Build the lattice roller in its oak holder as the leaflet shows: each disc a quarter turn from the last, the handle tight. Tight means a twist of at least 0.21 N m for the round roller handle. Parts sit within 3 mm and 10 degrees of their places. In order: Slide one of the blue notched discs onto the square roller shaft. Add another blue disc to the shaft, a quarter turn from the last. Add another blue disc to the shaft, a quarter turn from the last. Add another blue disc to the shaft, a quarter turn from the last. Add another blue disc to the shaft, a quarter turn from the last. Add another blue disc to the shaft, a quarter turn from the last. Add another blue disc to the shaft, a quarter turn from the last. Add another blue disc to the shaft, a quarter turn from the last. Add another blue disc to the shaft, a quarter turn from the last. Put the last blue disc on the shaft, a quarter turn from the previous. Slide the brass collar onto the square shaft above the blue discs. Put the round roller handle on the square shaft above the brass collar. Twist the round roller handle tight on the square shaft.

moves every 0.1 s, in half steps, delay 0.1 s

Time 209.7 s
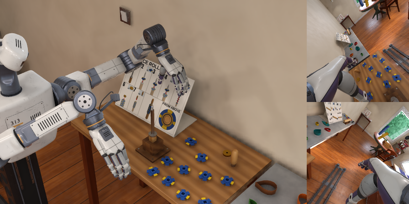C536 R468723480500600500569500428096t515488623i521606624m504606625r487607622l472604602e377702469 L516726591500600500431500572096t515512623i521394624m504394625r487393622l472396602e471735660

hold
B501500502
B502500507
B504500515
B506500523
B508500531
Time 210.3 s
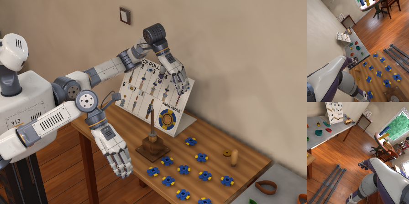C536 R472723482500600500571500430096t515488623i521606624m504606625r487607622l472604602e382702469 L516726595500600500429500570096t515512623i521394624m504394625r487393622l472396602e469735664

B510500538
B512499545
B515498552
B517498558
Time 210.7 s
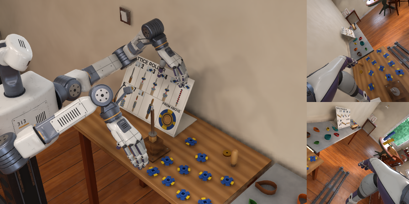C536 R487723495500600500580500440096t515488623i521606624m504606625r487607622l472604602e399702470 L516726613500600500420500560096t515512623i521394624m504394625r487393622l472396602e461735674

B519497564
B520496569
B522494574
B524492577
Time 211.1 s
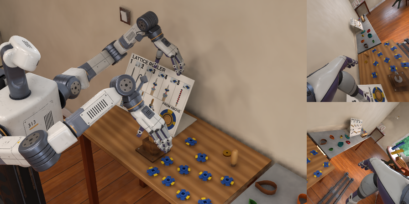C536 R504723513500600500589500454096t515488623i521606624m504606625r487607622l472604602e424701473 L512726633500600500411500546096t515512623i521394624m504394625r487393622l472396602e445735686

B525491582
B525489583
B525487586
B525485587
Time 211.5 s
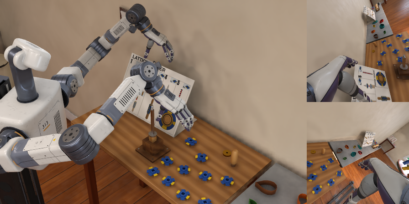C536 R521723539500600500597500476096t515488623i521606624m504606625r487607622l472604602e453701482 L501726659500600500403500524096t515512623i521394624m504394625r487393622l472396602e422735693

B525483588
B524482588
B522481587
B519480585
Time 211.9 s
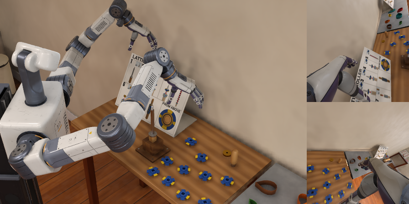C536 R530723572500600500600500505096t515488623i521606624m504606625r487607622l472604602e479701496 L477726681500600500400500495096t515512623i521394624m504394625r487393622l472396602e396735693

B518479583
B516479580
B514480577
B511481572
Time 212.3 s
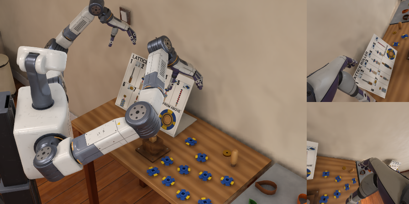C536 R529723596500600500597500525096t515488623i521606624m504606625r487607622l472604602e496701513 L455726691500600500403500475096t515512623i521394624m504394625r487393622l472396602e370735684

B509482568
B508483563
B506485556
B505486551
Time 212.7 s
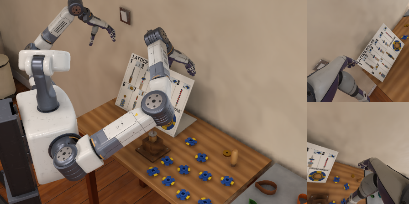C536 R522723616500600500590500543096t515488623i521606624m504606625r487607622l472604602e505701527 L431726695500600500410500457096t515512623i521394624m504394625r487393622l472396602e349735673

B504489544
B502491537
B501493529
B501494522
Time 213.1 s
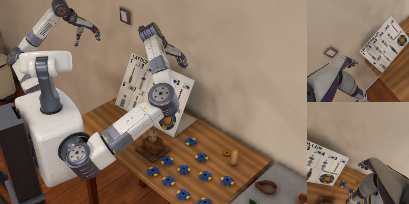C536 R515723628500600500584500554096t515488623i521606624m504606625r487607622l472604602e509702537 L415726695500600500416500446096t515512623i521394624m504394625r487393622l472396602e337735664

B501496514
hold
hold
hold
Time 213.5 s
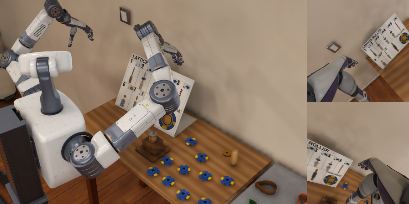C536 R513723630500600500582500557096t515488623i521606624m504606625r487607622l472604602e509702539 L410726695500600500418500443096t515512623i521394624m504394625r487393622l472396602e335735662

hold
hold
hold
hold
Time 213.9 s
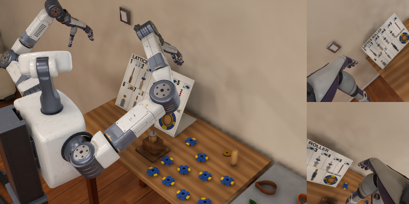C536 R513723630500600500582500557096t515488623i521606624m504606625r487607622l472604602e509702539 L410726695500600500418500443096t515512623i521394624m504394625r487393622l472396602e335735662

Rr500499500
Ri501500500m501500500r500482501l500495503
Ri502500500r501452490l503467506
Rm502500500r502437461l507440489
Ri502500500r502455449l507442460
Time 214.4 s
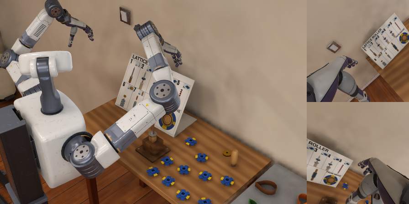C536 R513723630500600500582500557096t515488623i523605624m505606625r488559611l476570608e509702539 L410726695500600500418500443096t515512623i521394624m504394625r487393622l472396602e335735662

Rr502481459l502469454
Rr501497482l501494468
Rr500499496l501501491
Rr500500495l501500496
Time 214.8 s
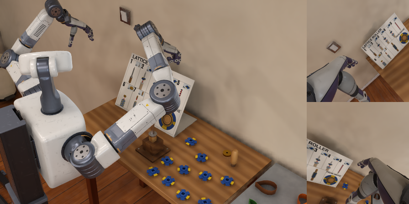C536 R513723630500600500582500557096t515488623i524605624m506606625r490539570l479539562e509702539 L410726695500600500418500443096t515512623i521394624m504394625r487393622l472396602e335735662

hold
R496504502502500504500l500500498
R491508507505500510500
R485510509509500517500e507506491
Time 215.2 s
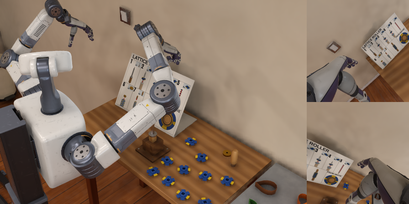C536 R511724631495600502582502557096t515488623i524605624m506606625r490540566l479539560e510702539 L410726695500600500418500443096t515512623i521394624m504394625r487393622l472396602e335735662

R481512512512500523500e509504489
R473514512514500529500e511506487
R467514515517502535500e513512487
R463512515519504541500e517518485
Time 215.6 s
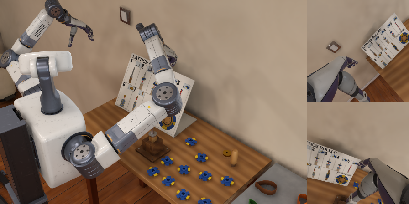C536 R506726634477597511581512557096t515488623i524605624m506606625r490540566l479539560e512704536 L410726695500600500418500443096t515512623i521394624m504394625r487393622l472396602e335735662

R457510518520506548500e517518483
R451504516521508556500e518518480
R449494514521510562500e520522476
R447484514522512570500e522524474
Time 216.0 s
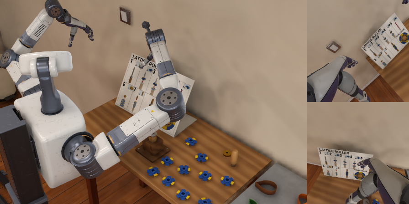C536 R494727638444579527575534556096t515488623i524605624m506606625r490540566l479539560e515708533 L410726695500600500418500443096t515512623i521394624m504394625r487393622l472396602e335734662

R449472512522516576500e522526472
R451456510521518583500e522526470
R456440506520518589500e520524472
R468424503518518593500e520524470
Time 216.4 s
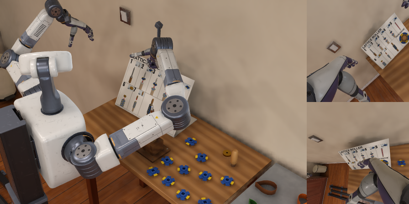C536 R483716641416532544553564555096t515488623i524605624m506606625r490540566l479539560e520712527 L410726695500600500418500443096t515512623i521394624m504394625r487393622l472396602e335735662

R482414498514518597500e519528466
R498404494513518601500e517526468
R519400490509520606500e517528464
R543402488505522608500e515524469
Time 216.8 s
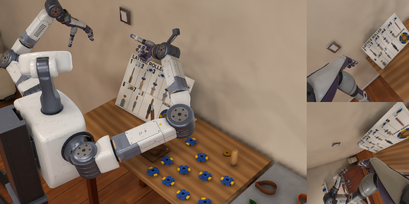C536 R482695641424468556507582557096t515488623i524605624m506606625r490540566l479539560e523717521 L410726695500600500418500443096t515512623i521394624m504394625r487393622l472396602e335735662

R565412485501522612500e515526465
R585426483500520614500e513526467
R603444479496520619500e513528463
R619468478492520621500e513530461
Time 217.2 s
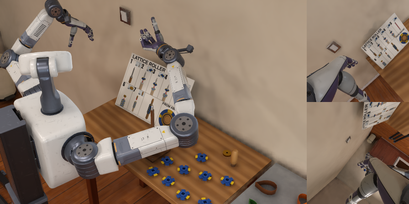C536 R504676637488426566447561559096t515488623i524605624m506606625r490540566l479539560e526722514 L410726695500600500418500443096t515512623i521394624m504394625r487393622l472396602e335735662

R624494475488520621500e511526463
R626520473486520620500
R626542469484520618500
R623560462483522614500e506522455
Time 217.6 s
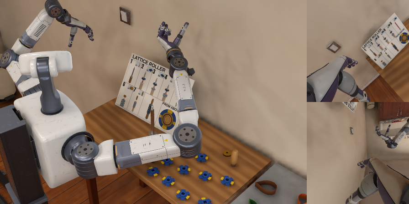C536 R529681633547447570425517564096t515488623i524605624m506606625r490540566l479539560e528726505 L410726695500600500418500443096t515512623i521394624m504394625r487393622l472396602e335735662

R616570450483526606500e505518459
R609578439480530600500e504520451
R600582425479532590500e502514450
R595586410477532584500e499512446
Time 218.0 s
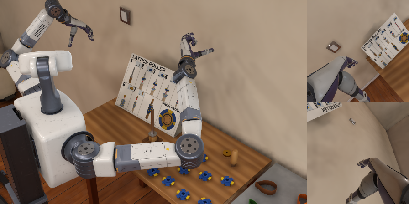C536 R554698620580503560442477578096t515488623i524605624m506606625r490540566l479539560e529730496 L410726695500600500418500443096t515512623i521394624m504394625r487393622l472396602e335735662

R589592394473532581500e495508438
R582590379472532577500e492504434
R573590361470532573500e490508429
R554582353471530567500e488508431
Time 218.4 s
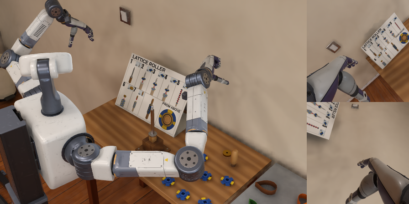C536 R571719595574556536477471593096t515488623i524605624m506606625r490540566l479539560e528732482 L410726695500600500418500443096t515512623i521394624m504394625r487393622l472396602e335734661

R535578348471526565500
R518566352475520562500
R501550365479512556500
R485540375480508552500
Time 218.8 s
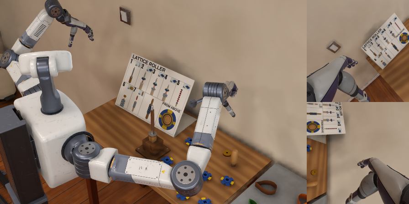C536 R574735564546588514501484599096t515488623i524605624m506606625r490540566l479539560e524733468 L410726695500600500418500443096t515512623i521394624m504394625r487393622l472396602e335735662

R476530388484504546500
R472520400487502541500
R471512412489500537500
R472508424493498531500
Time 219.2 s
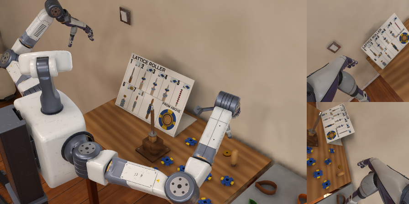C536 R567740542518598505506494600096t515488623i524605624m506606625r490540566l479539560e520733458 L410726695500600500418500443096t515512623i521394624m504394625r487393622l472396602e335735662

R475504438494498525500
R478500448496498520500
R481498461497498516500
R486500473497498512500
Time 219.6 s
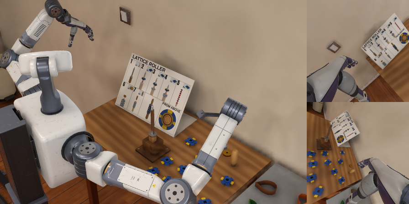C536 R562740530503600502505498600096t515488623i524605624m506606625r490540566l479539560e517734453 L410726695500600500418500443096t515512623i521394624m504394625r487393622l472396602e335735662

R493500485
hold
hold
hold
R509544513t500511501i500485501m500488500
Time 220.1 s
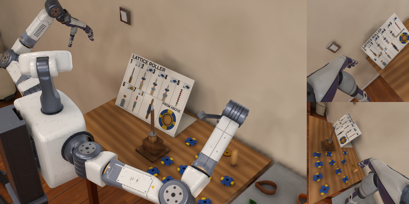C536 R561740528500600501505499600096t515488623i524605624m506606625r490540566l479539560e516734452 L410726695500600500418500443096t515512623i521394624m504394625r487393622l472396602e335735662

R516590529
R521616534t500513501i500487500m500488500
R523612534t500505500i500497500m500495500
R523612534t500506500i500498500m500495500
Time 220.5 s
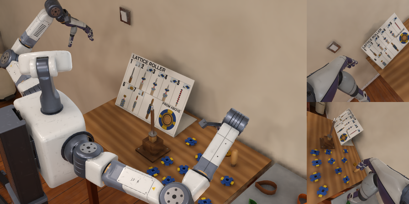C536 R564757534500600501505499600076t515500624i524590625m506594625r490540566l479539560e516740453 L410726695500600500418500443096t515512623i521394624m504394625r487393622l472396602e335735662

R521612534t500501500m500499500
R521610534t500511501i500494500m500495500r500501499l500500499
R521612532t500502500i500499500m500497500r500501500l500501500e508528519
R521610532t500511500i500496500m500495500r500500499l500500499
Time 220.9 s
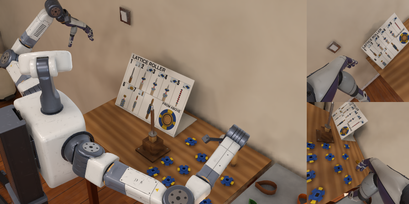C536 R569780541500600501505499600066t515507625i524586625m506589625r490540566l479539559e518746457 L410726695500600500418500443096t515512623i521394624m504394625r487393622l472396602e335735662

R521610532t500497499i500502500m501500500r500500501l500500501
R521608534i500502500m500501500
R523606536
R528596542
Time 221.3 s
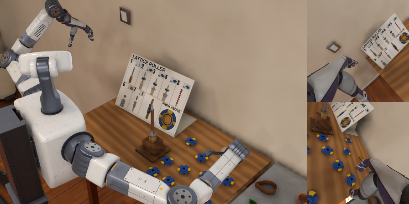C536 R573803548500600501504499600066t515507624i524587626m506588625r490540566l478539560e520755465 L410726695500600500418500443096t515512623i521394624m504394625r487393622l472396602e335735662

R528578542
R519546531
hold
R500498500
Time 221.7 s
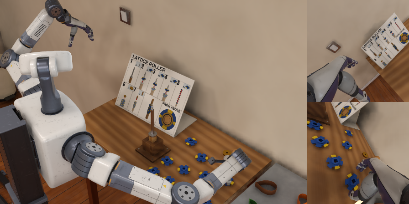C536 R577817555500600501505499600068t515505624i524588626m506589625r490540566l478539560e522760473 L410726695500600500418500443096t515512623i521394624m504394625r487393622l472396602e335734662

hold
R500500500
hold
R500504500
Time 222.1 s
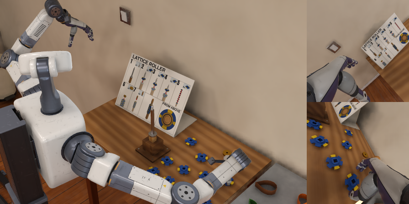C536 R577817555500600501505499600068t515505624i524588626m506589625r490540566l478539560e522760473 L410726695500600500418500443096t515512623i521394624m504394625r487393622l472396602e335735662

R500510498500504500500
R500516496
R500522498
R500524500
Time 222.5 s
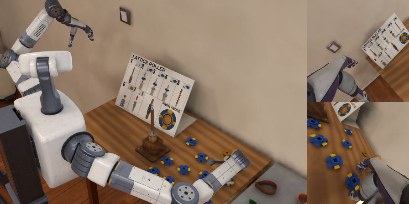C536 R577820554500600501506499600068t515505624i524588626m506589625r490540566l478539560e521761473 L410726695500600500418500443096t515512623i521394624m504394625r487393622l472396602e335735662

R500522500e500502502
R500514500500502500500
hold
R500506498
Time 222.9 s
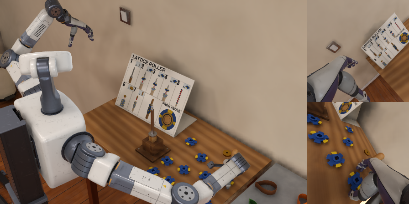C536 R577822555500600501507499600068t515505624i524588626m506588625r490540566l478539560e522762473 L410726695500600500418500443096t515512623i521394624m504394625r487393622l472396602e335735662

hold
Rt500500501
Rt500513500i500489500m500488500
hold
Rt500512500i500489500m500489500
Rt500499500m501500500
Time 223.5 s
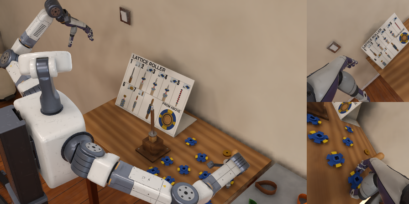C536 R577822554500600501507499600054t515510624i524578626m506579626r490540566l478539560e522761473 L410726695500600500418500443096t515512623i521394624m504394625r487393622l472396602e335735662

Rt500504500i499499500m500498500r500500499l501500499
Rt500509499i499497499m500497499r500500497l501500497
Rt501514499i499496499m500495499
Rt501513499r500500497l501500497
R500500500t501513499i500494500m500494499r500500497l501500497
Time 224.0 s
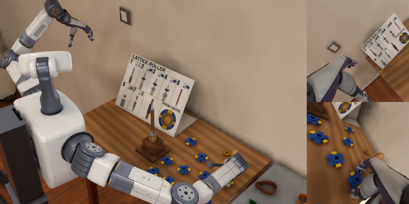C536 R577822554500600501507499600053t515511624i524578625m506579625r490540563l479539557e522762473 L410726695500600500418500443096t515512623i521394624m504394625r487393622l472396602e335735662

R500490500t501513499r500500497
R494464504t501513499r500500497l500500498
R485430509502502500500i499494499r500500497l500500498
R466414521502504500500
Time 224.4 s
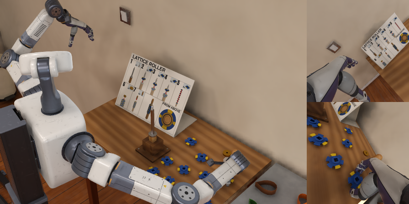C536 R576815555500600501508499600052t515511624i524578626m506579625r490540560l479539554e522759471 L410726695500600500418500443096t515512623i521394624m504394625r487393622l472396602e335734662

R445420535500506500500r500501497l500501498
R430432546498506500500
R426436548e503472494
R424434551500504502500r499501499l500501499e506472501
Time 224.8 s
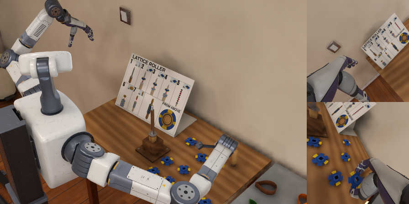C536 R563800563501600501511499599052t515511624i524578625m506579625r490541557l479540552e522753468 L410726695500600500418500443096t515512623i521394624m504394625r487393622l472396602e335734662

R426434548500506502500e506476505
R424432549502506500500e509478513
R424434549500504500500r500501499l500501499e509480517
R424434549500504502500e512478529
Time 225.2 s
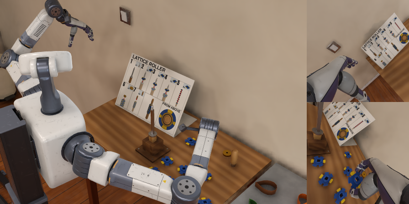C536 R547786573501600501515499599052t515511624i524578625m506579625r490542557l478541551e524748470 L410726695500600500418500443096t515512623i521394624m504394625r487393622l472396602e335734662

R424434551500506502500e515474539
R426436548500506500500
R426434548500504500500
R426432548500504500500
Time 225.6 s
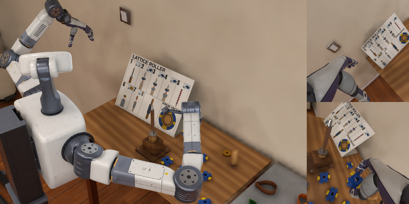C536 R532772583501600501519499598052t515511624i524578625m506579625r490542556l478542551e527743479 L410726695500600500418500443096t515512623i521394624m504394625r487393622l472396602e335734661

R426434548500504502500
R426436548500504502500
R426434548500506500500
R424442549500506500500
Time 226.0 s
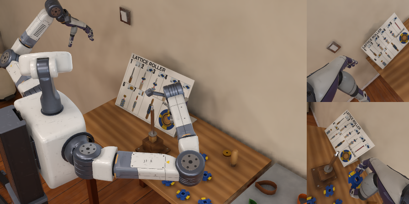C536 R516759593500600501523499597052t515511624i524578625m506579625r490542556l478542551e529736492 L410726695500600500418500443096t515512623i521394624m504394625r487393622l472396602e335734661

R424456549500504500500
R426474548500504500500e496464571
R424490551500506500500e492472575
R441502539e493486557
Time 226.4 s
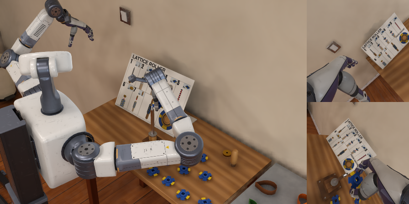C536 R501752603500600501526499596052t515511624i524578625m506579625r490542556l478542551e528729507 L410726695500600500418500443096t515512623i521394624m504394625r487393622l472396602e335734662

R469504519
R494500502
hold
hold
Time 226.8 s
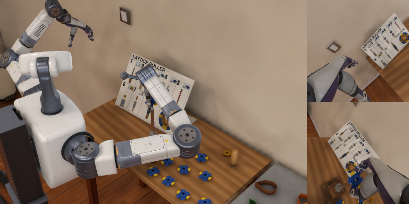C536 R497753605500600501527499596052t515511624i524578625m506579625r490542556l478542551e527729511 L410726695500600500418500443096t515512623i521394624m504394625r487393622l472396602e335734662

hold
R500504502498502500500
R500510500498504500500
R502520498498504500500
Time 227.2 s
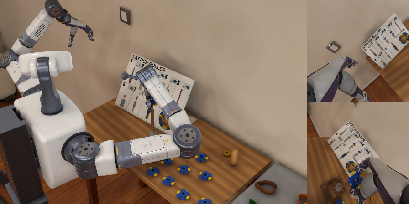C536 R497754606500600500528500596052t515511624i524578625m506579625r490542556l478542551e527729511 L410726695500600500418500443096t515512623i521394624m504394625r487393622l472396602e335734662

R502528498
R500532500
R500530500
R500530500
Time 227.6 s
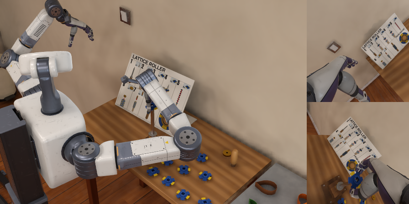C536 R497760605500600500529500596052t515511624i524578625m506579625r490542556l478542551e528732511 L410726695500600500418500443096t515512623i521394624m504394625r487393622l472396602e335734662

R500530500
R502534500505500512500
R504538498512500523500
R508540495514500529500
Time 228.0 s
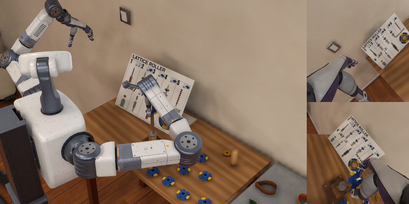C536 R497767605492600503529499596052t515511624i524578625m506579625r490542556l478542551e528739507 L410726695500600500418500443096t515512623i521394624m504394625r487393622l472396602e335735662

R508540495514498529500
R506540498516498529500
R504542498514500527500
R502548500510500519500
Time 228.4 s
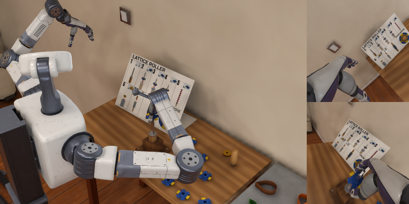C536 R497775605473595513529495596051t515512624i524576625m506579625r490542556l478542551e528750498 L410726695500600500418500443096t515512623i521394624m504394625r487393622l472396602e335735662

R502552500t500512499i500497500m500492498r500501500e494528480
R500556500i500501500m500491498
R500554500
R498556500
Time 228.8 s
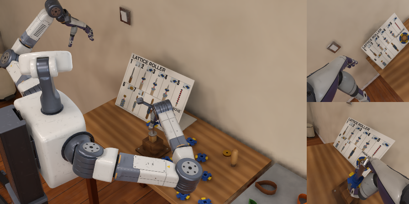C536 R497786605469594515529494596049t515513624i523574625m506580626r490543556l478542551e526756495 L410726695500600500418500443096t515512623i521394624m504394625r487393622l472396602e335735662

R500552502
R500542502
R500528502
R498512502
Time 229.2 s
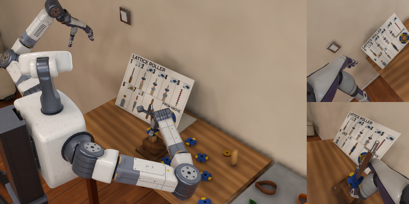C536 R497794605469594515529494596049t515512624i523574625m506580626r490543556l478542551e525761494 L410726695500600500418500443096t515512623i521394624m504394625r487393622l472396602e335735662

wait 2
R500502502
Rt499509499m500493498
Rt500503500m500498500
R500500502t500499500i500501500m500501500
Rt500497500i500504500m500503500
Rt500495500i500506500m500505500
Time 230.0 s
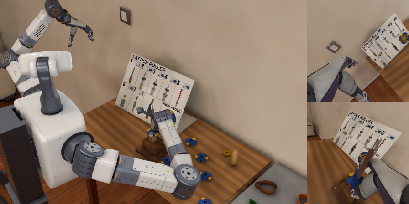C536 R497795605469594515529494596052t515511624i523574625m506581626r490543556l478542551e525761494 L410726695500600500418500443096t515512623i521394624m504394625r487393622l472396602e335735662

Rt500492500i500515501m500509500r500498503l500498504
Rt500492500i500512501m500506500r500498506l500499503
Rt500497500i500508500r500499504l501498506
Rt500501500i500501500r500500502
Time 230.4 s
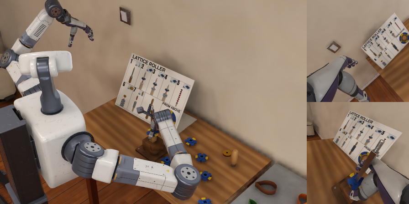C536 R497795605469594515529494596071t515503624i523588626m506589626r490541560l478540554e525761494 L410726695500600500418500443096t515512623i521394624m504394625r487393622l472396602e335735662

Rt500503500r500500502l500500503
Rl500500502
R500498500r500500502l500500502
R506496498r500500502
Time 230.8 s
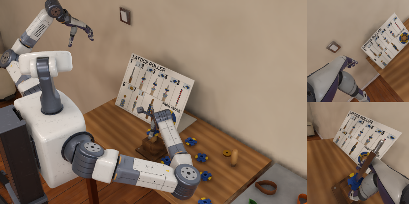C536 R497795605469594515529494596068t515505624i523588626m506589626r490541563l478540558e525761494 L410726695500600500418500443096t515512623i521394624m504394625r487393622l472396602e335735662

R543496486r500500502
R584500475r500500502
R606506475498502498500
R603512485498508496500r500499501
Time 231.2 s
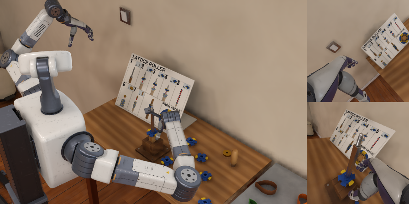C536 R511795601470594514529495595068t515505624i523588626m506589626r490541565l478539559e525759489 L410726695500600500418500443096t515512623i521394624m504394625r487393622l472396602e335735662

R587524513493518491500r500499501e503492516
R571538536489526485500e504498546
R562546551484532481500e504500568
R561550555484534481500
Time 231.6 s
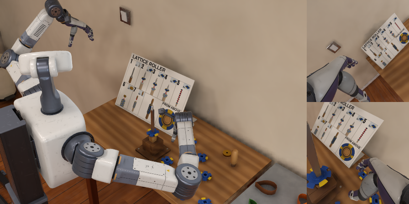C536 R528802607480597512544498590068t515505624i523588626m506589626r490540566l478539559e526758496 L410726695500600500418500443096t515512623i521394624m504394625r487393622l472396602e335735662

R561552553486534479500
R558552549486534479500
R550556546486534479500
R537554539486530481500
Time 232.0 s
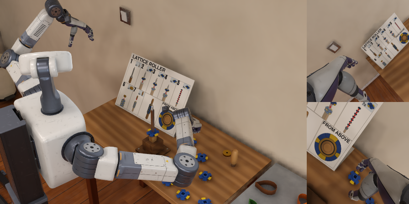C536 R540812616495600505564500577068t515505624i523588626m506589626r490540566l478539559e524761512 L410726695500600500418500443096t515512623i521394624m504394625r487393622l472396602e335734662

R520536522491520487500
R507514509
hold
hold
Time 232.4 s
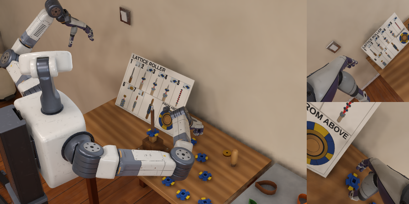C536 R543817619501600501570499571068t515505624i523588626m506589626r490540566l478539559e522763518 L410726695500600500418500443096t515512623i521394624m504394625r487393622l472396602e335734662

hold
hold
hold
R500502502
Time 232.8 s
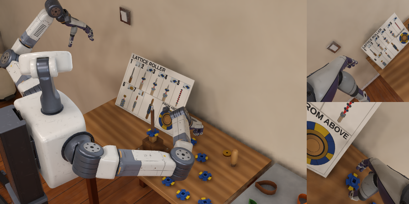C536 R543817619501600501570499571068t515505624i523588626m506589626r490540566l478539559e522763518 L410726695500600500418500443096t515512623i521394624m504394625r487393622l472396602e335735662

hold
hold
hold
R500514498
R502526496500498500500
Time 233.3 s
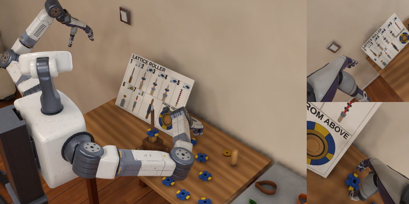C536 R543818620501600501570499571068t515505624i523588626m506589626r490540566l478539559e522763518 L410726695500600500418500443096t515512623i521394624m504394625r487393622l472396602e335735662

R502530496
R502520500e498502500
hold
R498506500
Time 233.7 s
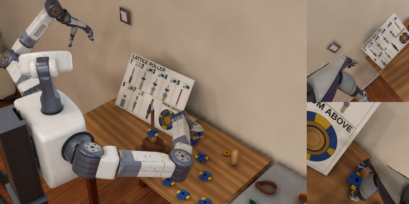C536 R544822619501600501570499572068t515505624i523588626m506588625r490540566l478539559e521764518 L410726695500600500418500443096t515512623i521394624m504394625r487393622l472396602e335735662

hold
Rm501500500
Rt501507500i500495500m501494500
Rt501513500i500489500m500488500
Ri500489500m500488500
Rt500503500i501500500m500499500
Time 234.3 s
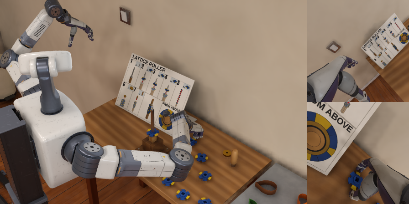C536 R543822619501600501570499572057t515509624i523581626m506581625r490540566l478539559e521764518 L410726695500600500418500443096t515512623i521394624m504394625r487393622l472396602e335735662

Rt501507500i500500499m500500499r500500499
Rt501512499i500498499m500498499r500500497l501500497
R502504500t501513499i499495499m500495499
R502494500t501514499i500495500m500495499r500500497
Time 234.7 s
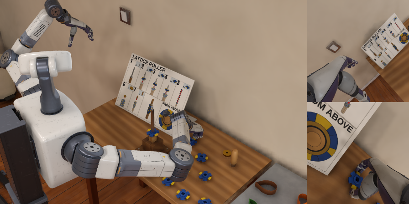C536 R543822619500600501570499572054t515511624i524579625m506580625r490540564l479540558e521764518 L410726695500600500418500443096t515512623i521394624m504394625r487393622l472396602e335735662

R500478500i499494500m500494499r500500497l501500498
R494440499m500493499l500500498
R484408495r500500497l500500498
R467396491500502500500r500500497l500500498e517452489
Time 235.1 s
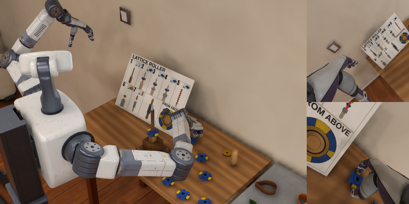C536 R543814619501600501570499572052t515513624i524579625m506580625r490540561l479540555e523760517 L410726695500600500418500443096t515512623i521394624m504394625r487393622l472396602e335735662

R453400486
R445400485t500512499r500501498l500501498
R445400485
R447402484
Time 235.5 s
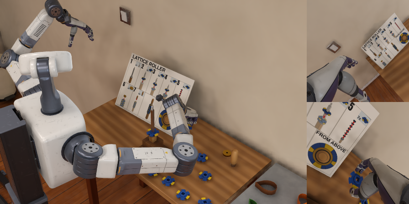C536 R532791616501600501570498571052t515512624i523579625m506580625r491540558l479540552e526751515 L410726695500600500418500443096t515512623i521394624m504394625r487393622l472396602e335734662

R447402484498502500500r499501499l500501499e506450503
R445400485e505444508
R443398485e501446514
R445402485500500502500r500501499e499450514
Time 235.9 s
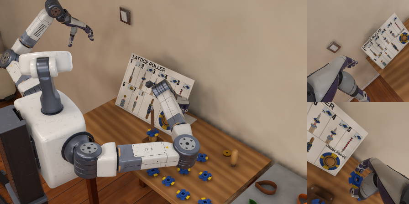C536 R522773613502600501571498570052t515512624i523579625m506580625r490541557l478541552e527741516 L410726695500600500418500443096t515512623i521394624m504394625r487393622l472396602e335735662

R445404485500502502500e497448514
R440422483e495452516
R432442482
R422470478
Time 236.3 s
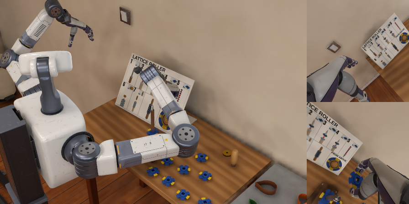C536 R510755609501600501572498570052t515512624i523579625m506580625r490542556l478541551e526731519 L410726695500600500418500443096t515512623i521394624m504394625r487393622l472396602e335734661

R422492478
R448502484
R479502494
hold
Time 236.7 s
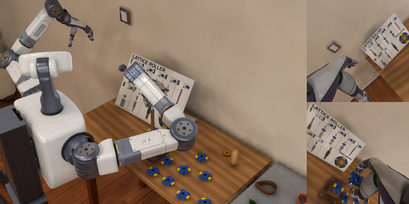C536 R497753605501600501572498570052t515512624i523579625m506580625r490542556l478541551e525730522 L410726695500600500418500443096t515512623i521394624m504394625r487393622l472396602e335734662

hold
hold
hold
hold
R502498500
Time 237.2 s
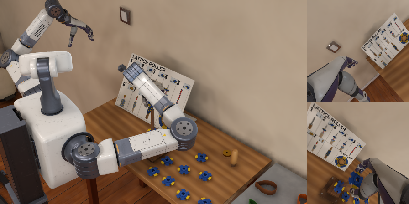C536 R497753605501600501572499570052t515512624i523579625m506580625r490542556l478541551e525730522 L410726695500600500418500443096t515512623i521394624m504394625r487393622l472396602e335734661

hold
R500500500500502500500
R500500500
R500500500
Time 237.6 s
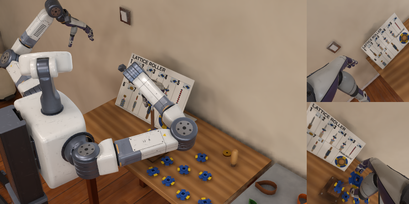C536 R497753605501600501572499569052t515512624i523579625m506580625r490542556l478541551e525730522 L410726695500600500418500443096t515512623i521394624m504394625r487393622l472396602e335734662

R500502498500502500500
R496506498500506500500e502488496
R496514498500508500500t499512499i500495500r500501499e500484498
R498522498e501490494
R500530500e503502492
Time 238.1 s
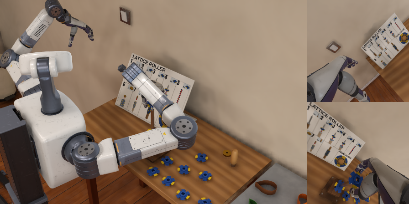C536 R497755605501600501575499566052t514512624i524579626m506580625r490542556l478541551e525728522 L410726695500600500418500443096t515512623i521394624m504394625r487393622l472396602e335735662

R500530500
R500530500
R500530500
R502534498506500503500
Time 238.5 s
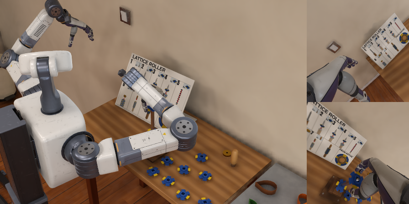C536 R497761605501600501575499566052t513512624i524579626m506580625r490543556l478541551e525731521 L410726695500600500418500443096t515512623i521394624m504394625r487393622l472396602e335735662

R502536496517500511500
R503538494525498516500
R505540494530498518500t502512499e507572443
R503540494528500518500
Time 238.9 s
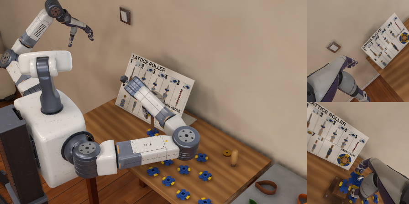C536 R497768605493599513575496567052t513512624i524579626m506580625r490543556l478541551e527742512 L410726695500600500418500443096t515512623i521394624m504394625r487393622l472396602e335735662

R502540496528500518500
R502548496523498514500
R502556498
R500562498
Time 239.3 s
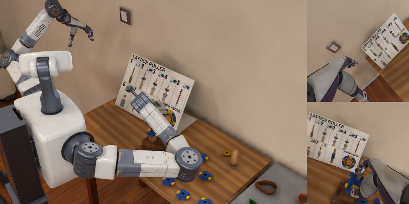C536 R497777604482594530575493566047t515515624i524575625m506579625r490543556l478541551e527754502 L410726695500600500418500443096t515512623i521394624m504394625r487393622l472396602e335735662

R500568500t500512498i500496499m500492499
R500562502
R502544502e496516494
R502522502
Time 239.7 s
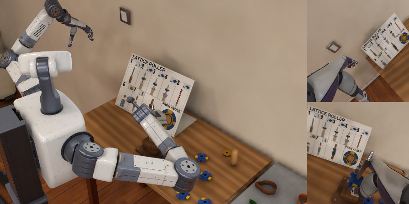C536 R497789604482593531574492566044t515516624i524571625m507580625r490543556l478541551e526760500 L410726695500600500418500443096t515512623i521394624m504394625r487393622l472396602e335735662

R500518500
hold
hold
hold
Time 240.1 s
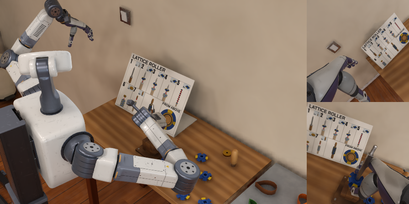C536 R497790604483593531575492566044t515516624i524571624m507580625r490543556l478541551e525760499 L410726695500600500418500443096t515512623i521394624m504394625r487393622l472396602e335735662

Rt500506500m499495500
R502506502t500499500m500499500
Rt500498500i500502500m500502500
Rt500496500i500505500m500505500
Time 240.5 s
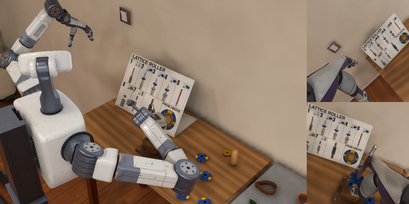C536 R497790604483594531575492566045t515515624i524571624m507580625r490543556l478541551e525760499 L410726695500600500418500443096t515512623i521394624m504394625r487393622l472396602e335735662

Rt500490500i500515501m500512500r500499502l500499502
Rt500489500i500515501m499513500r500497503l500499504
Rt500493500m499506500r500498506l500499503
Rt500498500m499499500r500499504l501499505
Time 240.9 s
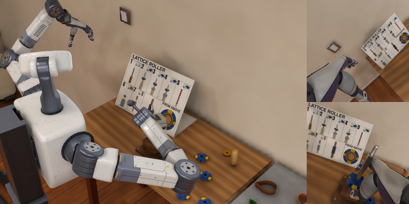C536 R497791604482594530575493566070t515504624i524586625m506593625r490540559l478540554e525760499 L410726695500600500418500443096t515512623i521394624m504394625r487393622l472396602e335735662

Rt500501500i500502500m500496500r500500503l501499504
Rr500500502l501499504
Rr500500502l500500502
Rr500500502
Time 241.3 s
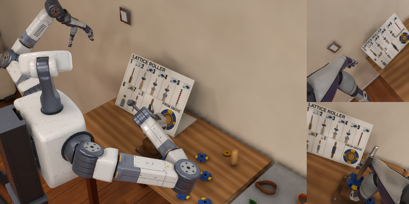C536 R497791604482594530575493566069t515505624i524588625m506589625r490540563l479539559e525760499 L410726695500600500418500443096t515512623i521394624m504394625r487393622l472396602e335735662

R500498500r500500502l500500501
Rr500500502
R516498481r500500502
R546500446
R563506414498496498500
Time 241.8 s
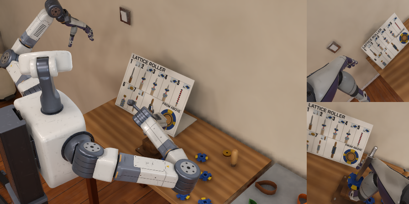C536 R499791602482594530575493566069t515505624i524588625m506589625r490540566l479539560e526759493 L410726695500600500418500443096t515512623i521394624m504394625r487393622l472396602e335735662

R558518401496484494500
R548528398491474491500e479468373
R540534400489470487500e472464382
R538536398489470487500e463464389
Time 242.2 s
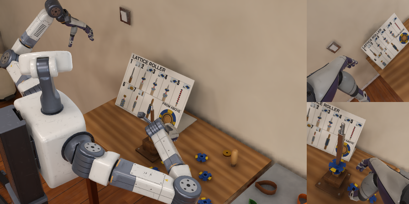C536 R511795582484596524566492575069t515505624i524588625m506589625r490540566l479539560e522754467 L410726695500600500418500443096t515512623i521394624m504394625r487393622l472396602e335735662

R537538396489470487500
R537540395489468487500
R537538396489468487500
R538538398489468487500
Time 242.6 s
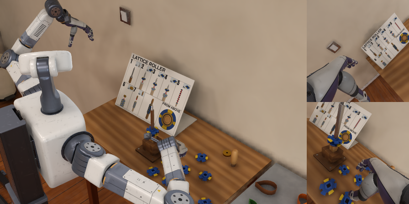C536 R519803560489598513546493588069t515505624i524588625m506589625r490540566l479539560e512747447 L410726695500600500418500443096t515512623i521394624m504394625r487393622l472396602e335735662

R536540401489468487500
R533548411489468487500
R528560421489468485500
R518552448491476489500
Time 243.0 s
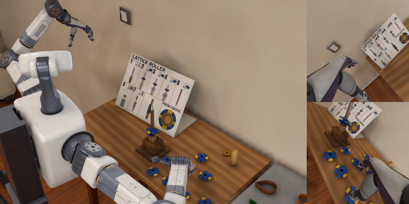C536 R526812540496600504525497597069t515505624i524588625m506589625r490540566l479539560e504743437 L410726695500600500418500443096t515512623i521394624m504394625r487393622l472396602e335735662

R510528475
R503506494498496498500
R500500500
hold
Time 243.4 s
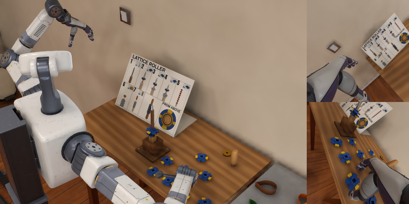C536 R528817535500600501517499599068t515505624i524588625m506589625r490540566l479539560e503743436 L410726695500600500418500443096t515512623i521394624m504394625r487393622l472396602e335735662

R500508502500498500500
R500522502500496500500
R500528500500494500500
R500526500
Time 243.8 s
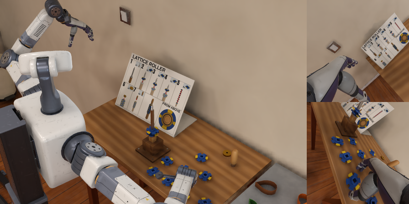C536 R528820535500600501515499599068t515505624i524588625m506589625r490540566l479539560e504744437 L410726695500600500418500443096t515512623i521394624m504394625r487393622l472396602e335735662

R500514500
R500506500
hold
hold
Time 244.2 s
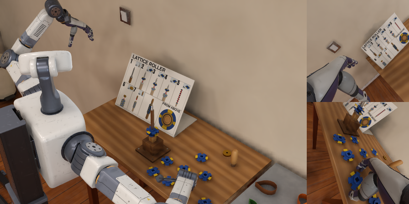C536 R528822535500600501514499599069t515505624i524588625m506589625r490540566l479539560e504745438 L410726695500600500418500443096t515512623i521394624m504394625r487393622l472396602e335735662

Rt500508501i500495500m500494501
Rt500514500i500488500m500488500
Rt500513500
Rt500501500i500501500m500499500
Rt500505500i500500499m500500499r500500499l500500499
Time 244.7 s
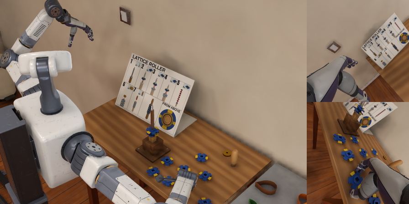C536 R528822535500600501514499599054t515510624i524579626m506580625r490540566l479539560e504745438 L410726695500600500418500443096t515512623i521394624m504394625r487393622l472396602e335735662

Rt501510499i500498499m500498499r500500497l500500497
R500504500t501513499i500494499m500494499l501500497
R500494500r500500497
R500478502t501513499i499494500m500494499r500500497l501501498
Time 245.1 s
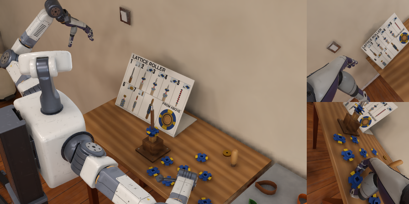C536 R528822535500600500514500599053t515512624i524579625m507580625r490540563l479539557e504744437 L410726695500600500418500443096t515512623i521394624m504394625r487393622l472396602e335735662

R497444510502502500500m500493499l501501498
R490418523500504500500i499493500r500500497l500500498
R481412542500504500500r500500497l500500498
R475420560500504500500l500500498
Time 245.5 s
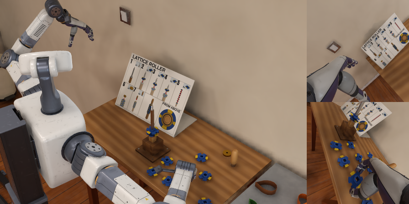C536 R526808540500600501516499599052t515512624i524579625m507580625r490540560l479540554e504742437 L410726695500600500418500443096t515512623i521394624m504394625r487393622l472396602e335735662

R470426571500504500500t500512499r500501497l500501498e537500539
R468426573500504500500e545496554
R468426571500504500500
R468426571r499501499l500501499
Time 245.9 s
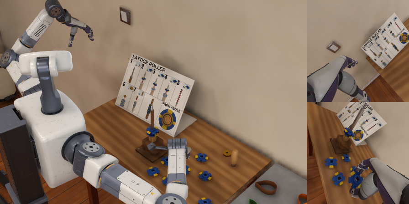C536 R520792554500600501519499598052t515512624i524579625m507580625r491541557l479541552e513742447 L410726695500600500418500443096t515512623i521394624m504394625r487393622l472396602e335735662

R470426571500504500500
R470424573
R470426573500504502500r500502499
R468426571500504502500
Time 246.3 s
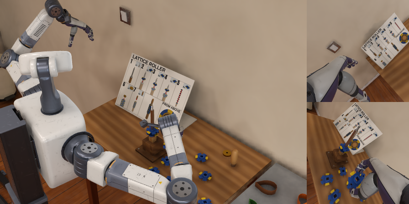C536 R513775571500600501522499598052t515512624i524579625m507580625r490542556l478542551e522740463 L410726695500600500418500443096t515512623i521394624m504394625r487393622l472396602e335734662

R468424571500504500500e534464593
R468424571500504500500e526456594
R470428571500504500500
R468432573
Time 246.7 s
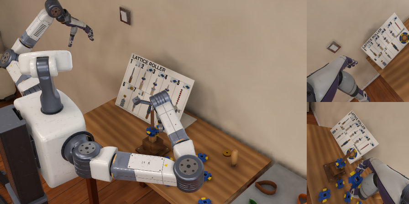C536 R507762583500600501524499597052t515512624i524579625m507580625r490543556l478542551e528732482 L410726695500600500418500443096t515512623i521394624m504394625r487393622l472396602e335735662

R468440575502504500500
R466458575
R466482577500504500500
R466498575500504500500
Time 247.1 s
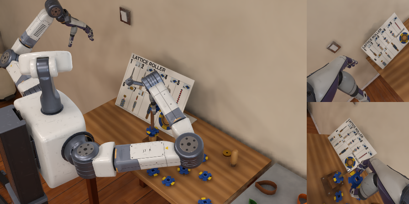C536 R500752599500600501527499596052t515512624i524579625m507580625r490543556l478542551e528726502 L410726695500600500418500443096t515512623i521394624m504394625r487393622l472396602e335734662

R478504548
R493502517e497492514
R500500500
hold
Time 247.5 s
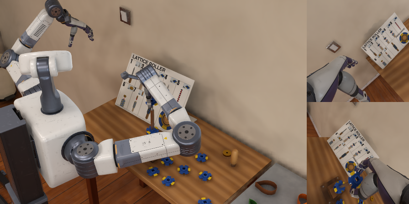C536 R497753605500600501528499596052t515512624i524579625m507580625r490543556l478542551e527724509 L410726695500600500418500443096t515512623i521394624m504394625r487393622l472396602e335735662

hold
R500506498
R502508496498502498500
R501508494
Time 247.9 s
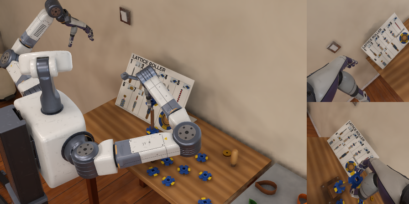C536 R497754605500600501528499596052t515512624i524579625m507580625r490543556l478542551e527725508 L410726695500600500418500443096t515512623i521394624m504394625r487393622l472396602e335735662

R500508498
R500516500
R500524500
R500528500
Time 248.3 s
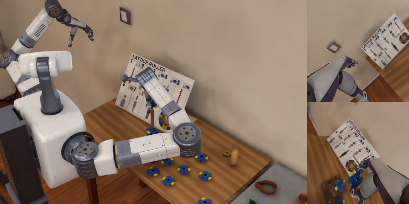C536 R497757604501600500529500596052t515512624i524579625m507580625r490543556l478542551e528726508 L410726695500600500418500443096t515512623i521394624m504394625r487393622l472396602e335735662

R500528500
R500528500
R500530500500500502500
R502532498507500511500
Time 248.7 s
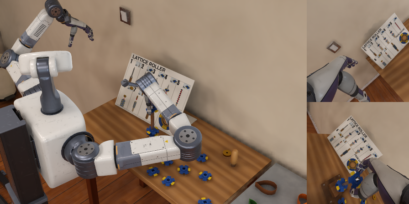C536 R497763604500600500529500596052t515512624i524579625m507580625r490543556l478542551e528729508 L410726695500600500418500443096t515512623i521394624m504394625r487393622l472396602e335735662

R506538498512500523500
R508540495514500529500
R508540495515500531500
R506542498515498531500
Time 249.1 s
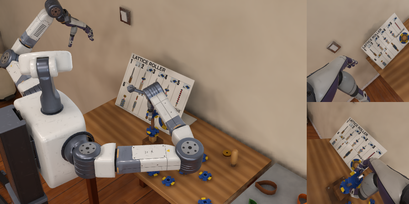C536 R497771604482598509529496596052t515512624i524579625m507580625r490543556l478542551e529740500 L410726695500600500418500443096t515512623i521394624m504394625r487393622l472396602e335735662

R506542498514498527500
R504546498509500517500e495536470
R500548500
R500550500t501512499i500496500m500491499
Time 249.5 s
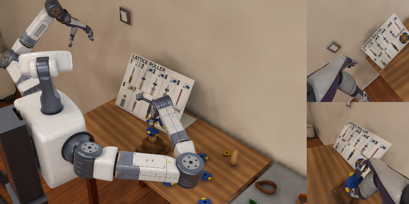C536 R498779604469594516529493595045t515516624i523573625m507579625r490543556l478542551e528748494 L410726695500600500418500443096t515512623i521394624m504394625r487393622l472396602e335735662

R498552500t500510499i500498500
R500548500t500511499i500498500
R500552500t500513499
R500550500
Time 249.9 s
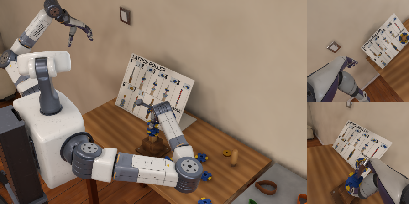C536 R498782604471594520529489595044t516515625i523571625m508577621r490543556l478542551e527751493 L409726694500600500418500443096t515512623i521394624m504394625r487393622l472396602e335735662

hold
R500546498
hold
R500542498
R500524498
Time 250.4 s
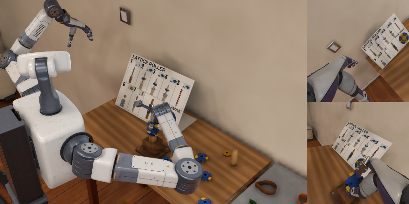C536 R498782604472594521529487595043t516515625i523571625m509577620r490543556l478542551e527751492 L409726694500600500418500443096t515512623i521394624m504394625r487393622l472396602e335735662

R500506498
R500502500492500505500
R500506500500500502500t500511498
R500514500t500510499i500501500m498495501
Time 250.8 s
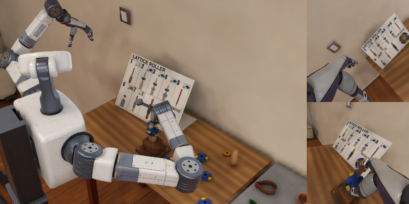C536 R498781604471594520529489595043t516515625i523571625m508577624r490543556l478542551e527751492 L410726695500600500418500443096t515512623i521394624m504394625r487393622l472396602e335735662

R500520500t500507499i500502500m499496501
R500524502t500505499r500499501l500500501
R500530502i500502500m499497501r500499502
R500534500t500508499i500501500m499496501r500499503l501499502
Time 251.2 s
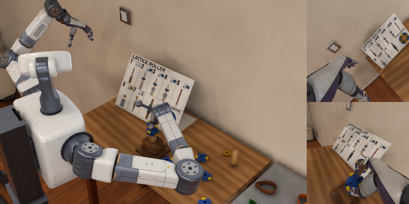C536 R498781604471593522529486595045t516515625i523572625m508577624r490543556l478542552e527752491 L410726694500600500418500443096t515512623i521394624m504394625r487393622l472396602e335735662

R500540500t500512499i500498500m498495501r500500501l501500500
R500544500t500513498r500501499
R500546500m498494502l500501498
R500546500i500499500r500501498
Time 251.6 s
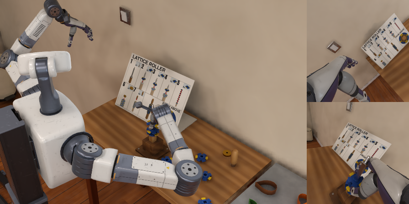C536 R498782604472593524529484595043t516516624i523571625m508577621r490543557l479541552e527753491 L409726694500600500418500443096t515512623i521394624m504394625r487393622l472396602e335735662

hold
hold
R500520500t500510499i500501500m498495504r499500500
R500500500t500503500i500506500m499500504r500498504l500500502e505482512
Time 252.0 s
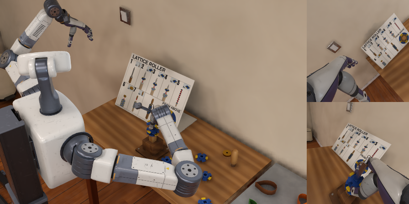C536 R498782604473593524529484595042t515517624i523570625m508577622r490543556l478542551e527753491 L409726694500600500418500443096t515512623i521394624m504394625r487393622l472396602e335735662

R500498502t500495500i501512500m499505503r500496506l501498504
R500500502t500494500i501512500m499507502r500498505l501497507
Rt500494500m499509502
R500498500m499505501r500500502l500499504
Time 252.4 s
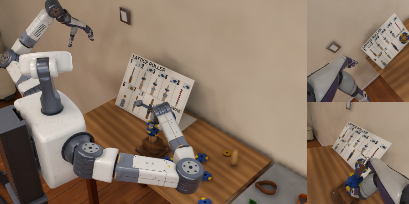C536 R498782604471593520529488595056t515511624i524582625m507582625r490540562l479539556e528751492 L410726695500600500418500443096t515512623i521394624m504394625r487393622l472396602e335734662

Rt500499500m500501500r500500502
Rr500500502
Rr500500502l500500501
Rr500500502
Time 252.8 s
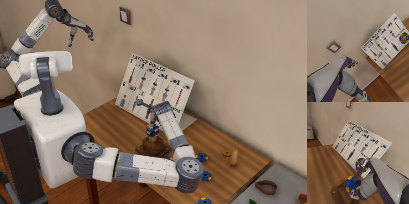C536 R498781604470594519529490595060t515509624i524584625m507585625r490540565l478539559e528750492 L410726695500600500418500443096t515512623i521394624m504394625r487393622l472396602e335734662

R506500499t500496500i500505500m500504500r500500502
R539500487
R576502474
R585520459496506496500
R570544450491510491500
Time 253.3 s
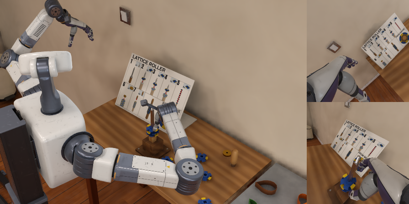C536 R508781601471594519529490595068t515506624i524588625m507588625r490540566l478539560e527750485 L410726695500600500418500443096t515512623i521394624m504394625r487393622l472396602e335734662

R551562443489514485500
R545572442487516483500e488508453
R541576438487518483500e488504453
R541576440487518485500e487512459
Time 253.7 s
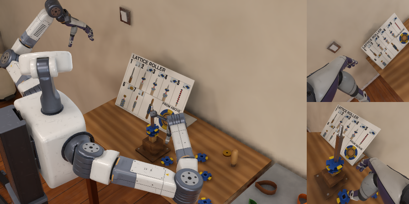C536 R519794589482597514538494592068t515505624i524589625m507588625r490540566l478539560e525751476 L410726695500600500418500443096t515512623i521394624m504394625r487393622l472396602e335735662

R541576440487518485500e485518465
R541574442485518483500e488514471
R538572447485518483500
R530566455487516485500
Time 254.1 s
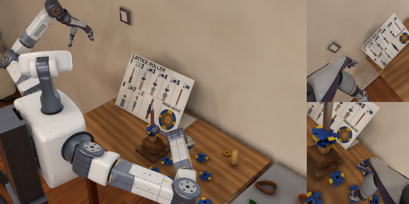C536 R528810576494600505549498587068t515505624i524589625m507588625r490540566l478539560e522754469 L410726695500600500418500443096t515512623i521394624m504394625r487393622l472396602e335735662

R518542474493510489500
R507516489
hold
hold
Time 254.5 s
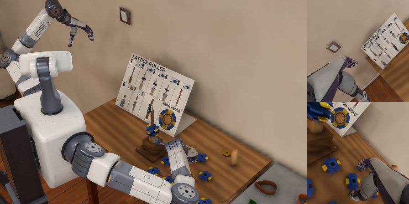C536 R532817571501600501554498584068t515505624i524589625m507588625r490540566l478539560e521756468 L410726695500600500418500443096t515512623i521394624m504394625r487393622l472396602e335734662

R500514502498502500500
R500528500
R500530500
R500520500
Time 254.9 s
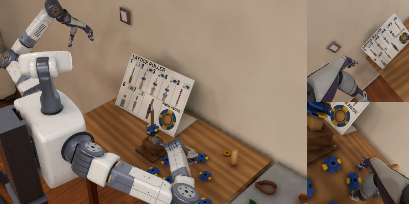C536 R532821571501600500555499583068t515505624i524589625m507588625r490540566l478539560e521758469 L410726695500600500418500443096t515512623i521394624m504394625r487393622l472396602e335735662

R500510500
R500504500
hold
hold
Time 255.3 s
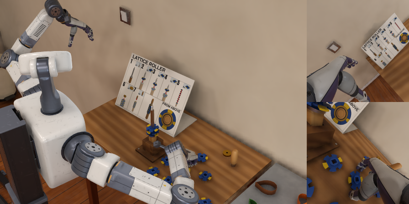C536 R532822572501600500555499583068t515505624i524589625m507588625r490540566l478539560e521759469 L410726695500600500418500443096t515512623i521394624m504394625r487393622l472396602e335735662

Rt500513500i500487500m500488500
hold
Rm500488500
Rt501505500i499500500m500501500
Rt501509500i499499500m500500499r500500498l501501498
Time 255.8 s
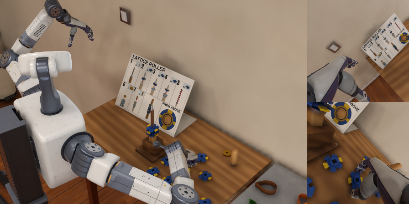C536 R532822571501600500555500583054t514510624i524579625m507580625r490540566l478539560e521759469 L410726695500600500418500443096t515512623i521394624m504394625r487393622l472396602e335735662

Rt501514499i499497500m500498499r500500497
R500498500t501513499l501500497
R502488500502500500500t501514499i500495500m500495500r500500497l500500497
R498460504502494500500i500493499m500494499r500500497
R493422509502482500500r500500497l500500498
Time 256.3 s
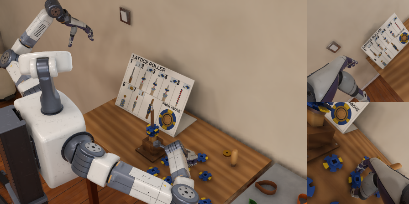C536 R532821571500600501555499584052t515513624i524580626m507581625r490540562l479540556e521757468 L410726695500600500418500443096t515512623i521394624m504394625r487393622l472396602e335735662

R479400518500474500500r500500497l501501498
R468396529500472500500e515452517
R461400539500470500500r500501497l500501498
R461402541500470500500
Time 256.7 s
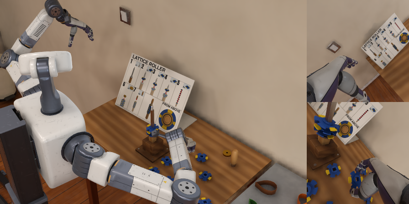C536 R527801576501600501539499592052t514512625i524579625m507580625r490540559l479540554e524748471 L410726695500600500418500443096t515512623i521394624m504394625r487393622l472396602e335734662

R459400542500472500500l500500498
R459402538500472502500
R459402538500472502500r500501499l500501499
R459400540500470500500e512454553
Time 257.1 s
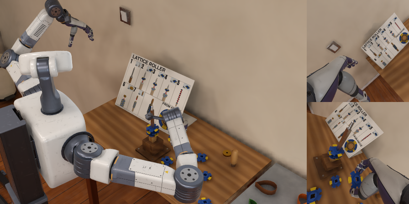C536 R517778585500600501517499599052t514512625i524579625m507580625r490541557l479541552e527741479 L410726695500600500418500443096t515512623i521394624m504394625r487393622l472396602e335734662

R459402542500472500500e513454557
R461402541500472500500r499501499e507454560
R457414542500472500500e505460560
R454430546500472500500
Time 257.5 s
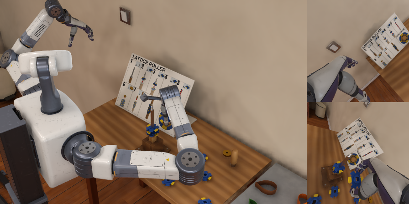C536 R510760592500600501499499600052t514512625i524579625m507580625r490542556l478542551e529732491 L410726695500600500418500443096t515512623i521394624m504394625r487393622l472396602e335735662

R446454553500472502500
R441484559498472502500
R450500550500478500500
R472504526500488500500
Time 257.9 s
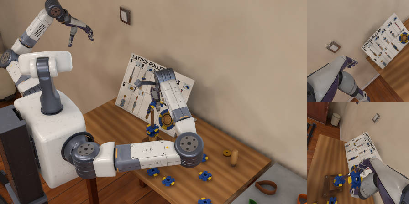C536 R499752603500600500479499598052t514512625i524579625m507580625r490542556l478542551e528729506 L410726695500600500418500443096t515512623i521394624m504394625r487393622l472396602e335734662

hold
hold
hold
hold
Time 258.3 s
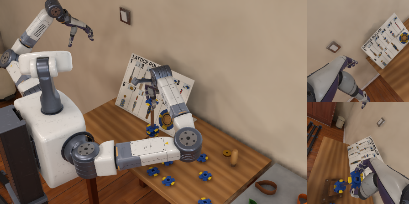C536 R497753605500600501476499597052t514512625i524579625m507580625r490542556l478542551e528729507 L410726695500600500418500443096t515512623i521394624m504394625r487393622l472396602e335735662

R500506502500502500500t501509499i499495499m500496499r500501500
R500512500t500503500i500498500m500499500
R502520498500502498500t500501500i500499500r500499500
R502526498t500501500r500499500
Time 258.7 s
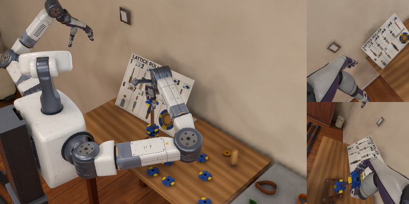C536 R497755605500600501477499597054t514511625i525579625m507581625r490543556l478542551e528730507 L410726695500600500418500443096t515512623i521394624m504394625r487393622l472396602e335735662

R500530498t501502500i499499500m499500500r500498510l501497508
R500530500t501507500i499497500m500498500r500499509
R500530500t501512499i499495500m500495500r500500504l500499504
R500532500500500502500t501514498i499494499m500494499r500500497l500500498
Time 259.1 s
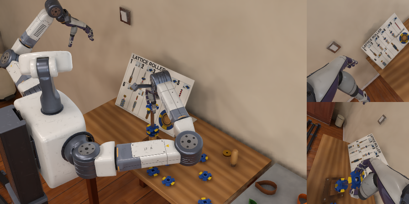C536 R497760605500600501478499597054t515512625i524579625m506581625r490540564l479539558e528734506 L410726695500600500418500443096t515512623i521394624m504394625r487393622l472396602e335735662

R502534500499500514500r500500497l501500497
R506538499498500526500t500512499r500500497l501501498e501534488
R508540501499500532500t500510499i500495500m500495499r500500497l501501498
R508542501499500532500t500509499l500501498
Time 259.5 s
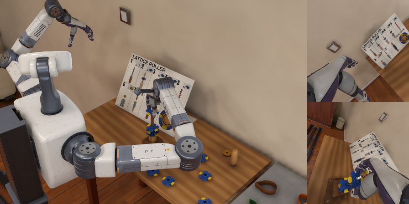C536 R497768605489599500478498597052t515512624i524579625m506580625r490541561l479540555e529740504 L410726695500600500418500443096t515512623i521394624m504394625r487393622l472396602e335735662

R506540501499498532500m500496499r500501497l500500498
R506542499499498532500t500508500l500501498
R504550500498500520500t500508500i499496500m500497500
R502556500499500508500t500507500i499497500r500501500
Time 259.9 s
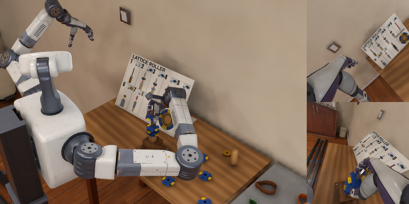C536 R497776605467594498478494597052t515512624i524578625m506580625r490541558l479541552e528750502 L410726695500600500418500443096t515512623i521394624m504394625r487393622l472396602e335734662

R498546500t499506500i499500500m500497500l500500501
R498530500t499504500i500502500m500497499r500500502
Rt499503500l500499502
R500504500t500502500m500498499r500499503l501499502
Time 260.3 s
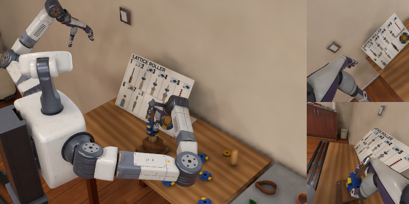C536 R497784605465594498478494597052t514513625i523577625m506581626r490542559l478541553e527754502 L410726695500600500418500443096t515512623i521394624m504394625r487393622l472396602e335734662

Rt500503500m500497500r500499503l501499503
Rt500506499i500499500m500495499r500500502l500500501
Rm500496500r500501500
Rt500502500m500499500r500500499l500500499
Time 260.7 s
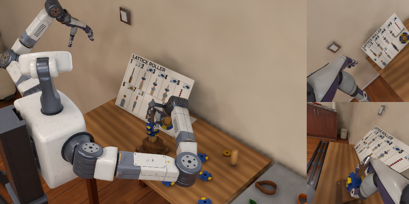C536 R497784605465594498478494597052t514512624i524577625m506582626r490541561l478540555e527754502 L410726695500600500418500443096t515512623i521394624m504394625r487393622l472396602e335734662

Rt500498500i500501500m500502500
R500500502t500496501i500504500m500504500
Rt500495500i500506500m500506500
Rt500493500i500511500m500505500r500500502l500500502
Ri500508500
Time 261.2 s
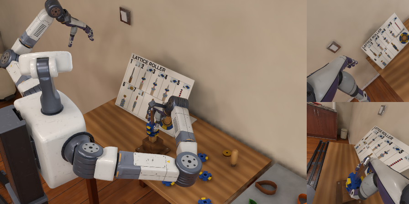C536 R497784605465594498478494597063t514507625i524584626m506587626r490541561l478540555e527754502 L410726695500600500418500443096t515512623i521394624m504394625r487393622l472396602e335735662

Rt501498500
Ri500501500m500501500r500500502l500500502
hold
Rr500500502
R500498500r500500502l501500501
R508498501
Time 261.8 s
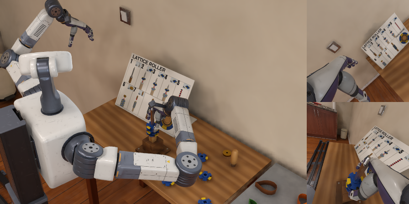C536 R497784605465594498478494597069t515505625i524589626m506588625r490541565l478540558e527754502 L410726695500600500418500443096t515512623i521394624m504394625r487393622l472396602e335734662

R545498508e501492506
R585504513500500498500r500499501l500499501
R602522501501498492500
R599544486503496488500
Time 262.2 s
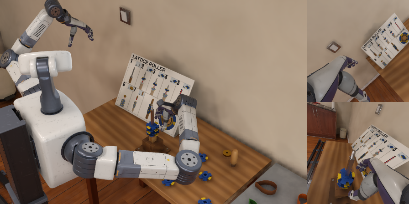C536 R511785606467595498477494597069t515505625i524589626m506588625r491540566l479539559e527753504 L410726695500600500418500443096t515512623i521394624m504394625r487393622l472396602e335735662

R594556470502494482500
R587560465502494480500
R589564460502494480500
R587564463502494480500e499510484
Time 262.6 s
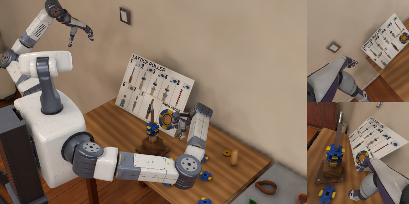C536 R533800599481598499472496596069t515505625i524589626m506588625r490540566l479539560e526757500 L410726695500600500418500443096t515512623i521394624m504394625r487393622l472396602e335735662

R587566465502494480500
R583566465502496480500
R572568468502496480500
R558564473502494480500
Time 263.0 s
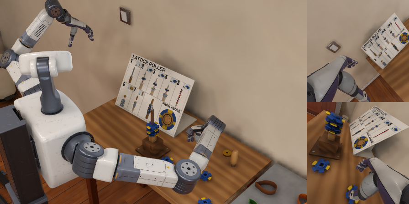C536 R548812593494600500468498595069t515505625i524589626m506588625r490540566l479539560e525760498 L410726695500600500418500443096t515512623i521394624m504394625r487393622l472396602e335735662

R535542485501496486500
R514518495
hold
hold
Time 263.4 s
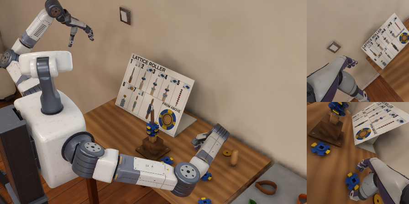C536 R553817591500600501467499594069t515505625i524589626m506588625r491540566l479539560e525762498 L410726695500600500418500443096t515512623i521394624m504394625r487393622l472396602e335735662

R500512500500502500500
R500526500500504500500
R500530500500504500500
R500520500
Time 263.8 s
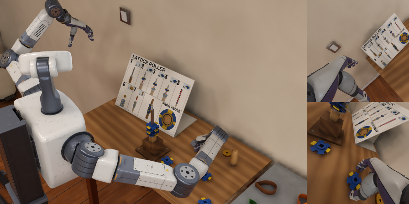C536 R553822591500600501469499595069t515505625i524589626m506588625r491540566l479539560e524764498 L410726695500600500418500443096t515512623i521394624m504394625r487393622l472396602e335735662

R500510500
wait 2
Rt500501500
Rt500505500i500495500m500494500
Rt500511500i500489500m500488500
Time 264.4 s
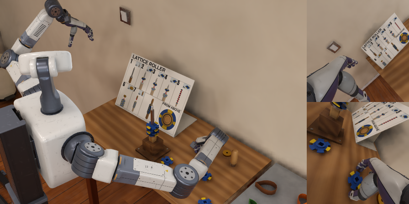C536 R553822591500600501469499595069t515505625i524589626m506588625r490540566l479539560e524765498 L410726695500600500418500443096t515512623i521394624m504394625r487393622l472396602e335735662

Ri500489500
Rt500511500i500495500m500495500
Rt500500499
Rt500504500i500499500m500498500r500500499l500501499
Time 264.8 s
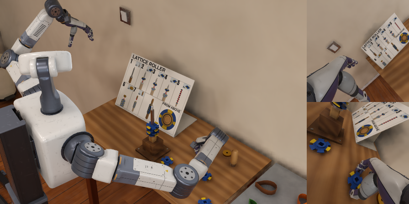C536 R553822590500600501469499595054t515509625i524579626m506579625r490540566l479539560e524765498 L410726695500600500418500443096t515512623i521394624m504394625r487393622l472396602e335735662

Rt501508499i499496499m500495499r500500497l501501498
Rt501512500i499495500m500495499l501500497
R500504500r500500497l501500497
R498494500t501514499i500494499m500494499r500500497
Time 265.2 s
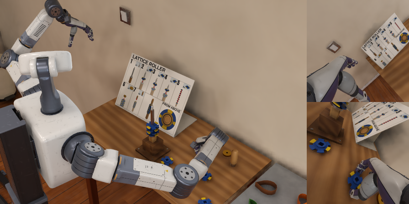C536 R553822591500600501469499595053t515510624i523578625m506578625r491540564l479539557e524765498 L410726695500600500418500443096t515512623i521394624m504394625r487393622l472396602e335735662

R498478500500502500500m500493499l500500498
R492444503500508500500t500513499r500500497l500500498e511470483
R482414505500514500500l500500498e514454475
R465406509500518500500r499500497l500501498
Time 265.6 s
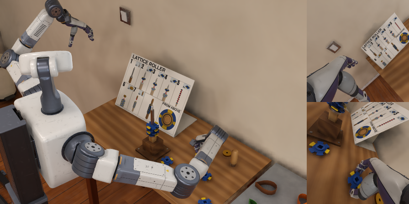C536 R552815591500600501472499596052t515511624i524577625m506578625r491540560l479539555e526759495 L410726695500600500418500443096t515512623i521394624m504394625r487393622l472396602e335735662

R449410512500518500500
R439414515500518502500
R439414517500518502500r500501498l500501498
R439414517500520500500
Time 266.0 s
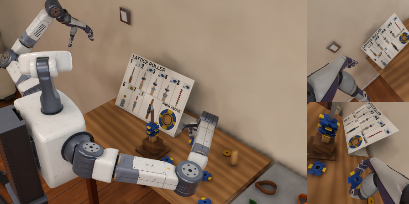C536 R542796593500600501485499599052t515511624i524577625m506578625r490540558l479540553e527752491 L410726695500600500418500443096t515512623i521394624m504394625r487393622l472396602e335735662

R439414515500520500500e506456499
R437412515500518500500r500502499l500501499e506452505
R439412517500518502500e505454516
R439416517500518502500e505454518
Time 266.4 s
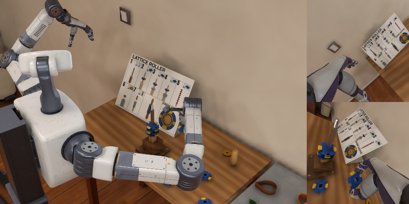C536 R529778597501600501498499600052t515511624i524577625m506578625r490541556l478542551e528743492 L410726695500600500418500443096t515512623i521394624m504394625r487393622l472396602e335735662

R439414517500518500500e506450524
R437416515500518500500
R439414517500518500500
R435434517500520502500
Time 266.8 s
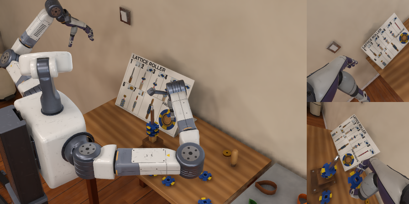C536 R517761600500600501511499599052t515511624i524577625m506578625r490542556l478542551e529733498 L410726695500600500418500443096t515512623i521394624m504394625r487393622l472396602e335734662

R429454520500520502500
R423480520500518500500
R423496520500516500500
R451504512498510500500
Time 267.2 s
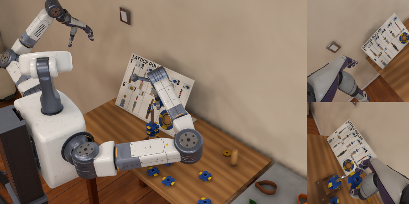C536 R502752604500600501525499597052t515511624i524577625m506578625r490542556l478542551e528726507 L410726695500600500418500443096t515512623i521394624m504394625r487393622l472396602e335734662

R480502504
hold
hold
R502500500
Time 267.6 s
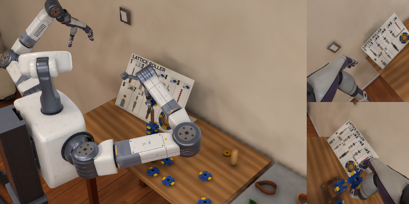C536 R497753605500600501528499596052t515511624i524577625m506578625r490542556l478542551e527725509 L410726695500600500418500443096t515512623i521394624m504394625r487393622l472396602e335734662

hold
R500502502t501511500i499495500r499501500
R500506502500502498500t501510500m500494499
R500514502t501509500i499496500m500495499
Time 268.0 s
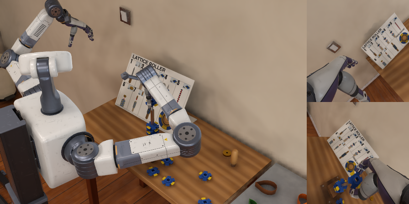C536 R497753605500600501528499596052t515510625i524577625m506578625r490543556l478542551e527726509 L410726695500600500418500443096t515512623i521394624m504394625r487393622l472396602e335735662

R500522500t500510499
R500528500t500512499i499495500m500494499
R500530500t500513498i500494499
R500532500t500512499e502510496
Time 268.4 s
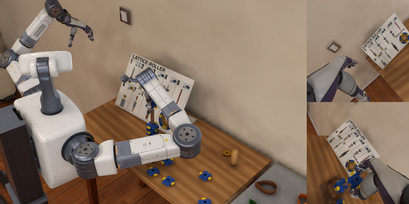C536 R497758605501600501529499596052t515510625i523578626m506578626r489543556l478542551e528728509 L410726695500600500418500443096t515512623i521394624m504394625r487393622l472396602e335735662

R500532500t500510499i500495499
R502532500504500506500t501508500i499497500m500495499
R504536498509500517500t501507500m500496499r500500501l501499501
R508538495514500527500t501506500l501499502
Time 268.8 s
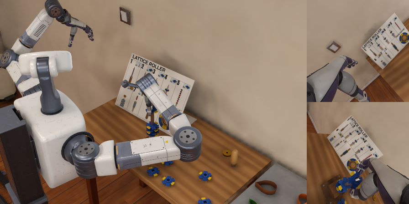C536 R497764605498600502529498596053t515510624i524578625m506578626r489543556l478542551e528733506 L410726695500600500418500443096t515512623i521394624m504394625r487393622l472396602e335735662

R508540495514500529500t500507500r500499502
R506542498514498529500t500509500
R506540498514498529500t500511500m500495499
R504538498512500523500t500512499i500495499r500501499l500500499
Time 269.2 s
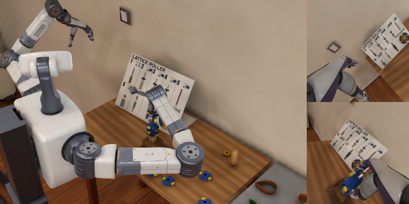C536 R498772605478597512528495596053t515510625i523577626m506577625r490542558l478541553e529745497 L410726695500600500418500443096t515512623i521394624m504394625r487393622l472396602e335735662

R502536498507500513500m500494499r500501498l500501499
R500530500
R500524502t500507499i500501500m500494498
R500516502t499505500i500503501l501500500
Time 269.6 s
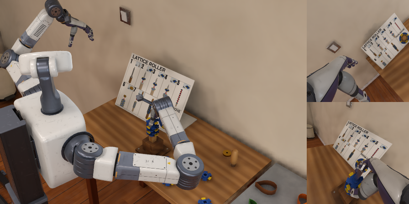C536 R498779605470594516529493596049t515512624i524573625m506579626r490543557l478542552e528750494 L410726695500600500418500443096t515512623i521394624m504394625r487393622l472396602e335735662

Rt499503500m500495499r500499502l501499501
Rt499503500m500496499r500499503l501499502
Rt499503500i500501500r500499504l501499503
Rr500499503l500499503
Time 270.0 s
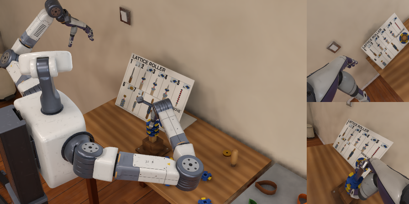C536 R498781605470594516529493595052t515510624i524576626m506579625r490542559l479541553e528750494 L410726695500600500418500443096t515512623i521394624m504394625r487393622l472396602e335735662

Rt500501500m500498500r500500501l500500501
Rt500501500m500501500r500500498l500500498
Rt500498500i500502500m500503500l500501498
Rt500496500i500504500m500505500
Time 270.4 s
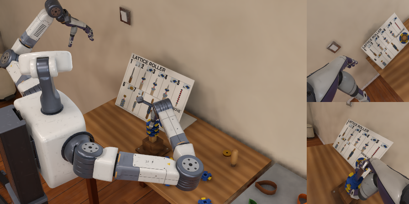C536 R498781605470594516529493595054t515509624i524577626m506579626r490541560l478541554e528750494 L410726695500600500418500443096t515512623i521394624m504394625r487393622l472396602e335735662

Rt500492500i500512500m500509500r500500501l500500501
Rt500494500r500498503l500500502
Rt500499500i500507500l501498505
Rm500501500r500498503
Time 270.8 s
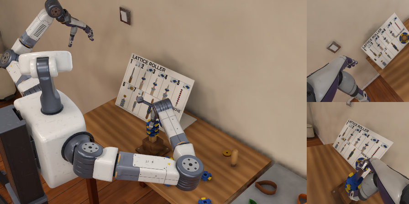C536 R498781605470594516529493595070t515502624i524588626m506588626r490540561l478541554e528750494 L410726695500600500418500443096t515512623i521394624m504394625r487393622l472396602e335735662

Rr500500502
Rt500502500r500500502l500500502
R500498500r500500502
Rr500500502
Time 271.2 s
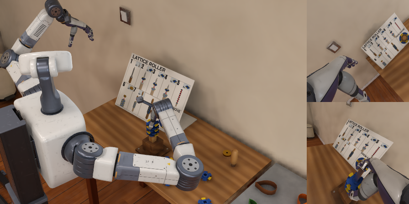C536 R498781605470594516529493595068t515505624i524589626m506588626r490539564l478539559e528750494 L410726695500600500418500443096t515512623i521394624m504394625r487393622l472396602e335735662

R521498492
R558498479r500501501
R581504459500498498500r500501501e497488444
R579516441500494496500e493496436
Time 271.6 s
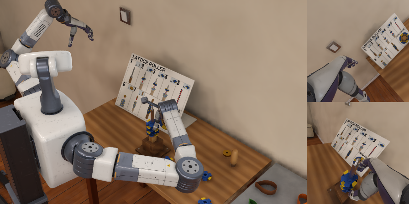C536 R507781601470594516528493596068t515505624i524589626m506588626r490540566l478539559e527749488 L410726695500600500418500443096t515512623i521394624m504394625r487393622l472396602e335735662

R564526426497490492500e488502427
R549534416497488490500e482506423
R545534412497486488500e479500419
R543538410497486490500
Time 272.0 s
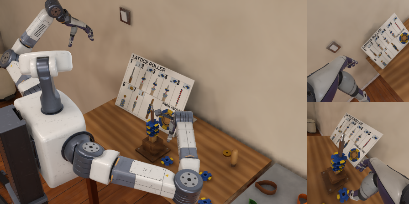C536 R519787584476596512520493598068t515505624i524589626m506588626r490540566l478539559e524750472 L410726695500600500418500443096t515512623i521394624m504394625r487393622l472396602e335735662

R543538410497486490500
R545536410497486490500
R544538408497486488500
R543536412497486488500
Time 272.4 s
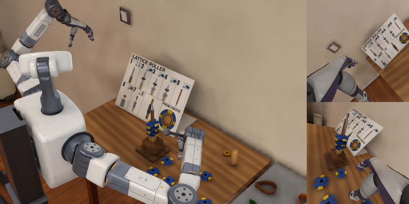C536 R529794566482598509510493599068t515505624i524589626m506588626r490540566l478539559e518750458 L410726695500600500418500443096t515512623i521394624m504394625r487393622l472396602e335735662

R545538410495486488500
R545538410495486490500
R544538408497486490500
R545536410497486490500
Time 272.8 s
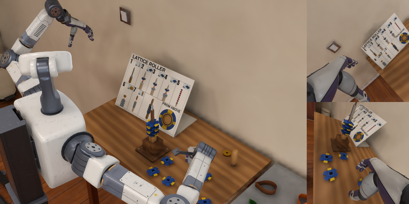C536 R538802547488599505499495600068t515505624i524589626m506588626r490540566l478539559e512749447 L410726695500600500418500443096t515512623i521394624m504394625r487393622l472396602e335735662

R543540410497486488500e475486466
R541542414497486488500e480488474
R538546423497486488500e484494481
R531556435497486490500e489504489
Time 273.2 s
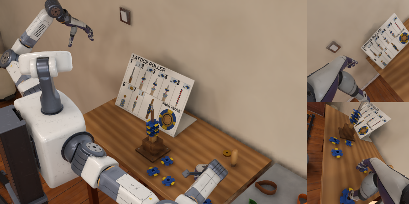C536 R547811529496600503489497599068t515505624i524589626m506588626r490540566l478539559e507747441 L410726695500600500418500443096t515512623i521394624m504394625r487393622l472396602e335735662

R520550454497488492500e496506496
R510528477e500502500
hold
hold
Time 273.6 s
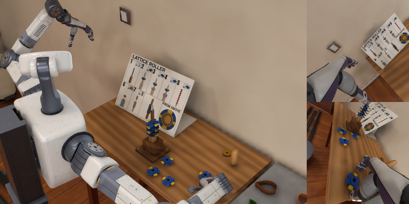C536 R550817523499600501484498599068t515505624i524589626m506588626r490540566l478539559e506747440 L410726695500600500418500443096t515512623i521394624m504394625r487393622l472396602e335735662

hold
R500514502
R500528502500502500500
R500530502
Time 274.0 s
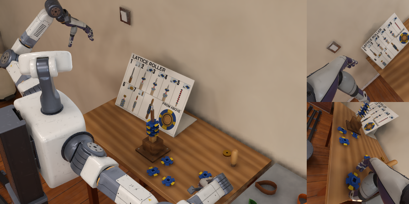C536 R550821523499600501485499599068t515505624i524589626m506588626r490540566l478539559e507748441 L410726695500600500418500443096t515512623i521394624m504394625r487393622l472396602e335735662

R500520500
R500510500
hold
hold
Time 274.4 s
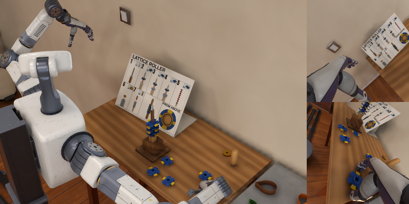C536 R550822523500600501485499599068t515505624i524589626m506588625r490540566l478539559e507749441 L410726695500600500418500443096t515512623i521394624m504394625r487393622l472396602e335735662

R500506500500500500500
hold
Rt501500500
Rt500506500i500495500m500494500
Rt500512500i500489500m500488500
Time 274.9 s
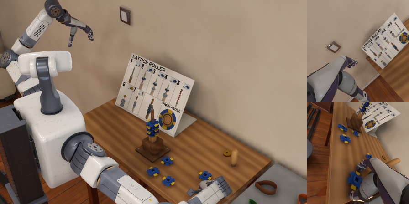C536 R550822524500600501485499599066t515505624i524586626m506586625r490540566l478539559e507749441 L410726695500600500418500443096t515512623i521394624m504394625r487393622l472396602e335735662

hold
Rt500512500i500496500m500495500
Rt500501500
Rt501505500i500498500m500498500r500500499
Rt501509499i499495499m500495499r500500497l501500498
Rt501512499i499494499m500494499
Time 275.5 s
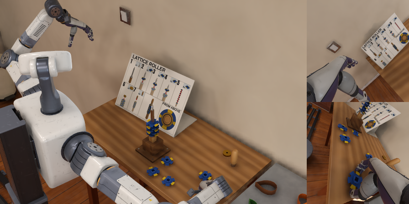C536 R550822523500600501485499599054t515509624i524579626m506578625r490540565l479539559e507749441 L410726695500600500418500443096t515512623i521394624m504394625r487393622l472396602e335735662

R498504500r500500497l501500497
R498494500t501514499i500494499m500494499r500500497
R498478502500502500500l501500498
R495444512500510500500r500500497l500500498
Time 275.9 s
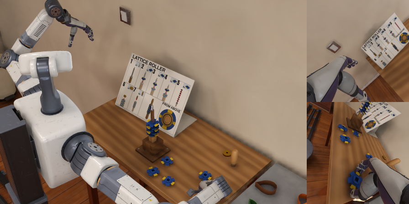C536 R550820524500600501485499599052t515510624i524578625m506578625r490540561l479539556e507748441 L410726695500600500418500443096t515512623i521394624m504394625r487393622l472396602e335735662

R484420523500518500500
R470414545500524500500r500501497l500500498
R457426566500524500500
R452434576502524500500r500501498l500501498
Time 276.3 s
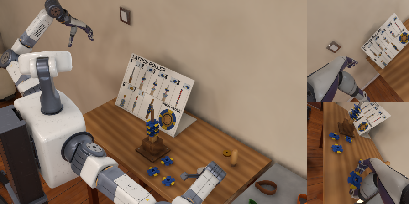C536 R544805532500600500500500600052t515510624i524577625m506577625r490541558l479539553e506744439 L410726695500600500418500443096t515512623i521394624m504394625r487393622l472396602e335735662

R452434578502524500500
R450434576500526502500
R450434576500524502500i499494500r499501499l500501499
R450434576500524500500e538500551
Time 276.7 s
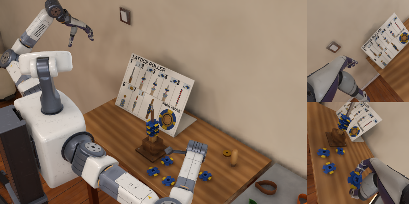C536 R534791548500600501517499598052t515510624i524578625m506578625r490541557l478541552e510745444 L410726695500600500418500443096t515512623i521394624m504394625r487393622l472396602e335734662

R452436576500524500500e543494561
R452434578500526500500r500501499l500501499
R452434578500526502500
R450434576500524502500
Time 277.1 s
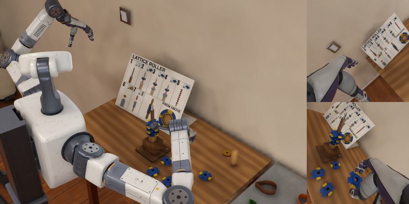C536 R524777564500600501534499594052t515510624i524578626m506578625r490542556l478542551e520744459 L410726695500600500418500443096t515512623i521394624m504394625r487393622l472396602e335734662

R450436574500524500500
R450434576500524500500
R450434576500524500500
R452434578500524500500
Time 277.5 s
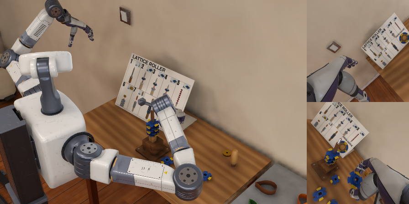C536 R514764579500600501550499587052t515510624i524578626m506578625r490542556l478542551e527739481 L410726695500600500418500443096t515512623i521394624m504394625r487393622l472396602e335734662

R450436578500524500500
R452450576500524500500e502448616
R450464576500524500500
R450482574500524500500
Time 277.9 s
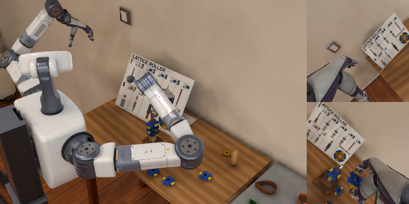C536 R504753595500600501564499577052t515510624i524578626m506578625r490542556l478542551e528729506 L410726695500600500418500443096t515512623i521394624m504394625r487393622l472396602e335734662

R454498570500522500500
R472502547500514498500
hold
R500500500502502500500
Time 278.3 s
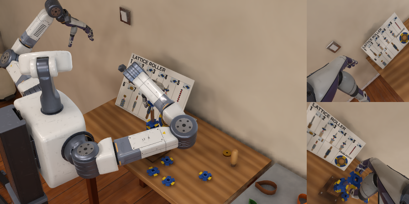C536 R497753605501600500572499569052t515510624i524578626m506578625r490542556l478542551e525726521 L410726695500600500418500443096t515512623i521394624m504394625r487393622l472396602e335734662

hold
hold
R500504502500498500500t500512499r500501500
R500510500t500511500i499495499
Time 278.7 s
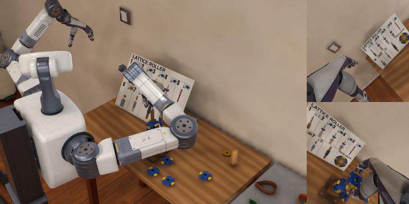C536 R497753605501600501572499569052t515510624i524578626m506578625r490543556l478542551e525727520 L410726695500600500418500443096t515512623i521394624m504394625r487393622l472396602e335735662

R502520498500498498500t500509500m500495499
R502526498i500496499
R500530500l501500501
R500530502t501513499i500495500
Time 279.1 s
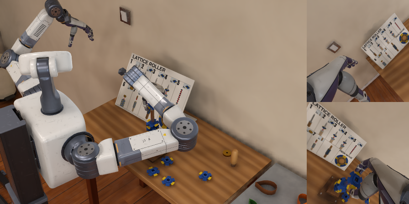C536 R498758604502600501572498570053t514510624i524577625m506577625r490543556l478542551e525729520 L410726695500600500418500443096t515512623i521394624m504394625r487393622l472396602e335735662

R500530502t501514499m500494499
R500532500500500502500
R502534496511500507500t501512499l500500499
R503538494521500514500t501510499
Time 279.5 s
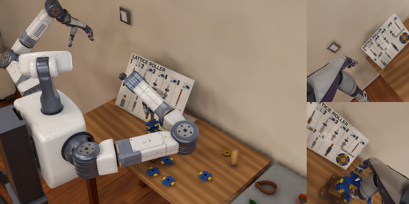C536 R498764605500600503572498570052t515511624i524578626m506578626r490543556l478542551e526734518 L410726695500600500418500443096t515512623i521394624m504394625r487393622l472396602e335735662

R505540494526500518500t500509500i499496500m500495499
R505542494528498520500t500508500i499496499m500496499l500499501e507554437
R504540496528498520500t500507500r500499501
R502538496526498518500l501499502
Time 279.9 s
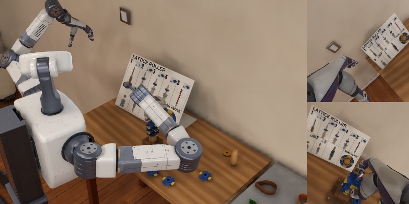C536 R498773604487597522571494570053t515510625i524578625m506577625r490543556l478541551e528745506 L410726695500600500418500443096t515512623i521394624m504394625r487393622l472396602e335735662

R502532496517500513500t501513499i500495500m500495499l501500501
R502522498t501514499i500496500m500494499l501500500
Rm500492498r500501499l500501499
Rt500509499i499500500m500492498
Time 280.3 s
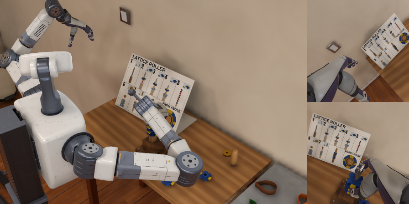C536 R498777604481594529572493569049t515512625i524574625m506579626r490543557l478542552e528751500 L410726695500600500418500443096t515512623i521394624m504394625r487393622l472396602e335734662

Rt499506500i500501500m500493499
R500502500t499505500i500502500m500494499r500499501l500499501
Rt499503500m500496499
Rt500502500i500501500m500499500r500500501l500500501
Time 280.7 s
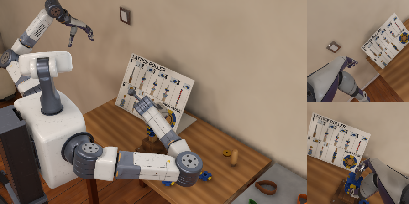C536 R498777604481594529572493569051t515511625i524575625m506579626r490542558l478541552e528751500 L410726695500600500418500443096t515512623i521394624m504394625r487393622l472396602e335734662

R500500500t500499500m500501500r500501499l500501499
Rt500497500i500503500m500503500
Rt500495500i500505500m500505500
Rt500492499i500515500m500509499r500498503l500500502
Rt500494499i500512500m500507499r500499503l501498505
Rt500499500i500508500m500504499r500498507l501499503
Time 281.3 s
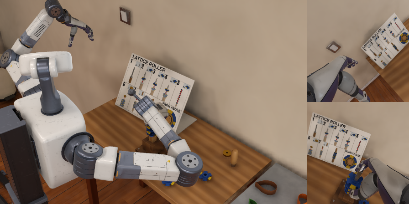C536 R498777604481594529572493569069t515504624i524587625m506588625r490542559l478541553e528751500 L410726695500600500418500443096t515512623i521394624m504394625r487393622l472396602e335734662

Rl501498505
Rr500500504
Rr500500502l500499504
R500498500r500500502
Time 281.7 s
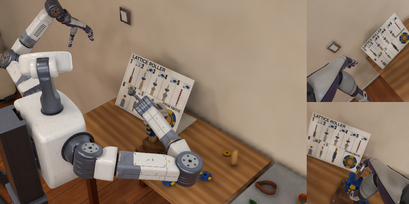C536 R498777604481594529572493569069t515505624i524589625m506589625r490541564l479539558e528751500 L410726695500600500418500443096t515512623i521394624m504394625r487393622l472396602e335734662

R504496496
R528498472
R555502443
R573516432496498496500e494494402
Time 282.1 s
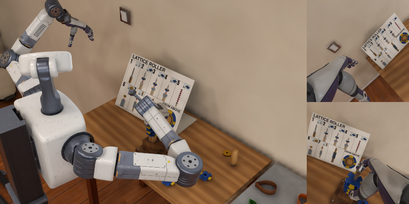C536 R502777601481594529572493569068t515505625i524589625m506589625r490541566l478539559e528751492 L410726695500600500418500443096t515512623i521394624m504394625r487393622l472396602e335735662

R575530435494498495500e489494415
R572546446489498493500e488498429
R570554450489498493500
R570556452489498491500
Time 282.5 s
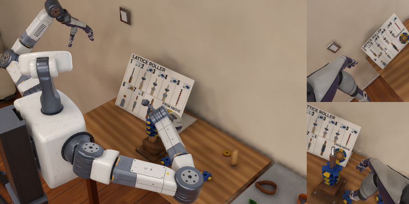C536 R519785587485596523570494571068t515505625i524589625m506589625r490541566l478539559e525751476 L410726695500600500418500443096t515512623i521394624m504394625r487393622l472396602e335735662

R570556452489498491500
R570556452487498491500
R570556450487498491500
R572556450487498491500
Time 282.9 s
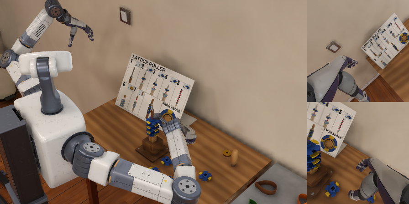C536 R532796578490598515569496572068t515505625i524589625m506589625r490541566l478539559e522752468 L410726695500600500418500443096t515512623i521394624m504394625r487393622l472396602e335735662

R572558452489496491500
R568558452489496491500e490502479
R564558454489498491500e493502485
R557560461489498491500e495504492
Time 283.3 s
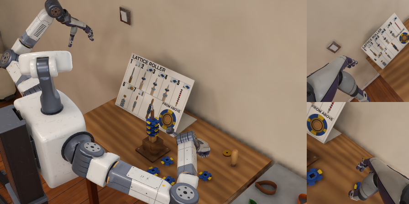C536 R546807567496600507567497574068t515505625i524589625m506589625r490541566l478539559e520753463 L410726695500600500418500443096t515512623i521394624m504394625r487393622l472396602e335735662

R547560468489498493500
R528538480492498495500
R511514493
R500502500
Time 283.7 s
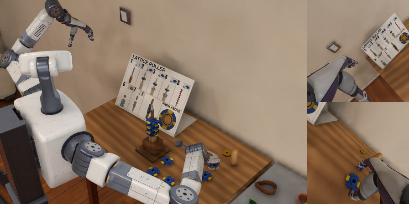C536 R555817561500600501566499575068t515505625i524589625m506589625r490541566l478539559e520754463 L410726695500600500418500443096t515512623i521394624m504394625r487393622l472396602e335735662

hold
R498502500
R500514500
R500526500
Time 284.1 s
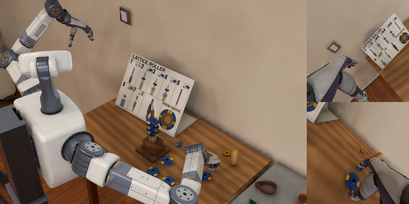C536 R555818562501600500566499575068t515505625i524589625m506589625r490541566l478539559e520754463 L410726695500600500418500443096t515512623i521394624m504394625r487393622l472396602e335735662

R500528502
R500520502
R500512500
hold
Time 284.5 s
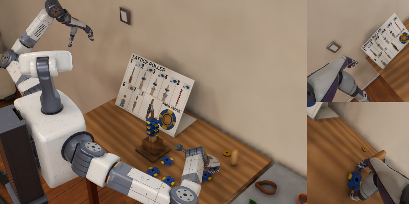C536 R555822562501600501566499575069t515505624i524589625m506589625r490541566l478539559e520756464 L410726695500600500418500443096t515512623i521394624m504394625r487393622l472396602e335735662

hold
hold
Rt500505500i500494500m500494500
Rt500512500i500488500m500488500
Ri500488500m500488500
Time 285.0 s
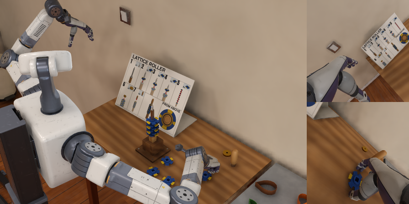C536 R555822562500600500566500575062t515507624i524583625m506584625r490541566l478539559e520756464 L410726695500600500418500443096t515512623i521394624m504394625r487393622l472396602e335735662

Rt500512500i500495500m500495500
Rt501500500
Rt501504500i500499500m500499500
Rt501508499i500496499m500496499r500500497l501500497
Rt501512499i499494499m500495499
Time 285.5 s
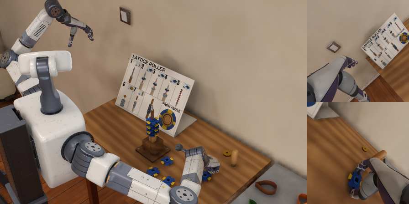C536 R555822562500600500566500575052t515510624i524577625m506578625r490541565l479539559e520756464 L410726695500600500418500443096t515512623i521394624m504394625r487393622l472396602e335735662

R500502500
R500492500t501513499i499494500m500495499r500500497l501500498
R500476502m500494499l501500498
R493442507502502500500r499500497l500500498
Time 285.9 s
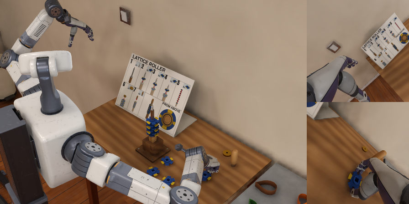C536 R555820562500600500566500575049t515512624i523576625m506577625r491541561l479539555e520755464 L410726695500600500418500443096t515512623i521394624m504394625r487393622l472396602e335735662

R479412516r499500497l500500498
R460404529500502498500t500512499l500500498
R443412543498502500500i500494499r500501497l500501498e516476525
R436416550500504500500e519476539
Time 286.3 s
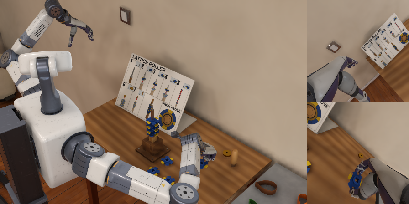C536 R547802567501600501567499574049t515512624i524576625m506576625r490541558l479540553e522751466 L410726695500600500418500443096t515512623i521394624m504394625r487393622l472396602e335735662

R436416552e522472546
R436416550500502500500r500501499l500501499
R436416548498502500500
R436416548
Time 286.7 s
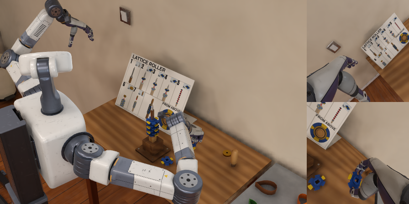C536 R534785577501600501569498573049t515512624i524575625m506576625r490542557l478541552e526745476 L410726695500600500418500443096t515512623i521394624m504394625r487393622l472396602e335734662

R436416550500502502500t501512499r500501499l500501499
R436416552500504502500
R436416550
R436416550
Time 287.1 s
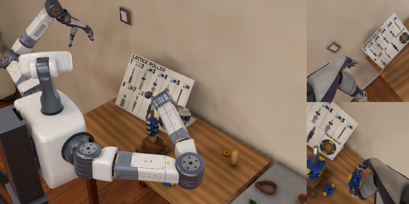C536 R521768587501600501570499571049t515512624i524575625m506576625r490543556l478542551e529738491 L410726695500600500418500443096t515512623i521394624m504394625r487393622l472396602e335734661

R436418550500502500500e499442584
R434432552500504500500
R432450552
R426474554
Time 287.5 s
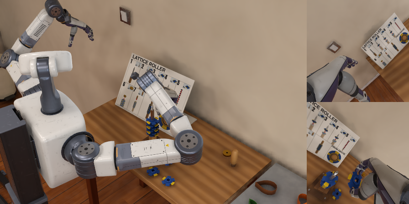C536 R507754597501600501572499570049t515512624i524575625m506576625r490543556l478542551e528728509 L410726695500600500418500443096t515512623i521394624m504394625r487393622l472396602e335734662

R430494552500502500500
R455504534
R485502513
hold
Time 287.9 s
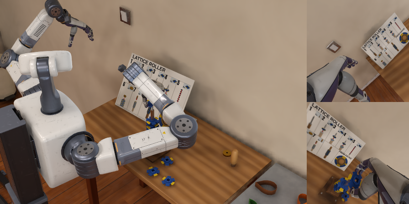C536 R497753605501600501572499569049t515512624i524575625m506576625r490543556l478542551e525726520 L410726695500600500418500443096t515512623i521394624m504394625r487393622l472396602e335734662

hold
hold
hold
R498504504
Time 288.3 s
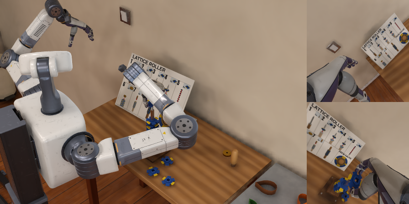C536 R498753605501600501572499569049t515512624i524575625m506576625r490543556l478542551e525726520 L410726695500600500418500443096t515512623i521394624m504394625r487393622l472396602e335735662

R500510504498498500500
R502518502
R502526500
R500530500
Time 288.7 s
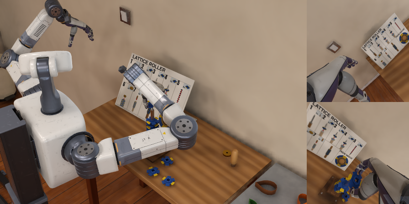C536 R498757605501600500572500570049t515512624i524575625m506576625r490543556l478542551e525728520 L410726695500600500418500443096t515512623i521394624m504394625r487393622l472396602e335735662

R500530502
R500530500
R500532500t502512499i499494499
R500536500
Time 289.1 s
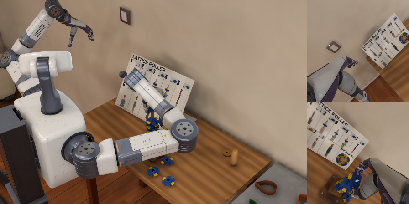C536 R498763605501600500572499570049t515512624i524575625m506576625r490543556l478542551e526732520 L410726695500600500418500443096t515512623i521394624m504394625r487393622l472396602e335735662

R500540500e502516496
R500542500e502518496
R500540500e502518496
R500532500
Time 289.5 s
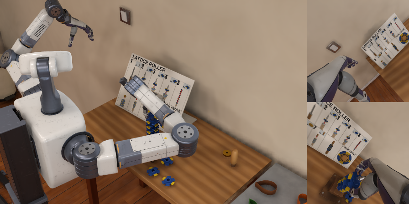C536 R498771605501600500572499570049t515512624i524575625m506576625r490543556l478542551e526736519 L410726695500600500418500443096t515512623i521394624m504394625r487393622l472396602e335735662

R498524500
R500510500
hold
R500500500
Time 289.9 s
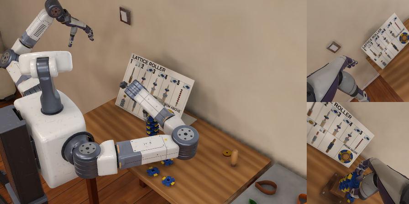C536 R498774605501600500572499570049t515512624i524575625m506576625r490543556l478542551e526737519 L410726695500600500418500443096t515512623i521394624m504394625r487393622l472396602e335735662

hold
Rt501509499i499496499m500496499
Rt500503500i500499500m500499500
Rt500499500i500501500m500501500
Rt500497500i500503500m500503500
Rt500495500i500505500m500505500
Rt500491500i500512500m500512500r500500503l501498503
Rt500494500i500510500m500509500r500499504l500499503
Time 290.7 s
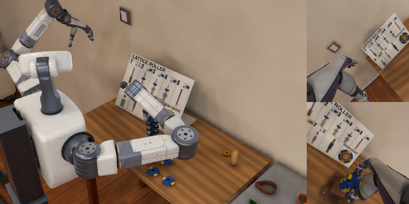C536 R498774605501600500572499570057t515508624i524580625m506580625r490543556l478542551e526737519 L410726695500600500418500443096t515512623i521394624m504394625r487393622l472396602e335735662

Rt500499500r500498507l501498506
Rr500499504l500499504
Rr500500504
R500498500r500500502l500500502
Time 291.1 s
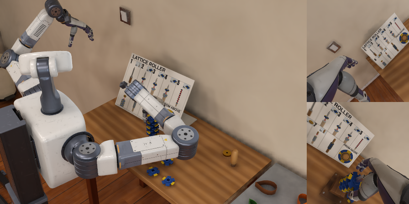C536 R498774605501600500572499570069t515505624i524588625m506588625r490541562l478540557e526737519 L410726695500600500418500443096t515512623i521394624m504394625r487393622l472396602e335735662

Rr500500502
R504498496r500500502
R528498472r500500502l501500501
R550504448r500499501
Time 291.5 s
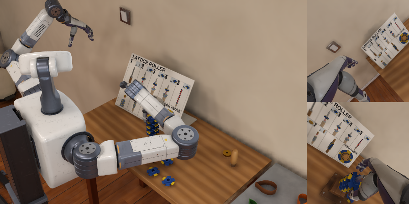C536 R498774605501600500571499570068t515505624i524588625m506588625r490541565l478540558e527737516 L410726695500600500418500443096t515512623i521394624m504394625r487393622l472396602e335735662

R551524443500496502500r500499501l500500501
R540550454500492502500l500499501
R526574470500490500500e503536440
R516590479500488498500e498542452
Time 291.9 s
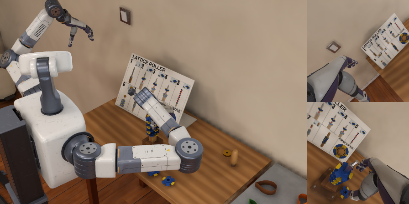C536 R508783594500600500568500573068t515505624i524588625m506588625r490540566l479539560e529743501 L410726695500600500418500443096t515512623i521394624m504394625r487393622l472396602e335735662

R511594483500486500500e496542456
R510598481500486500500
R512596481502486500500
R512592481502486500500
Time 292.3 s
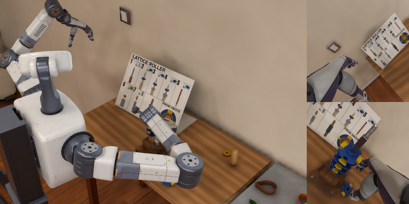C536 R510800591500600500562500579068t515505624i524589625m506588625r490540566l479539560e527752493 L410726695500600500418500443096t515512623i521394624m504394625r487393622l472396602e335735662

R514588477502486500500
R516576475500488500500
R513546483500492500500e494512474
R505516494e499498492
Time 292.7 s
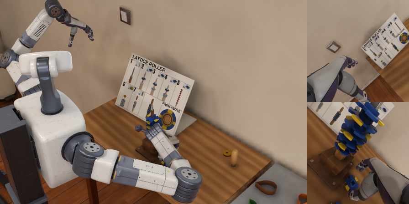C536 R513817586500600500554500584068t515505624i524589625m506588625r490540566l479539560e525758485 L410726695500600500418500443096t515512623i521394624m504394625r487393622l472396602e335735662

hold
hold
R498514500500498500500
R500528500500496500500
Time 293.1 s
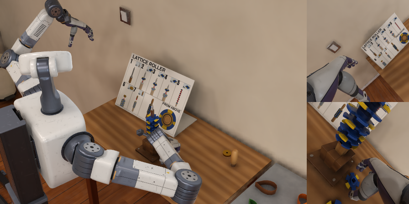C536 R513818586500600501553499585068t515505624i524589625m506588625r490540566l479539560e525758485 L410726695500600500418500443096t515512623i521394624m504394625r487393622l472396602e335735662

R500530500
R500520502
hold
R500504500
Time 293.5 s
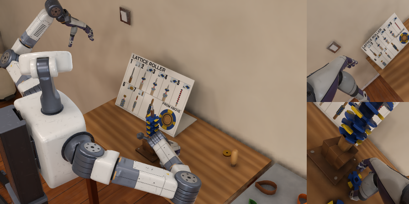C536 R514822586500600501552499585069t515505624i524589625m506588625r490540566l479539560e525760485 L410726695500600500418500443096t515512623i521394624m504394625r487393622l472396602e335735662

hold
hold
Rt500512500i500488500m500488500
hold
Rt500512500i500489500m500489500
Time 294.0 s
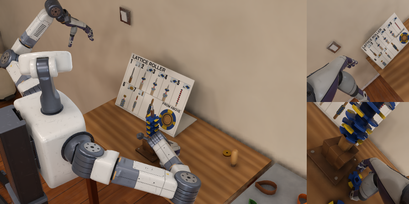C536 R513822586500600501552499585056t515509624i524580625m506580625r490540566l479539560e525760485 L410726695500600500418500443096t515512623i521394624m504394625r487393622l472396602e335735662

Rt500504500
Rt501502500i500499500m500499500
Rt501507500i500498500m500498500r500500498l500501499
Rt501512499i499497499m500496499r500500497l501500497
Rt501513499i499496499
R500498500t501514499i499494500m500494499r500500497l501501497
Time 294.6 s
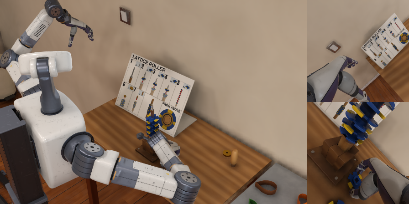C536 R513822586500600500552500585050t515511624i524576625m506577625r490540564l479539558e525760485 L410726695500600500418500443096t515512623i521394624m504394625r487393622l472396602e335735662

R500488500i500494500r500500497l501500497
R502458500502498500500m500494499
R500420500502494500500t500512499r500500497l500500498
R500394500500492498500r500500497l500500498e513440493
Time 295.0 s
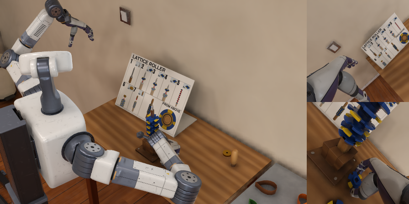C536 R514817586500600501551499586049t515513624i524576626m506577625r491540561l480539555e526756484 L410726695500600500418500443096t515512623i521394624m504394625r487393622l472396602e335735662

R498386502500490500500e512434499
R498388504500490500500r499501498l500501498e508438503
R495388506500492500500e507444507
R491392509498492500500e507448511
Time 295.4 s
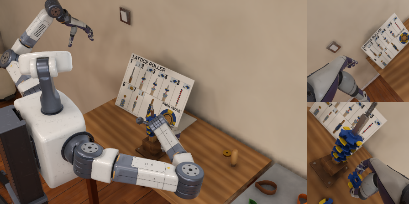C536 R513793586501600501545498589049t515513624i524576626m506577625r490540558l479540552e528744484 L410726695500600500418500443096t515512623i521394624m504394625r487393622l472396602e335735662

R489392513498490500500r500501499l500501499e505446518 Le500500500
R489388515500490500500e504444520 Le498500500
R489390515500490502500e502448520
R487394515500490502500t501512499r500501499l500501499e500448522
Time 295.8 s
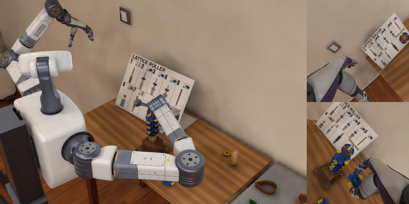C536 R511771589501600501540499592049t515513624i524576626m506577625r490541557l478541551e528733488 L410726695500600500418500443096t515512623i521394624m504394625r487393622l472396602e335735662

R485398517500492500500
R476420528500492500500
R463454543500492500500
R453486556500490500500
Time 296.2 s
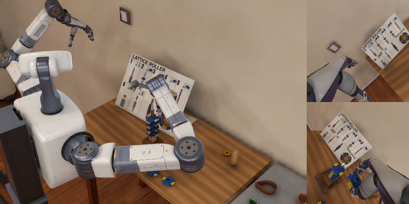C536 R507752593500600501534499594049t515513624i524576626m506577625r490542556l478542551e528724496 L410726695500600500418500443096t515512623i521394624m504394625r487393622l472396602e335734662

R447506565500490500500
R456512554500492500500
R476506528
hold
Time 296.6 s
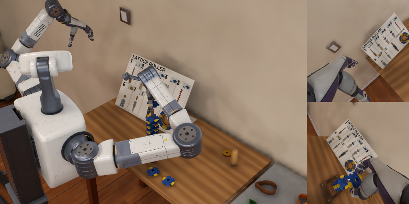C536 R497753605500600501528499596049t515513624i524576626m506577625r490542556l478542551e527724508 L410726695500600500418500443096t515512623i521394624m504394625r487393622l472396602e335734662

hold
hold
hold
R502506502500500502500
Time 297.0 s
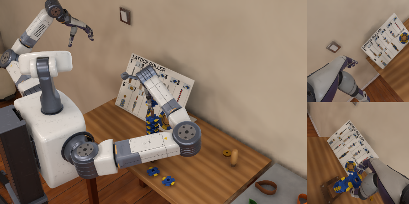C536 R497753605500600501528499596049t515513624i524576626m506577625r490542556l478542551e527724508 L410726695500600500418500443096t515512623i521394624m504394625r487393622l472396602e335734662

R502510504
R502520502500500502500
R500526500
R500530500e502510496
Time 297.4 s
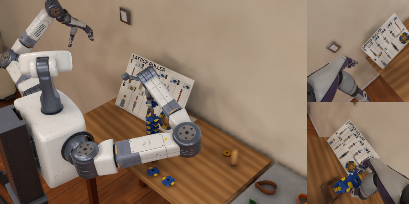C536 R497756605499600501528499596049t515513624i524576626m506577625r490542556l478542551e528726508 L410726695500600500418500443096t515512623i521394624m504394625r487393622l472396602e335735662

R500530500e501506494
R500530500e502512496
R500532500
R500538500
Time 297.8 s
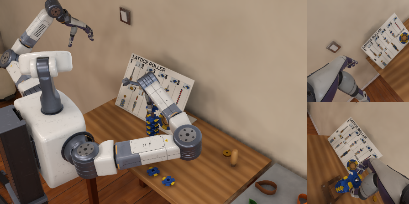C536 R497762605499600501528499596049t515513624i524576626m506577625r490542556l478542551e528729507 L410726695500600500418500443096t515512623i521394624m504394625r487393622l472396602e335734662

R500544500
R500538500
R500526500
R500512500
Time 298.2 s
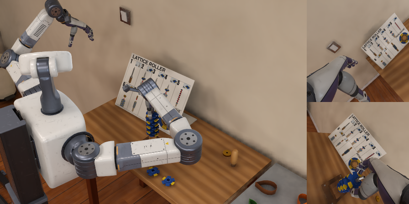C536 R497770605499600501528499596049t515513624i524576626m506577625r490542556l478542551e528733507 L410726695500600500418500443096t515512623i521394624m504394625r487393622l472396602e335734662

hold
hold
Rt501509499i499495499m500495499r500501500
Rt500503500i500498500m500498500
Rt500499500i500501500m500501500r500499500
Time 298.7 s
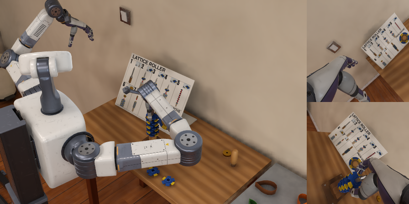C536 R497771605499600501528499596049t515512624i524576626m506577625r490543556l478542551e528733507 L410726695500600500418500443096t515512623i521394624m504394625r487393622l472396602e335734662

Rt500497500i500504500m500503500r500499500
Rt500495500i500505500m500505500
Rt500491500i500512500m500512500r500499504l500498504
Rt500493500i500510500m500509500l500499503
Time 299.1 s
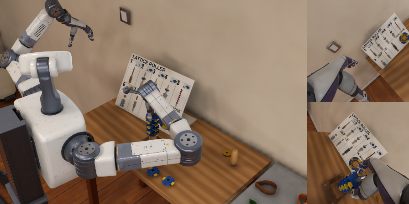C536 R497770605499600501528499596057t515508624i524580626m506581625r490541556l478542551e528733507 L410726695500600500418500443096t515512623i521394624m504394625r487393622l472396602e335734662

Rt500498500i500506500r500499507l501498506
Rl500499502
Rt501502500r500500504l500500502
R500498500l500500502
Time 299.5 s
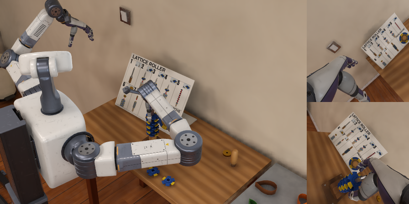C536 R497770605499600501528499596069t514504624i524588626m506588625r490540563l478540556e528733507 L410726695500600500418500443096t515512623i521394624m504394625r487393622l472396602e335734662

Rr500500502
R508498497
R541500487l500500502
R576506470500498500500
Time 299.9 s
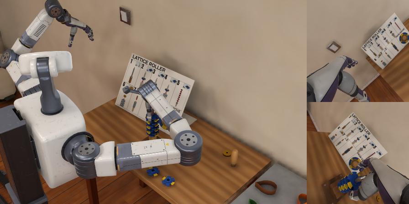C536 R498770605499600501528499596069t515505624i524588626m506588625r490540565l478540558e528733505 L410726695500600500418500443096t515512623i521394624m504394625r487393622l472396602e335734662

R572526450500490500500r500500501
R547550434500480500500l501499501e499528412
R520568426500472500500e492534410
R509576421500470500500e486536409
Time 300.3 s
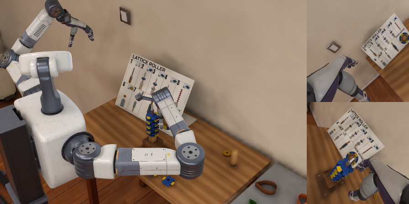C536 R511777594499600501519499598069t515505624i524588626m506588625r490540566l479539560e528739488 L410726695500600500418500443096t515512623i521394624m504394625r487393622l472396602e335735662

R503580417500470500500e480536409
R505580419500470500500e477530412
R505580419500470500500
R503580417500470500500
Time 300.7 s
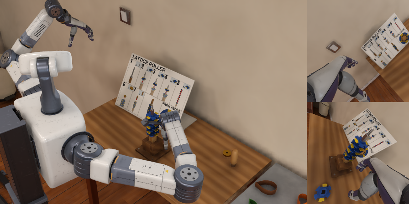C536 R512793578499600501497499600069t515505624i524588626m506588625r490540566l479539560e524745469 L410726695500600500418500443096t515512623i521394624m504394625r487393622l472396602e335735662

R503580419500470500500
R504578423500470500500
R504578427500470498500
R505570437500472498500
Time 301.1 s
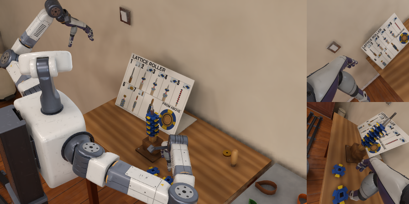C536 R513810561499600501476499597069t515505624i524588626m506588625r490540566l479539560e517749456 L410726695500600500418500443096t515512623i521394624m504394625r487393622l472396602e335735662

R503544462500480500500
hold
hold
hold
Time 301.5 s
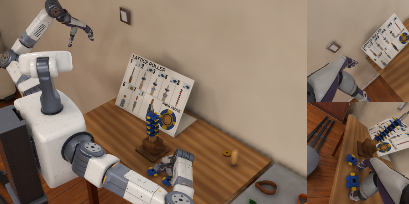C536 R513817554499600501465499594069t515505624i524588626m506588625r490540566l479539560e516750454 L410726695500600500418500443096t515512623i521394624m504394625r487393622l472396602e335735662

hold
R500514500
R500528500
R500530500
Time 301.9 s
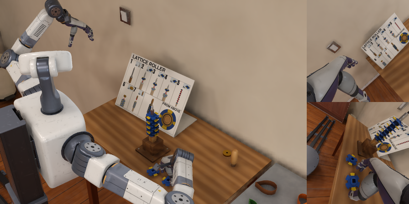C536 R513819555499600501465499594069t515505624i524588626m506588625r490540566l479539560e516751454 L410726695500600500418500443096t515512623i521394624m504394625r487393622l472396602e335734662

R500520502
R500510502
hold
R500504498500502500500
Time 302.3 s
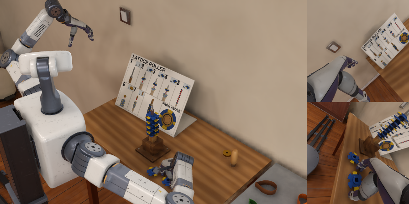C536 R513822555500600501465499594069t515504624i524588626m506588625r490540566l479539560e516752455 L410726695500600500418500443096t515512623i521394624m504394625r487393622l472396602e335734662

Rt499502500
hold
Rt500507500i500496500m500494500
Rt500512500i500490500m500488500
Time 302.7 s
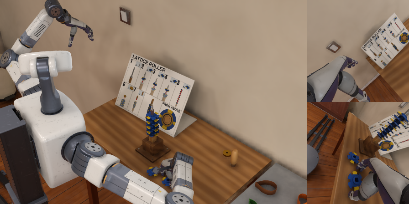C536 R513822555500600501466499594068t515505624i524588626m506588625r490540566l479539560e516752455 L410726695500600500418500443096t515512623i521394624m504394625r487393622l472396602e335735662

Rt500512500i500490500m500488500
Rt500511500i500491500m500495500
Rt500504500m500497500
Rt500502500i499499500r500500499
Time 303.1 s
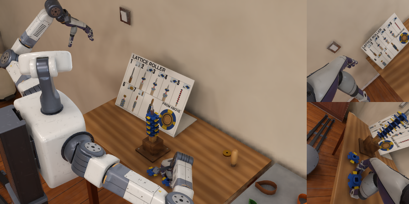C536 R513822555500600501466499594052t515511625i524578626m506578626r490540566l479539560e516752455 L410726695500600500418500443096t515512623i521394624m504394625r487393622l472396602e335735662

Rt500507500i499498499m500495499r500500498l500501498
Rt501512499i499496499m500494498r500500497l501500497
R500504500r500500497
R500494500t501513499i500495500m500494499r500500497l501500497
R498478502r500500497
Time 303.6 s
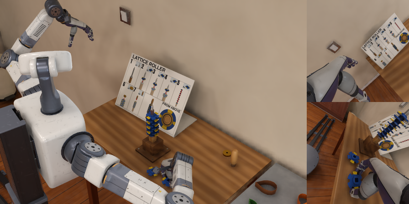C536 R513822555500600501466499594049t515512624i524577625m506576625r491540563l480539557e516752455 L410726695500600500418500443096t515512623i521394624m504394625r487393622l472396602e335735662

R499444508t500513499l500500498e504476498
R498416518500502500500m500493499r499500497l500500498
R497404536500504500500
R494410553500504500500r500500497l500501498
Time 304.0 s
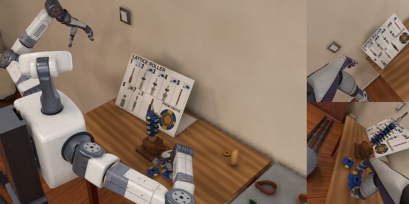C536 R513807559500600501467499594049t515513625i524577626m507576626r490540560l479539554e518747456 L410726695500600500418500443096t515512623i521394624m504394625r487393622l472396602e335734662

R495414561
R493416563500504500500
R493414563i499495499r500501499l500501498e527474562
R493412563500504500500e527464562
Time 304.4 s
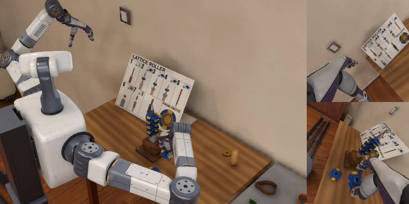C536 R512789571500600501469499595049t515513625i524576626m507576626r491540558l479540552e523743467 L410726695500600500418500443096t515512623i521394624m504394625r487393622l472396602e335734662

R495414561
R493416561500504500500r499501499l500501499
R493414563
R493416563500504500500
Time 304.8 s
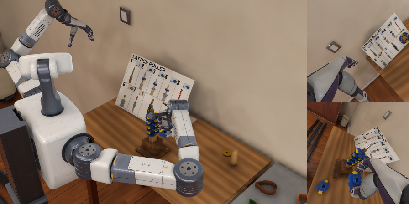C536 R510771584500600501472499596049t515513625i524576625m507576626r490541557l478542551e527736481 L410726695500600500418500443096t515512623i521394624m504394625r487393622l472396602e334734661

R493416563500504500500r500502499
R491418561500504500500
R479434558500504500500e501458564
R464454553e499462556
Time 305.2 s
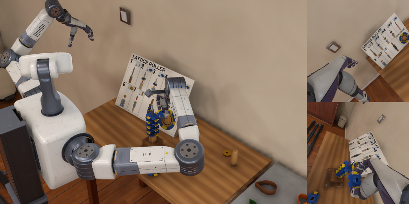C536 R508755597500600501474499597049t515513625i524576625m507576626r490543556l478542550e528728495 L410726695500600500418500443096t515512623i521394624m504394625r487393622l472396602e335734661

R446478549502504500500
R437498539
R454502526
hold
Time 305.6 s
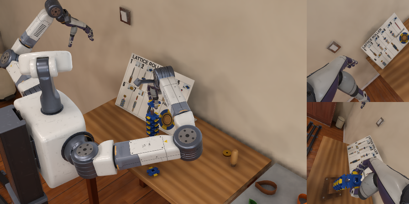C536 R497753605500600501476499597049t515513625i524576625m507576626r490543556l478542550e528724505 L410726695500600500418500443096t515512623i521394624m504394625r487393622l472396602e335734662

hold
hold
hold
R498504502
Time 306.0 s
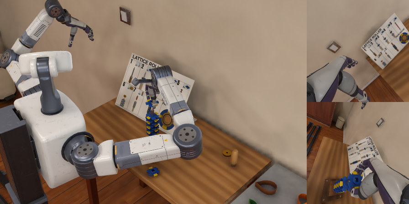C536 R497753605500600501476499597049t515513625i524576625m507576626r490543556l478542550e528724505 L410726695500600500418500443096t515512623i521394624m504394625r487393622l472396602e335734662

R498510502500500498500
R500520502
R500526500
R500530500
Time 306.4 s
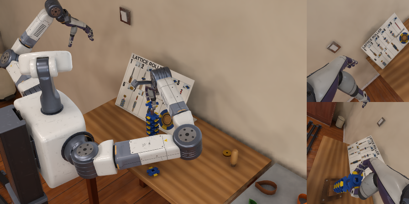C536 R497756605500600501476499597049t515513625i524576625m507576626r490543556l478542550e528725505 L410726695500600500418500443096t515512623i521394624m504394625r487393622l472396602e335734662

R500530500
R500532500
R500530500
R500532500e501508494
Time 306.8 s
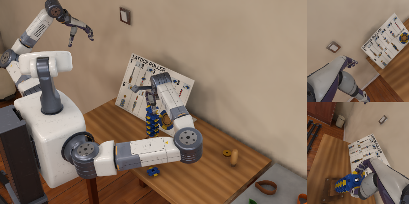C536 R497763605500600501476499597049t515513625i524576625m507576626r490543556l478542550e528729504 L410726695500600500418500443096t515512623i521394624m504394625r487393622l472396602e335734662

R500532498
R500520500
hold
R500500500
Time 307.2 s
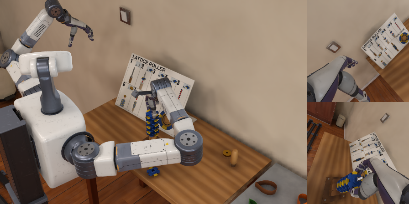C536 R497767605501600501476499597049t515513625i524576625m507576626r490543556l478542550e528730504 L410726695500600500418500443096t515512623i521394624m504394625r487393622l472396602e335734662

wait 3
Rt500506500i500498500m500496499
Rt500499500i500499500m500499500
Rt500498500i500502500m500502500
Rt500496500i500504500m500505500
Rt500491500i500512500m500513500r500499502l500499501
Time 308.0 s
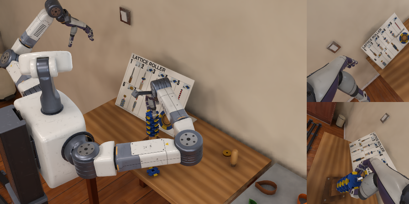C536 R497767605501600501476499597052t515510625i524578626m507578626r490543556l478542550e528730504 L410726695500600500418500443096t515512623i521394624m504394625r487393622l472396602e335734662

Rr500497503l501498505
Rt500497500m500507500r500498506l500499504
Ri500502500r500499504l501498504
Rt500503500l500499504
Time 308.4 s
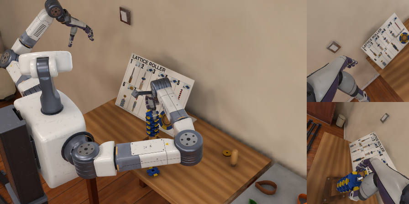C536 R497767605501600501476499597071t515503625i524588626m507589626r490540560l478540554e528730504 L410726695500600500418500443096t515512623i521394624m504394625r487393622l472396602e335734662

R500498500m500499500r500501504l501499504
hold
Rr500500502
R525498506r500500502l500500501
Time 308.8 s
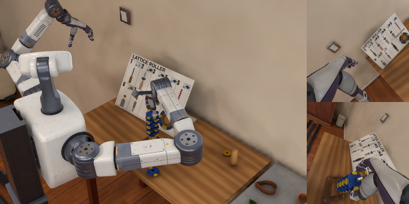C536 R497767605500600501476499597068t515505625i524589626m507588626r490541564l479539559e528730504 L410726695500600500418500443096t515512623i521394624m504394625r487393622l472396602e335734662

R565498515r500499501
R592502516
R593506510r500499501
R569516486500498500500
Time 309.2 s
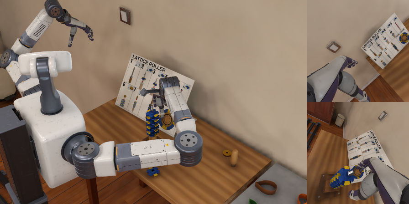C536 R510767608500600501476499597068t515505625i524589626m507588626r490540566l479539559e529732504 L410726695500600500418500443096t515512623i521394624m504394625r487393622l472396602e335734662

R536532449500494500500
R509546419500490500500e501524420
R498550406500490500500
R490554406500490500500
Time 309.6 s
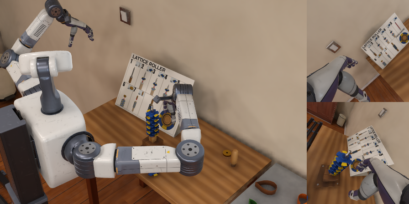C536 R517775594500600501471499596068t515505625i524589626m507588626r490540566l479539559e529737490 L410726695500600500418500443096t515512623i521394624m504394625r487393622l472396602e335735662

R485558413500490500500
R476562426500490500500
R465566437498490500500
R453570448498490502500
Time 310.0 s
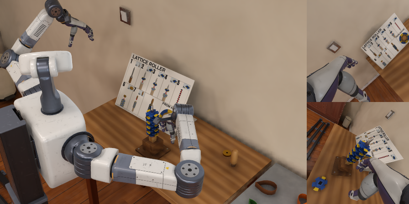C536 R512788578500600501464499593068t515505625i524589626m507588626r490540566l479539559e526743474 L410726695500600500418500443096t515512623i521394624m504394625r487393622l472396602e335735662

R444574459498490502500e487522465
R441580469500490500500e490520475
R442582473500490500500e491526483
R454584480500492500500
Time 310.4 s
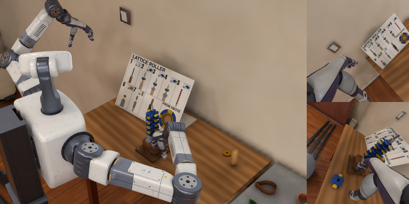C536 R502802571500600501458499591068t515505625i524589626m507588626r490540566l479539559e523748468 L410726695500600500418500443096t515512623i521394624m504394625r487393622l472396602e335735662

R475586490
R490570497
R498534498
R498508500
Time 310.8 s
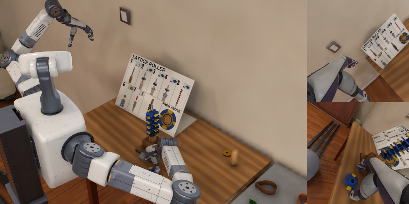C536 R497817569500600501456499590068t515505625i524589626m507588626r490540566l479539559e522754468 L410726695500600500418500443096t515512623i521394624m504394625r487393622l472396602e335734662

hold
hold
R502514500
R502528500500498500500
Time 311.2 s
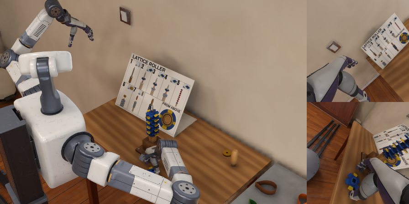C536 R497817569500600501456499590068t515505625i524589626m507588626r490540566l479539559e522755469 L410726695500600500418500443096t515512623i521394624m504394625r487393622l472396602e335734662

R500530500
R500520500
R500510500
hold
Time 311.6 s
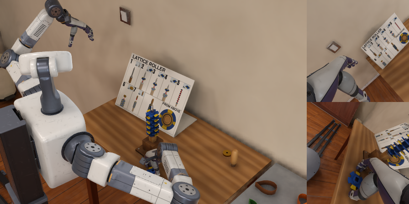C536 R497822569500600501455499589068t515505625i524589626m507588626r490540566l479539559e522756469 L410726695500600500418500443096t515512623i521394624m504394625r487393622l472396602e335734662

Rt500505500i500498500m500498500r500501499l500500499
Rt501510500i499496500m500495499r500500497l501500497
Rt501512500i499495500m500494499
Rt501512500i500495500m500494500r500500497
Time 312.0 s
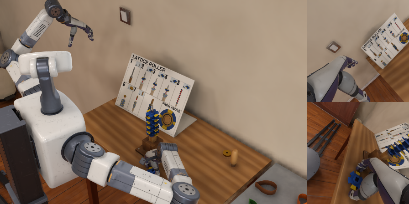C536 R497822569500600501455499589062t515507625i523585626m507584625r490540564l479539557e522756469 L410726695500600500418500443096t515512623i521394624m504394625r487393622l472396602e335735662

R500502502t501512500i500495500m500495500r500500497l501500497
R498494502t501512499i500495500m500495500r500500497
R498478500500504502500t500511498i500495499m500494499r500500497
R500442500502516502500t500510499i500494500m500492499r500500497l500500498
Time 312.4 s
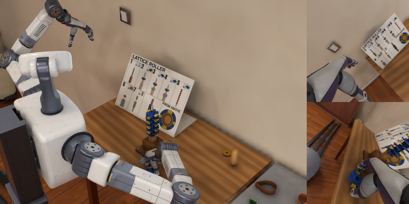C536 R497820569500600500456499590053t516514624i523582626m507582625r491540561l480539554e522756469 L410726695500600500418500443096t515512623i521394624m504394625r487393622l472396602e335735662

R500412500502530500500t500510499m500491499
R500400500500538500500t500511499i500494500r499501497l500501498e502454482
R500398504500540500500
R501400512500540500500
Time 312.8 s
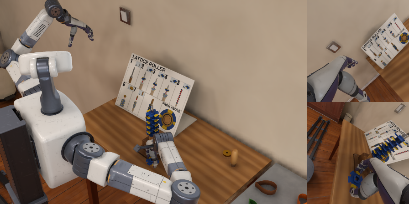C536 R497801569500600501479499598052t515513624i524580626m507580625r490540558l479540552e522748466 L410726695500600500418500443096t515512623i521394624m504394625r487393622l472396602e335734662

R500402520500538500500r500501499l500501499
R500402528498540500500
R501406534498540502500
R501406538500540500500i499496499r500502499l500501499
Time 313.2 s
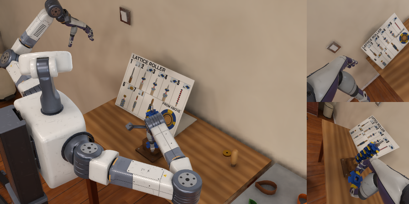C536 R497779575500600501510499599052t515513624i524580626m507580625r490541557l479541551e525741472 L410726695500600500418500443096t515512623i521394624m504394625r487393622l472396602e335734662

R501406540500538500500e517446565
R499404540500538500500
R499406540500540500500
R500414542500540500500
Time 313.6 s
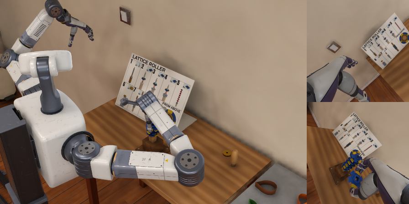C536 R497762582500600501534499594052t515513624i524580625m507580625r490543556l478542550e528729487 L410726695500600500418500443096t515512623i521394624m504394625r487393622l472396602e335735662

R500426548500540500500
R501456560500540500500
R502484570500538500500e488460593
R503504578500538500500
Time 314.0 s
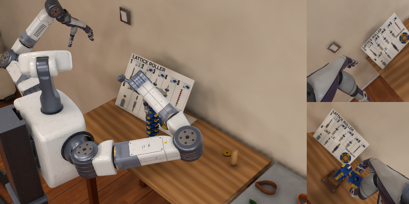C536 R497752596500600501562499579052t515513624i524580625m507580625r490543556l478542550e527720504 L410726695500600500418500443096t515512623i521394624m504394625r487393622l472396602e335734662

R502510576500536498500
R500508548500524498500
R500504518
hold
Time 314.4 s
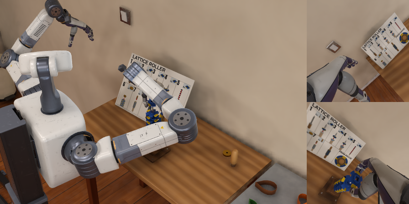C536 R497753605501600500573499569052t515513624i524580625m507580625r490543556l478542550e524717518 L410726695500600500418500443096t515512623i521394624m504394625r487393622l472396602e335734662

hold
hold
hold
R498506500498498498500
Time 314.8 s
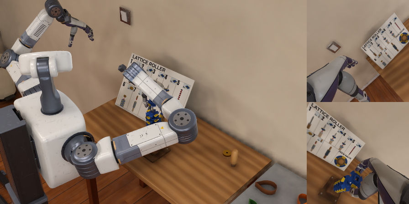C536 R497753605501600501572499569052t515513624i524580625m507580625r490543556l478542550e524717517 L410726695500600500418500443096t515512623i521394624m504394625r487393622l472396602e335734662

R496510498496498496500
R496520498
R498526500498500498500
R500530500
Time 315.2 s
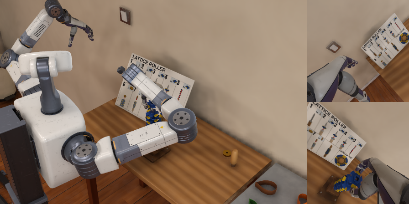C536 R497757604503600499572499570052t515513624i524580625m507580625r490543556l478542550e524718519 L410726695500600500418500443096t515512623i521394624m504394625r487393622l472396602e335734662

R500530500
R500532500
R500530500
R500518500
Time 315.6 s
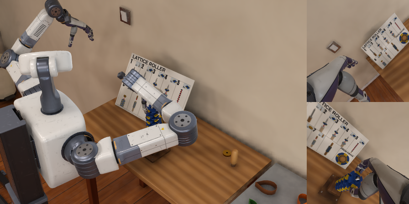C536 R497763605503600499572499570052t515513624i524580625m507580625r490543556l478542550e525722519 L410726695500600500418500443096t515512623i521394624m504394625r487393622l472396602e335734662

R500506500t502512499
R500502500
hold
Rt500509499i499497500m500494499
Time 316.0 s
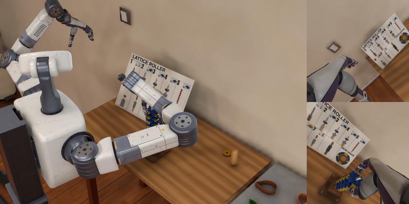C536 R497764604503600499572499570052t516513624i524580625m507580625r490543556l478542550e525722519 L410726695500600500418500443096t515512623i521394624m504394625r487393622l472396602e335734662

Rt500503500i500499500m500498500
Rt500499500i500501500m500501500
R500498500t500497500i500503500m500503500
Rt500495500i500505500m500505500
Rt499493500i500507500m500508500r500500503l501498502
Rt499495500m500506500r500499504l500498505
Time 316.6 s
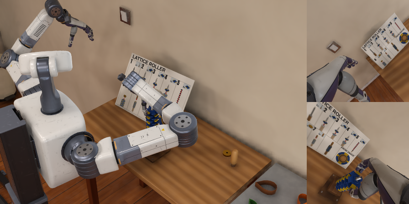C536 R497763604503600499572499570061t516509624i524584625m507584626r490543556l478542550e525722519 L410726695500600500418500443096t515512623i521394624m504394625r487393622l472396602e335734662

Rt499498500i500503500r500498507l500499504
Rr500499504l500499506
Rr499501503
Rr500500502l501499504
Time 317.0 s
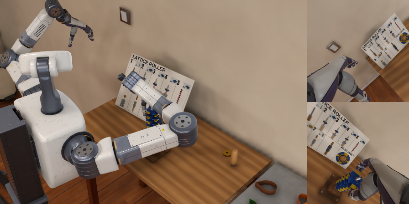C536 R497763604503600499572499570068t515505624i524588625m507589626r490541562l478539557e525722519 L410726695500600500418500443096t515512623i521394624m504394625r487393622l472396602e335734662

R500498500r500500502
R502492500
R505468494r500499501
R515446485r500499501
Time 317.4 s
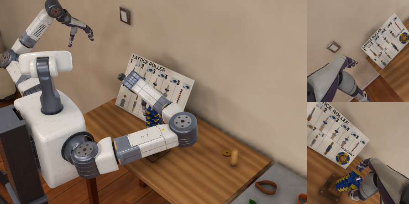C536 R497762604503600499572499570068t515505624i524588625m507589626r490541564l479539559e525721518 L410726695500600500418500443096t515512623i521394624m504394625r487393622l472396602e335735662

R533444465e504470451
R546460452r500500501
R535480461r500500501
hold
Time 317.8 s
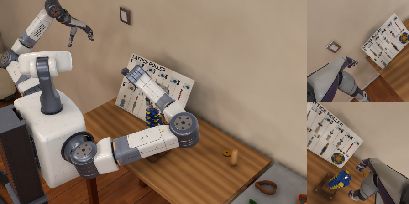C536 R504752597503600499572499569068t515505624i524588625m507589626r490541566l479539559e526718508 L410726695500600500418500443096t515512623i521394624m504394625r487393622l472396602e335735662

hold
hold
R500500502
hold
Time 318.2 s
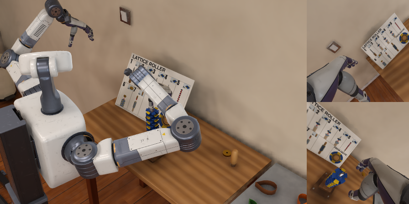C536 R505752597503600499572499570068t515505624i524588625m507589626r490540566l479539559e526718508 L410726695500600500418500443096t515512623i521394624m504394625r487393622l472396602e335734662

Rt500499500i500501500m499499500
Rt500496501i498505501m499487496
Rt500490500i495511500m498466481
Rt500486499i494512499m499460463
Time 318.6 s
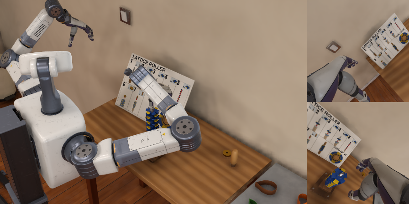C536 R505752597503600499572499570068t515501625i522594626m505574620r490540566l479539559e526718508 L410726695500600500418500443096t515512623i521394624m504394625r487393622l472396602e335734662

Rt500487498i493511498m501471458
Ri496507498m501487471
Rm501496488
Rm500498493
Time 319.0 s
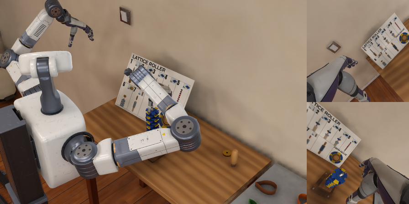C536 R505752596503600499572499570071t515488623i515605624m506544579r490540566l479539559e526718508 L410726695500600500418500443096t515512623i521394624m504394625r487393622l472396602e335734662

hold
R518516500t500511501i499489500
R552544500498500498500i499488500m500500499
R582568499496500496500t500513500
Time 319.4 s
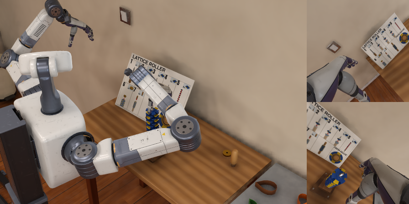C536 R507754597503600499572499570061t515494624i515596626m506543574r490540566l479539559e527720506 L410726695500600500418500443096t515512623i521394624m504394625r487393622l472396602e335734662

R592576500496500496500t500510496i500490488
R590576500496500496500t500511490i501488483
R588574501496500496500t501513485i501491487
R588574501498500494500t500507497i500500503m500500499r500500499e503532486
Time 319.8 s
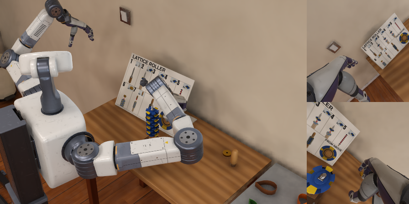C536 R525769597505600495572500570037t515509618i515580612m506543574r490540566l479539559e529730501 L410726695500600500418500443096t515512623i521394624m504394625r487393622l472396602e335734662

R588574501498500494500t500501496i501500497m500501500r500499500
R588574501498500494500t499500497i500499498r500499500
R588574501496502496500t500504494i501495494m500500499r500500499l500501499
R589572503496502496500t500502494i500500497m501500500r500501500l500501500
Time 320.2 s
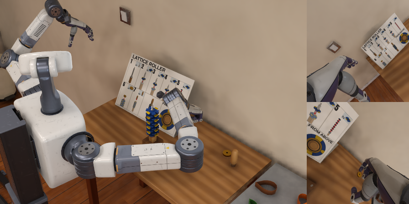C536 R544785597508599492572499570032t515514611i516578610m506544574r490540566l479539559e529736500 L410726695500600500418500443096t515512623i521394624m504394625r487393622l472396602e335734662

R589574503498500496500t500500501i500499499
R589572503498500494500t501499498i500502499m500500501r500500501l500500501e497532516
R588574501498500494500t500500499e496530520
R587572503498500494500e494530529
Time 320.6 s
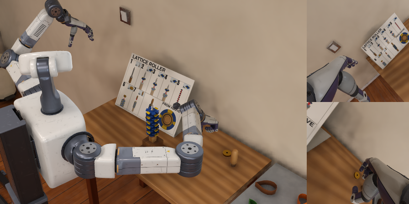C536 R562800597511599489572500569031t516515609i516578608m506544574r490540566l479540559e528743504 L410726695500600500418500443096t515512623i521394624m504394625r487393622l472396602e335734662

R586574501498500496500t500500499e493536535
R581572503498500496500e492534543
R572572502496500494500
R550556504
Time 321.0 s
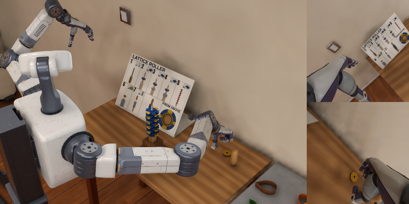C536 R581817597513598486572500569031t516516607i516579608m506544574r490540566l479539560e526750512 L410726695500600500418500443096t515512623i521394624m504394625r487393622l472396602e335734661

R524528502
hold
hold
hold
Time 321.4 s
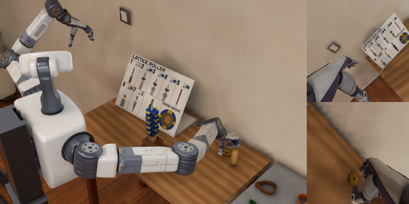C536 R584820597514598485572500569031t516516607i516579608m506544574r490540566l479539560e526752515 L410726695500600500418500443096t515512623i521394624m504394625r487393622l472396602e335734662

R500500502
R500504502
R500518502
R500532500
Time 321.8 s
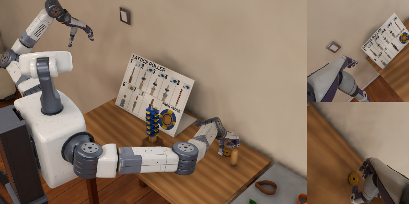C536 R585821597515598485572500569031t516516607i516579608m506544574r490540566l479539560e525753515 L410726695500600500418500443096t515512623i521394624m504394625r487393622l472396602e335734662

R500534500
R500526500
hold
R500504500
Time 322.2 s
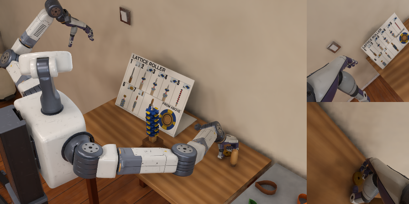C536 R585826597515598485572499569030t516516607i516578607m506544574r490540566l479539560e524756516 L410726695500600500418500443096t515512623i521394624m504394625r487393622l472396602e335734662

hold
hold
Rt500504499i500495500
Rt501505499
hold
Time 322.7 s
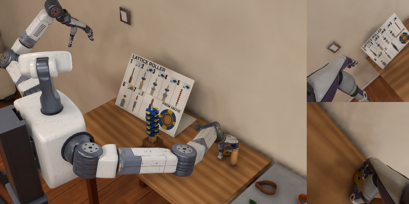C536 R585826598515598486572499569028t516517607i516577607m506544574r490540566l479539560e524756516 L410726695500600500418500443096t515512623i521394624m504394625r487393622l472396602e335734662

Rt501504500i501495500
hold
Ri501495500
Rt499499500i500499500
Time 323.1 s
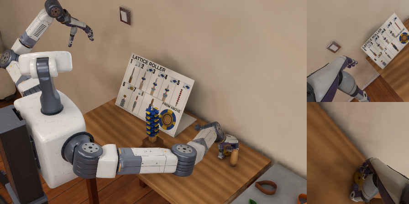C536 R585826598515598486572499569022t517521606i517572607m506544574r490540566l479539560e524756516 L410726695500600500418500443096t515512623i521394624m504394625r487393622l472396602e335734662

Rt500503499i501496499m500500498r500500498l500500498
Rt500507498i501493498m500500497r500500497
Rt501508498i501492498m500500497l501500497
R500500500t501509498i501490498m500500497r500500497
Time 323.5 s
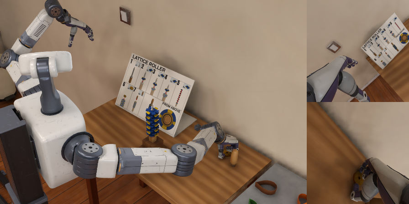C536 R585827598515598486572499569021t516522606i517571607m506544572r490540564l479539558e524756516 L410726695500600500418500443096t515512623i521394624m504394625r487393622l472396602e335734662

R500490500m500500497r500500497l501501498
R498474500m500500497l500500498
R490442501t500508498i501492497m500500497r500500497l500500498
R476418502t500505498i501495498m500500497l500500498e514454475
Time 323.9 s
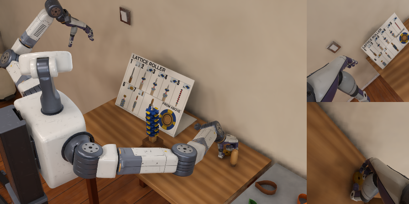C536 R584823597515598485572500569020t517522607i517571608m506544569r490540561l479540555e525753514 L410726695500600500418500443096t515512623i521394624m504394625r487393622l472396602e335734662

R452412504t500504498m500500497r500500497l500501498e513450469
R432420506t500505498i501494498m500500497l500501498e512454471
R420426507t500506498i501493497m500500497r499501498l500501498
R420428507t500507498i501492497m500501498l500501498
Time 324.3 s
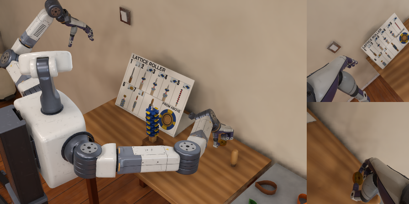C536 R573806598515598486572499569020t517522606i517571608m506544565r491540558l479541553e528744508 L410726695500600500418500443096t515512623i521394624m504394625r487393622l472396602e335735661

R420426507t500508498i501491497
R420426507t500509497m500501499r500501499
R418426507
R418426507r500501499e500458502
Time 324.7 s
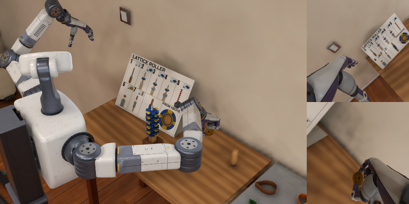C536 R557791599515598486572499569021t517522607i517571608m506545563r490541557l478542551e528737506 L410726695500600500418500443096t515512623i521394624m504394625r487393622l472396602e335734661

R418426509i502490496r500502499e497456510
R418428509e496458518
R418430507e495466516
R420422509e494456521
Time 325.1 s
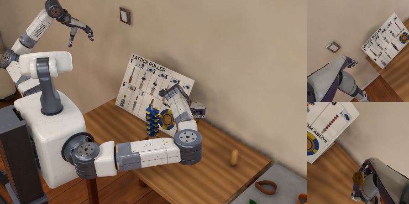C536 R540777601515598486572499569021t517522607i517571608m506545563r490543556l478542551e528729508 L410726695500600500418500443096t515512623i521394624m504394625r487393622l472396602e335734661

R418428509
R418430509
R418434509
R418442507
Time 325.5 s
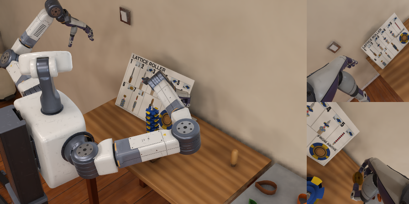C536 R524762602515598486572499569021t517522607i517571608m506545563r490543556l478542551e526720514 L410726695500600500418500443096t515512623i521394624m504394625r487393622l472396602e335734662

R416466507
R414490507e485478539
R414508507
R420510507
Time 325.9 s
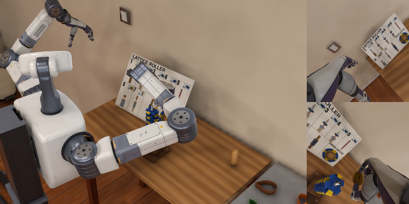C536 R507756603515598486572499569021t517522607i517571608m506545563r490543556l478542551e523716522 L410726695500600500418500443096t515512623i521394624m504394625r487393622l472396602e335734662

R446508505
hold
hold
hold
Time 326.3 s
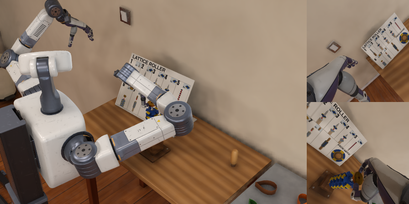C536 R497757604515598485572499569021t517522607i517571608m506545563r490543556l478542551e521716526 L410726695500600500418500443096t515512623i521394624m504394625r487393622l472396602e335734662

hold
R498504502
R498508502502500498500
R500510502
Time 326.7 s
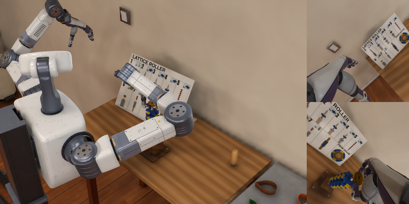C536 R497758604515598485572499569021t517522607i517571608m506545563r490543556l478542551e521716526 L410726695500600500418500443096t515512623i521394624m504394625r487393622l472396602e335734662

R500508500
R500510500
R500510500
R500508500
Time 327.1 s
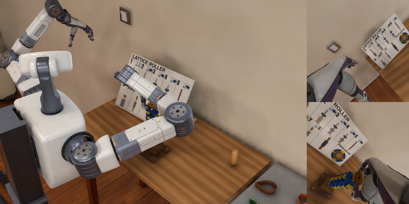C536 R498760604516598486572498569021t517522607i517571608m506545563r490543556l478542551e521717526 L410726695500600500418500443096t515512623i521394624m504394625r487393622l472396602e335734662

hold
hold
hold
R500506500
R500514500
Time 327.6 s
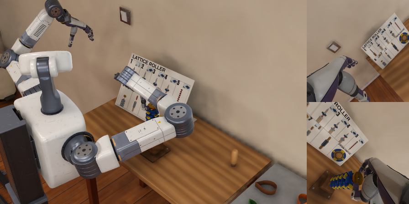C536 R498761604516598486572498569021t517522607i517571608m506545563r490543556l478542551e522718526 L410726695500600500418500443096t515512623i521394624m504394625r487393622l472396602e335734662

R500518500
R500516500
R500510500
hold
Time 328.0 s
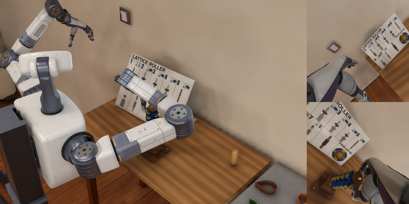C536 R498764604515598486572498569021t517522607i517571608m506545563r490543556l478542551e522720526 L410726695500600500418500443096t515512623i521394624m504394625r487393622l472396602e335734662

hold
Rt501507498i501492497
Rt500502499i500497499
Rt500499500i500501500
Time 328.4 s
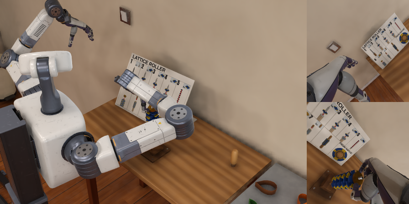C536 R497764604516598486572498569021t517522606i517571608m506545563r490543556l478542551e522720526 L410726695500600500418500443096t515512623i521394624m504394625r487393622l472396602e335734662

Rt499496500i500503500
Rt499495500i500505500
Rt498492502i499508501m500499505r500498504l500500503
Rt499495502i499506501m500499506r500499503l500499503
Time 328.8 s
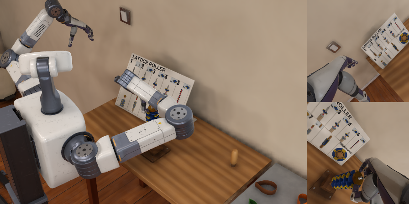C536 R498764604516598486572498569029t516517607i517577608m506545563r490543557l478542551e522720526 L410726695500600500418500443096t515512623i521394624m504394625r487393622l472396602e335734662

Ri499503501m500500506r500498507l501498506
Rm500500506r500499504l500499503
Rt500501500m500500505r500500504l500500503
Rm500499504r500500502l500500502
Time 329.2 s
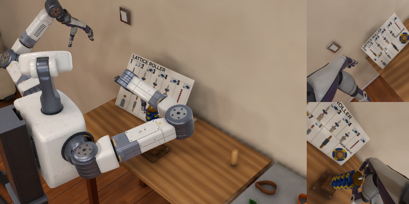C536 R497764604516598486572498569033t516514608i516580609m506544572r490541563l478540557e522720526 L410726695500600500418500443096t515512623i521394624m504394625r487393622l472396602e335734662

R500498500m500500502r500500502
R502492498m500500502r500500502
R505464494m500500502r500500502l500500501
R515436485m500500501r500499501e498464478
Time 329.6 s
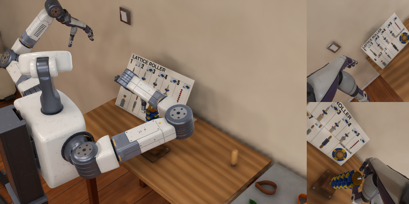C536 R498762604515598486572499569032t515515608i516580609m506544574r490541565l478540558e522718526 L410726695500600500418500443096t515512623i521394624m504394625r487393622l472396602e335735662

R531432467r500499501
R546450450l501499501
R535474461
R517490483
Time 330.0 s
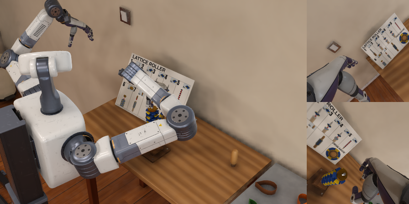C536 R505751596515598486572498569032t515515608i516580609m506544574r490540566l479539560e524714515 L410726695500600500418500443096t515512623i521394624m504394625r487393622l472396602e335735662

hold
R498500504
hold
hold
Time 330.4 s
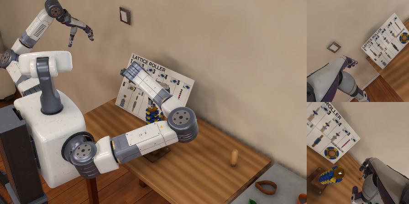C536 R505751596516598486572498569032t515515608i516580609m506544574r490540566l479539560e524714515 L410726695500600500418500443096t515512623i521394624m504394625r487393622l472396602e335734662

hold
R502500500
hold
hold
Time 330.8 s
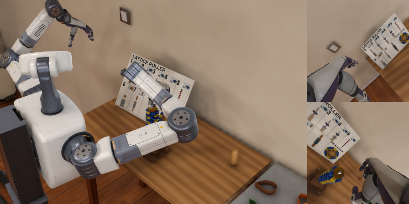C536 R505751596516598486572498569032t515515608i516580609m506544574r490540566l479539560e524714515 L410726695500600500418500443096t515512623i521394624m504394625r487393622l472396602e335734662

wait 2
Rt500499501i500501502
Rt501495507i500506509m500501511
Rt501487514i502516515m499514535
Rt500479513i504522512m499537547
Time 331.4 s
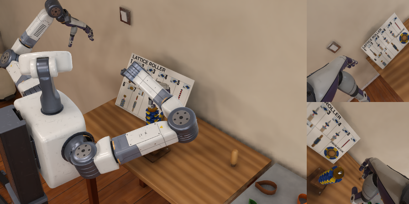C536 R505751596516598486572498569042t516509616i516587619m506544588r490540566l479539560e524714515 L410726695500600500418500443096t515512623i521394624m504394625r487393622l472396602e335734662

Rt497479508i507517506m500558538
Rt502486501i505506501m501544517
Rt500494500i504503500m501527502
Rt500497500m501512499
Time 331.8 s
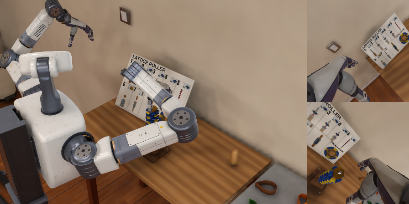C536 R505751596516598486572498569096t517489623i522603625m506599626r490540566l479539560e524714515 L410726695500600500418500443096t515512623i521394624m504394625r487393622l472396602e335734662

hold
R502502498t499506501i501496501m500495500
R531516491502498502500t500517501i500485501m500488500
R567532484502492504500t500516501m500488500
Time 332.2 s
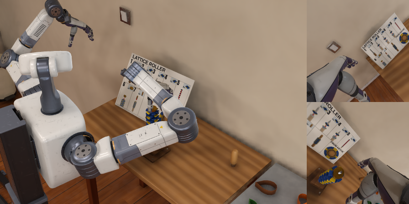C536 R507752596515598487572498570090t515494624i524600626m506599625r490540566l479539560e525715513 L410726695500600500418500443096t515512623i521394624m504394625r487393622l472396602e335734662

R591544478502490506500t500513500i500489500m500488500
R598546478504490506500t500513500i500489500m500488500e516542422
R596546478504490506500t500507500i500488500m500488500
R593544480504488504500t500507500i500496500m500495500
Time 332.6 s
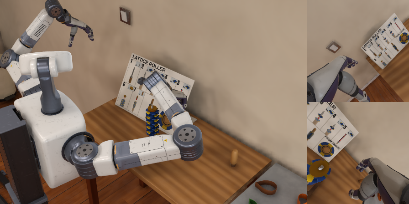C536 R527761591512599490567500575057t515511624i523583626m506584625r490540566l479539560e528724498 L410726695500600500418500443096t515512623i521394624m504394625r487393622l472396602e335735662

R593546480504488504500i500496500m500495500
R595546480504490506500t500504500i500499500m500499500r500500499
R596546478504490506500t500501500m500498500r499500500
R594544478504490506500t500504500i500498500m500497500r500500499
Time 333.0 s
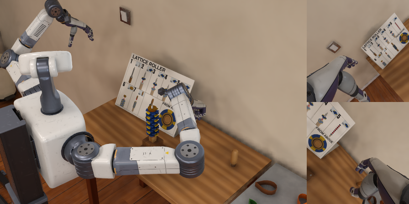C536 R546770588509599493560500580050t515515624i523580625m506580625r490540566l479539560e528732488 L410726695500600500418500443096t515512623i521394624m504394625r487393622l472396602e335735662

R594544478504488506500t500499500i500499500m500499500r500500501e498526476
R593544480504490504500e499522484
R593544480504490504500e499520494
R594548478504490506500
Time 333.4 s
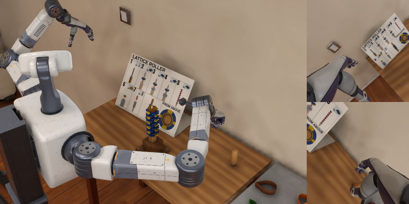C536 R565780583505600496554501584050t515515624i523579626m506579625r490540567l479539560e528737485 L410726695500600500418500443096t515512623i521394624m504394625r487393622l472396602e335735662

R593544480504490506500r500500499
R589550480504490504500
R579554483504488504500
R565560486504488504500
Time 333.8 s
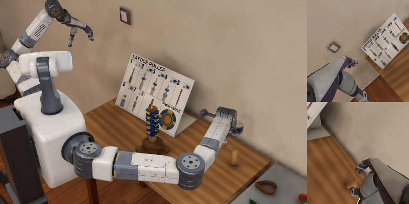C536 R583790580501600499547500588050t515514624i523579626m506579625r490540566l479539560e528743489 L410726695500600500418500443096t515512623i521394624m504394625r487393622l472396602e335734662

R541544490
R516518497500498500500
hold
hold
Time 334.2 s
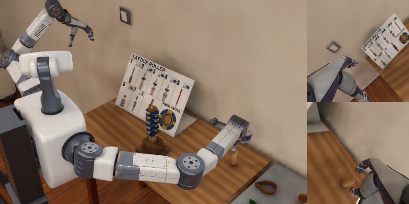C536 R588795579500600500544500590050t515514624i523579626m506579625r490540566l479539560e528746493 L410726695500600500418500443096t515512623i521394624m504394625r487393622l472396602e335734662

hold
hold
R500520500t500501500
R500540500t500506500i500497500m500497500l500500499
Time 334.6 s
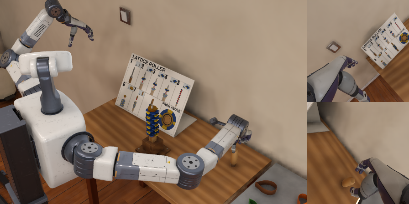C536 R588796579500600500545500590050t515514624i523579626m506579625r490540566l479539560e528747492 L410726695500600500418500443096t515512623i521394624m504394625r487393622l472396602e335734662

R498550500t500505500i500495500m500495500l500501500
R500546500t500505500i500497500m500497500
R500544500t501511498i500494499m500494499r500501498l500501498
R500542500t500503500i500498500m500498500r500501500l500499500e496512502
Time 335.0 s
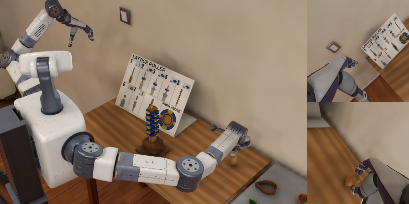C536 R588806579500600500545500590039t515521624i523575625m506575625r490540565l479540559e527751493 L410726695500600500418500443096t515512623i521394624m504394625r487393622l472396602e335734662

R500526500t500498500i500499500m500499500r500500501
R500510500l500500501
Ri500501500m500501500
hold
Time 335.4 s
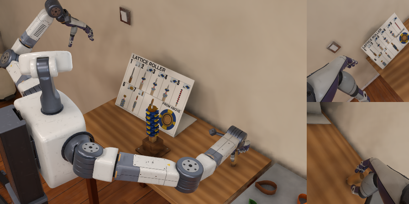C536 R588810579500600500545500590040t515519624i523574625m506574625r490540566l478540559e527752494 L410726695500600500418500443096t515512623i521394624m504394625r487393622l472396602e335734662

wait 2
Rt500512500i500488500m500488500
hold
Rt500511500i500488500m500488500
Rt500500499i500499499m500499499
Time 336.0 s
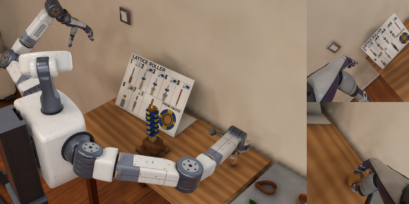C536 R588809579500600500545500590025t515525625i524566626m506565626r490540566l478540559e527752494 L410726695500600500418500443096t515512623i521394624m504394625r487393622l472396602e335734662

Rt501508498i499497499m500498498r500500499l501500499
Rt501515496i499495498m500495497r500500497l501500497
Rt502519495i499492498m500493497
Rt501517495m500492497r500500497
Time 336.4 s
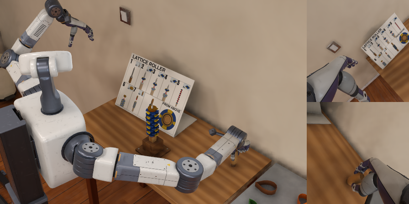C536 R588810579500600500545500590024t515527624i524566626m506566625r490540564l479540557e527752494 L410726695500600500418500443096t515512623i521394624m504394625r487393622l472396602e335734662

R500494500t501517495i499490497m500491497r500500497l500500498
R500482500r500500497l500500498
R494458502500496500500r500500497l500501498
R482428505500492500500
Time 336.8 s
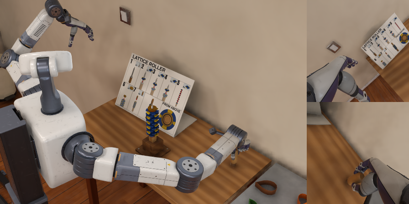C536 R588806579500600500544500590024t515527624i525565625m507566625r490540561l479540555e528751493 L410726695500600500418500443096t515512623i521394624m504394625r487393622l472396602e335734662

R461414513500488500500m499491497r500501497l500501498
R437420517500486500500
R420430523500486500500
R416434523500488500500r499501498l500501498e502464480
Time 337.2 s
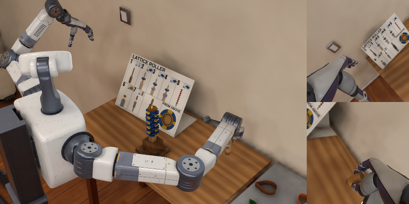C536 R574788583501600500535500594023t515527624i525565625m506566625r490541558l478541553e528745488 L410726695500600500418500443096t515512623i521394624m504394625r487393622l472396602e335734662

R414434525500486502500
R414434525498486502500
R414434525498486502500t502517496r500502499
R416436525500486502500
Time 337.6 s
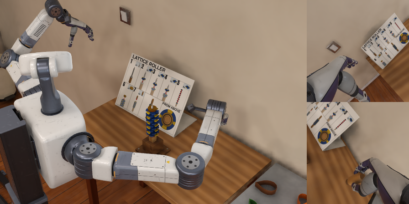C536 R559777587500600499527501596023t515527624i525565625m506566625r490542556l478542551e528738486 L410726695500600500418500443096t515512623i521394624m504394625r487393622l472396602e335734661

R416434525500486502500
R414434525500486500500
R414434525498488500500
R416434525498488500500e500462520
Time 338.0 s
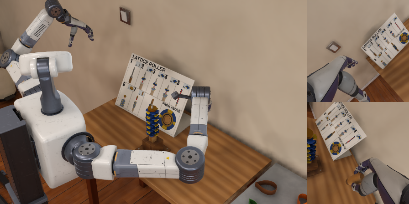C536 R541763592500600499517501598023t515527624i525565625m506565625r490543556l478542551e528733489 L410726695500600500418500443096t515512623i521394624m504394625r487393622l472396602e335734661

R416434525500486502500
R416436525500486502500
R416436525500486502500
R416436523498486500500
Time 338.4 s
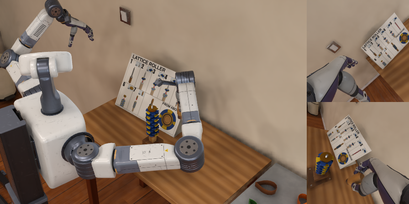C536 R521748597500600499507501600023t515527624i525565625m506565625r490543556l478542551e528725495 L410726695500600500418500443096t515512623i521394624m504394625r487393622l472396602e335734661

R414442523498486500500
R414454525500486500500
R414474525500488500500e493472539
R416492525500488502500e493478539
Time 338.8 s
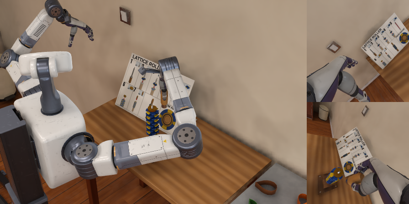C536 R506740602501600498498502600023t515527624i525565625m506565625r490543556l478542551e527719503 L410726695500600500418500443096t515512623i521394624m504394625r487393622l472396602e335734661

R433500520500490502500
R465502511
R492500503500498500500
Rt503518495i498491498
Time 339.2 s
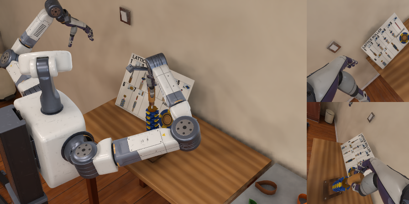C536 R497740604500600498494502600023t515527625i525565625m506565625r490543556l478542551e526717507 L410726695500600500418500443096t515512623i521394624m504394625r487393622l472396602e335734662

hold
R502502500
R502508500
R502510500502500500500
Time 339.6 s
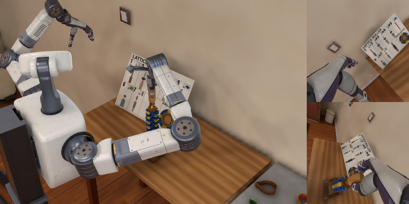C536 R497741604500600498493502600023t516527625i524565626m506565625r490543556l478542551e526718507 L410726695500600500418500443096t515512623i521394624m504394625r487393622l472396602e335734662

R502510500
R502508500
R500508500
R500508500t501518495i498490497m500492497
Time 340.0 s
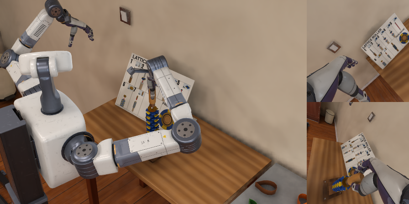C536 R497743604500600499493501600024t516527625i524565626m506565625r490543556l478542551e527719507 L410726695500600500418500443096t515512623i521394624m504394625r487393622l472396602e335734662

hold
hold
hold
R500504500
R500506500500506498500
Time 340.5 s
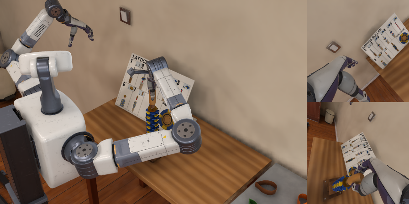C536 R498744604500600499493501600024t516527625i524565626m506565625r490543556l478542551e527719506 L410726695500600500418500443096t515512623i521394624m504394625r487393622l472396602e335734662

R500506500500542498500
R498504500500580500500
R498502500500600500500
R498502502500604498500e474438546
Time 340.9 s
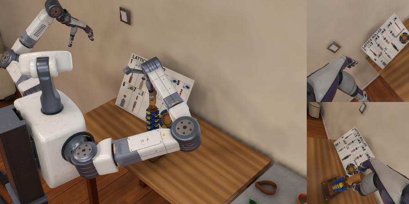C536 R497745604500600499530501595023t515527624i524565626m506565625r490543556l478542551e525713509 L410726695500600500418500443096t515512623i521394624m504394625r487393622l472396602e335734662

R500502502500604498500
R500502502500604498500
R500502500500604498500e450436574
R500504500498604498500e430412570
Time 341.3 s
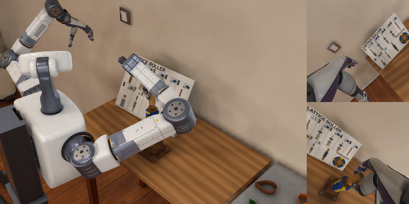C536 R497745604500600500586500550023t515527624i524565626m506565625r490543556l478542551e517701522 L410726695500600500418500443096t515512623i521394624m504394625r487393622l472396602e335734662

R500502500498606498500e415406567
R500502500498604498500e409420566
R502502500500606498500e407436566
R502502502500604498500
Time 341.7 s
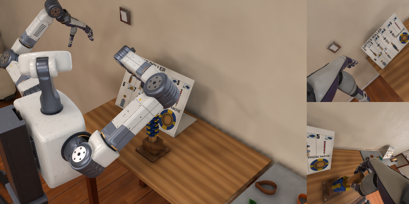C536 R497745604500600499598500479023t515527624i524565626m506565625r490543556l478542551e499684535 L410726695500600500418500443096t515512623i521394624m504394625r487393622l472396602e335734662

R502502502500604498500e471524567
R502504500500604498500e473524558
R502504500500604498500e452500550
R500502500500598498500e439486543
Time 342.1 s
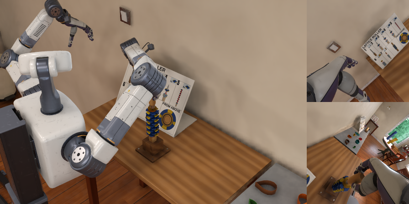C536 R498745604501600499558499418023t515527624i524565626m506565625r490543556l478542551e491686547 L410726695500600500418500443096t515512623i521394624m504394625r487393622l472396602e335734662

R498502502500562500500
R500502502502526500500e483498509
hold
hold
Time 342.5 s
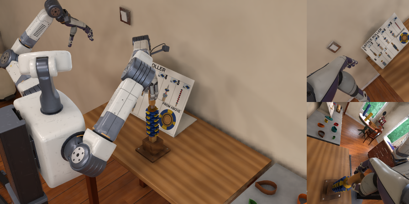C536 R497745604501600499523499403023t515527624i524565626m506565625r490543556l478542551e485685550 L410726695500600500418500443096t515512623i521394624m504394625r487393622l472396602e335735662

hold
R500502500498496500500t501509498i499496499m500496499
R500502500498494500500t499500500i500499500m500499500
R500500500500488502500t500498500i500502500m500502500e511500493
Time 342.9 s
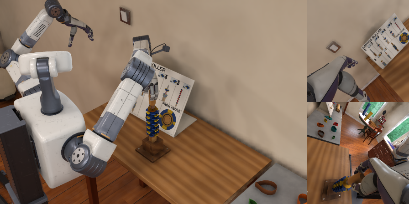C536 R497745604501600499524498403024t515527625i524565626m506566626r490543556l478542551e485685550 L410726695500600500418500443096t515512623i521394624m504394625r487393622l472396602e335734662

R498500500502476502500t500496500i500504500m500504500e523504486
R498500498502444502500t500495500i500507500m500506500r500499502l500499501e544510472
R500500498502408502500t500496500m500505500r500497503l500500503e559516459
R500498500502390500500t500499500i500503500r500499505l500499504e544492446
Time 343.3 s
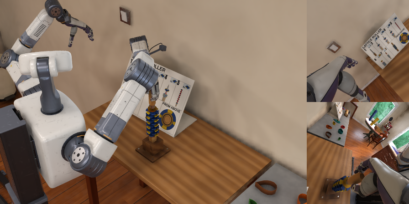C536 R497745604500600499551500414034t515522625i524571626m506571626r490542557l478541552e494686545 L410726695500600500418500443096t515512623i521394624m504394625r487393622l472396602e335735662

R500498500502388500500m500501500r500499503e523470436
R500498500500388498500i500499500r500500502l501498505
R500500500500386500500r500500502l501498503
R500500500500388500500r500500502l501499503
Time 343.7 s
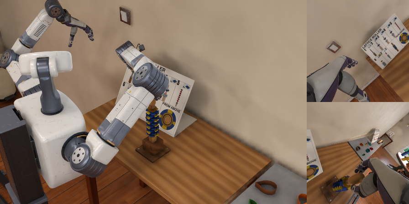C536 R497745604500600500597500477036t515521625i524572626m506572626r490541561l478540557e500683531 L410726695500600500418500443096t515512623i521394624m504394625r487393622l472396602e335734662

R502500498500388500500r500500502l500500502
R500500498500386500500r500500502
R500500498500386502500r500500502e563552410
R500502500500388502500r500500502
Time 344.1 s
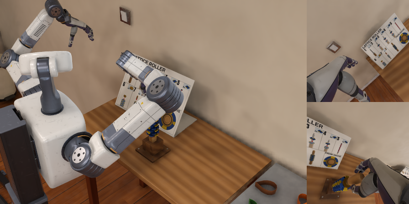C536 R497744604501600499584500555036t515522625i524572626m506572626r490541564l478539559e513690513 L410726695500600500418500443096t515512623i521394624m504394625r487393622l472396602e335735662

R502502500500388502500r500500502
R502502500500390502500e545574444
R504502500500396502500
R502502502500396502500e538600499
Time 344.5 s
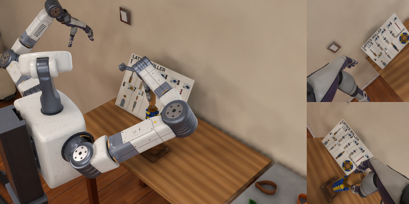C536 R497744604501600499520500598036t515522625i524572626m506572626r490541566l478539559e522704502 L410726695500600500418500443096t515512623i521394624m504394625r487393622l472396602e335734662

R500502502500394502500e533614529
R502502502500390502500
R502502502500386502500
R500500502498388502500
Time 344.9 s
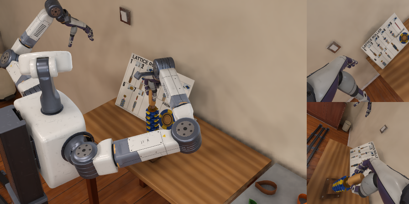C536 R497744604501600500439500579035t515522625i524572626m506572626r490541566l478539559e527723511 L410726695500600500418500443096t515512623i521394624m504394625r487393622l472396602e335734662

R498502500498386502500e481522590
R498500500498384500500e470498599
R498500500500386500500e462478598
R498500502498416500500e466470569
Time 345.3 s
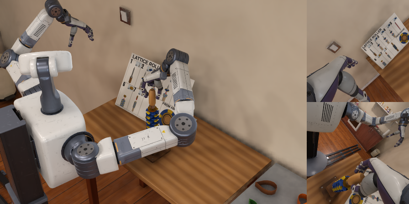C536 R497745604500600501402500521035t515522625i524572626m506572626r490541566l478539559e521724530 L410726695500600500418500443096t515512623i521394624m504394625r487393622l472396602e335734662

R498500500498460500500
R500498498
hold
Rt500503500i500496500m500497500
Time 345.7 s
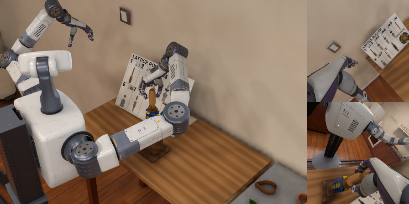C536 R497745604499600500400499493035t515522625i524572626m506572626r490541566l478539559e519722534 L410726695500600500418500443096t515512623i521394624m504394625r487393622l472396602e335735662

Rt500506500i500493500m500494500
hold
Rt500505500i500494500m500494500
Rt500502499i500497499m500499499
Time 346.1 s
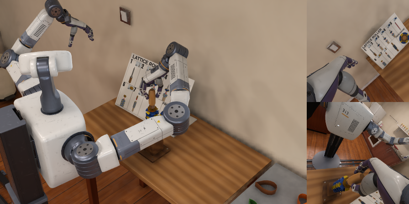C536 R497744604500600500400500493026t515525625i524566626m506566626r490541566l478539559e519721534 L410726695500600500418500443096t515512623i521394624m504394625r487393622l472396602e335735662

Rt501507498i499496498m500498498r500500499l501500499
Rt501513497i499494498m500496498r500500497l501500497
Rt501515496i499493498m500495498
R500500500500502500500r500500497
R500500500500534498500i499492498r500500497l501500498
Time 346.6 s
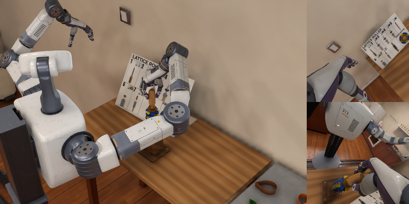C536 R497745604500600500400500494024t515527624i524566625m506566625r490541563l479539557e519722534 L410726695500600500418500443096t515512623i521394624m504394625r487393622l472396602e335735662

R500500500500578498500l501501498
R500500498500606500500r500500497l500500498e534490401
R502500498502614502500m500495499r500500497l500500498
R500500498502616500500
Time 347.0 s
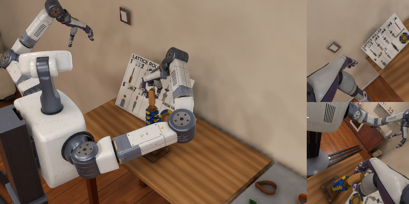C536 R497745604500600500423500564024t514527624i524565625m506566625r490540559l479540554e525720517 L410726695500600500418500443096t515512623i521394624m504394625r487393622l472396602e335735662

R498500500502614500500t503513497r500501497l500501498e505454413
R498500500502608500500e490430429
R500500500502606500500
R498500500500602500500r499501499l500501499e470414472
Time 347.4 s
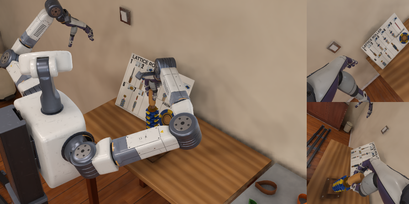C536 R497745604500600500480500598024t514527624i524565625m506566625r490541557l479541552e524708502 L410726695500600500418500443096t515512623i521394624m504394625r487393622l472396602e335735662

R498500500500600500500
R498500502500602500500
R500500502500610500500
R500500500500612498500e441420563
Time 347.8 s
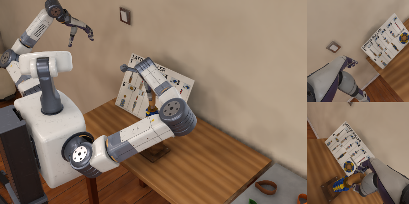C536 R497745604499600500558500581024t514527624i524565625m506566625r490542556l478541551e516692505 L410726695500600500418500443096t515512623i521394624m504394625r487393622l472396602e335734662

R500500500498616498500t504513497r500501499
R500500502498618498500e427440592
R500500502498618498500
R500500500498616498500e432474596
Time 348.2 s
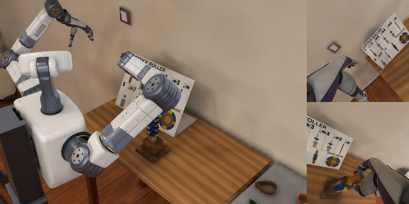C536 R497745604500600501599500512024t515527624i524565625m506566625r490543556l478542551e502680522 L410726695500600500418500443096t515512623i521394624m504394625r487393622l472396602e335734662

R500500500498616500500
R498500500498618500500
R498500502498618500500e487546583
R498500500498618500500
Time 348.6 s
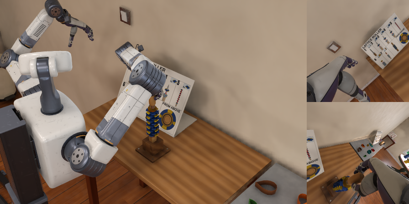C536 R497745604500600501583500444024t515527624i524565626m506566625r490543556l478542551e494682539 L410726695500600500418500443096t515512623i521394624m504394625r487393622l472396602e335734662

R500502498498618502500e473530562
R498500498498608502500e446498549
R496498500498570500500
R498498502
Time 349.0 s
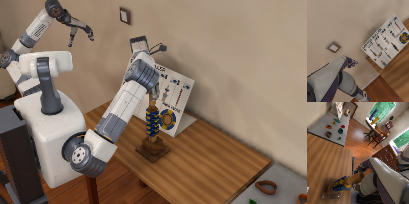C536 R497745604501600500526500403024t515527624i524565626m506566625r490543556l478542551e487685549 L410726695500600500418500443096t515512623i521394624m504394625r487393622l472396602e335734662

Re494498502
R500500500500500502500
hold
hold
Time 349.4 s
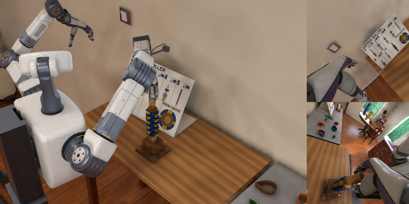C536 R497745604500600500524500403024t515527624i524566626m506566625r490543556l478542551e487685550 L410726695500600500418500443096t515512623i521394624m504394625r487393622l472396602e335734662

hold
hold
R500500500500498500500t502507499i499496499m500498499
R500500500500496500500t500501500i500500501m500499500
R500500500500490500500t500498500i500502500m500502500
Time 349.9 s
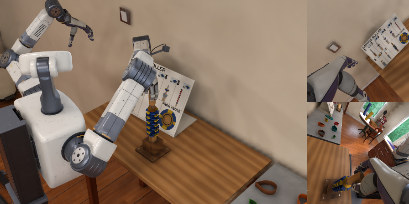C536 R497745604500600500525500403025t516526625i524566626m506566625r490543556l478542551e487685549 L410726695500600500418500443096t515512623i521394624m504394625r487393622l472396602e335734662

R500500500500478500500t500496500i500504500m500504500e515502489
R500500498500444500500t500495500i500504499m500505500e538510475
R502502498500408502500t500497500e561520461
R500500500502390500500i500503500r500498502l500499502e542492446
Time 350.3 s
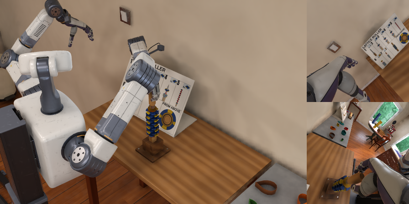C536 R497745604500600499559500419034t515522625i525570625m506571625r490543556l478542551e494687545 L410726695500600500418500443096t515512623i521394624m504394625r487393622l472396602e335735662

R500498500502388500500r500498506l500499503e513458435
R498496500500386498500i499501500r500500505
R498498500500386500500r500499503l501499506
R500500500500386500500r500500502
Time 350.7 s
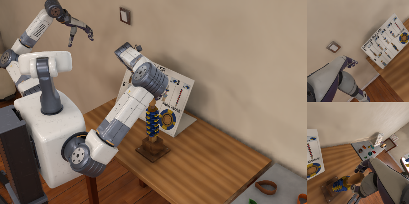C536 R497745604500600500599500487035t515521624i524572626m506572625r490541561l478540555e499681531 L410726695500600500418500443096t515512623i521394624m504394625r487393622l472396602e335735662

R504502498500388500500r500500502
R502500498500386500500r500500502
R500500500500386502500r500500502e565548408
R500500500500388502500r500500502l500499501
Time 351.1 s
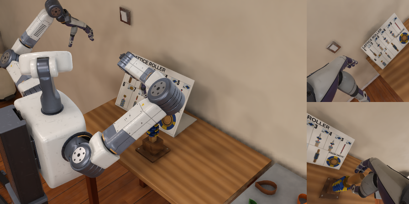C536 R497745604500600499578500562035t515521624i524572625m506572625r490541563l479540559e512688513 L410726695500600500418500443096t515512623i521394624m504394625r487393622l472396602e335735662

R502502500500388502500r500500502
R502502500500392502500e546574446
R504502500502396502500r500499501
R502500500500402502500e527562486
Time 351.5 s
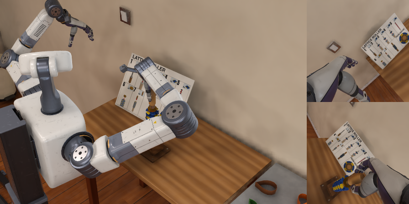C536 R497745604501600500513500599035t515521624i524572625m506572625r490540565l478539560e522702502 L410726695500600500418500443096t515512623i521394624m504394625r487393622l472396602e335735662

R502502502500404502500
R500500502500402502500
R500504502498394502500e512560553
R502502502498390502500
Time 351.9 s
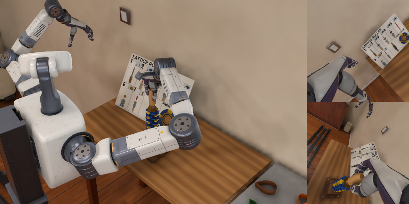C536 R497745604501600500445501584035t515521624i524572625m506572625r490540566l478539560e526715507 L410726695500600500418500443096t515512623i521394624m504394625r487393622l472396602e335734662

R500500502500386502500
R498500500500386500500e480524602
R498500500500386500500
R498500500498402500500
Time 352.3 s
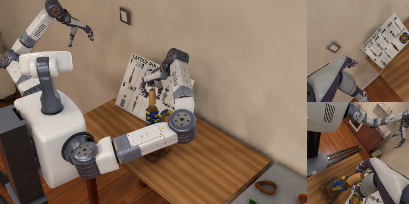C536 R497745604500600501402500518035t515521624i524572625m506572625r490540566l478539560e522721526 L410726695500600500418500443096t515512623i521394624m504394625r487393622l472396602e335734662

R498502500498444500500
hold
R502500498
hold
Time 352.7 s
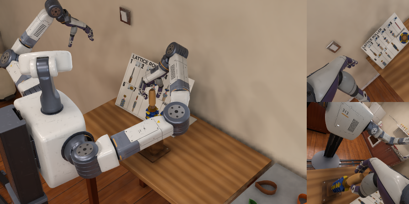C536 R497745604499600500400499494035t515521624i524572625m506572625r490540566l478539560e519722533 L410726695500600500418500443096t515512623i521394624m504394625r487393622l472396602e335734662

hold
hold
hold
R498500500
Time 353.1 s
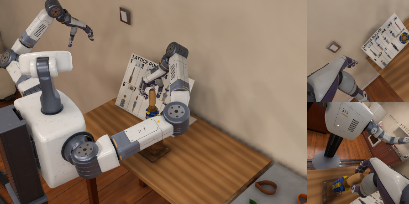C536 R497745604500600500400500494035t515521624i524572625m506572625r490540566l478539560e519722534 L410726695500600500418500443096t515512623i521394624m504394625r487393622l472396602e335734662

hold
R500500502
hold
hold
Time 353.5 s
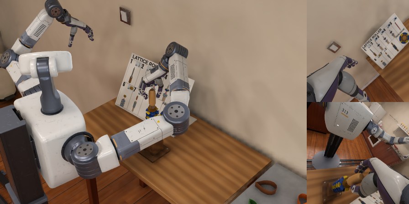C536 R497745605500600500400500494035t515521624i524572625m506572625r490540566l478539560e519722534 L410726695500600500418500443096t515512623i521394624m504394625r487393622l472396602e335734662

Rt500504500i500496500m500496500
Rt500505500i500495500m500495500
Rt500505500i500495500m500495500
Rt499500500i500495500m500495500
Ri500497500m500495500
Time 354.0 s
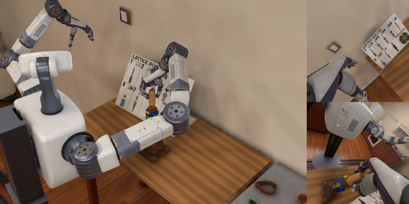C536 R497745605500600500400500494027t515525625i524568626m506567626r490540566l478539560e519721534 L410726695500600500418500443096t515512623i521394624m504394625r487393622l472396602e335734662

Rt500505499i500498499m500498499
Rt501512497i500497499m500498498r500501498l501501498
Rt501517496i499496499m500497498r500500497
R500500500500502500500t501514497i499495499l501501497
R500500500500536500500i499493498m500494498r500500497e515494465
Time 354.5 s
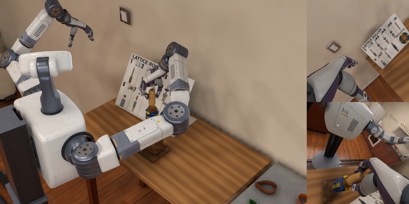C536 R497745605500600500400500494024t515527624i524567626m506566625r490540564l479540558e519722534 L410726695500600500418500443096t515512623i521394624m504394625r487393622l472396602e335734662

R500500500500580498500r500500497l500500498
R500500498500608500500l500500498e533488397
R500500496502616500500r500500497l500500498
R500500498502616500500e516466398
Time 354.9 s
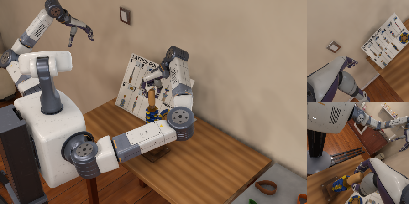C536 R497745605500600499413501549024t514527624i524566625m506565625r490540561l479540555e525719516 L410726695500600500418500443096t515512623i521394624m504394625r487393622l472396602e335735662

R498500500502612500500t503513497r500501497l500501498
R496500502502608502500e488428431
R496500500502602502500
R498500500500598500500t504513497r500501498l500501498e468414473
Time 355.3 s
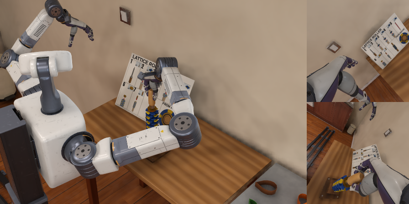C536 R497745605500600500471500596024t514527624i524566625m506565625r490541558l478541553e523706502 L410726695500600500418500443096t515512623i521394624m504394625r487393622l472396602e335735662

R500500500500598500500
R498500502500600500500
R498500502500606498500t504513497r499502499e447416539
R498500502500612498500
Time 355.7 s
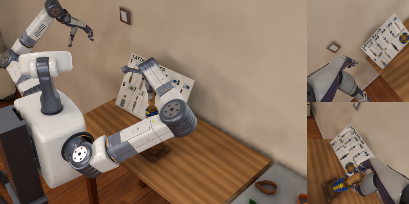C536 R497745604499600499540501592024t515527624i524566625m506565625r490542556l478542551e515690505 L410726695500600500418500443096t515512623i521394624m504394625r487393622l472396602e335734662

R498500500500616498500e428426578
R500500502500618498500
R500500502500618498500e424456597
R500502502498618498500
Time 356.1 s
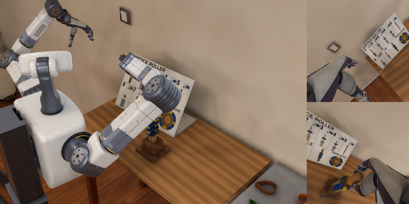C536 R497745604499600500594501535024t515527624i524566625m506565625r490543556l478542551e501678521 L410726695500600500418500443096t515512623i521394624m504394625r487393622l472396602e335734662

R500500500498618498500
R500500500498618500500
R500500502500616500500e493550583
R500500502498620500500e511570577
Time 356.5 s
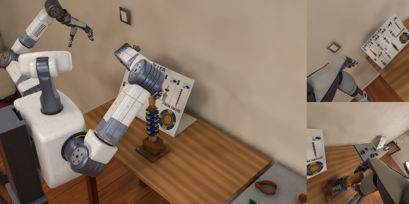C536 R497745605500600501584501445024t516527624i524566625m506565625r490543556l478542551e493681539 L410726695500600500418500443096t515512623i521394624m504394625r487393622l472396602e335734662

R500502500498618500500e485542563
R500502498498612500500e450502550
R496498500500576498500
hold
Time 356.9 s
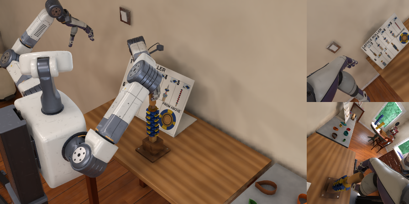C536 R497745604500600500530500405024t516527624i524566625m506565625r490543556l478542551e488685549 L410726695500600500418500443096t515512623i521394624m504394625r487393622l472396602e335734662

hold
R504500500
hold
Rt502508498i499495499m500497499
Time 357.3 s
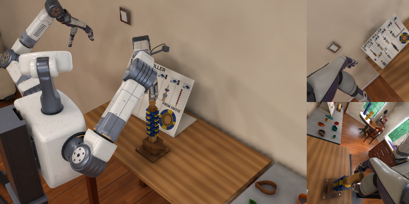C536 R497745605500600500524500403024t516527624i524566625m506565625r490543556l478542551e487685549 L410726695500600500418500443096t515512623i521394624m504394625r487393622l472396602e335734662

Rt500502500i500499500m500499500
R500500500498496500500t500498500i500502500m500502500
R500500500498488500500t500496500i500504500m500504500
R500502500500472500500t500496500i500504500m500505500e513500489
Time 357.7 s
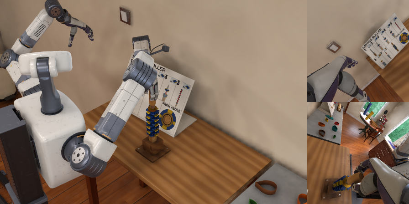C536 R497745605500600500526500403027t516525625i524568625m506566625r490543556l478542551e487685549 L410726695500600500418500443096t515512623i521394624m504394625r487393622l472396602e335734662

R500502498500436502500i500503500m500503500e540508473
R500500498500404502500i500501500e559516459
R500498500502390500500m500501500r500498502l500499502e534484445
R500498500502388500500r500499504l501498503e508454433
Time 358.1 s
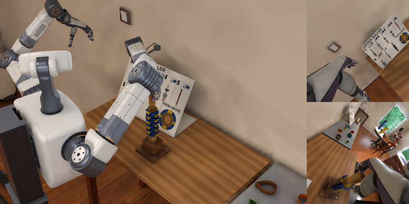C536 R497745604499600500569500428034t516522625i524571625m506570625r490543556l478542551e496686542 L410726695500600500418500443096t515512623i521394624m504394625r487393622l472396602e335735662

R498498500500386498500t499500500m500502500r500498507l501498506
R498498498500386500500m500501500
R502500500500388500500r500500504
R504502500500386500500r500500502l500500502
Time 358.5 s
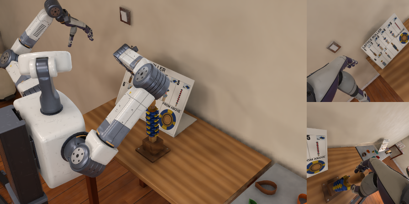C536 R496745605500600500600500501035t515522625i524571625m506572625r490541563l479539557e503682526 L410726695500600500418500443096t515512623i521394624m504394625r487393622l472396602e335735662

R502502500500388502500r500500502l500500502
R498500498500386502500e567554410
R500500498502388502500r500500502
R502500500502390502500e550568432
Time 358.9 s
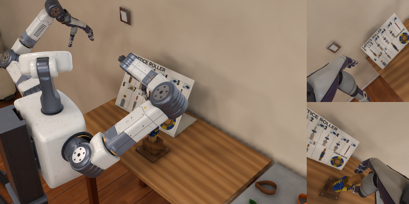C536 R497745604500600499568500573035t515522625i524571625m506572625r490541565l478539559e516692508 L410726695500600500418500443096t515512623i521394624m504394625r487393622l472396602e335735662

R504502500500394502500r500499501
R502502502500398502500
R500502502500402502500e527564492
R500502502500406502500
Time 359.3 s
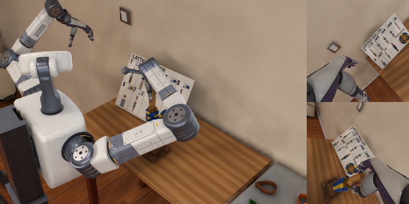C536 R497745604501600500500500600035t515522625i524571625m506572625r490540566l478539559e523706502 L410726695500600500418500443096t515512623i521394624m504394625r487393622l472396602e335735662

R502500502500402502500
R502502500500394502500e511560555
R502502500500388500500
R500500502500384500500
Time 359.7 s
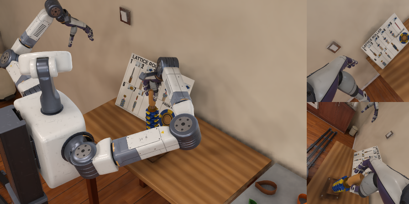C536 R497745604500600500434500575035t515522625i524571625m506572625r490540566l478539559e525718512 L410726695500600500418500443096t515512623i521394624m504394625r487393622l472396602e335734662

R498500502500384500500e477520606
R498500502498386500500
R498500500498410500500
R498500500498452500500
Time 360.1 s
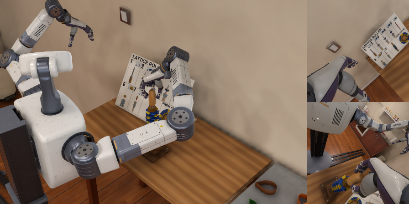C536 R497745605500600501400500506035t515522625i524571625m506572625r490540566l478539559e520722532 L410726695500600500418500443096t515512623i521394624m504394625r487393622l472396602e335734661

hold
hold
hold
hold
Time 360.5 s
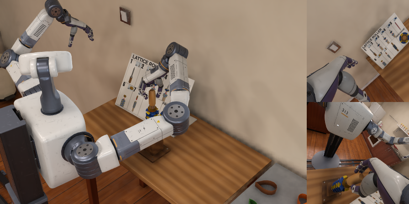C536 R497745604499600500400499494035t515522625i524571625m506572625r490540566l478539559e519721534 L410726695500600500418500443096t515512623i521394624m504394625r487393622l472396602e335734662

Rt500506500i499495500m500495500
hold
Rt500506500i500495500m500495500
Rt500499500i500499500m500495500
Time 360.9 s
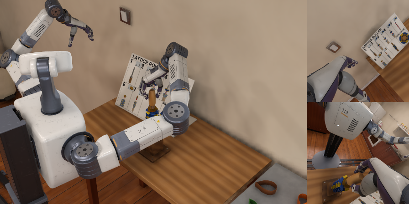C536 R497745605500600500400500494027t515525625i524568626m506568625r490540566l478539559e519721534 L410726695500600500418500443096t515512623i521394624m504394625r487393622l472396602e335734662

Rt500502499i500498500m500499500
Rt501508498i499496499m500498499r500500499
R500500500500498500500t501514497i499494499m500498499r500500497l501500497
Rt501511498i499495499
R500500500500524500500m500497499r500500497e510494477
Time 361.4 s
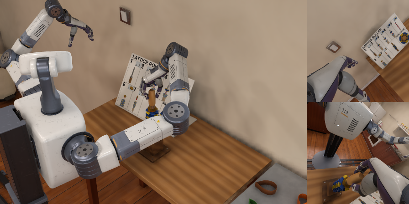C536 R497745605500600500400500493025t515527624i524567626m506566625r490540564l479539558e519721534 L410726695500600500418500443096t515512623i521394624m504394625r487393622l472396602e335734662

R500502500500570498500i499494498r500500497l501501498
R500500498500604498500t502510498m500496498l501501498
R500500496502616500500t502511497i499493498r500500497l500501498e531486391
R500500498502616502500t503513497m500495498r500501497l500500498
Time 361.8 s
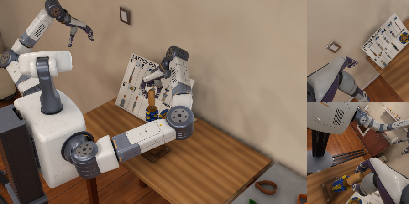C536 R497745605501600499410501543024t514527624i524567625m507566625r490540561l479540555e525720518 L410726695500600500418500443096t515512623i521394624m504394625r487393622l472396602e335735662

R500500500502614502500l500500498e505452411
R498500502502610500500r500501497l500501498
R498500500502602500500t503513497l500501498e479420446
R498500500502600500500r500501498
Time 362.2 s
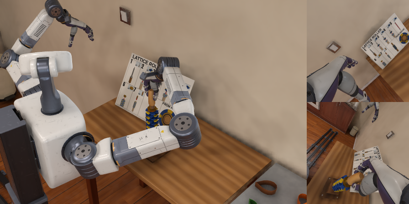C536 R497745605500600499467501594024t514527624i524567625m507566625r490541558l478541552e524708503 L410726695500600500418500443096t515512623i521394624m504394625r487393622l472396602e335735662

R498500500502598500500
R498500500500598500500e457416510
R498500500500600500500i499493498r500502499
R498500502500608498500
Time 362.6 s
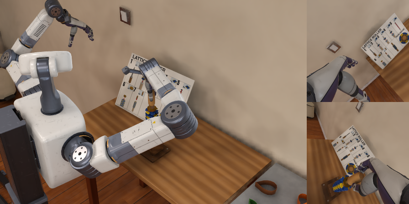C536 R497745604499600500535501594024t514527624i524567625m507566625r490542556l478541551e516691504 L410726695500600500418500443096t515512623i521394624m504394625r487393622l472396602e335735662

R500500502500614498500e432424576
R500500502500618498500
R500500502498618498500e424450597
R500500502498618498500t504513497
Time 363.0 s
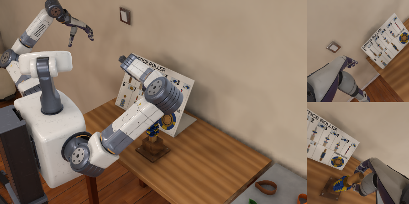C536 R497745604499600501592501540024t514527624i524567625m507566625r490543556l478541551e502678520 L410726695500600500418500443096t515512623i521394624m504394625r487393622l472396602e335734662

R500500502498618498500
R500500502498618498500
R498500502498616500500e479540586
R500500500498616500500e511570577
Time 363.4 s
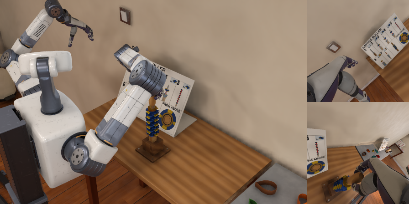C536 R497745605500600501591500459024t515527624i524567625m507565625r490543556l478541551e493680538 L410726695500600500418500443096t515512623i521394624m504394625r487393622l472396602e335734662

R502502500498618500500e496552567
R502502498498616500500e459512556
R496500500498588500500e451492538
R496498502500546500500
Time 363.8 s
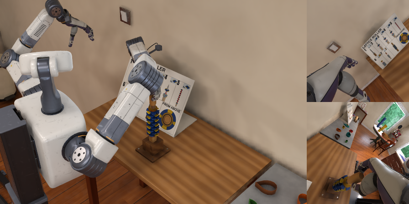C536 R497745604500600500534500406024t515527624i524567625m507565625r490543556l478541551e488685549 L410726695500600500418500443096t515512623i521394624m504394625r487393622l472396602e335734662

hold
Rt503509498i499494499m499497499l500501499
hold
hold
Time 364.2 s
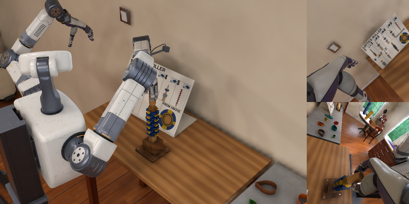C536 R497745605500600500523500403024t515527624i524567625m506565625r490543556l478542551e487685550 L410726695500600500418500443096t515512623i521394624m504394625r487393622l472396602e335735662

R498500500
R498500498
hold
hold
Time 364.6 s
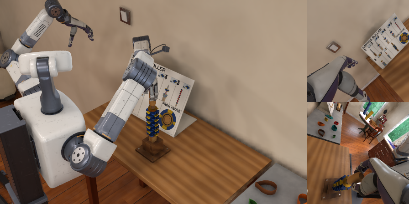C536 R497745604500600500524500403024t516527624i524567626m506565625r490543556l478542551e487685549 L410726695500600500418500443096t515512623i521394624m504394625r487393622l472396602e335735662

hold
Rt501509498m500498500
R500500500498498500500t501504499i500497499m500499500
R500500500500494500500t500499500i500501500m500501500
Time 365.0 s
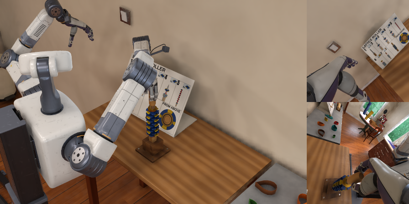C536 R497745604500600500524500403025t516527624i524568626m506565625r490543556l478542551e487685549 L410726695500600500418500443096t515512623i521394624m504394625r487393622l472396602e335735662

R500500500500490500500t500497500i500502500m500502500
R500500500500478500500t500496500i500504500m500505500e511502491
R500500500500444500500t500496500i500504500e536512479
R502502500500410500500e559522463
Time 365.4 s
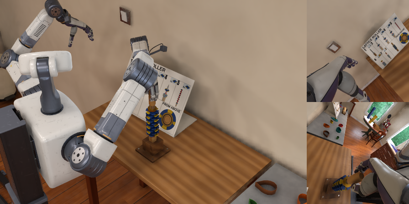C536 R497745604500600500543500410033t516523625i524571626m506570625r490543556l478542551e490686547 L410726695500600500418500443096t515512623i521394624m504394625r487393622l472396602e335735662

R502498500502390500500i500501500r500499502l500499501e542492448
R500498500502388500500m500501500r500498506l500499504e511456437
R498498498500386498500i500499500r500498504l501497507
R498500498500388498500r500498507l501499504
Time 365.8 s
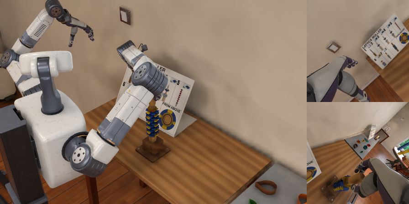C536 R497745604500600500594500467035t516522625i524572626m506571625r490541560l478541554e497681535 L410726695500600500418500443096t515512623i521394624m504394625r487393622l472396602e335734662

R500500500500388500500
R504500500500388502500r500499505l500500502
R502500500500386502500l500500502
R500500498500388500500e563548410
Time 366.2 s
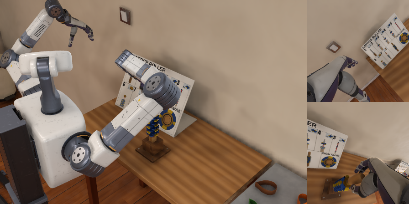C536 R497745604500600500589500546035t516522625i524572626m506571625r490540566l478540558e509686518 L410726695500600500418500443096t515512623i521394624m504394625r487393622l472396602e335735662

R498500498500386500500l500500501
R500502500500388502500
R504502502500392502500e546574446
R504502502502398502500l501499501
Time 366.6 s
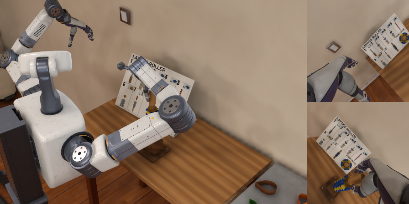C536 R497745604501600499530501596035t516522625i524572626m506571625r490540566l478540558e520699504 L410726695500600500418500443096t515512623i521394624m504394625r487393622l472396602e335735662

R502500500500402502500e527560486
R500502500500404502500
R500500502500402502500
R500502502498396502500e511558553
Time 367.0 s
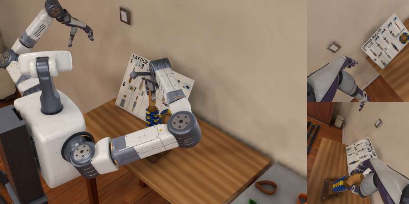C536 R497745604501600500462500592035t516522625i524572626m506571625r490540566l479539559e525712505 L410726695500600500418500443096t515512623i521394624m504394625r487393622l472396602e335735662

R502502502498390502500
R500502502500386502500
R498502500500384500500e480526600
R498500500500386500500
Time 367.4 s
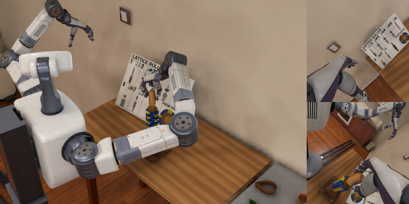C536 R497745604500600501408500538035t516522625i524572626m506571625r490540566l479539559e524721521 L410726695500600500418500443096t515512623i521394624m504394625r487393622l472396602e335734662

R498498500498402500500
R498500502498442500500
hold
hold
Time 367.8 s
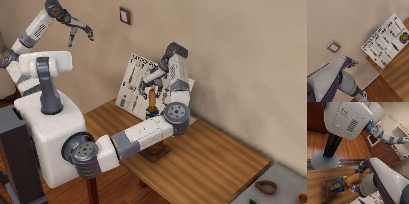C536 R497745605499600500400499493035t516521625i524572626m506571625r490540566l479539559e519722534 L410726695500600500418500443096t515512623i521394624m504394625r487393622l472396602e335734662

R502500496
Rt499506500i500494500m501496500
hold
Ri500494500m500496500
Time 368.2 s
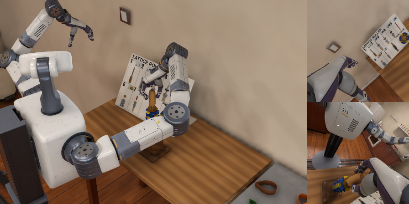C536 R497745604500600500400500494027t515525625i524567626m507568625r490540566l479539559e519722534 L410726695500600500418500443096t515512623i521394624m504394625r487393622l472396602e335734662

Rt500499500i500495500m500495501
R500500500i500499499m500495500
Rt500503499i499498499m500500499
Rt501510498i499497499m500500499r500501499
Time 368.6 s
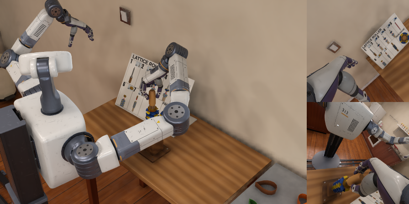C536 R497745604500600500400500494027t515524625i524565625m506566625r490540566l479539559e519722534 L410726695500600500418500443096t515512623i521394624m504394625r487393622l472396602e335734662

Rt501515497i499494499m500498499r500500497l500500498
R500500500500516500500t501514497i499493499m500496499e507494483
R500500500500558498500i499492498m500495498r500500497l501500497
R500500500500598498500r500500497e533492411
R502500498500614500500t503513497i499492498l501501497
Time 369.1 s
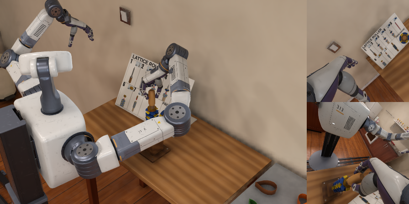C536 R497745605501600499402501520024t514526624i524565626m507566625r491540563l479539557e523721524 L410726695500600500418500443096t515512623i521394624m504394625r487393622l472396602e335735662

R500500498502616502500t503514497r500500497e521474396
R500500500502614500500l500500498
R498500500502610500500r499500497l500500498e495440422
R498500500502604500500e481420441
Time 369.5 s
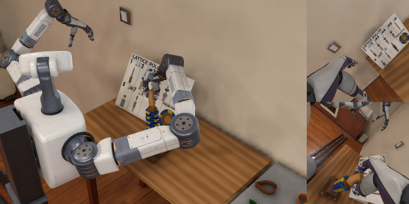C536 R497745604500600499446501584024t514526624i524565626m507566625r491540560l479540554e525713506 L410726695500600500418500443096t515512623i521394624m504394625r487393622l472396602e335735662

R498500500502602500500
R500500500502598500500t504514497r500501498l500501498
R500500500502596500500e458418506
R500500502500600498500
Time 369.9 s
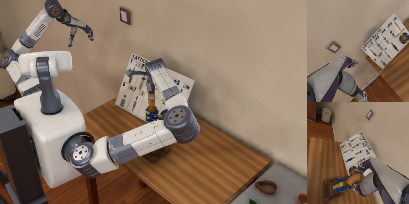C536 R497745604499600500515500599024t514526624i524565626m507566625r490540557l479540552e519696501 L410726695500600500418500443096t515512623i521394624m504394625r487393622l472396602e335735662

R498500502498608498500
R498500502498614498500i498491498m499495499r500502500l500501500e434424574
R500500502500616498500
R500500500500616498500e426448595
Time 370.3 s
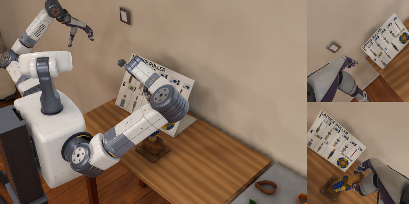C536 R497745604499600500579501561024t514527625i524565626m506566625r490541557l478541551e506681514 L410726695500600500418500443096t515512623i521394624m504394625r487393622l472396602e335734662

R500500500498618498500i498491497r499501499
R500500500498618498500
R498502502498616500500e442502593
R498500502498618500500e471532589
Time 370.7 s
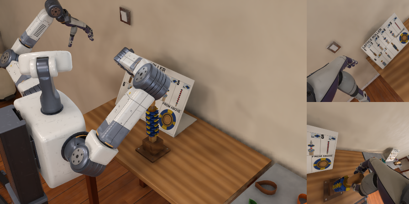C536 R497745604500600501596501473024t514526625i524565626m506565625r490543556l478542551e493677533 L410726695500600500418500443096t515512623i521394624m504394625r487393622l472396602e335734662

R498500500498616500500e511570581
R500502500498618500500e504560570
R502502498498616502500e465520557
R496500500498596500500e449494542
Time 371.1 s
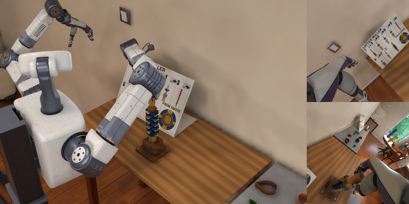C536 R497746604500600500545500411024t514526625i524565625m506565625r490543556l478542551e491686547 L411726695500600500418500443096t515512623i521394624m504394625r487393622l472396602e335734662

R494498502500552500500
hold
hold
hold
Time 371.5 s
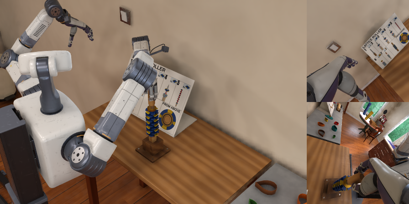C536 R497745605500600500524500403024t515526625i524565626m506565625r490543556l478542551e488685549 L410726695500600500418500443096t515512623i521394624m504394625r487393622l472396602e335735662

hold
hold
R500500500t502508498i499494498m500498499
R500500500500496500500t500501500i500499500m500499500
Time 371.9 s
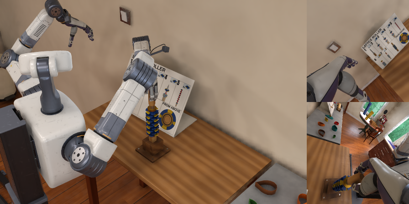C536 R497745605500600500524500403024t515526625i524565626m506565625r490543556l478542551e488685549 L410726695500600500418500443096t515512623i521394624m504394625r487393622l472396602e335735662

R500500498500490500500t500498500i500502500m500502500
R500500498500478500500t500496500i500504500m500504500e509502493
R500502500498444500500t500495500i500506500m500507500r500499501l500499501e534512479
R500502500498408502500i500506500m500505500r501497503l500500503e557522465
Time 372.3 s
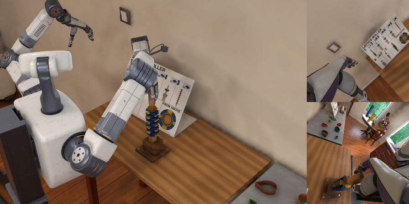C536 R497745604500600500536500407030t515523625i524568626m506568625r490543556l478542551e491686547 L410726695500600500418500443096t515512623i521394624m504394625r487393622l472396602e335735662

R500498502502390500500t500499500i500503500r500498506l501498505e540492448
R500498500502388500500r500499504l500499503e513458435
R498498498500388498500i500499500m501500500r500500503l501497504e512456427
R498500498500386500500r500500502
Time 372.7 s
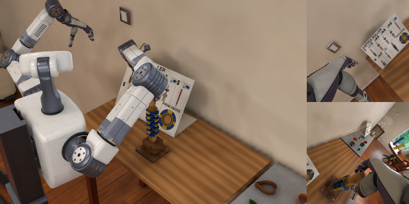C536 R497745604500600500591500458036t515521625i524573626m506572625r490540561l478540555e497681535 L410726695500600500418500443096t515512623i521394624m504394625r487393622l472396602e335734662

R500500500500388500500r500500502l501499503
R504500500500388502500r500500502
R502500498500388502500r500500502
R500500498500388500500r500500502l500501501
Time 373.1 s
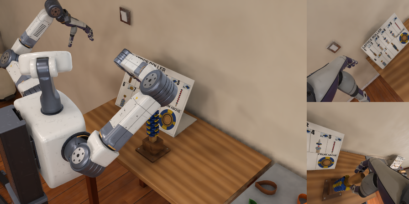C536 R497745604500600499593500537036t515521625i524572626m507572625r490540564l479539559e509686518 L410726695500600500418500443096t515512623i521394624m504394625r487393622l472396602e335735662

R500500500502388500500r500500502e559560417
R502502500500390502500
R502502500500394502500
R504502502500398502500
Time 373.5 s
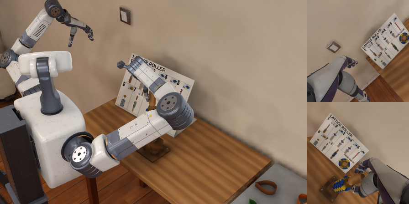C536 R496745604501600499539500592036t515521625i524572626m507572625r490540566l479539559e520699504 L410726695500600500418500443096t515512623i521394624m504394625r487393622l472396602e335735662

R502502502500400502500e527560486
R502502502500404502500
R500500500500404502500
R500502500498396502500
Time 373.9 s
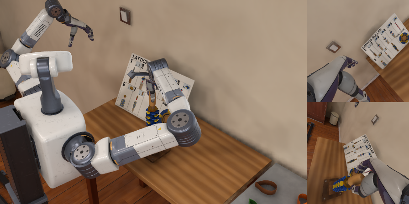C536 R497745604501600500471500596036t515521625i524572626m507572625r490540566l479539559e525712504 L410726695500600500418500443096t515512623i521394624m504394625r487393622l472396602e335734662

R502502502500388502500e502550576
R500502502500386502500
R498500502500386500500
R498500500498384500500e467514611
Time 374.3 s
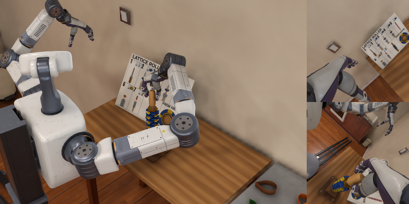C536 R497745604500600501408500538036t515521625i524572626m507572625r490540566l479539559e524721521 L410726695500600500418500443096t515512623i521394624m504394625r487393622l472396602e335734662

R498500500498402500500
R498500500498444500500
hold
hold
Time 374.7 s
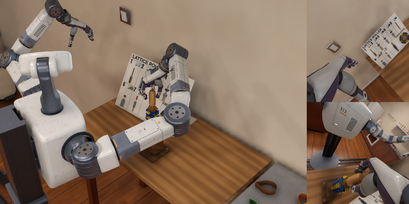C536 R497745605499600501400499494036t515521625i524572626m507572625r490540566l479539559e519722533 L410726695500600500418500443096t515512623i521394624m504394625r487393622l472396602e335734662

hold
hold
hold
R500500502
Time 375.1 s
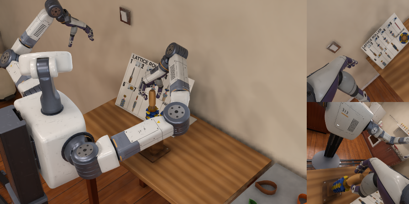C536 R497745604500600500400500494036t515521625i524572626m507572625r490540566l479539559e519722533 L410726695500600500418500443096t515512623i521394624m504394625r487393622l472396602e335734662

hold
R502500500
hold
hold
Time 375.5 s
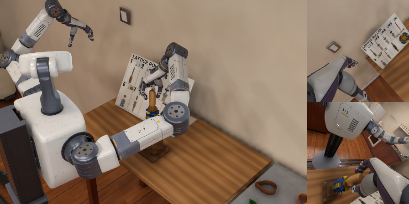C536 R497745604500600500400500494036t515521625i524572626m507572625r490540566l479539559e519722534 L410726695500600500418500443096t515512623i521394624m504394625r487393622l472396602e335734662

Rt500505500i500496500m500496500
Rt500507500i500494500m500495500
Ri500494500m500495500
Rt500506500i500494500m500495500
Rt500501499i500499499m500495500
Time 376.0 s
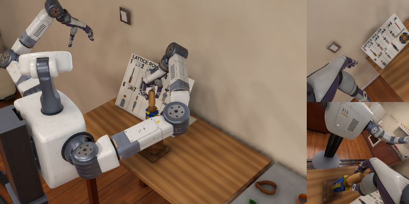C536 R497745604500600500400500494026t515525625i524566626m507566626r490540566l479539559e519722534 L410726695500600500418500443096t515512623i521394624m504394625r487393622l472396602e335734662

Rt501507498i499497499m500499499
Rt501513496i499495498m499498498r500500498l500500498
Rt501515496i499494498m499497498r500500497l501500497
R500500500500502500500t501513497
R500500500500536500500i499493498r500500497l501501497e515496465
R500500500500580498500m500495498r500500497
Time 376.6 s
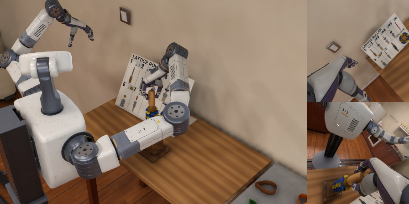C536 R497746605500600500400500496024t515527624i524567625m506566625r490540563l479539557e520721531 L410726695500600500418500443096t515512623i521394624m504394625r487393622l472396602e335734661

R500500498500608500500t502513497i499492498l500500498e534486399
R500500498502618500500t503513497r500500497l500500498
R500500498502616500500l500500498
R498500500502612500500r500501497l500501498e503454415
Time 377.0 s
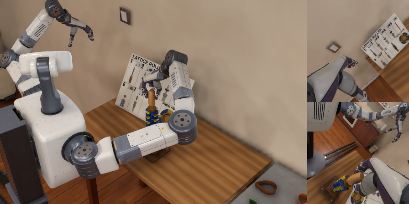C536 R497746604501600499431501572024t513527624i524566625m506566624r490540559l479540554e525717512 L410726695500600500418500443096t515512623i521394624m504394625r487393622l472396602e335735662

R498500502502608500500e488428431
R498500500502602500500
R498500500502600500500t504514497r500501499l500501498e468412473
R500500500502598500500
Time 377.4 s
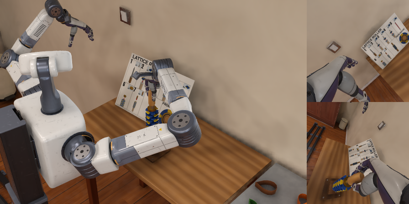C536 R497746604500600499488501599024t513527624i524566625m506566624r490541557l479541552e522702501 L410726695500600500418500443096t515512623i521394624m504394625r487393622l472396602e335735662

R500500502500598500500
R500500502500606500500r499501499e447418541
R498500502500612498500
R498500500500616498500e428426580
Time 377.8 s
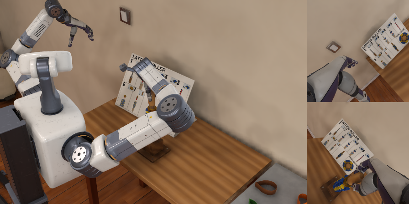C536 R497746604499600500557501582024t514527624i524566625m506566624r490542556l478542551e512686508 L410726695500600500418500443096t515512623i521394624m504394625r487393622l472396602e335734662

R500500502500616498500
R500500502498616498500e428458596
R500500502498616498500
R500500502498618498500e436492596
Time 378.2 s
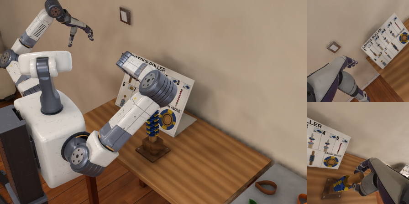C536 R497746604499600500599501515024t514527624i524566625m506566624r490542556l478542551e498677526 L410726695500600500418500443096t515512623i521394624m504394625r487393622l472396602e335734662

R500500500498618500500e455516590
R498500502498618500500e495554583
R500500500498618500500e512572575
R502502500498616500500e485540561
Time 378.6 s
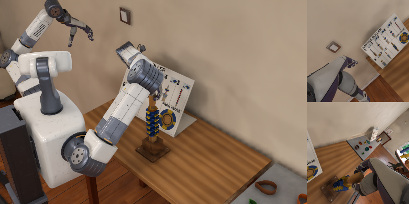C536 R497746605500600501577500436024t514528624i524567625m506566624r490542556l478542551e494685543 L410726695500600500418500443096t515512623i521394624m504394625r487393622l472396602e335734662

R500500500498610500500e452502548
R496498500500576500500e457492532
Rt505514496i498492498r500501500
R500500500
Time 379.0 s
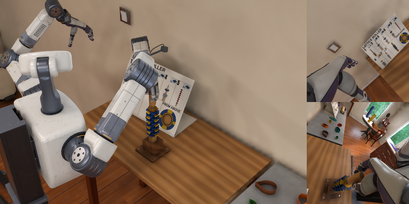C536 R497746605501600500524500403024t514528624i524567625m506566624r490542556l478542551e487686549 L410726695500600500418500443096t515512623i521394624m504394625r487393622l472396602e335735662

hold
hold
hold
hold
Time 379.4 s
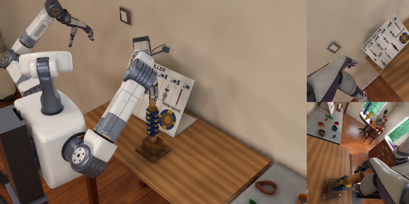C536 R497746604500600500524500403024t515528624i524567625m506566624r490543556l478542551e487686549 L410726695500600500418500443096t515512623i521394624m504394625r487393622l472396602e335734661

R498500500
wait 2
R500500500
hold
Rt501507498i499495499m500498499
R500500500500498500500t500501500i500499500m500499500
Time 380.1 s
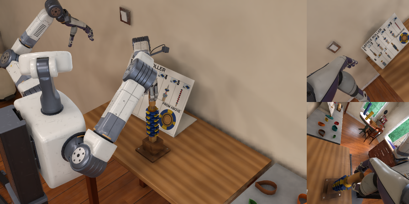C536 R497746604500600500524500403024t515527624i524567625m506566624r490543556l478542551e487686549 L410726695500600500418500443096t515512623i521394624m504394625r487393622l472396602e335734662

R500500500500494500500t500498500i500502500m500502500
R500500500500488500500t500496500i500504500m500504500e508500495
R500500500500468500500t500496500i500504500m500505500e521506488
R500502500498436502500e542514476
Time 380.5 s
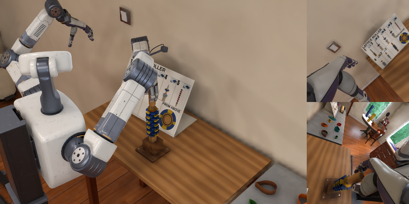C536 R497746604500600500535500406031t515524624i524571625m506569625r490543556l478542551e489686548 L410726695500600500418500443096t515512623i521394624m504394625r487393622l472396602e335734662

R500500500500408500500t500498500i500501500m500501500r500499502l500499502e555518463
R500498500502400500500m500501500r500497504l500499503e528482449
R500498500502398500500r500498506l501497504e503452440
R500498498500396498500r500499503l501498505
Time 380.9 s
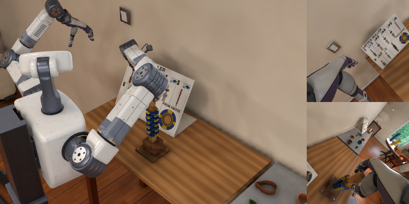C536 R497746605500600500586501449035t515522624i524572625m506571625r490540560l478540554e495683539 L410726695500600500418500443096t515512623i521394624m504394625r487393622l472396602e335735662

R498500498500398500500r500500502l500500503
R500500500500396500500m500500501r500500502l500500503
R504500500500398500500l500500503
R502500498500400500500r500500502l501500502
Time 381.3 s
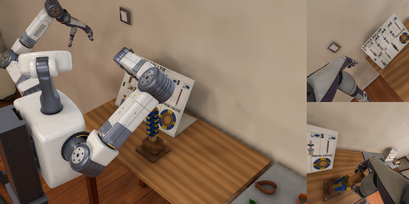C536 R497746605500600500598500520035t515522624i524572625m506572625r490540563l478539558e505683524 L410726695500600500418500443096t515512623i521394624m504394625r487393622l472396602e335735662

R500500498500398500500r500500502l501500502e557538417
R498500500500398502500r500500502
R500500500500398502500r500500502
R502502500500396502500e547564436
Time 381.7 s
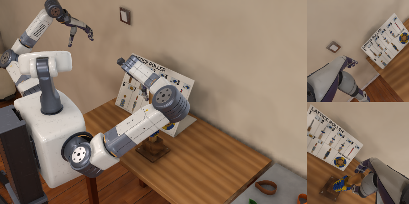C536 R496746604500600499560500580035t515522624i524572625m506572626r490540565l479539560e516693508 L410726695500600500418500443096t515512623i521394624m504394625r487393622l472396602e335735662

R504502500502416502500
R502500502502456502500
hold
hold
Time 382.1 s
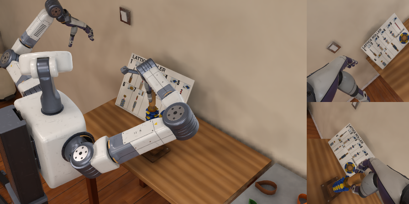C536 R497746604500600500524500597035t515522624i524572625m506572626r490540566l479539560e521700503 L410726695500600500418500443096t515512623i521394624m504394625r487393622l472396602e335734662

R500502500
hold
hold
R502502498
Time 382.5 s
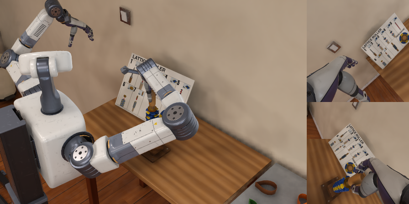C536 R497746604500600500525500597035t515522624i524572625m506572626r490540566l479539560e521700503 L410726695500600500418500443096t515512623i521394624m504394625r487393622l472396602e335734662

R502502498
hold
hold
Rt500504500i500496500m500496500
Rt500512500i500488500m500487500
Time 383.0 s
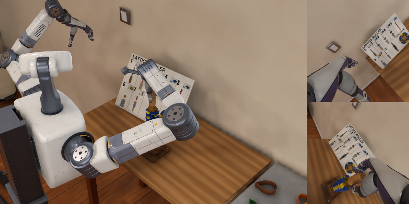C536 R497746604500600500525500597034t515522624i524571625m506571626r490540566l479539560e521700502 L410726695500600500418500443096t515512623i521394624m504394625r487393622l472396602e335734662

Rt500512500i500488500
Rt500503499i499498499m500498499
Rt502517494i498495497m500494495r500500498l500500498
Rt504530488i498489495m500488493r500500497l500500497
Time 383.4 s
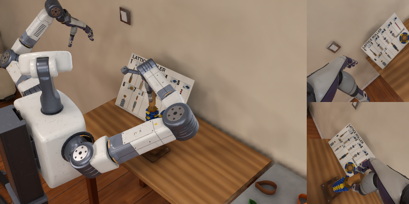C536 R497746604500600500525500597024t515527624i524566625m506566625r490540565l479539559e521700502 L410726695500600500418500443096t515512623i521394624m504394625r487393622l472396602e335735662

Rt504534486i498485495m500484493l501500497
Rt504532487i498484495m499484493r500500497l501500497
Rt503532486i497483494m499482492r500500497
Rl500500498
Rr500500497l500500498
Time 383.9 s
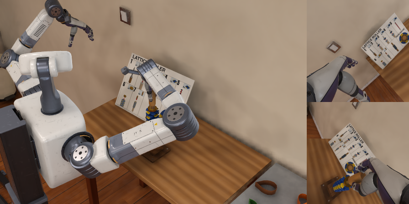C536 R497746604500600500525500597022t515529624i524566625m506566625r490540561l479539555e521700502 L410726695500600500418500443096t515512623i521394624m504394625r487393622l472396602e335734662

hold
R500498500t504532487r500501497l500501498
R500496500
R498494502
Rr500501498l500501498
hold
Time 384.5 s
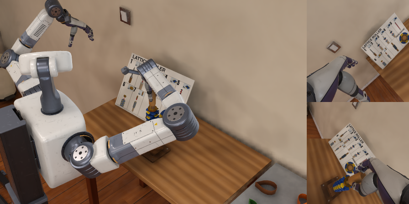C536 R497746604500600500525500597022t515529624i524566625m506566625r490541558l479540553e521700502 L410726695500600500418500443096t515512623i521394624m504394625r487393622l472396602e335734662

hold
R500496500500508500500r499502499l500501499
R500496500500518500500
R498496500500532500500
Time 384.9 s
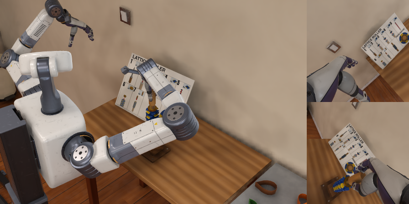C536 R497746604499600500528500596022t515529624i524566625m506566625r490542556l478542551e520699503 L410726695500600500418500443096t515512623i521394624m504394625r487393622l472396602e335734662

R498496500500544498500
R498496500500550498500
R500496500500552500500e472460528
R500496498500554500500
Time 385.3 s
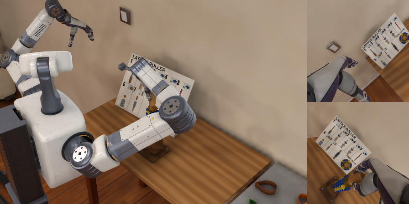C536 R497746604500600500556500583022t515529624i524566625m506566625r490543556l478542550e516693508 L410726695500600500418500443096t515512623i521394624m504394625r487393622l472396602e335734662

R500496498500552500500
R500496500500540500500
R500496500500530500500
R500496500500524498500
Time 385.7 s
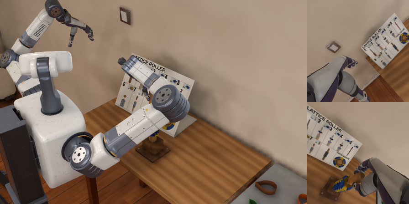C536 R497746604499600500579500561022t514529624i524565625m506566625r490543556l478542550e512688513 L410726695500600500418500443096t515512623i521394624m504394625r487393622l472396602e335734662

R500496500500522498500
R498496500498520500500
R498496500500522500500
R500496500500522500500
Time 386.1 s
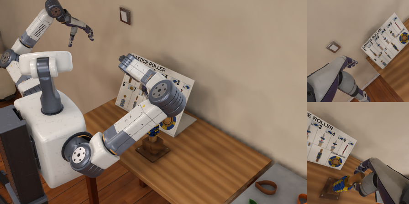C536 R497746604500600500588500548022t513529624i524565625m506567625r490543556l478542550e509686517 L410726695500600500418500443096t515512623i521394624m504394625r487393622l472396602e335734662

R500496500500522500500e485486515
R500496500500522500500
R500496500500522500500
R500496500500522500500
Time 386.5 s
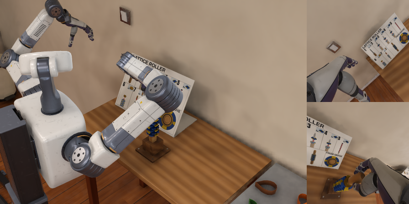C536 R497746604500600500594500534022t513529624i524565625m506567625r490543556l478542550e507684520 L410726695500600500418500443096t515512623i521394624m504394625r487393622l472396602e335734662

R500496498500522500500t508533486
R500496498500522500500
R500496498500522500500
R498496500
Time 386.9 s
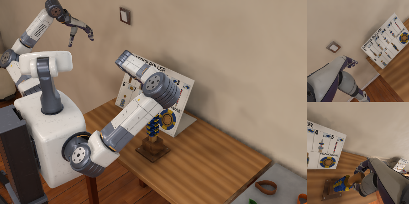C536 R497746604500600501598500519022t513529624i524565625m506567625r490543556l478542550e505683524 L410726695500600500418500443096t515512623i521394624m504394625r487393622l472396602e335734662

hold
hold
hold
R500496498498512500500
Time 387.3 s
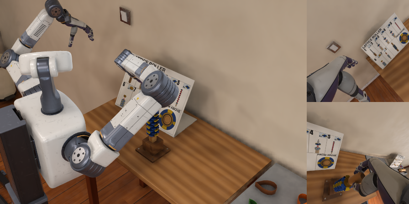C536 R497746604500600501599500516022t513529624i524565625m506567625r490543556l478542550e504683524 L410726695500600500418500443096t515512623i521394624m504394625r487393622l472396602e335734662

R500496498498522500500
R500496500500526498500
R500496500500522500500
R500496498500516500500e487492511
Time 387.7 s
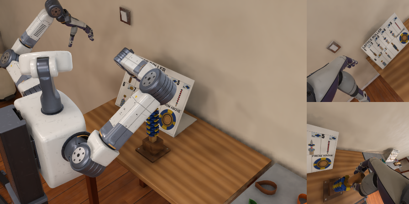C536 R497746605500600500600500501022t513529624i524565625m506567625r490543556l478542550e502683528 L410726695500600500418500443096t515512623i521394624m504394625r487393622l472396602e335734662

R500496498t509533486
hold
hold
R500496498500510500500
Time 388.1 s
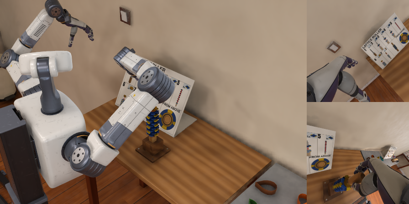C536 R497746604500600500600500498022t513529624i524565625m506566625r490543556l478542550e501682529 L410726695500600500418500443096t515512623i521394624m504394625r487393622l472396602e335734662

R500496498500520500500
R500496500500526500500
R500496500500524500500
R500496498500516500500
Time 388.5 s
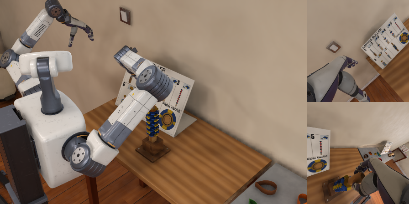C536 R497746605500600500599500484022t513529624i524565625m506567625r490543556l478542550e500682532 L410726695500600500418500443096t515512623i521394624m504394625r487393622l472396602e335734662

Rt510533486
hold
hold
R498496500500510500500
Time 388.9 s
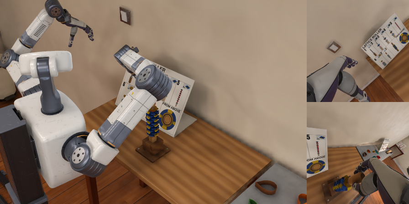C536 R497746604500600500598500481022t514529624i524565625m506566625r490543556l478542550e499682532 L410726695500600500418500443096t515512623i521394624m504394625r487393622l472396602e335734662

R498496500500520500500
R500496500500526500500
R500496498500524500500
R498496498500516500500
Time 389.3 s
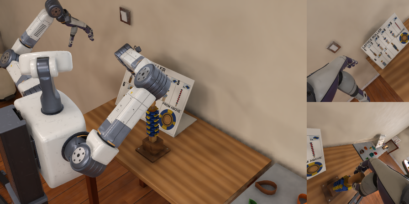C536 R497746605500600500594500467022t514529624i524565625m506567625r490543556l478542550e498683535 L410726695500600500418500443096t515512623i521394624m504394625r487393622l472396602e335734662

hold
hold
R500496498500512500500
R500496500500522500500t511534485i497483494
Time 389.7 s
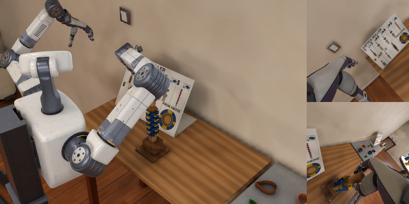C536 R497746604500600500593500463022t514529624i524565625m506566625r490543556l478542550e497683536 L410726695500600500418500443096t515512623i521394624m504394625r487393622l472396602e335734662

R498496500500526500500
R498496498500524500500
R500496498500516500500
hold
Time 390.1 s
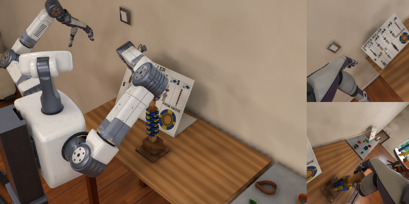C536 R497746604500600500586500449022t514529624i525564625m506567625r490543556l478542550e496684539 L410726695500600500418500443096t515512623i521394624m504394625r487393622l472396602e335734662

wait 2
Rt509526490i497487496m500486494
Rt503509498i499496499m500495499
Rt500499500i500501500m500501500
Rt500497500i500503500m500503500
Rt500496500i500505500m500505500
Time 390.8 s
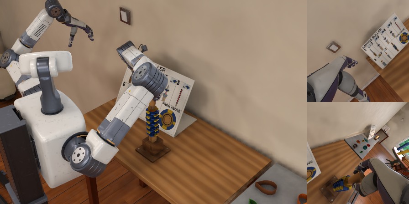C536 R497746604500600500586500449025t514527624i526566625m506568626r490543556l478542550e496684539 L410726695500600500418500443096t515512623i521394624m504394625r487393622l472396602e335734662

Rt501494500i499507500m500507500r500498504l501498504
Ri498505500m500503500r500499504l500499503
Rt501497500i498502500r500498507l501498506
Rr500500504l500499502
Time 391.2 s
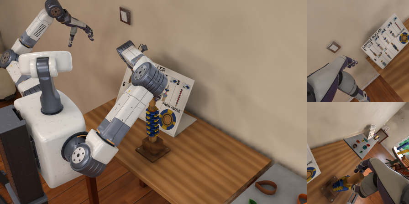C536 R497745604500600500586500448037t514521624i524573625m506574626r490542559l478540554e496683539 L410726695500600500418500443096t515512623i521394624m504394625r487393622l472396602e335735662

Rr500500504l501498503
Rt500501500r500500502l501499503
Rr500500502
Rr500500502
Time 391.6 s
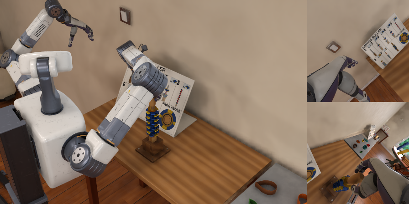C536 R497745604500600500586500448036t515521624i524572625m506573626r490541564l479538558e496684539 L410726695500600500418500443096t515512623i521394624m504394625r487393622l472396602e335735662

hold
Rr500499501l500501501
hold
R500502500e494494501
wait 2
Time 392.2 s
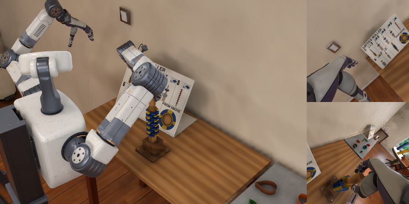C536 R497746604500600500586500448036t515522624i524572625m506573626r490540566l479539560e495683539 L410726695500600500418500443096t515512623i521394624m504394625r487393622l472396602e335734662

hold
R500500500t500505500i500495500m500493499
Rt500511500i500489500m500487499
Rt500511500i500489500m500488500
Rt500505500i500495500m500501500
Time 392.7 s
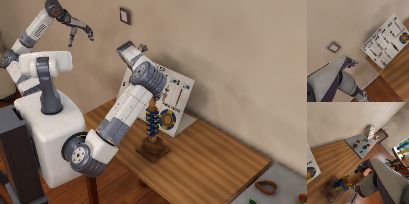C536 R497746604500600500586500448025t515526625i524566626m506566626r490540566l479539560e495683539 L410726695500600500418500443096t515512623i521394624m504394625r487393622l472396602e335735662

Rt502512496i499497498m500497497r500500499l500500499
Rt503526490i498491496m500490494r500500497l500500497
Rt503528489i497487495m499486494l501500497
Rt502521493i498489497m500489496r500500497
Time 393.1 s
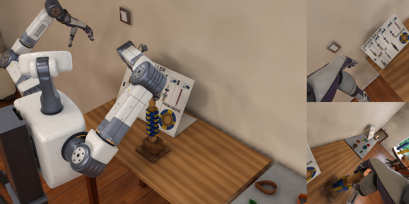C536 R497746604500600500586500448023t515529624i524567625m506567625r490540564l478539558e495683539 L410726695500600500418500443096t515512623i521394624m504394625r487393622l472396602e335735662

Rr500500497l501501498
Rm500489496l501500498
Rr500500497l500500498
R500498500500502500500t503522492i498488496r500501497l500500498
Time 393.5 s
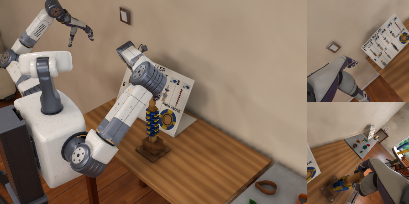C536 R497746604500600500586500448023t515529624i524567625m506566625r490540561l479540555e495683539 L410726695500600500418500443096t515512623i521394624m504394625r487393622l472396602e335735662

R500498500500508500500
R500498500500516500500t503523492i498487496m500488495r500501497l500501498
R500498500500520500500r500501498l500501498e505516514
R500498500500522500500t504527489i498486495m500486494e511524515
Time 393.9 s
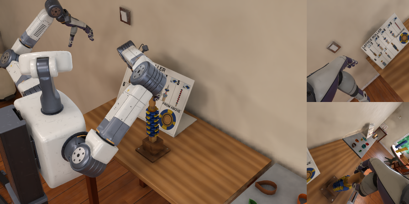C536 R497746604500600500582500442023t514528624i524566625m506566625r490541558l478540553e495684541 L410726695500600500418500443096t515512623i521394624m504394625r487393622l472396602e335734662

R500498500500522500500t506530488i498484495m499484494r500501499l500501499
R500498500500522500500m499484493r500501499l500501499e507520513
R498498498500522500500i497485495
R498498498500522500500t509530487r499501499
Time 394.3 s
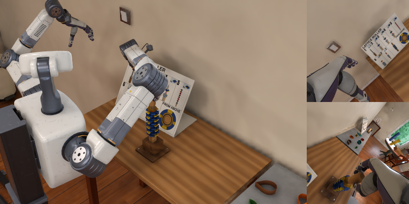C536 R497746604500600500572500431022t511529623i525565625m506567625r490542556l478542551e497688543 L410726695500600500418500443096t515512623i521394624m504394625r487393622l472396602e335734662

R498498498500522500500e489498511
R498498498500522500500t512531487
R498498498500522500500e485492509
R498498498500522500500
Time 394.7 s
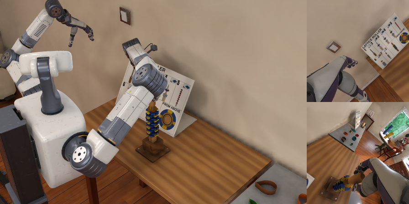C536 R497746605500600500561500421022t509529623i525565625m506567625r489543556l478542551e495688545 L410726695500600500418500443096t515512623i521394624m504394625r487393622l472396602e335734662

R498498498500522500500t514531487e483492509
R498498498500522502500
Re490494505
R500498500500508500500t514531487
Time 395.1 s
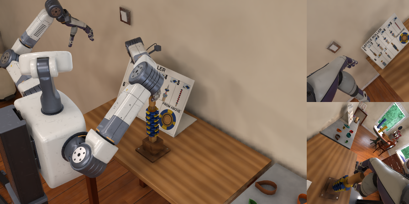C536 R497746604500600500549500413021t510529623i525565625m506566624r489543556l478542551e492687547 L410726695500600500418500443096t515512623i521394624m504394625r487393622l472396602e335734662

hold
R500498500500502500500
R500498500500502500500t515531487i496484494
R500498500500512500500e494498502
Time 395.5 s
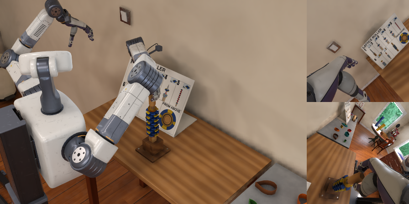C536 R497746604500600500549500413021t510529623i525566625m506566624r489543556l478542551e492687547 L410726695500600500418500443096t515512623i521394624m504394625r487393622l472396602e335735662

R500498500500520500500e489496507
R500498500500526500500t516531487e485494507
R500498500500526500500
Rt517531486e490498505
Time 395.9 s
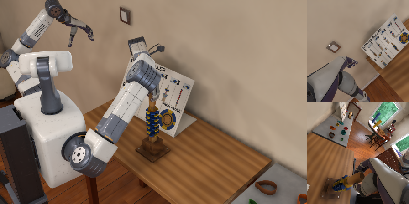C536 R497746604500600500537500407022t510529623i524566625m506566624r489543556l478542551e490686548 L410726695500600500418500443096t515512623i521394624m504394625r487393622l472396602e335735662

R500498500500508502500
Ri497482494m499488495
Rt509531487i497475492m500494499
Rt506524491i498480494m500499501
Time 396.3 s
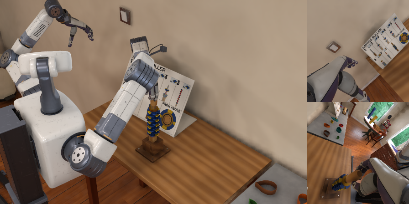C536 R496746604500600500532500405015t518532623i523570625m505554620r489543556l478542551e489686549 L410726695500600500418500443096t515512623i521394624m504394625r487393622l472396602e335735662

Rt502508498i499493498m500501500
R504500500t500498500i500501500m500502500
Rt500496500i499503500m500504500
Rt501495500i500504500m500506501
Rt499492501i500505500m501514503r500498504l501498503
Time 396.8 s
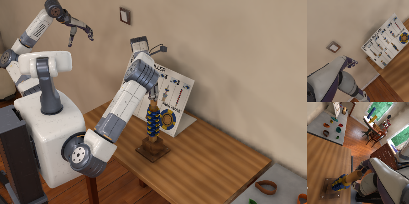C536 R497746604500600500532500405021t518529623i523572626m505557621r489543556l478542551e489686549 L410726695500600500418500443096t515512623i521394624m504394625r487393622l472396602e335734662

Rt498493501i500503500m501516504r500499504l500499503
Ri500498500m501516504r500498507l501498505
Rt498498500m500506502l500499503
Rm500500501r500500504l500500502
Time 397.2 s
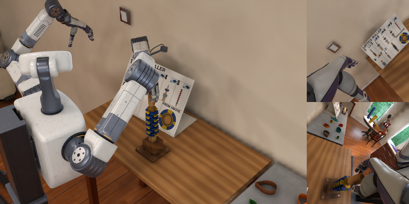C536 R497746604500600500532500405038t516521624i523574626m506574625r490541561l478540555e489686549 L410726695500600500418500443096t515512623i521394624m504394625r487393622l472396602e335735662

Rt499500500m500497500r500500502l500500502
Rr500500502
hold
Rr500500502l501500502
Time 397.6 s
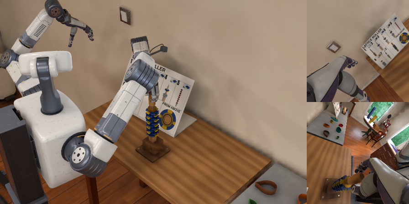C536 R497746604500600500532500405036t515521624i523573626m506572625r490540565l478540558e489686549 L410726695500600500418500443096t515512623i521394624m504394625r487393622l472396602e335735662

R500498500t500496500i500504500m500504500
R500470500t500488500i500512500m500512500e474476498
R500436500l500499501e442450497
R499422486e437440485
R501432468e457446469
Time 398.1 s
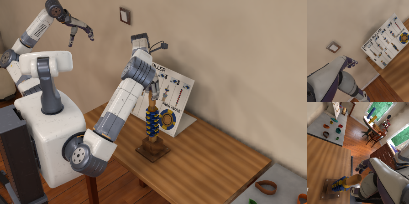C536 R497738604500600500532500405057t515511624i523583626m506583625r490540566l478539560e480678547 L410726695500600500418500443096t515512623i521394624m504394625r487393622l472396602e335734662

R511456437e505456439
R521476410e539464410
R523488392500500500500e545466396
R519490392
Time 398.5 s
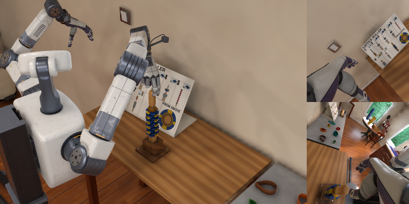C536 R500730590500600500532500405060t515509624i523584626m506584625r490540566l478539560e485670531 L410726695500600500418500443096t515512623i521394624m504394625r487393622l472396602e335735662

R510492427
R501496470
R500500498
hold
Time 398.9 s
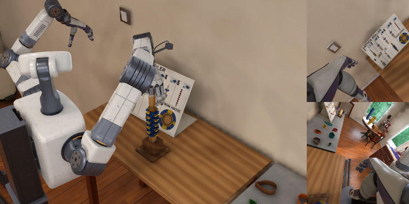C536 R501728577500600501532501405060t515509624i523584625m506584625r490540566l478539560e487667522 L410726694500600500418500443096t515512623i521394624m504394625r487393622l472396602e335735662

hold
hold
R500498498
hold
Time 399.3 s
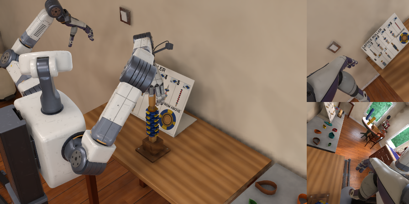C536 R502728577500600500532500405060t515509624i523584625m506584625r490540566l478539560e487667522 L410726695500600500418500443096t515512623i521394624m504394625r487393622l472396602e335735662

R500500500
hold
hold
hold
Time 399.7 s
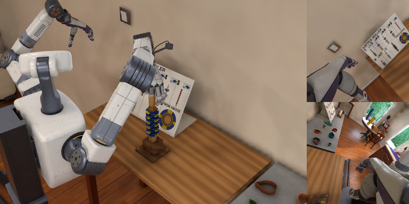C536 R502728577500600500532500405060t515509624i523584625m506584625r490540566l478539560e487667522 L410726695500600500418500443096t515512623i521394624m504394625r487393622l472396602e335735662

hold
hold
hold
hold
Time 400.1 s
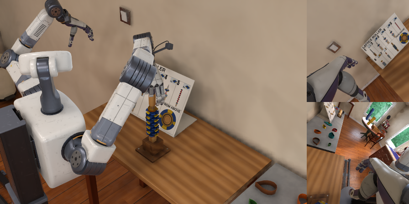C536 R502728577500600500532500405060t515509624i523584625m506584625r490540566l478539560e487667522 L410726695500600500418500443096t515512623i521394624m504394625r487393622l472396602e335735662

hold
hold
hold
hold
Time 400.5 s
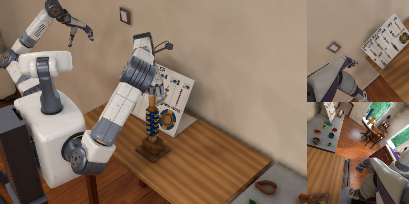C536 R502728577500600500532500405060t515509624i523584625m506584625r490540566l478539560e487667522 L410726695500600500418500443096t515512623i521394624m504394625r487393622l472396602e335735662

done
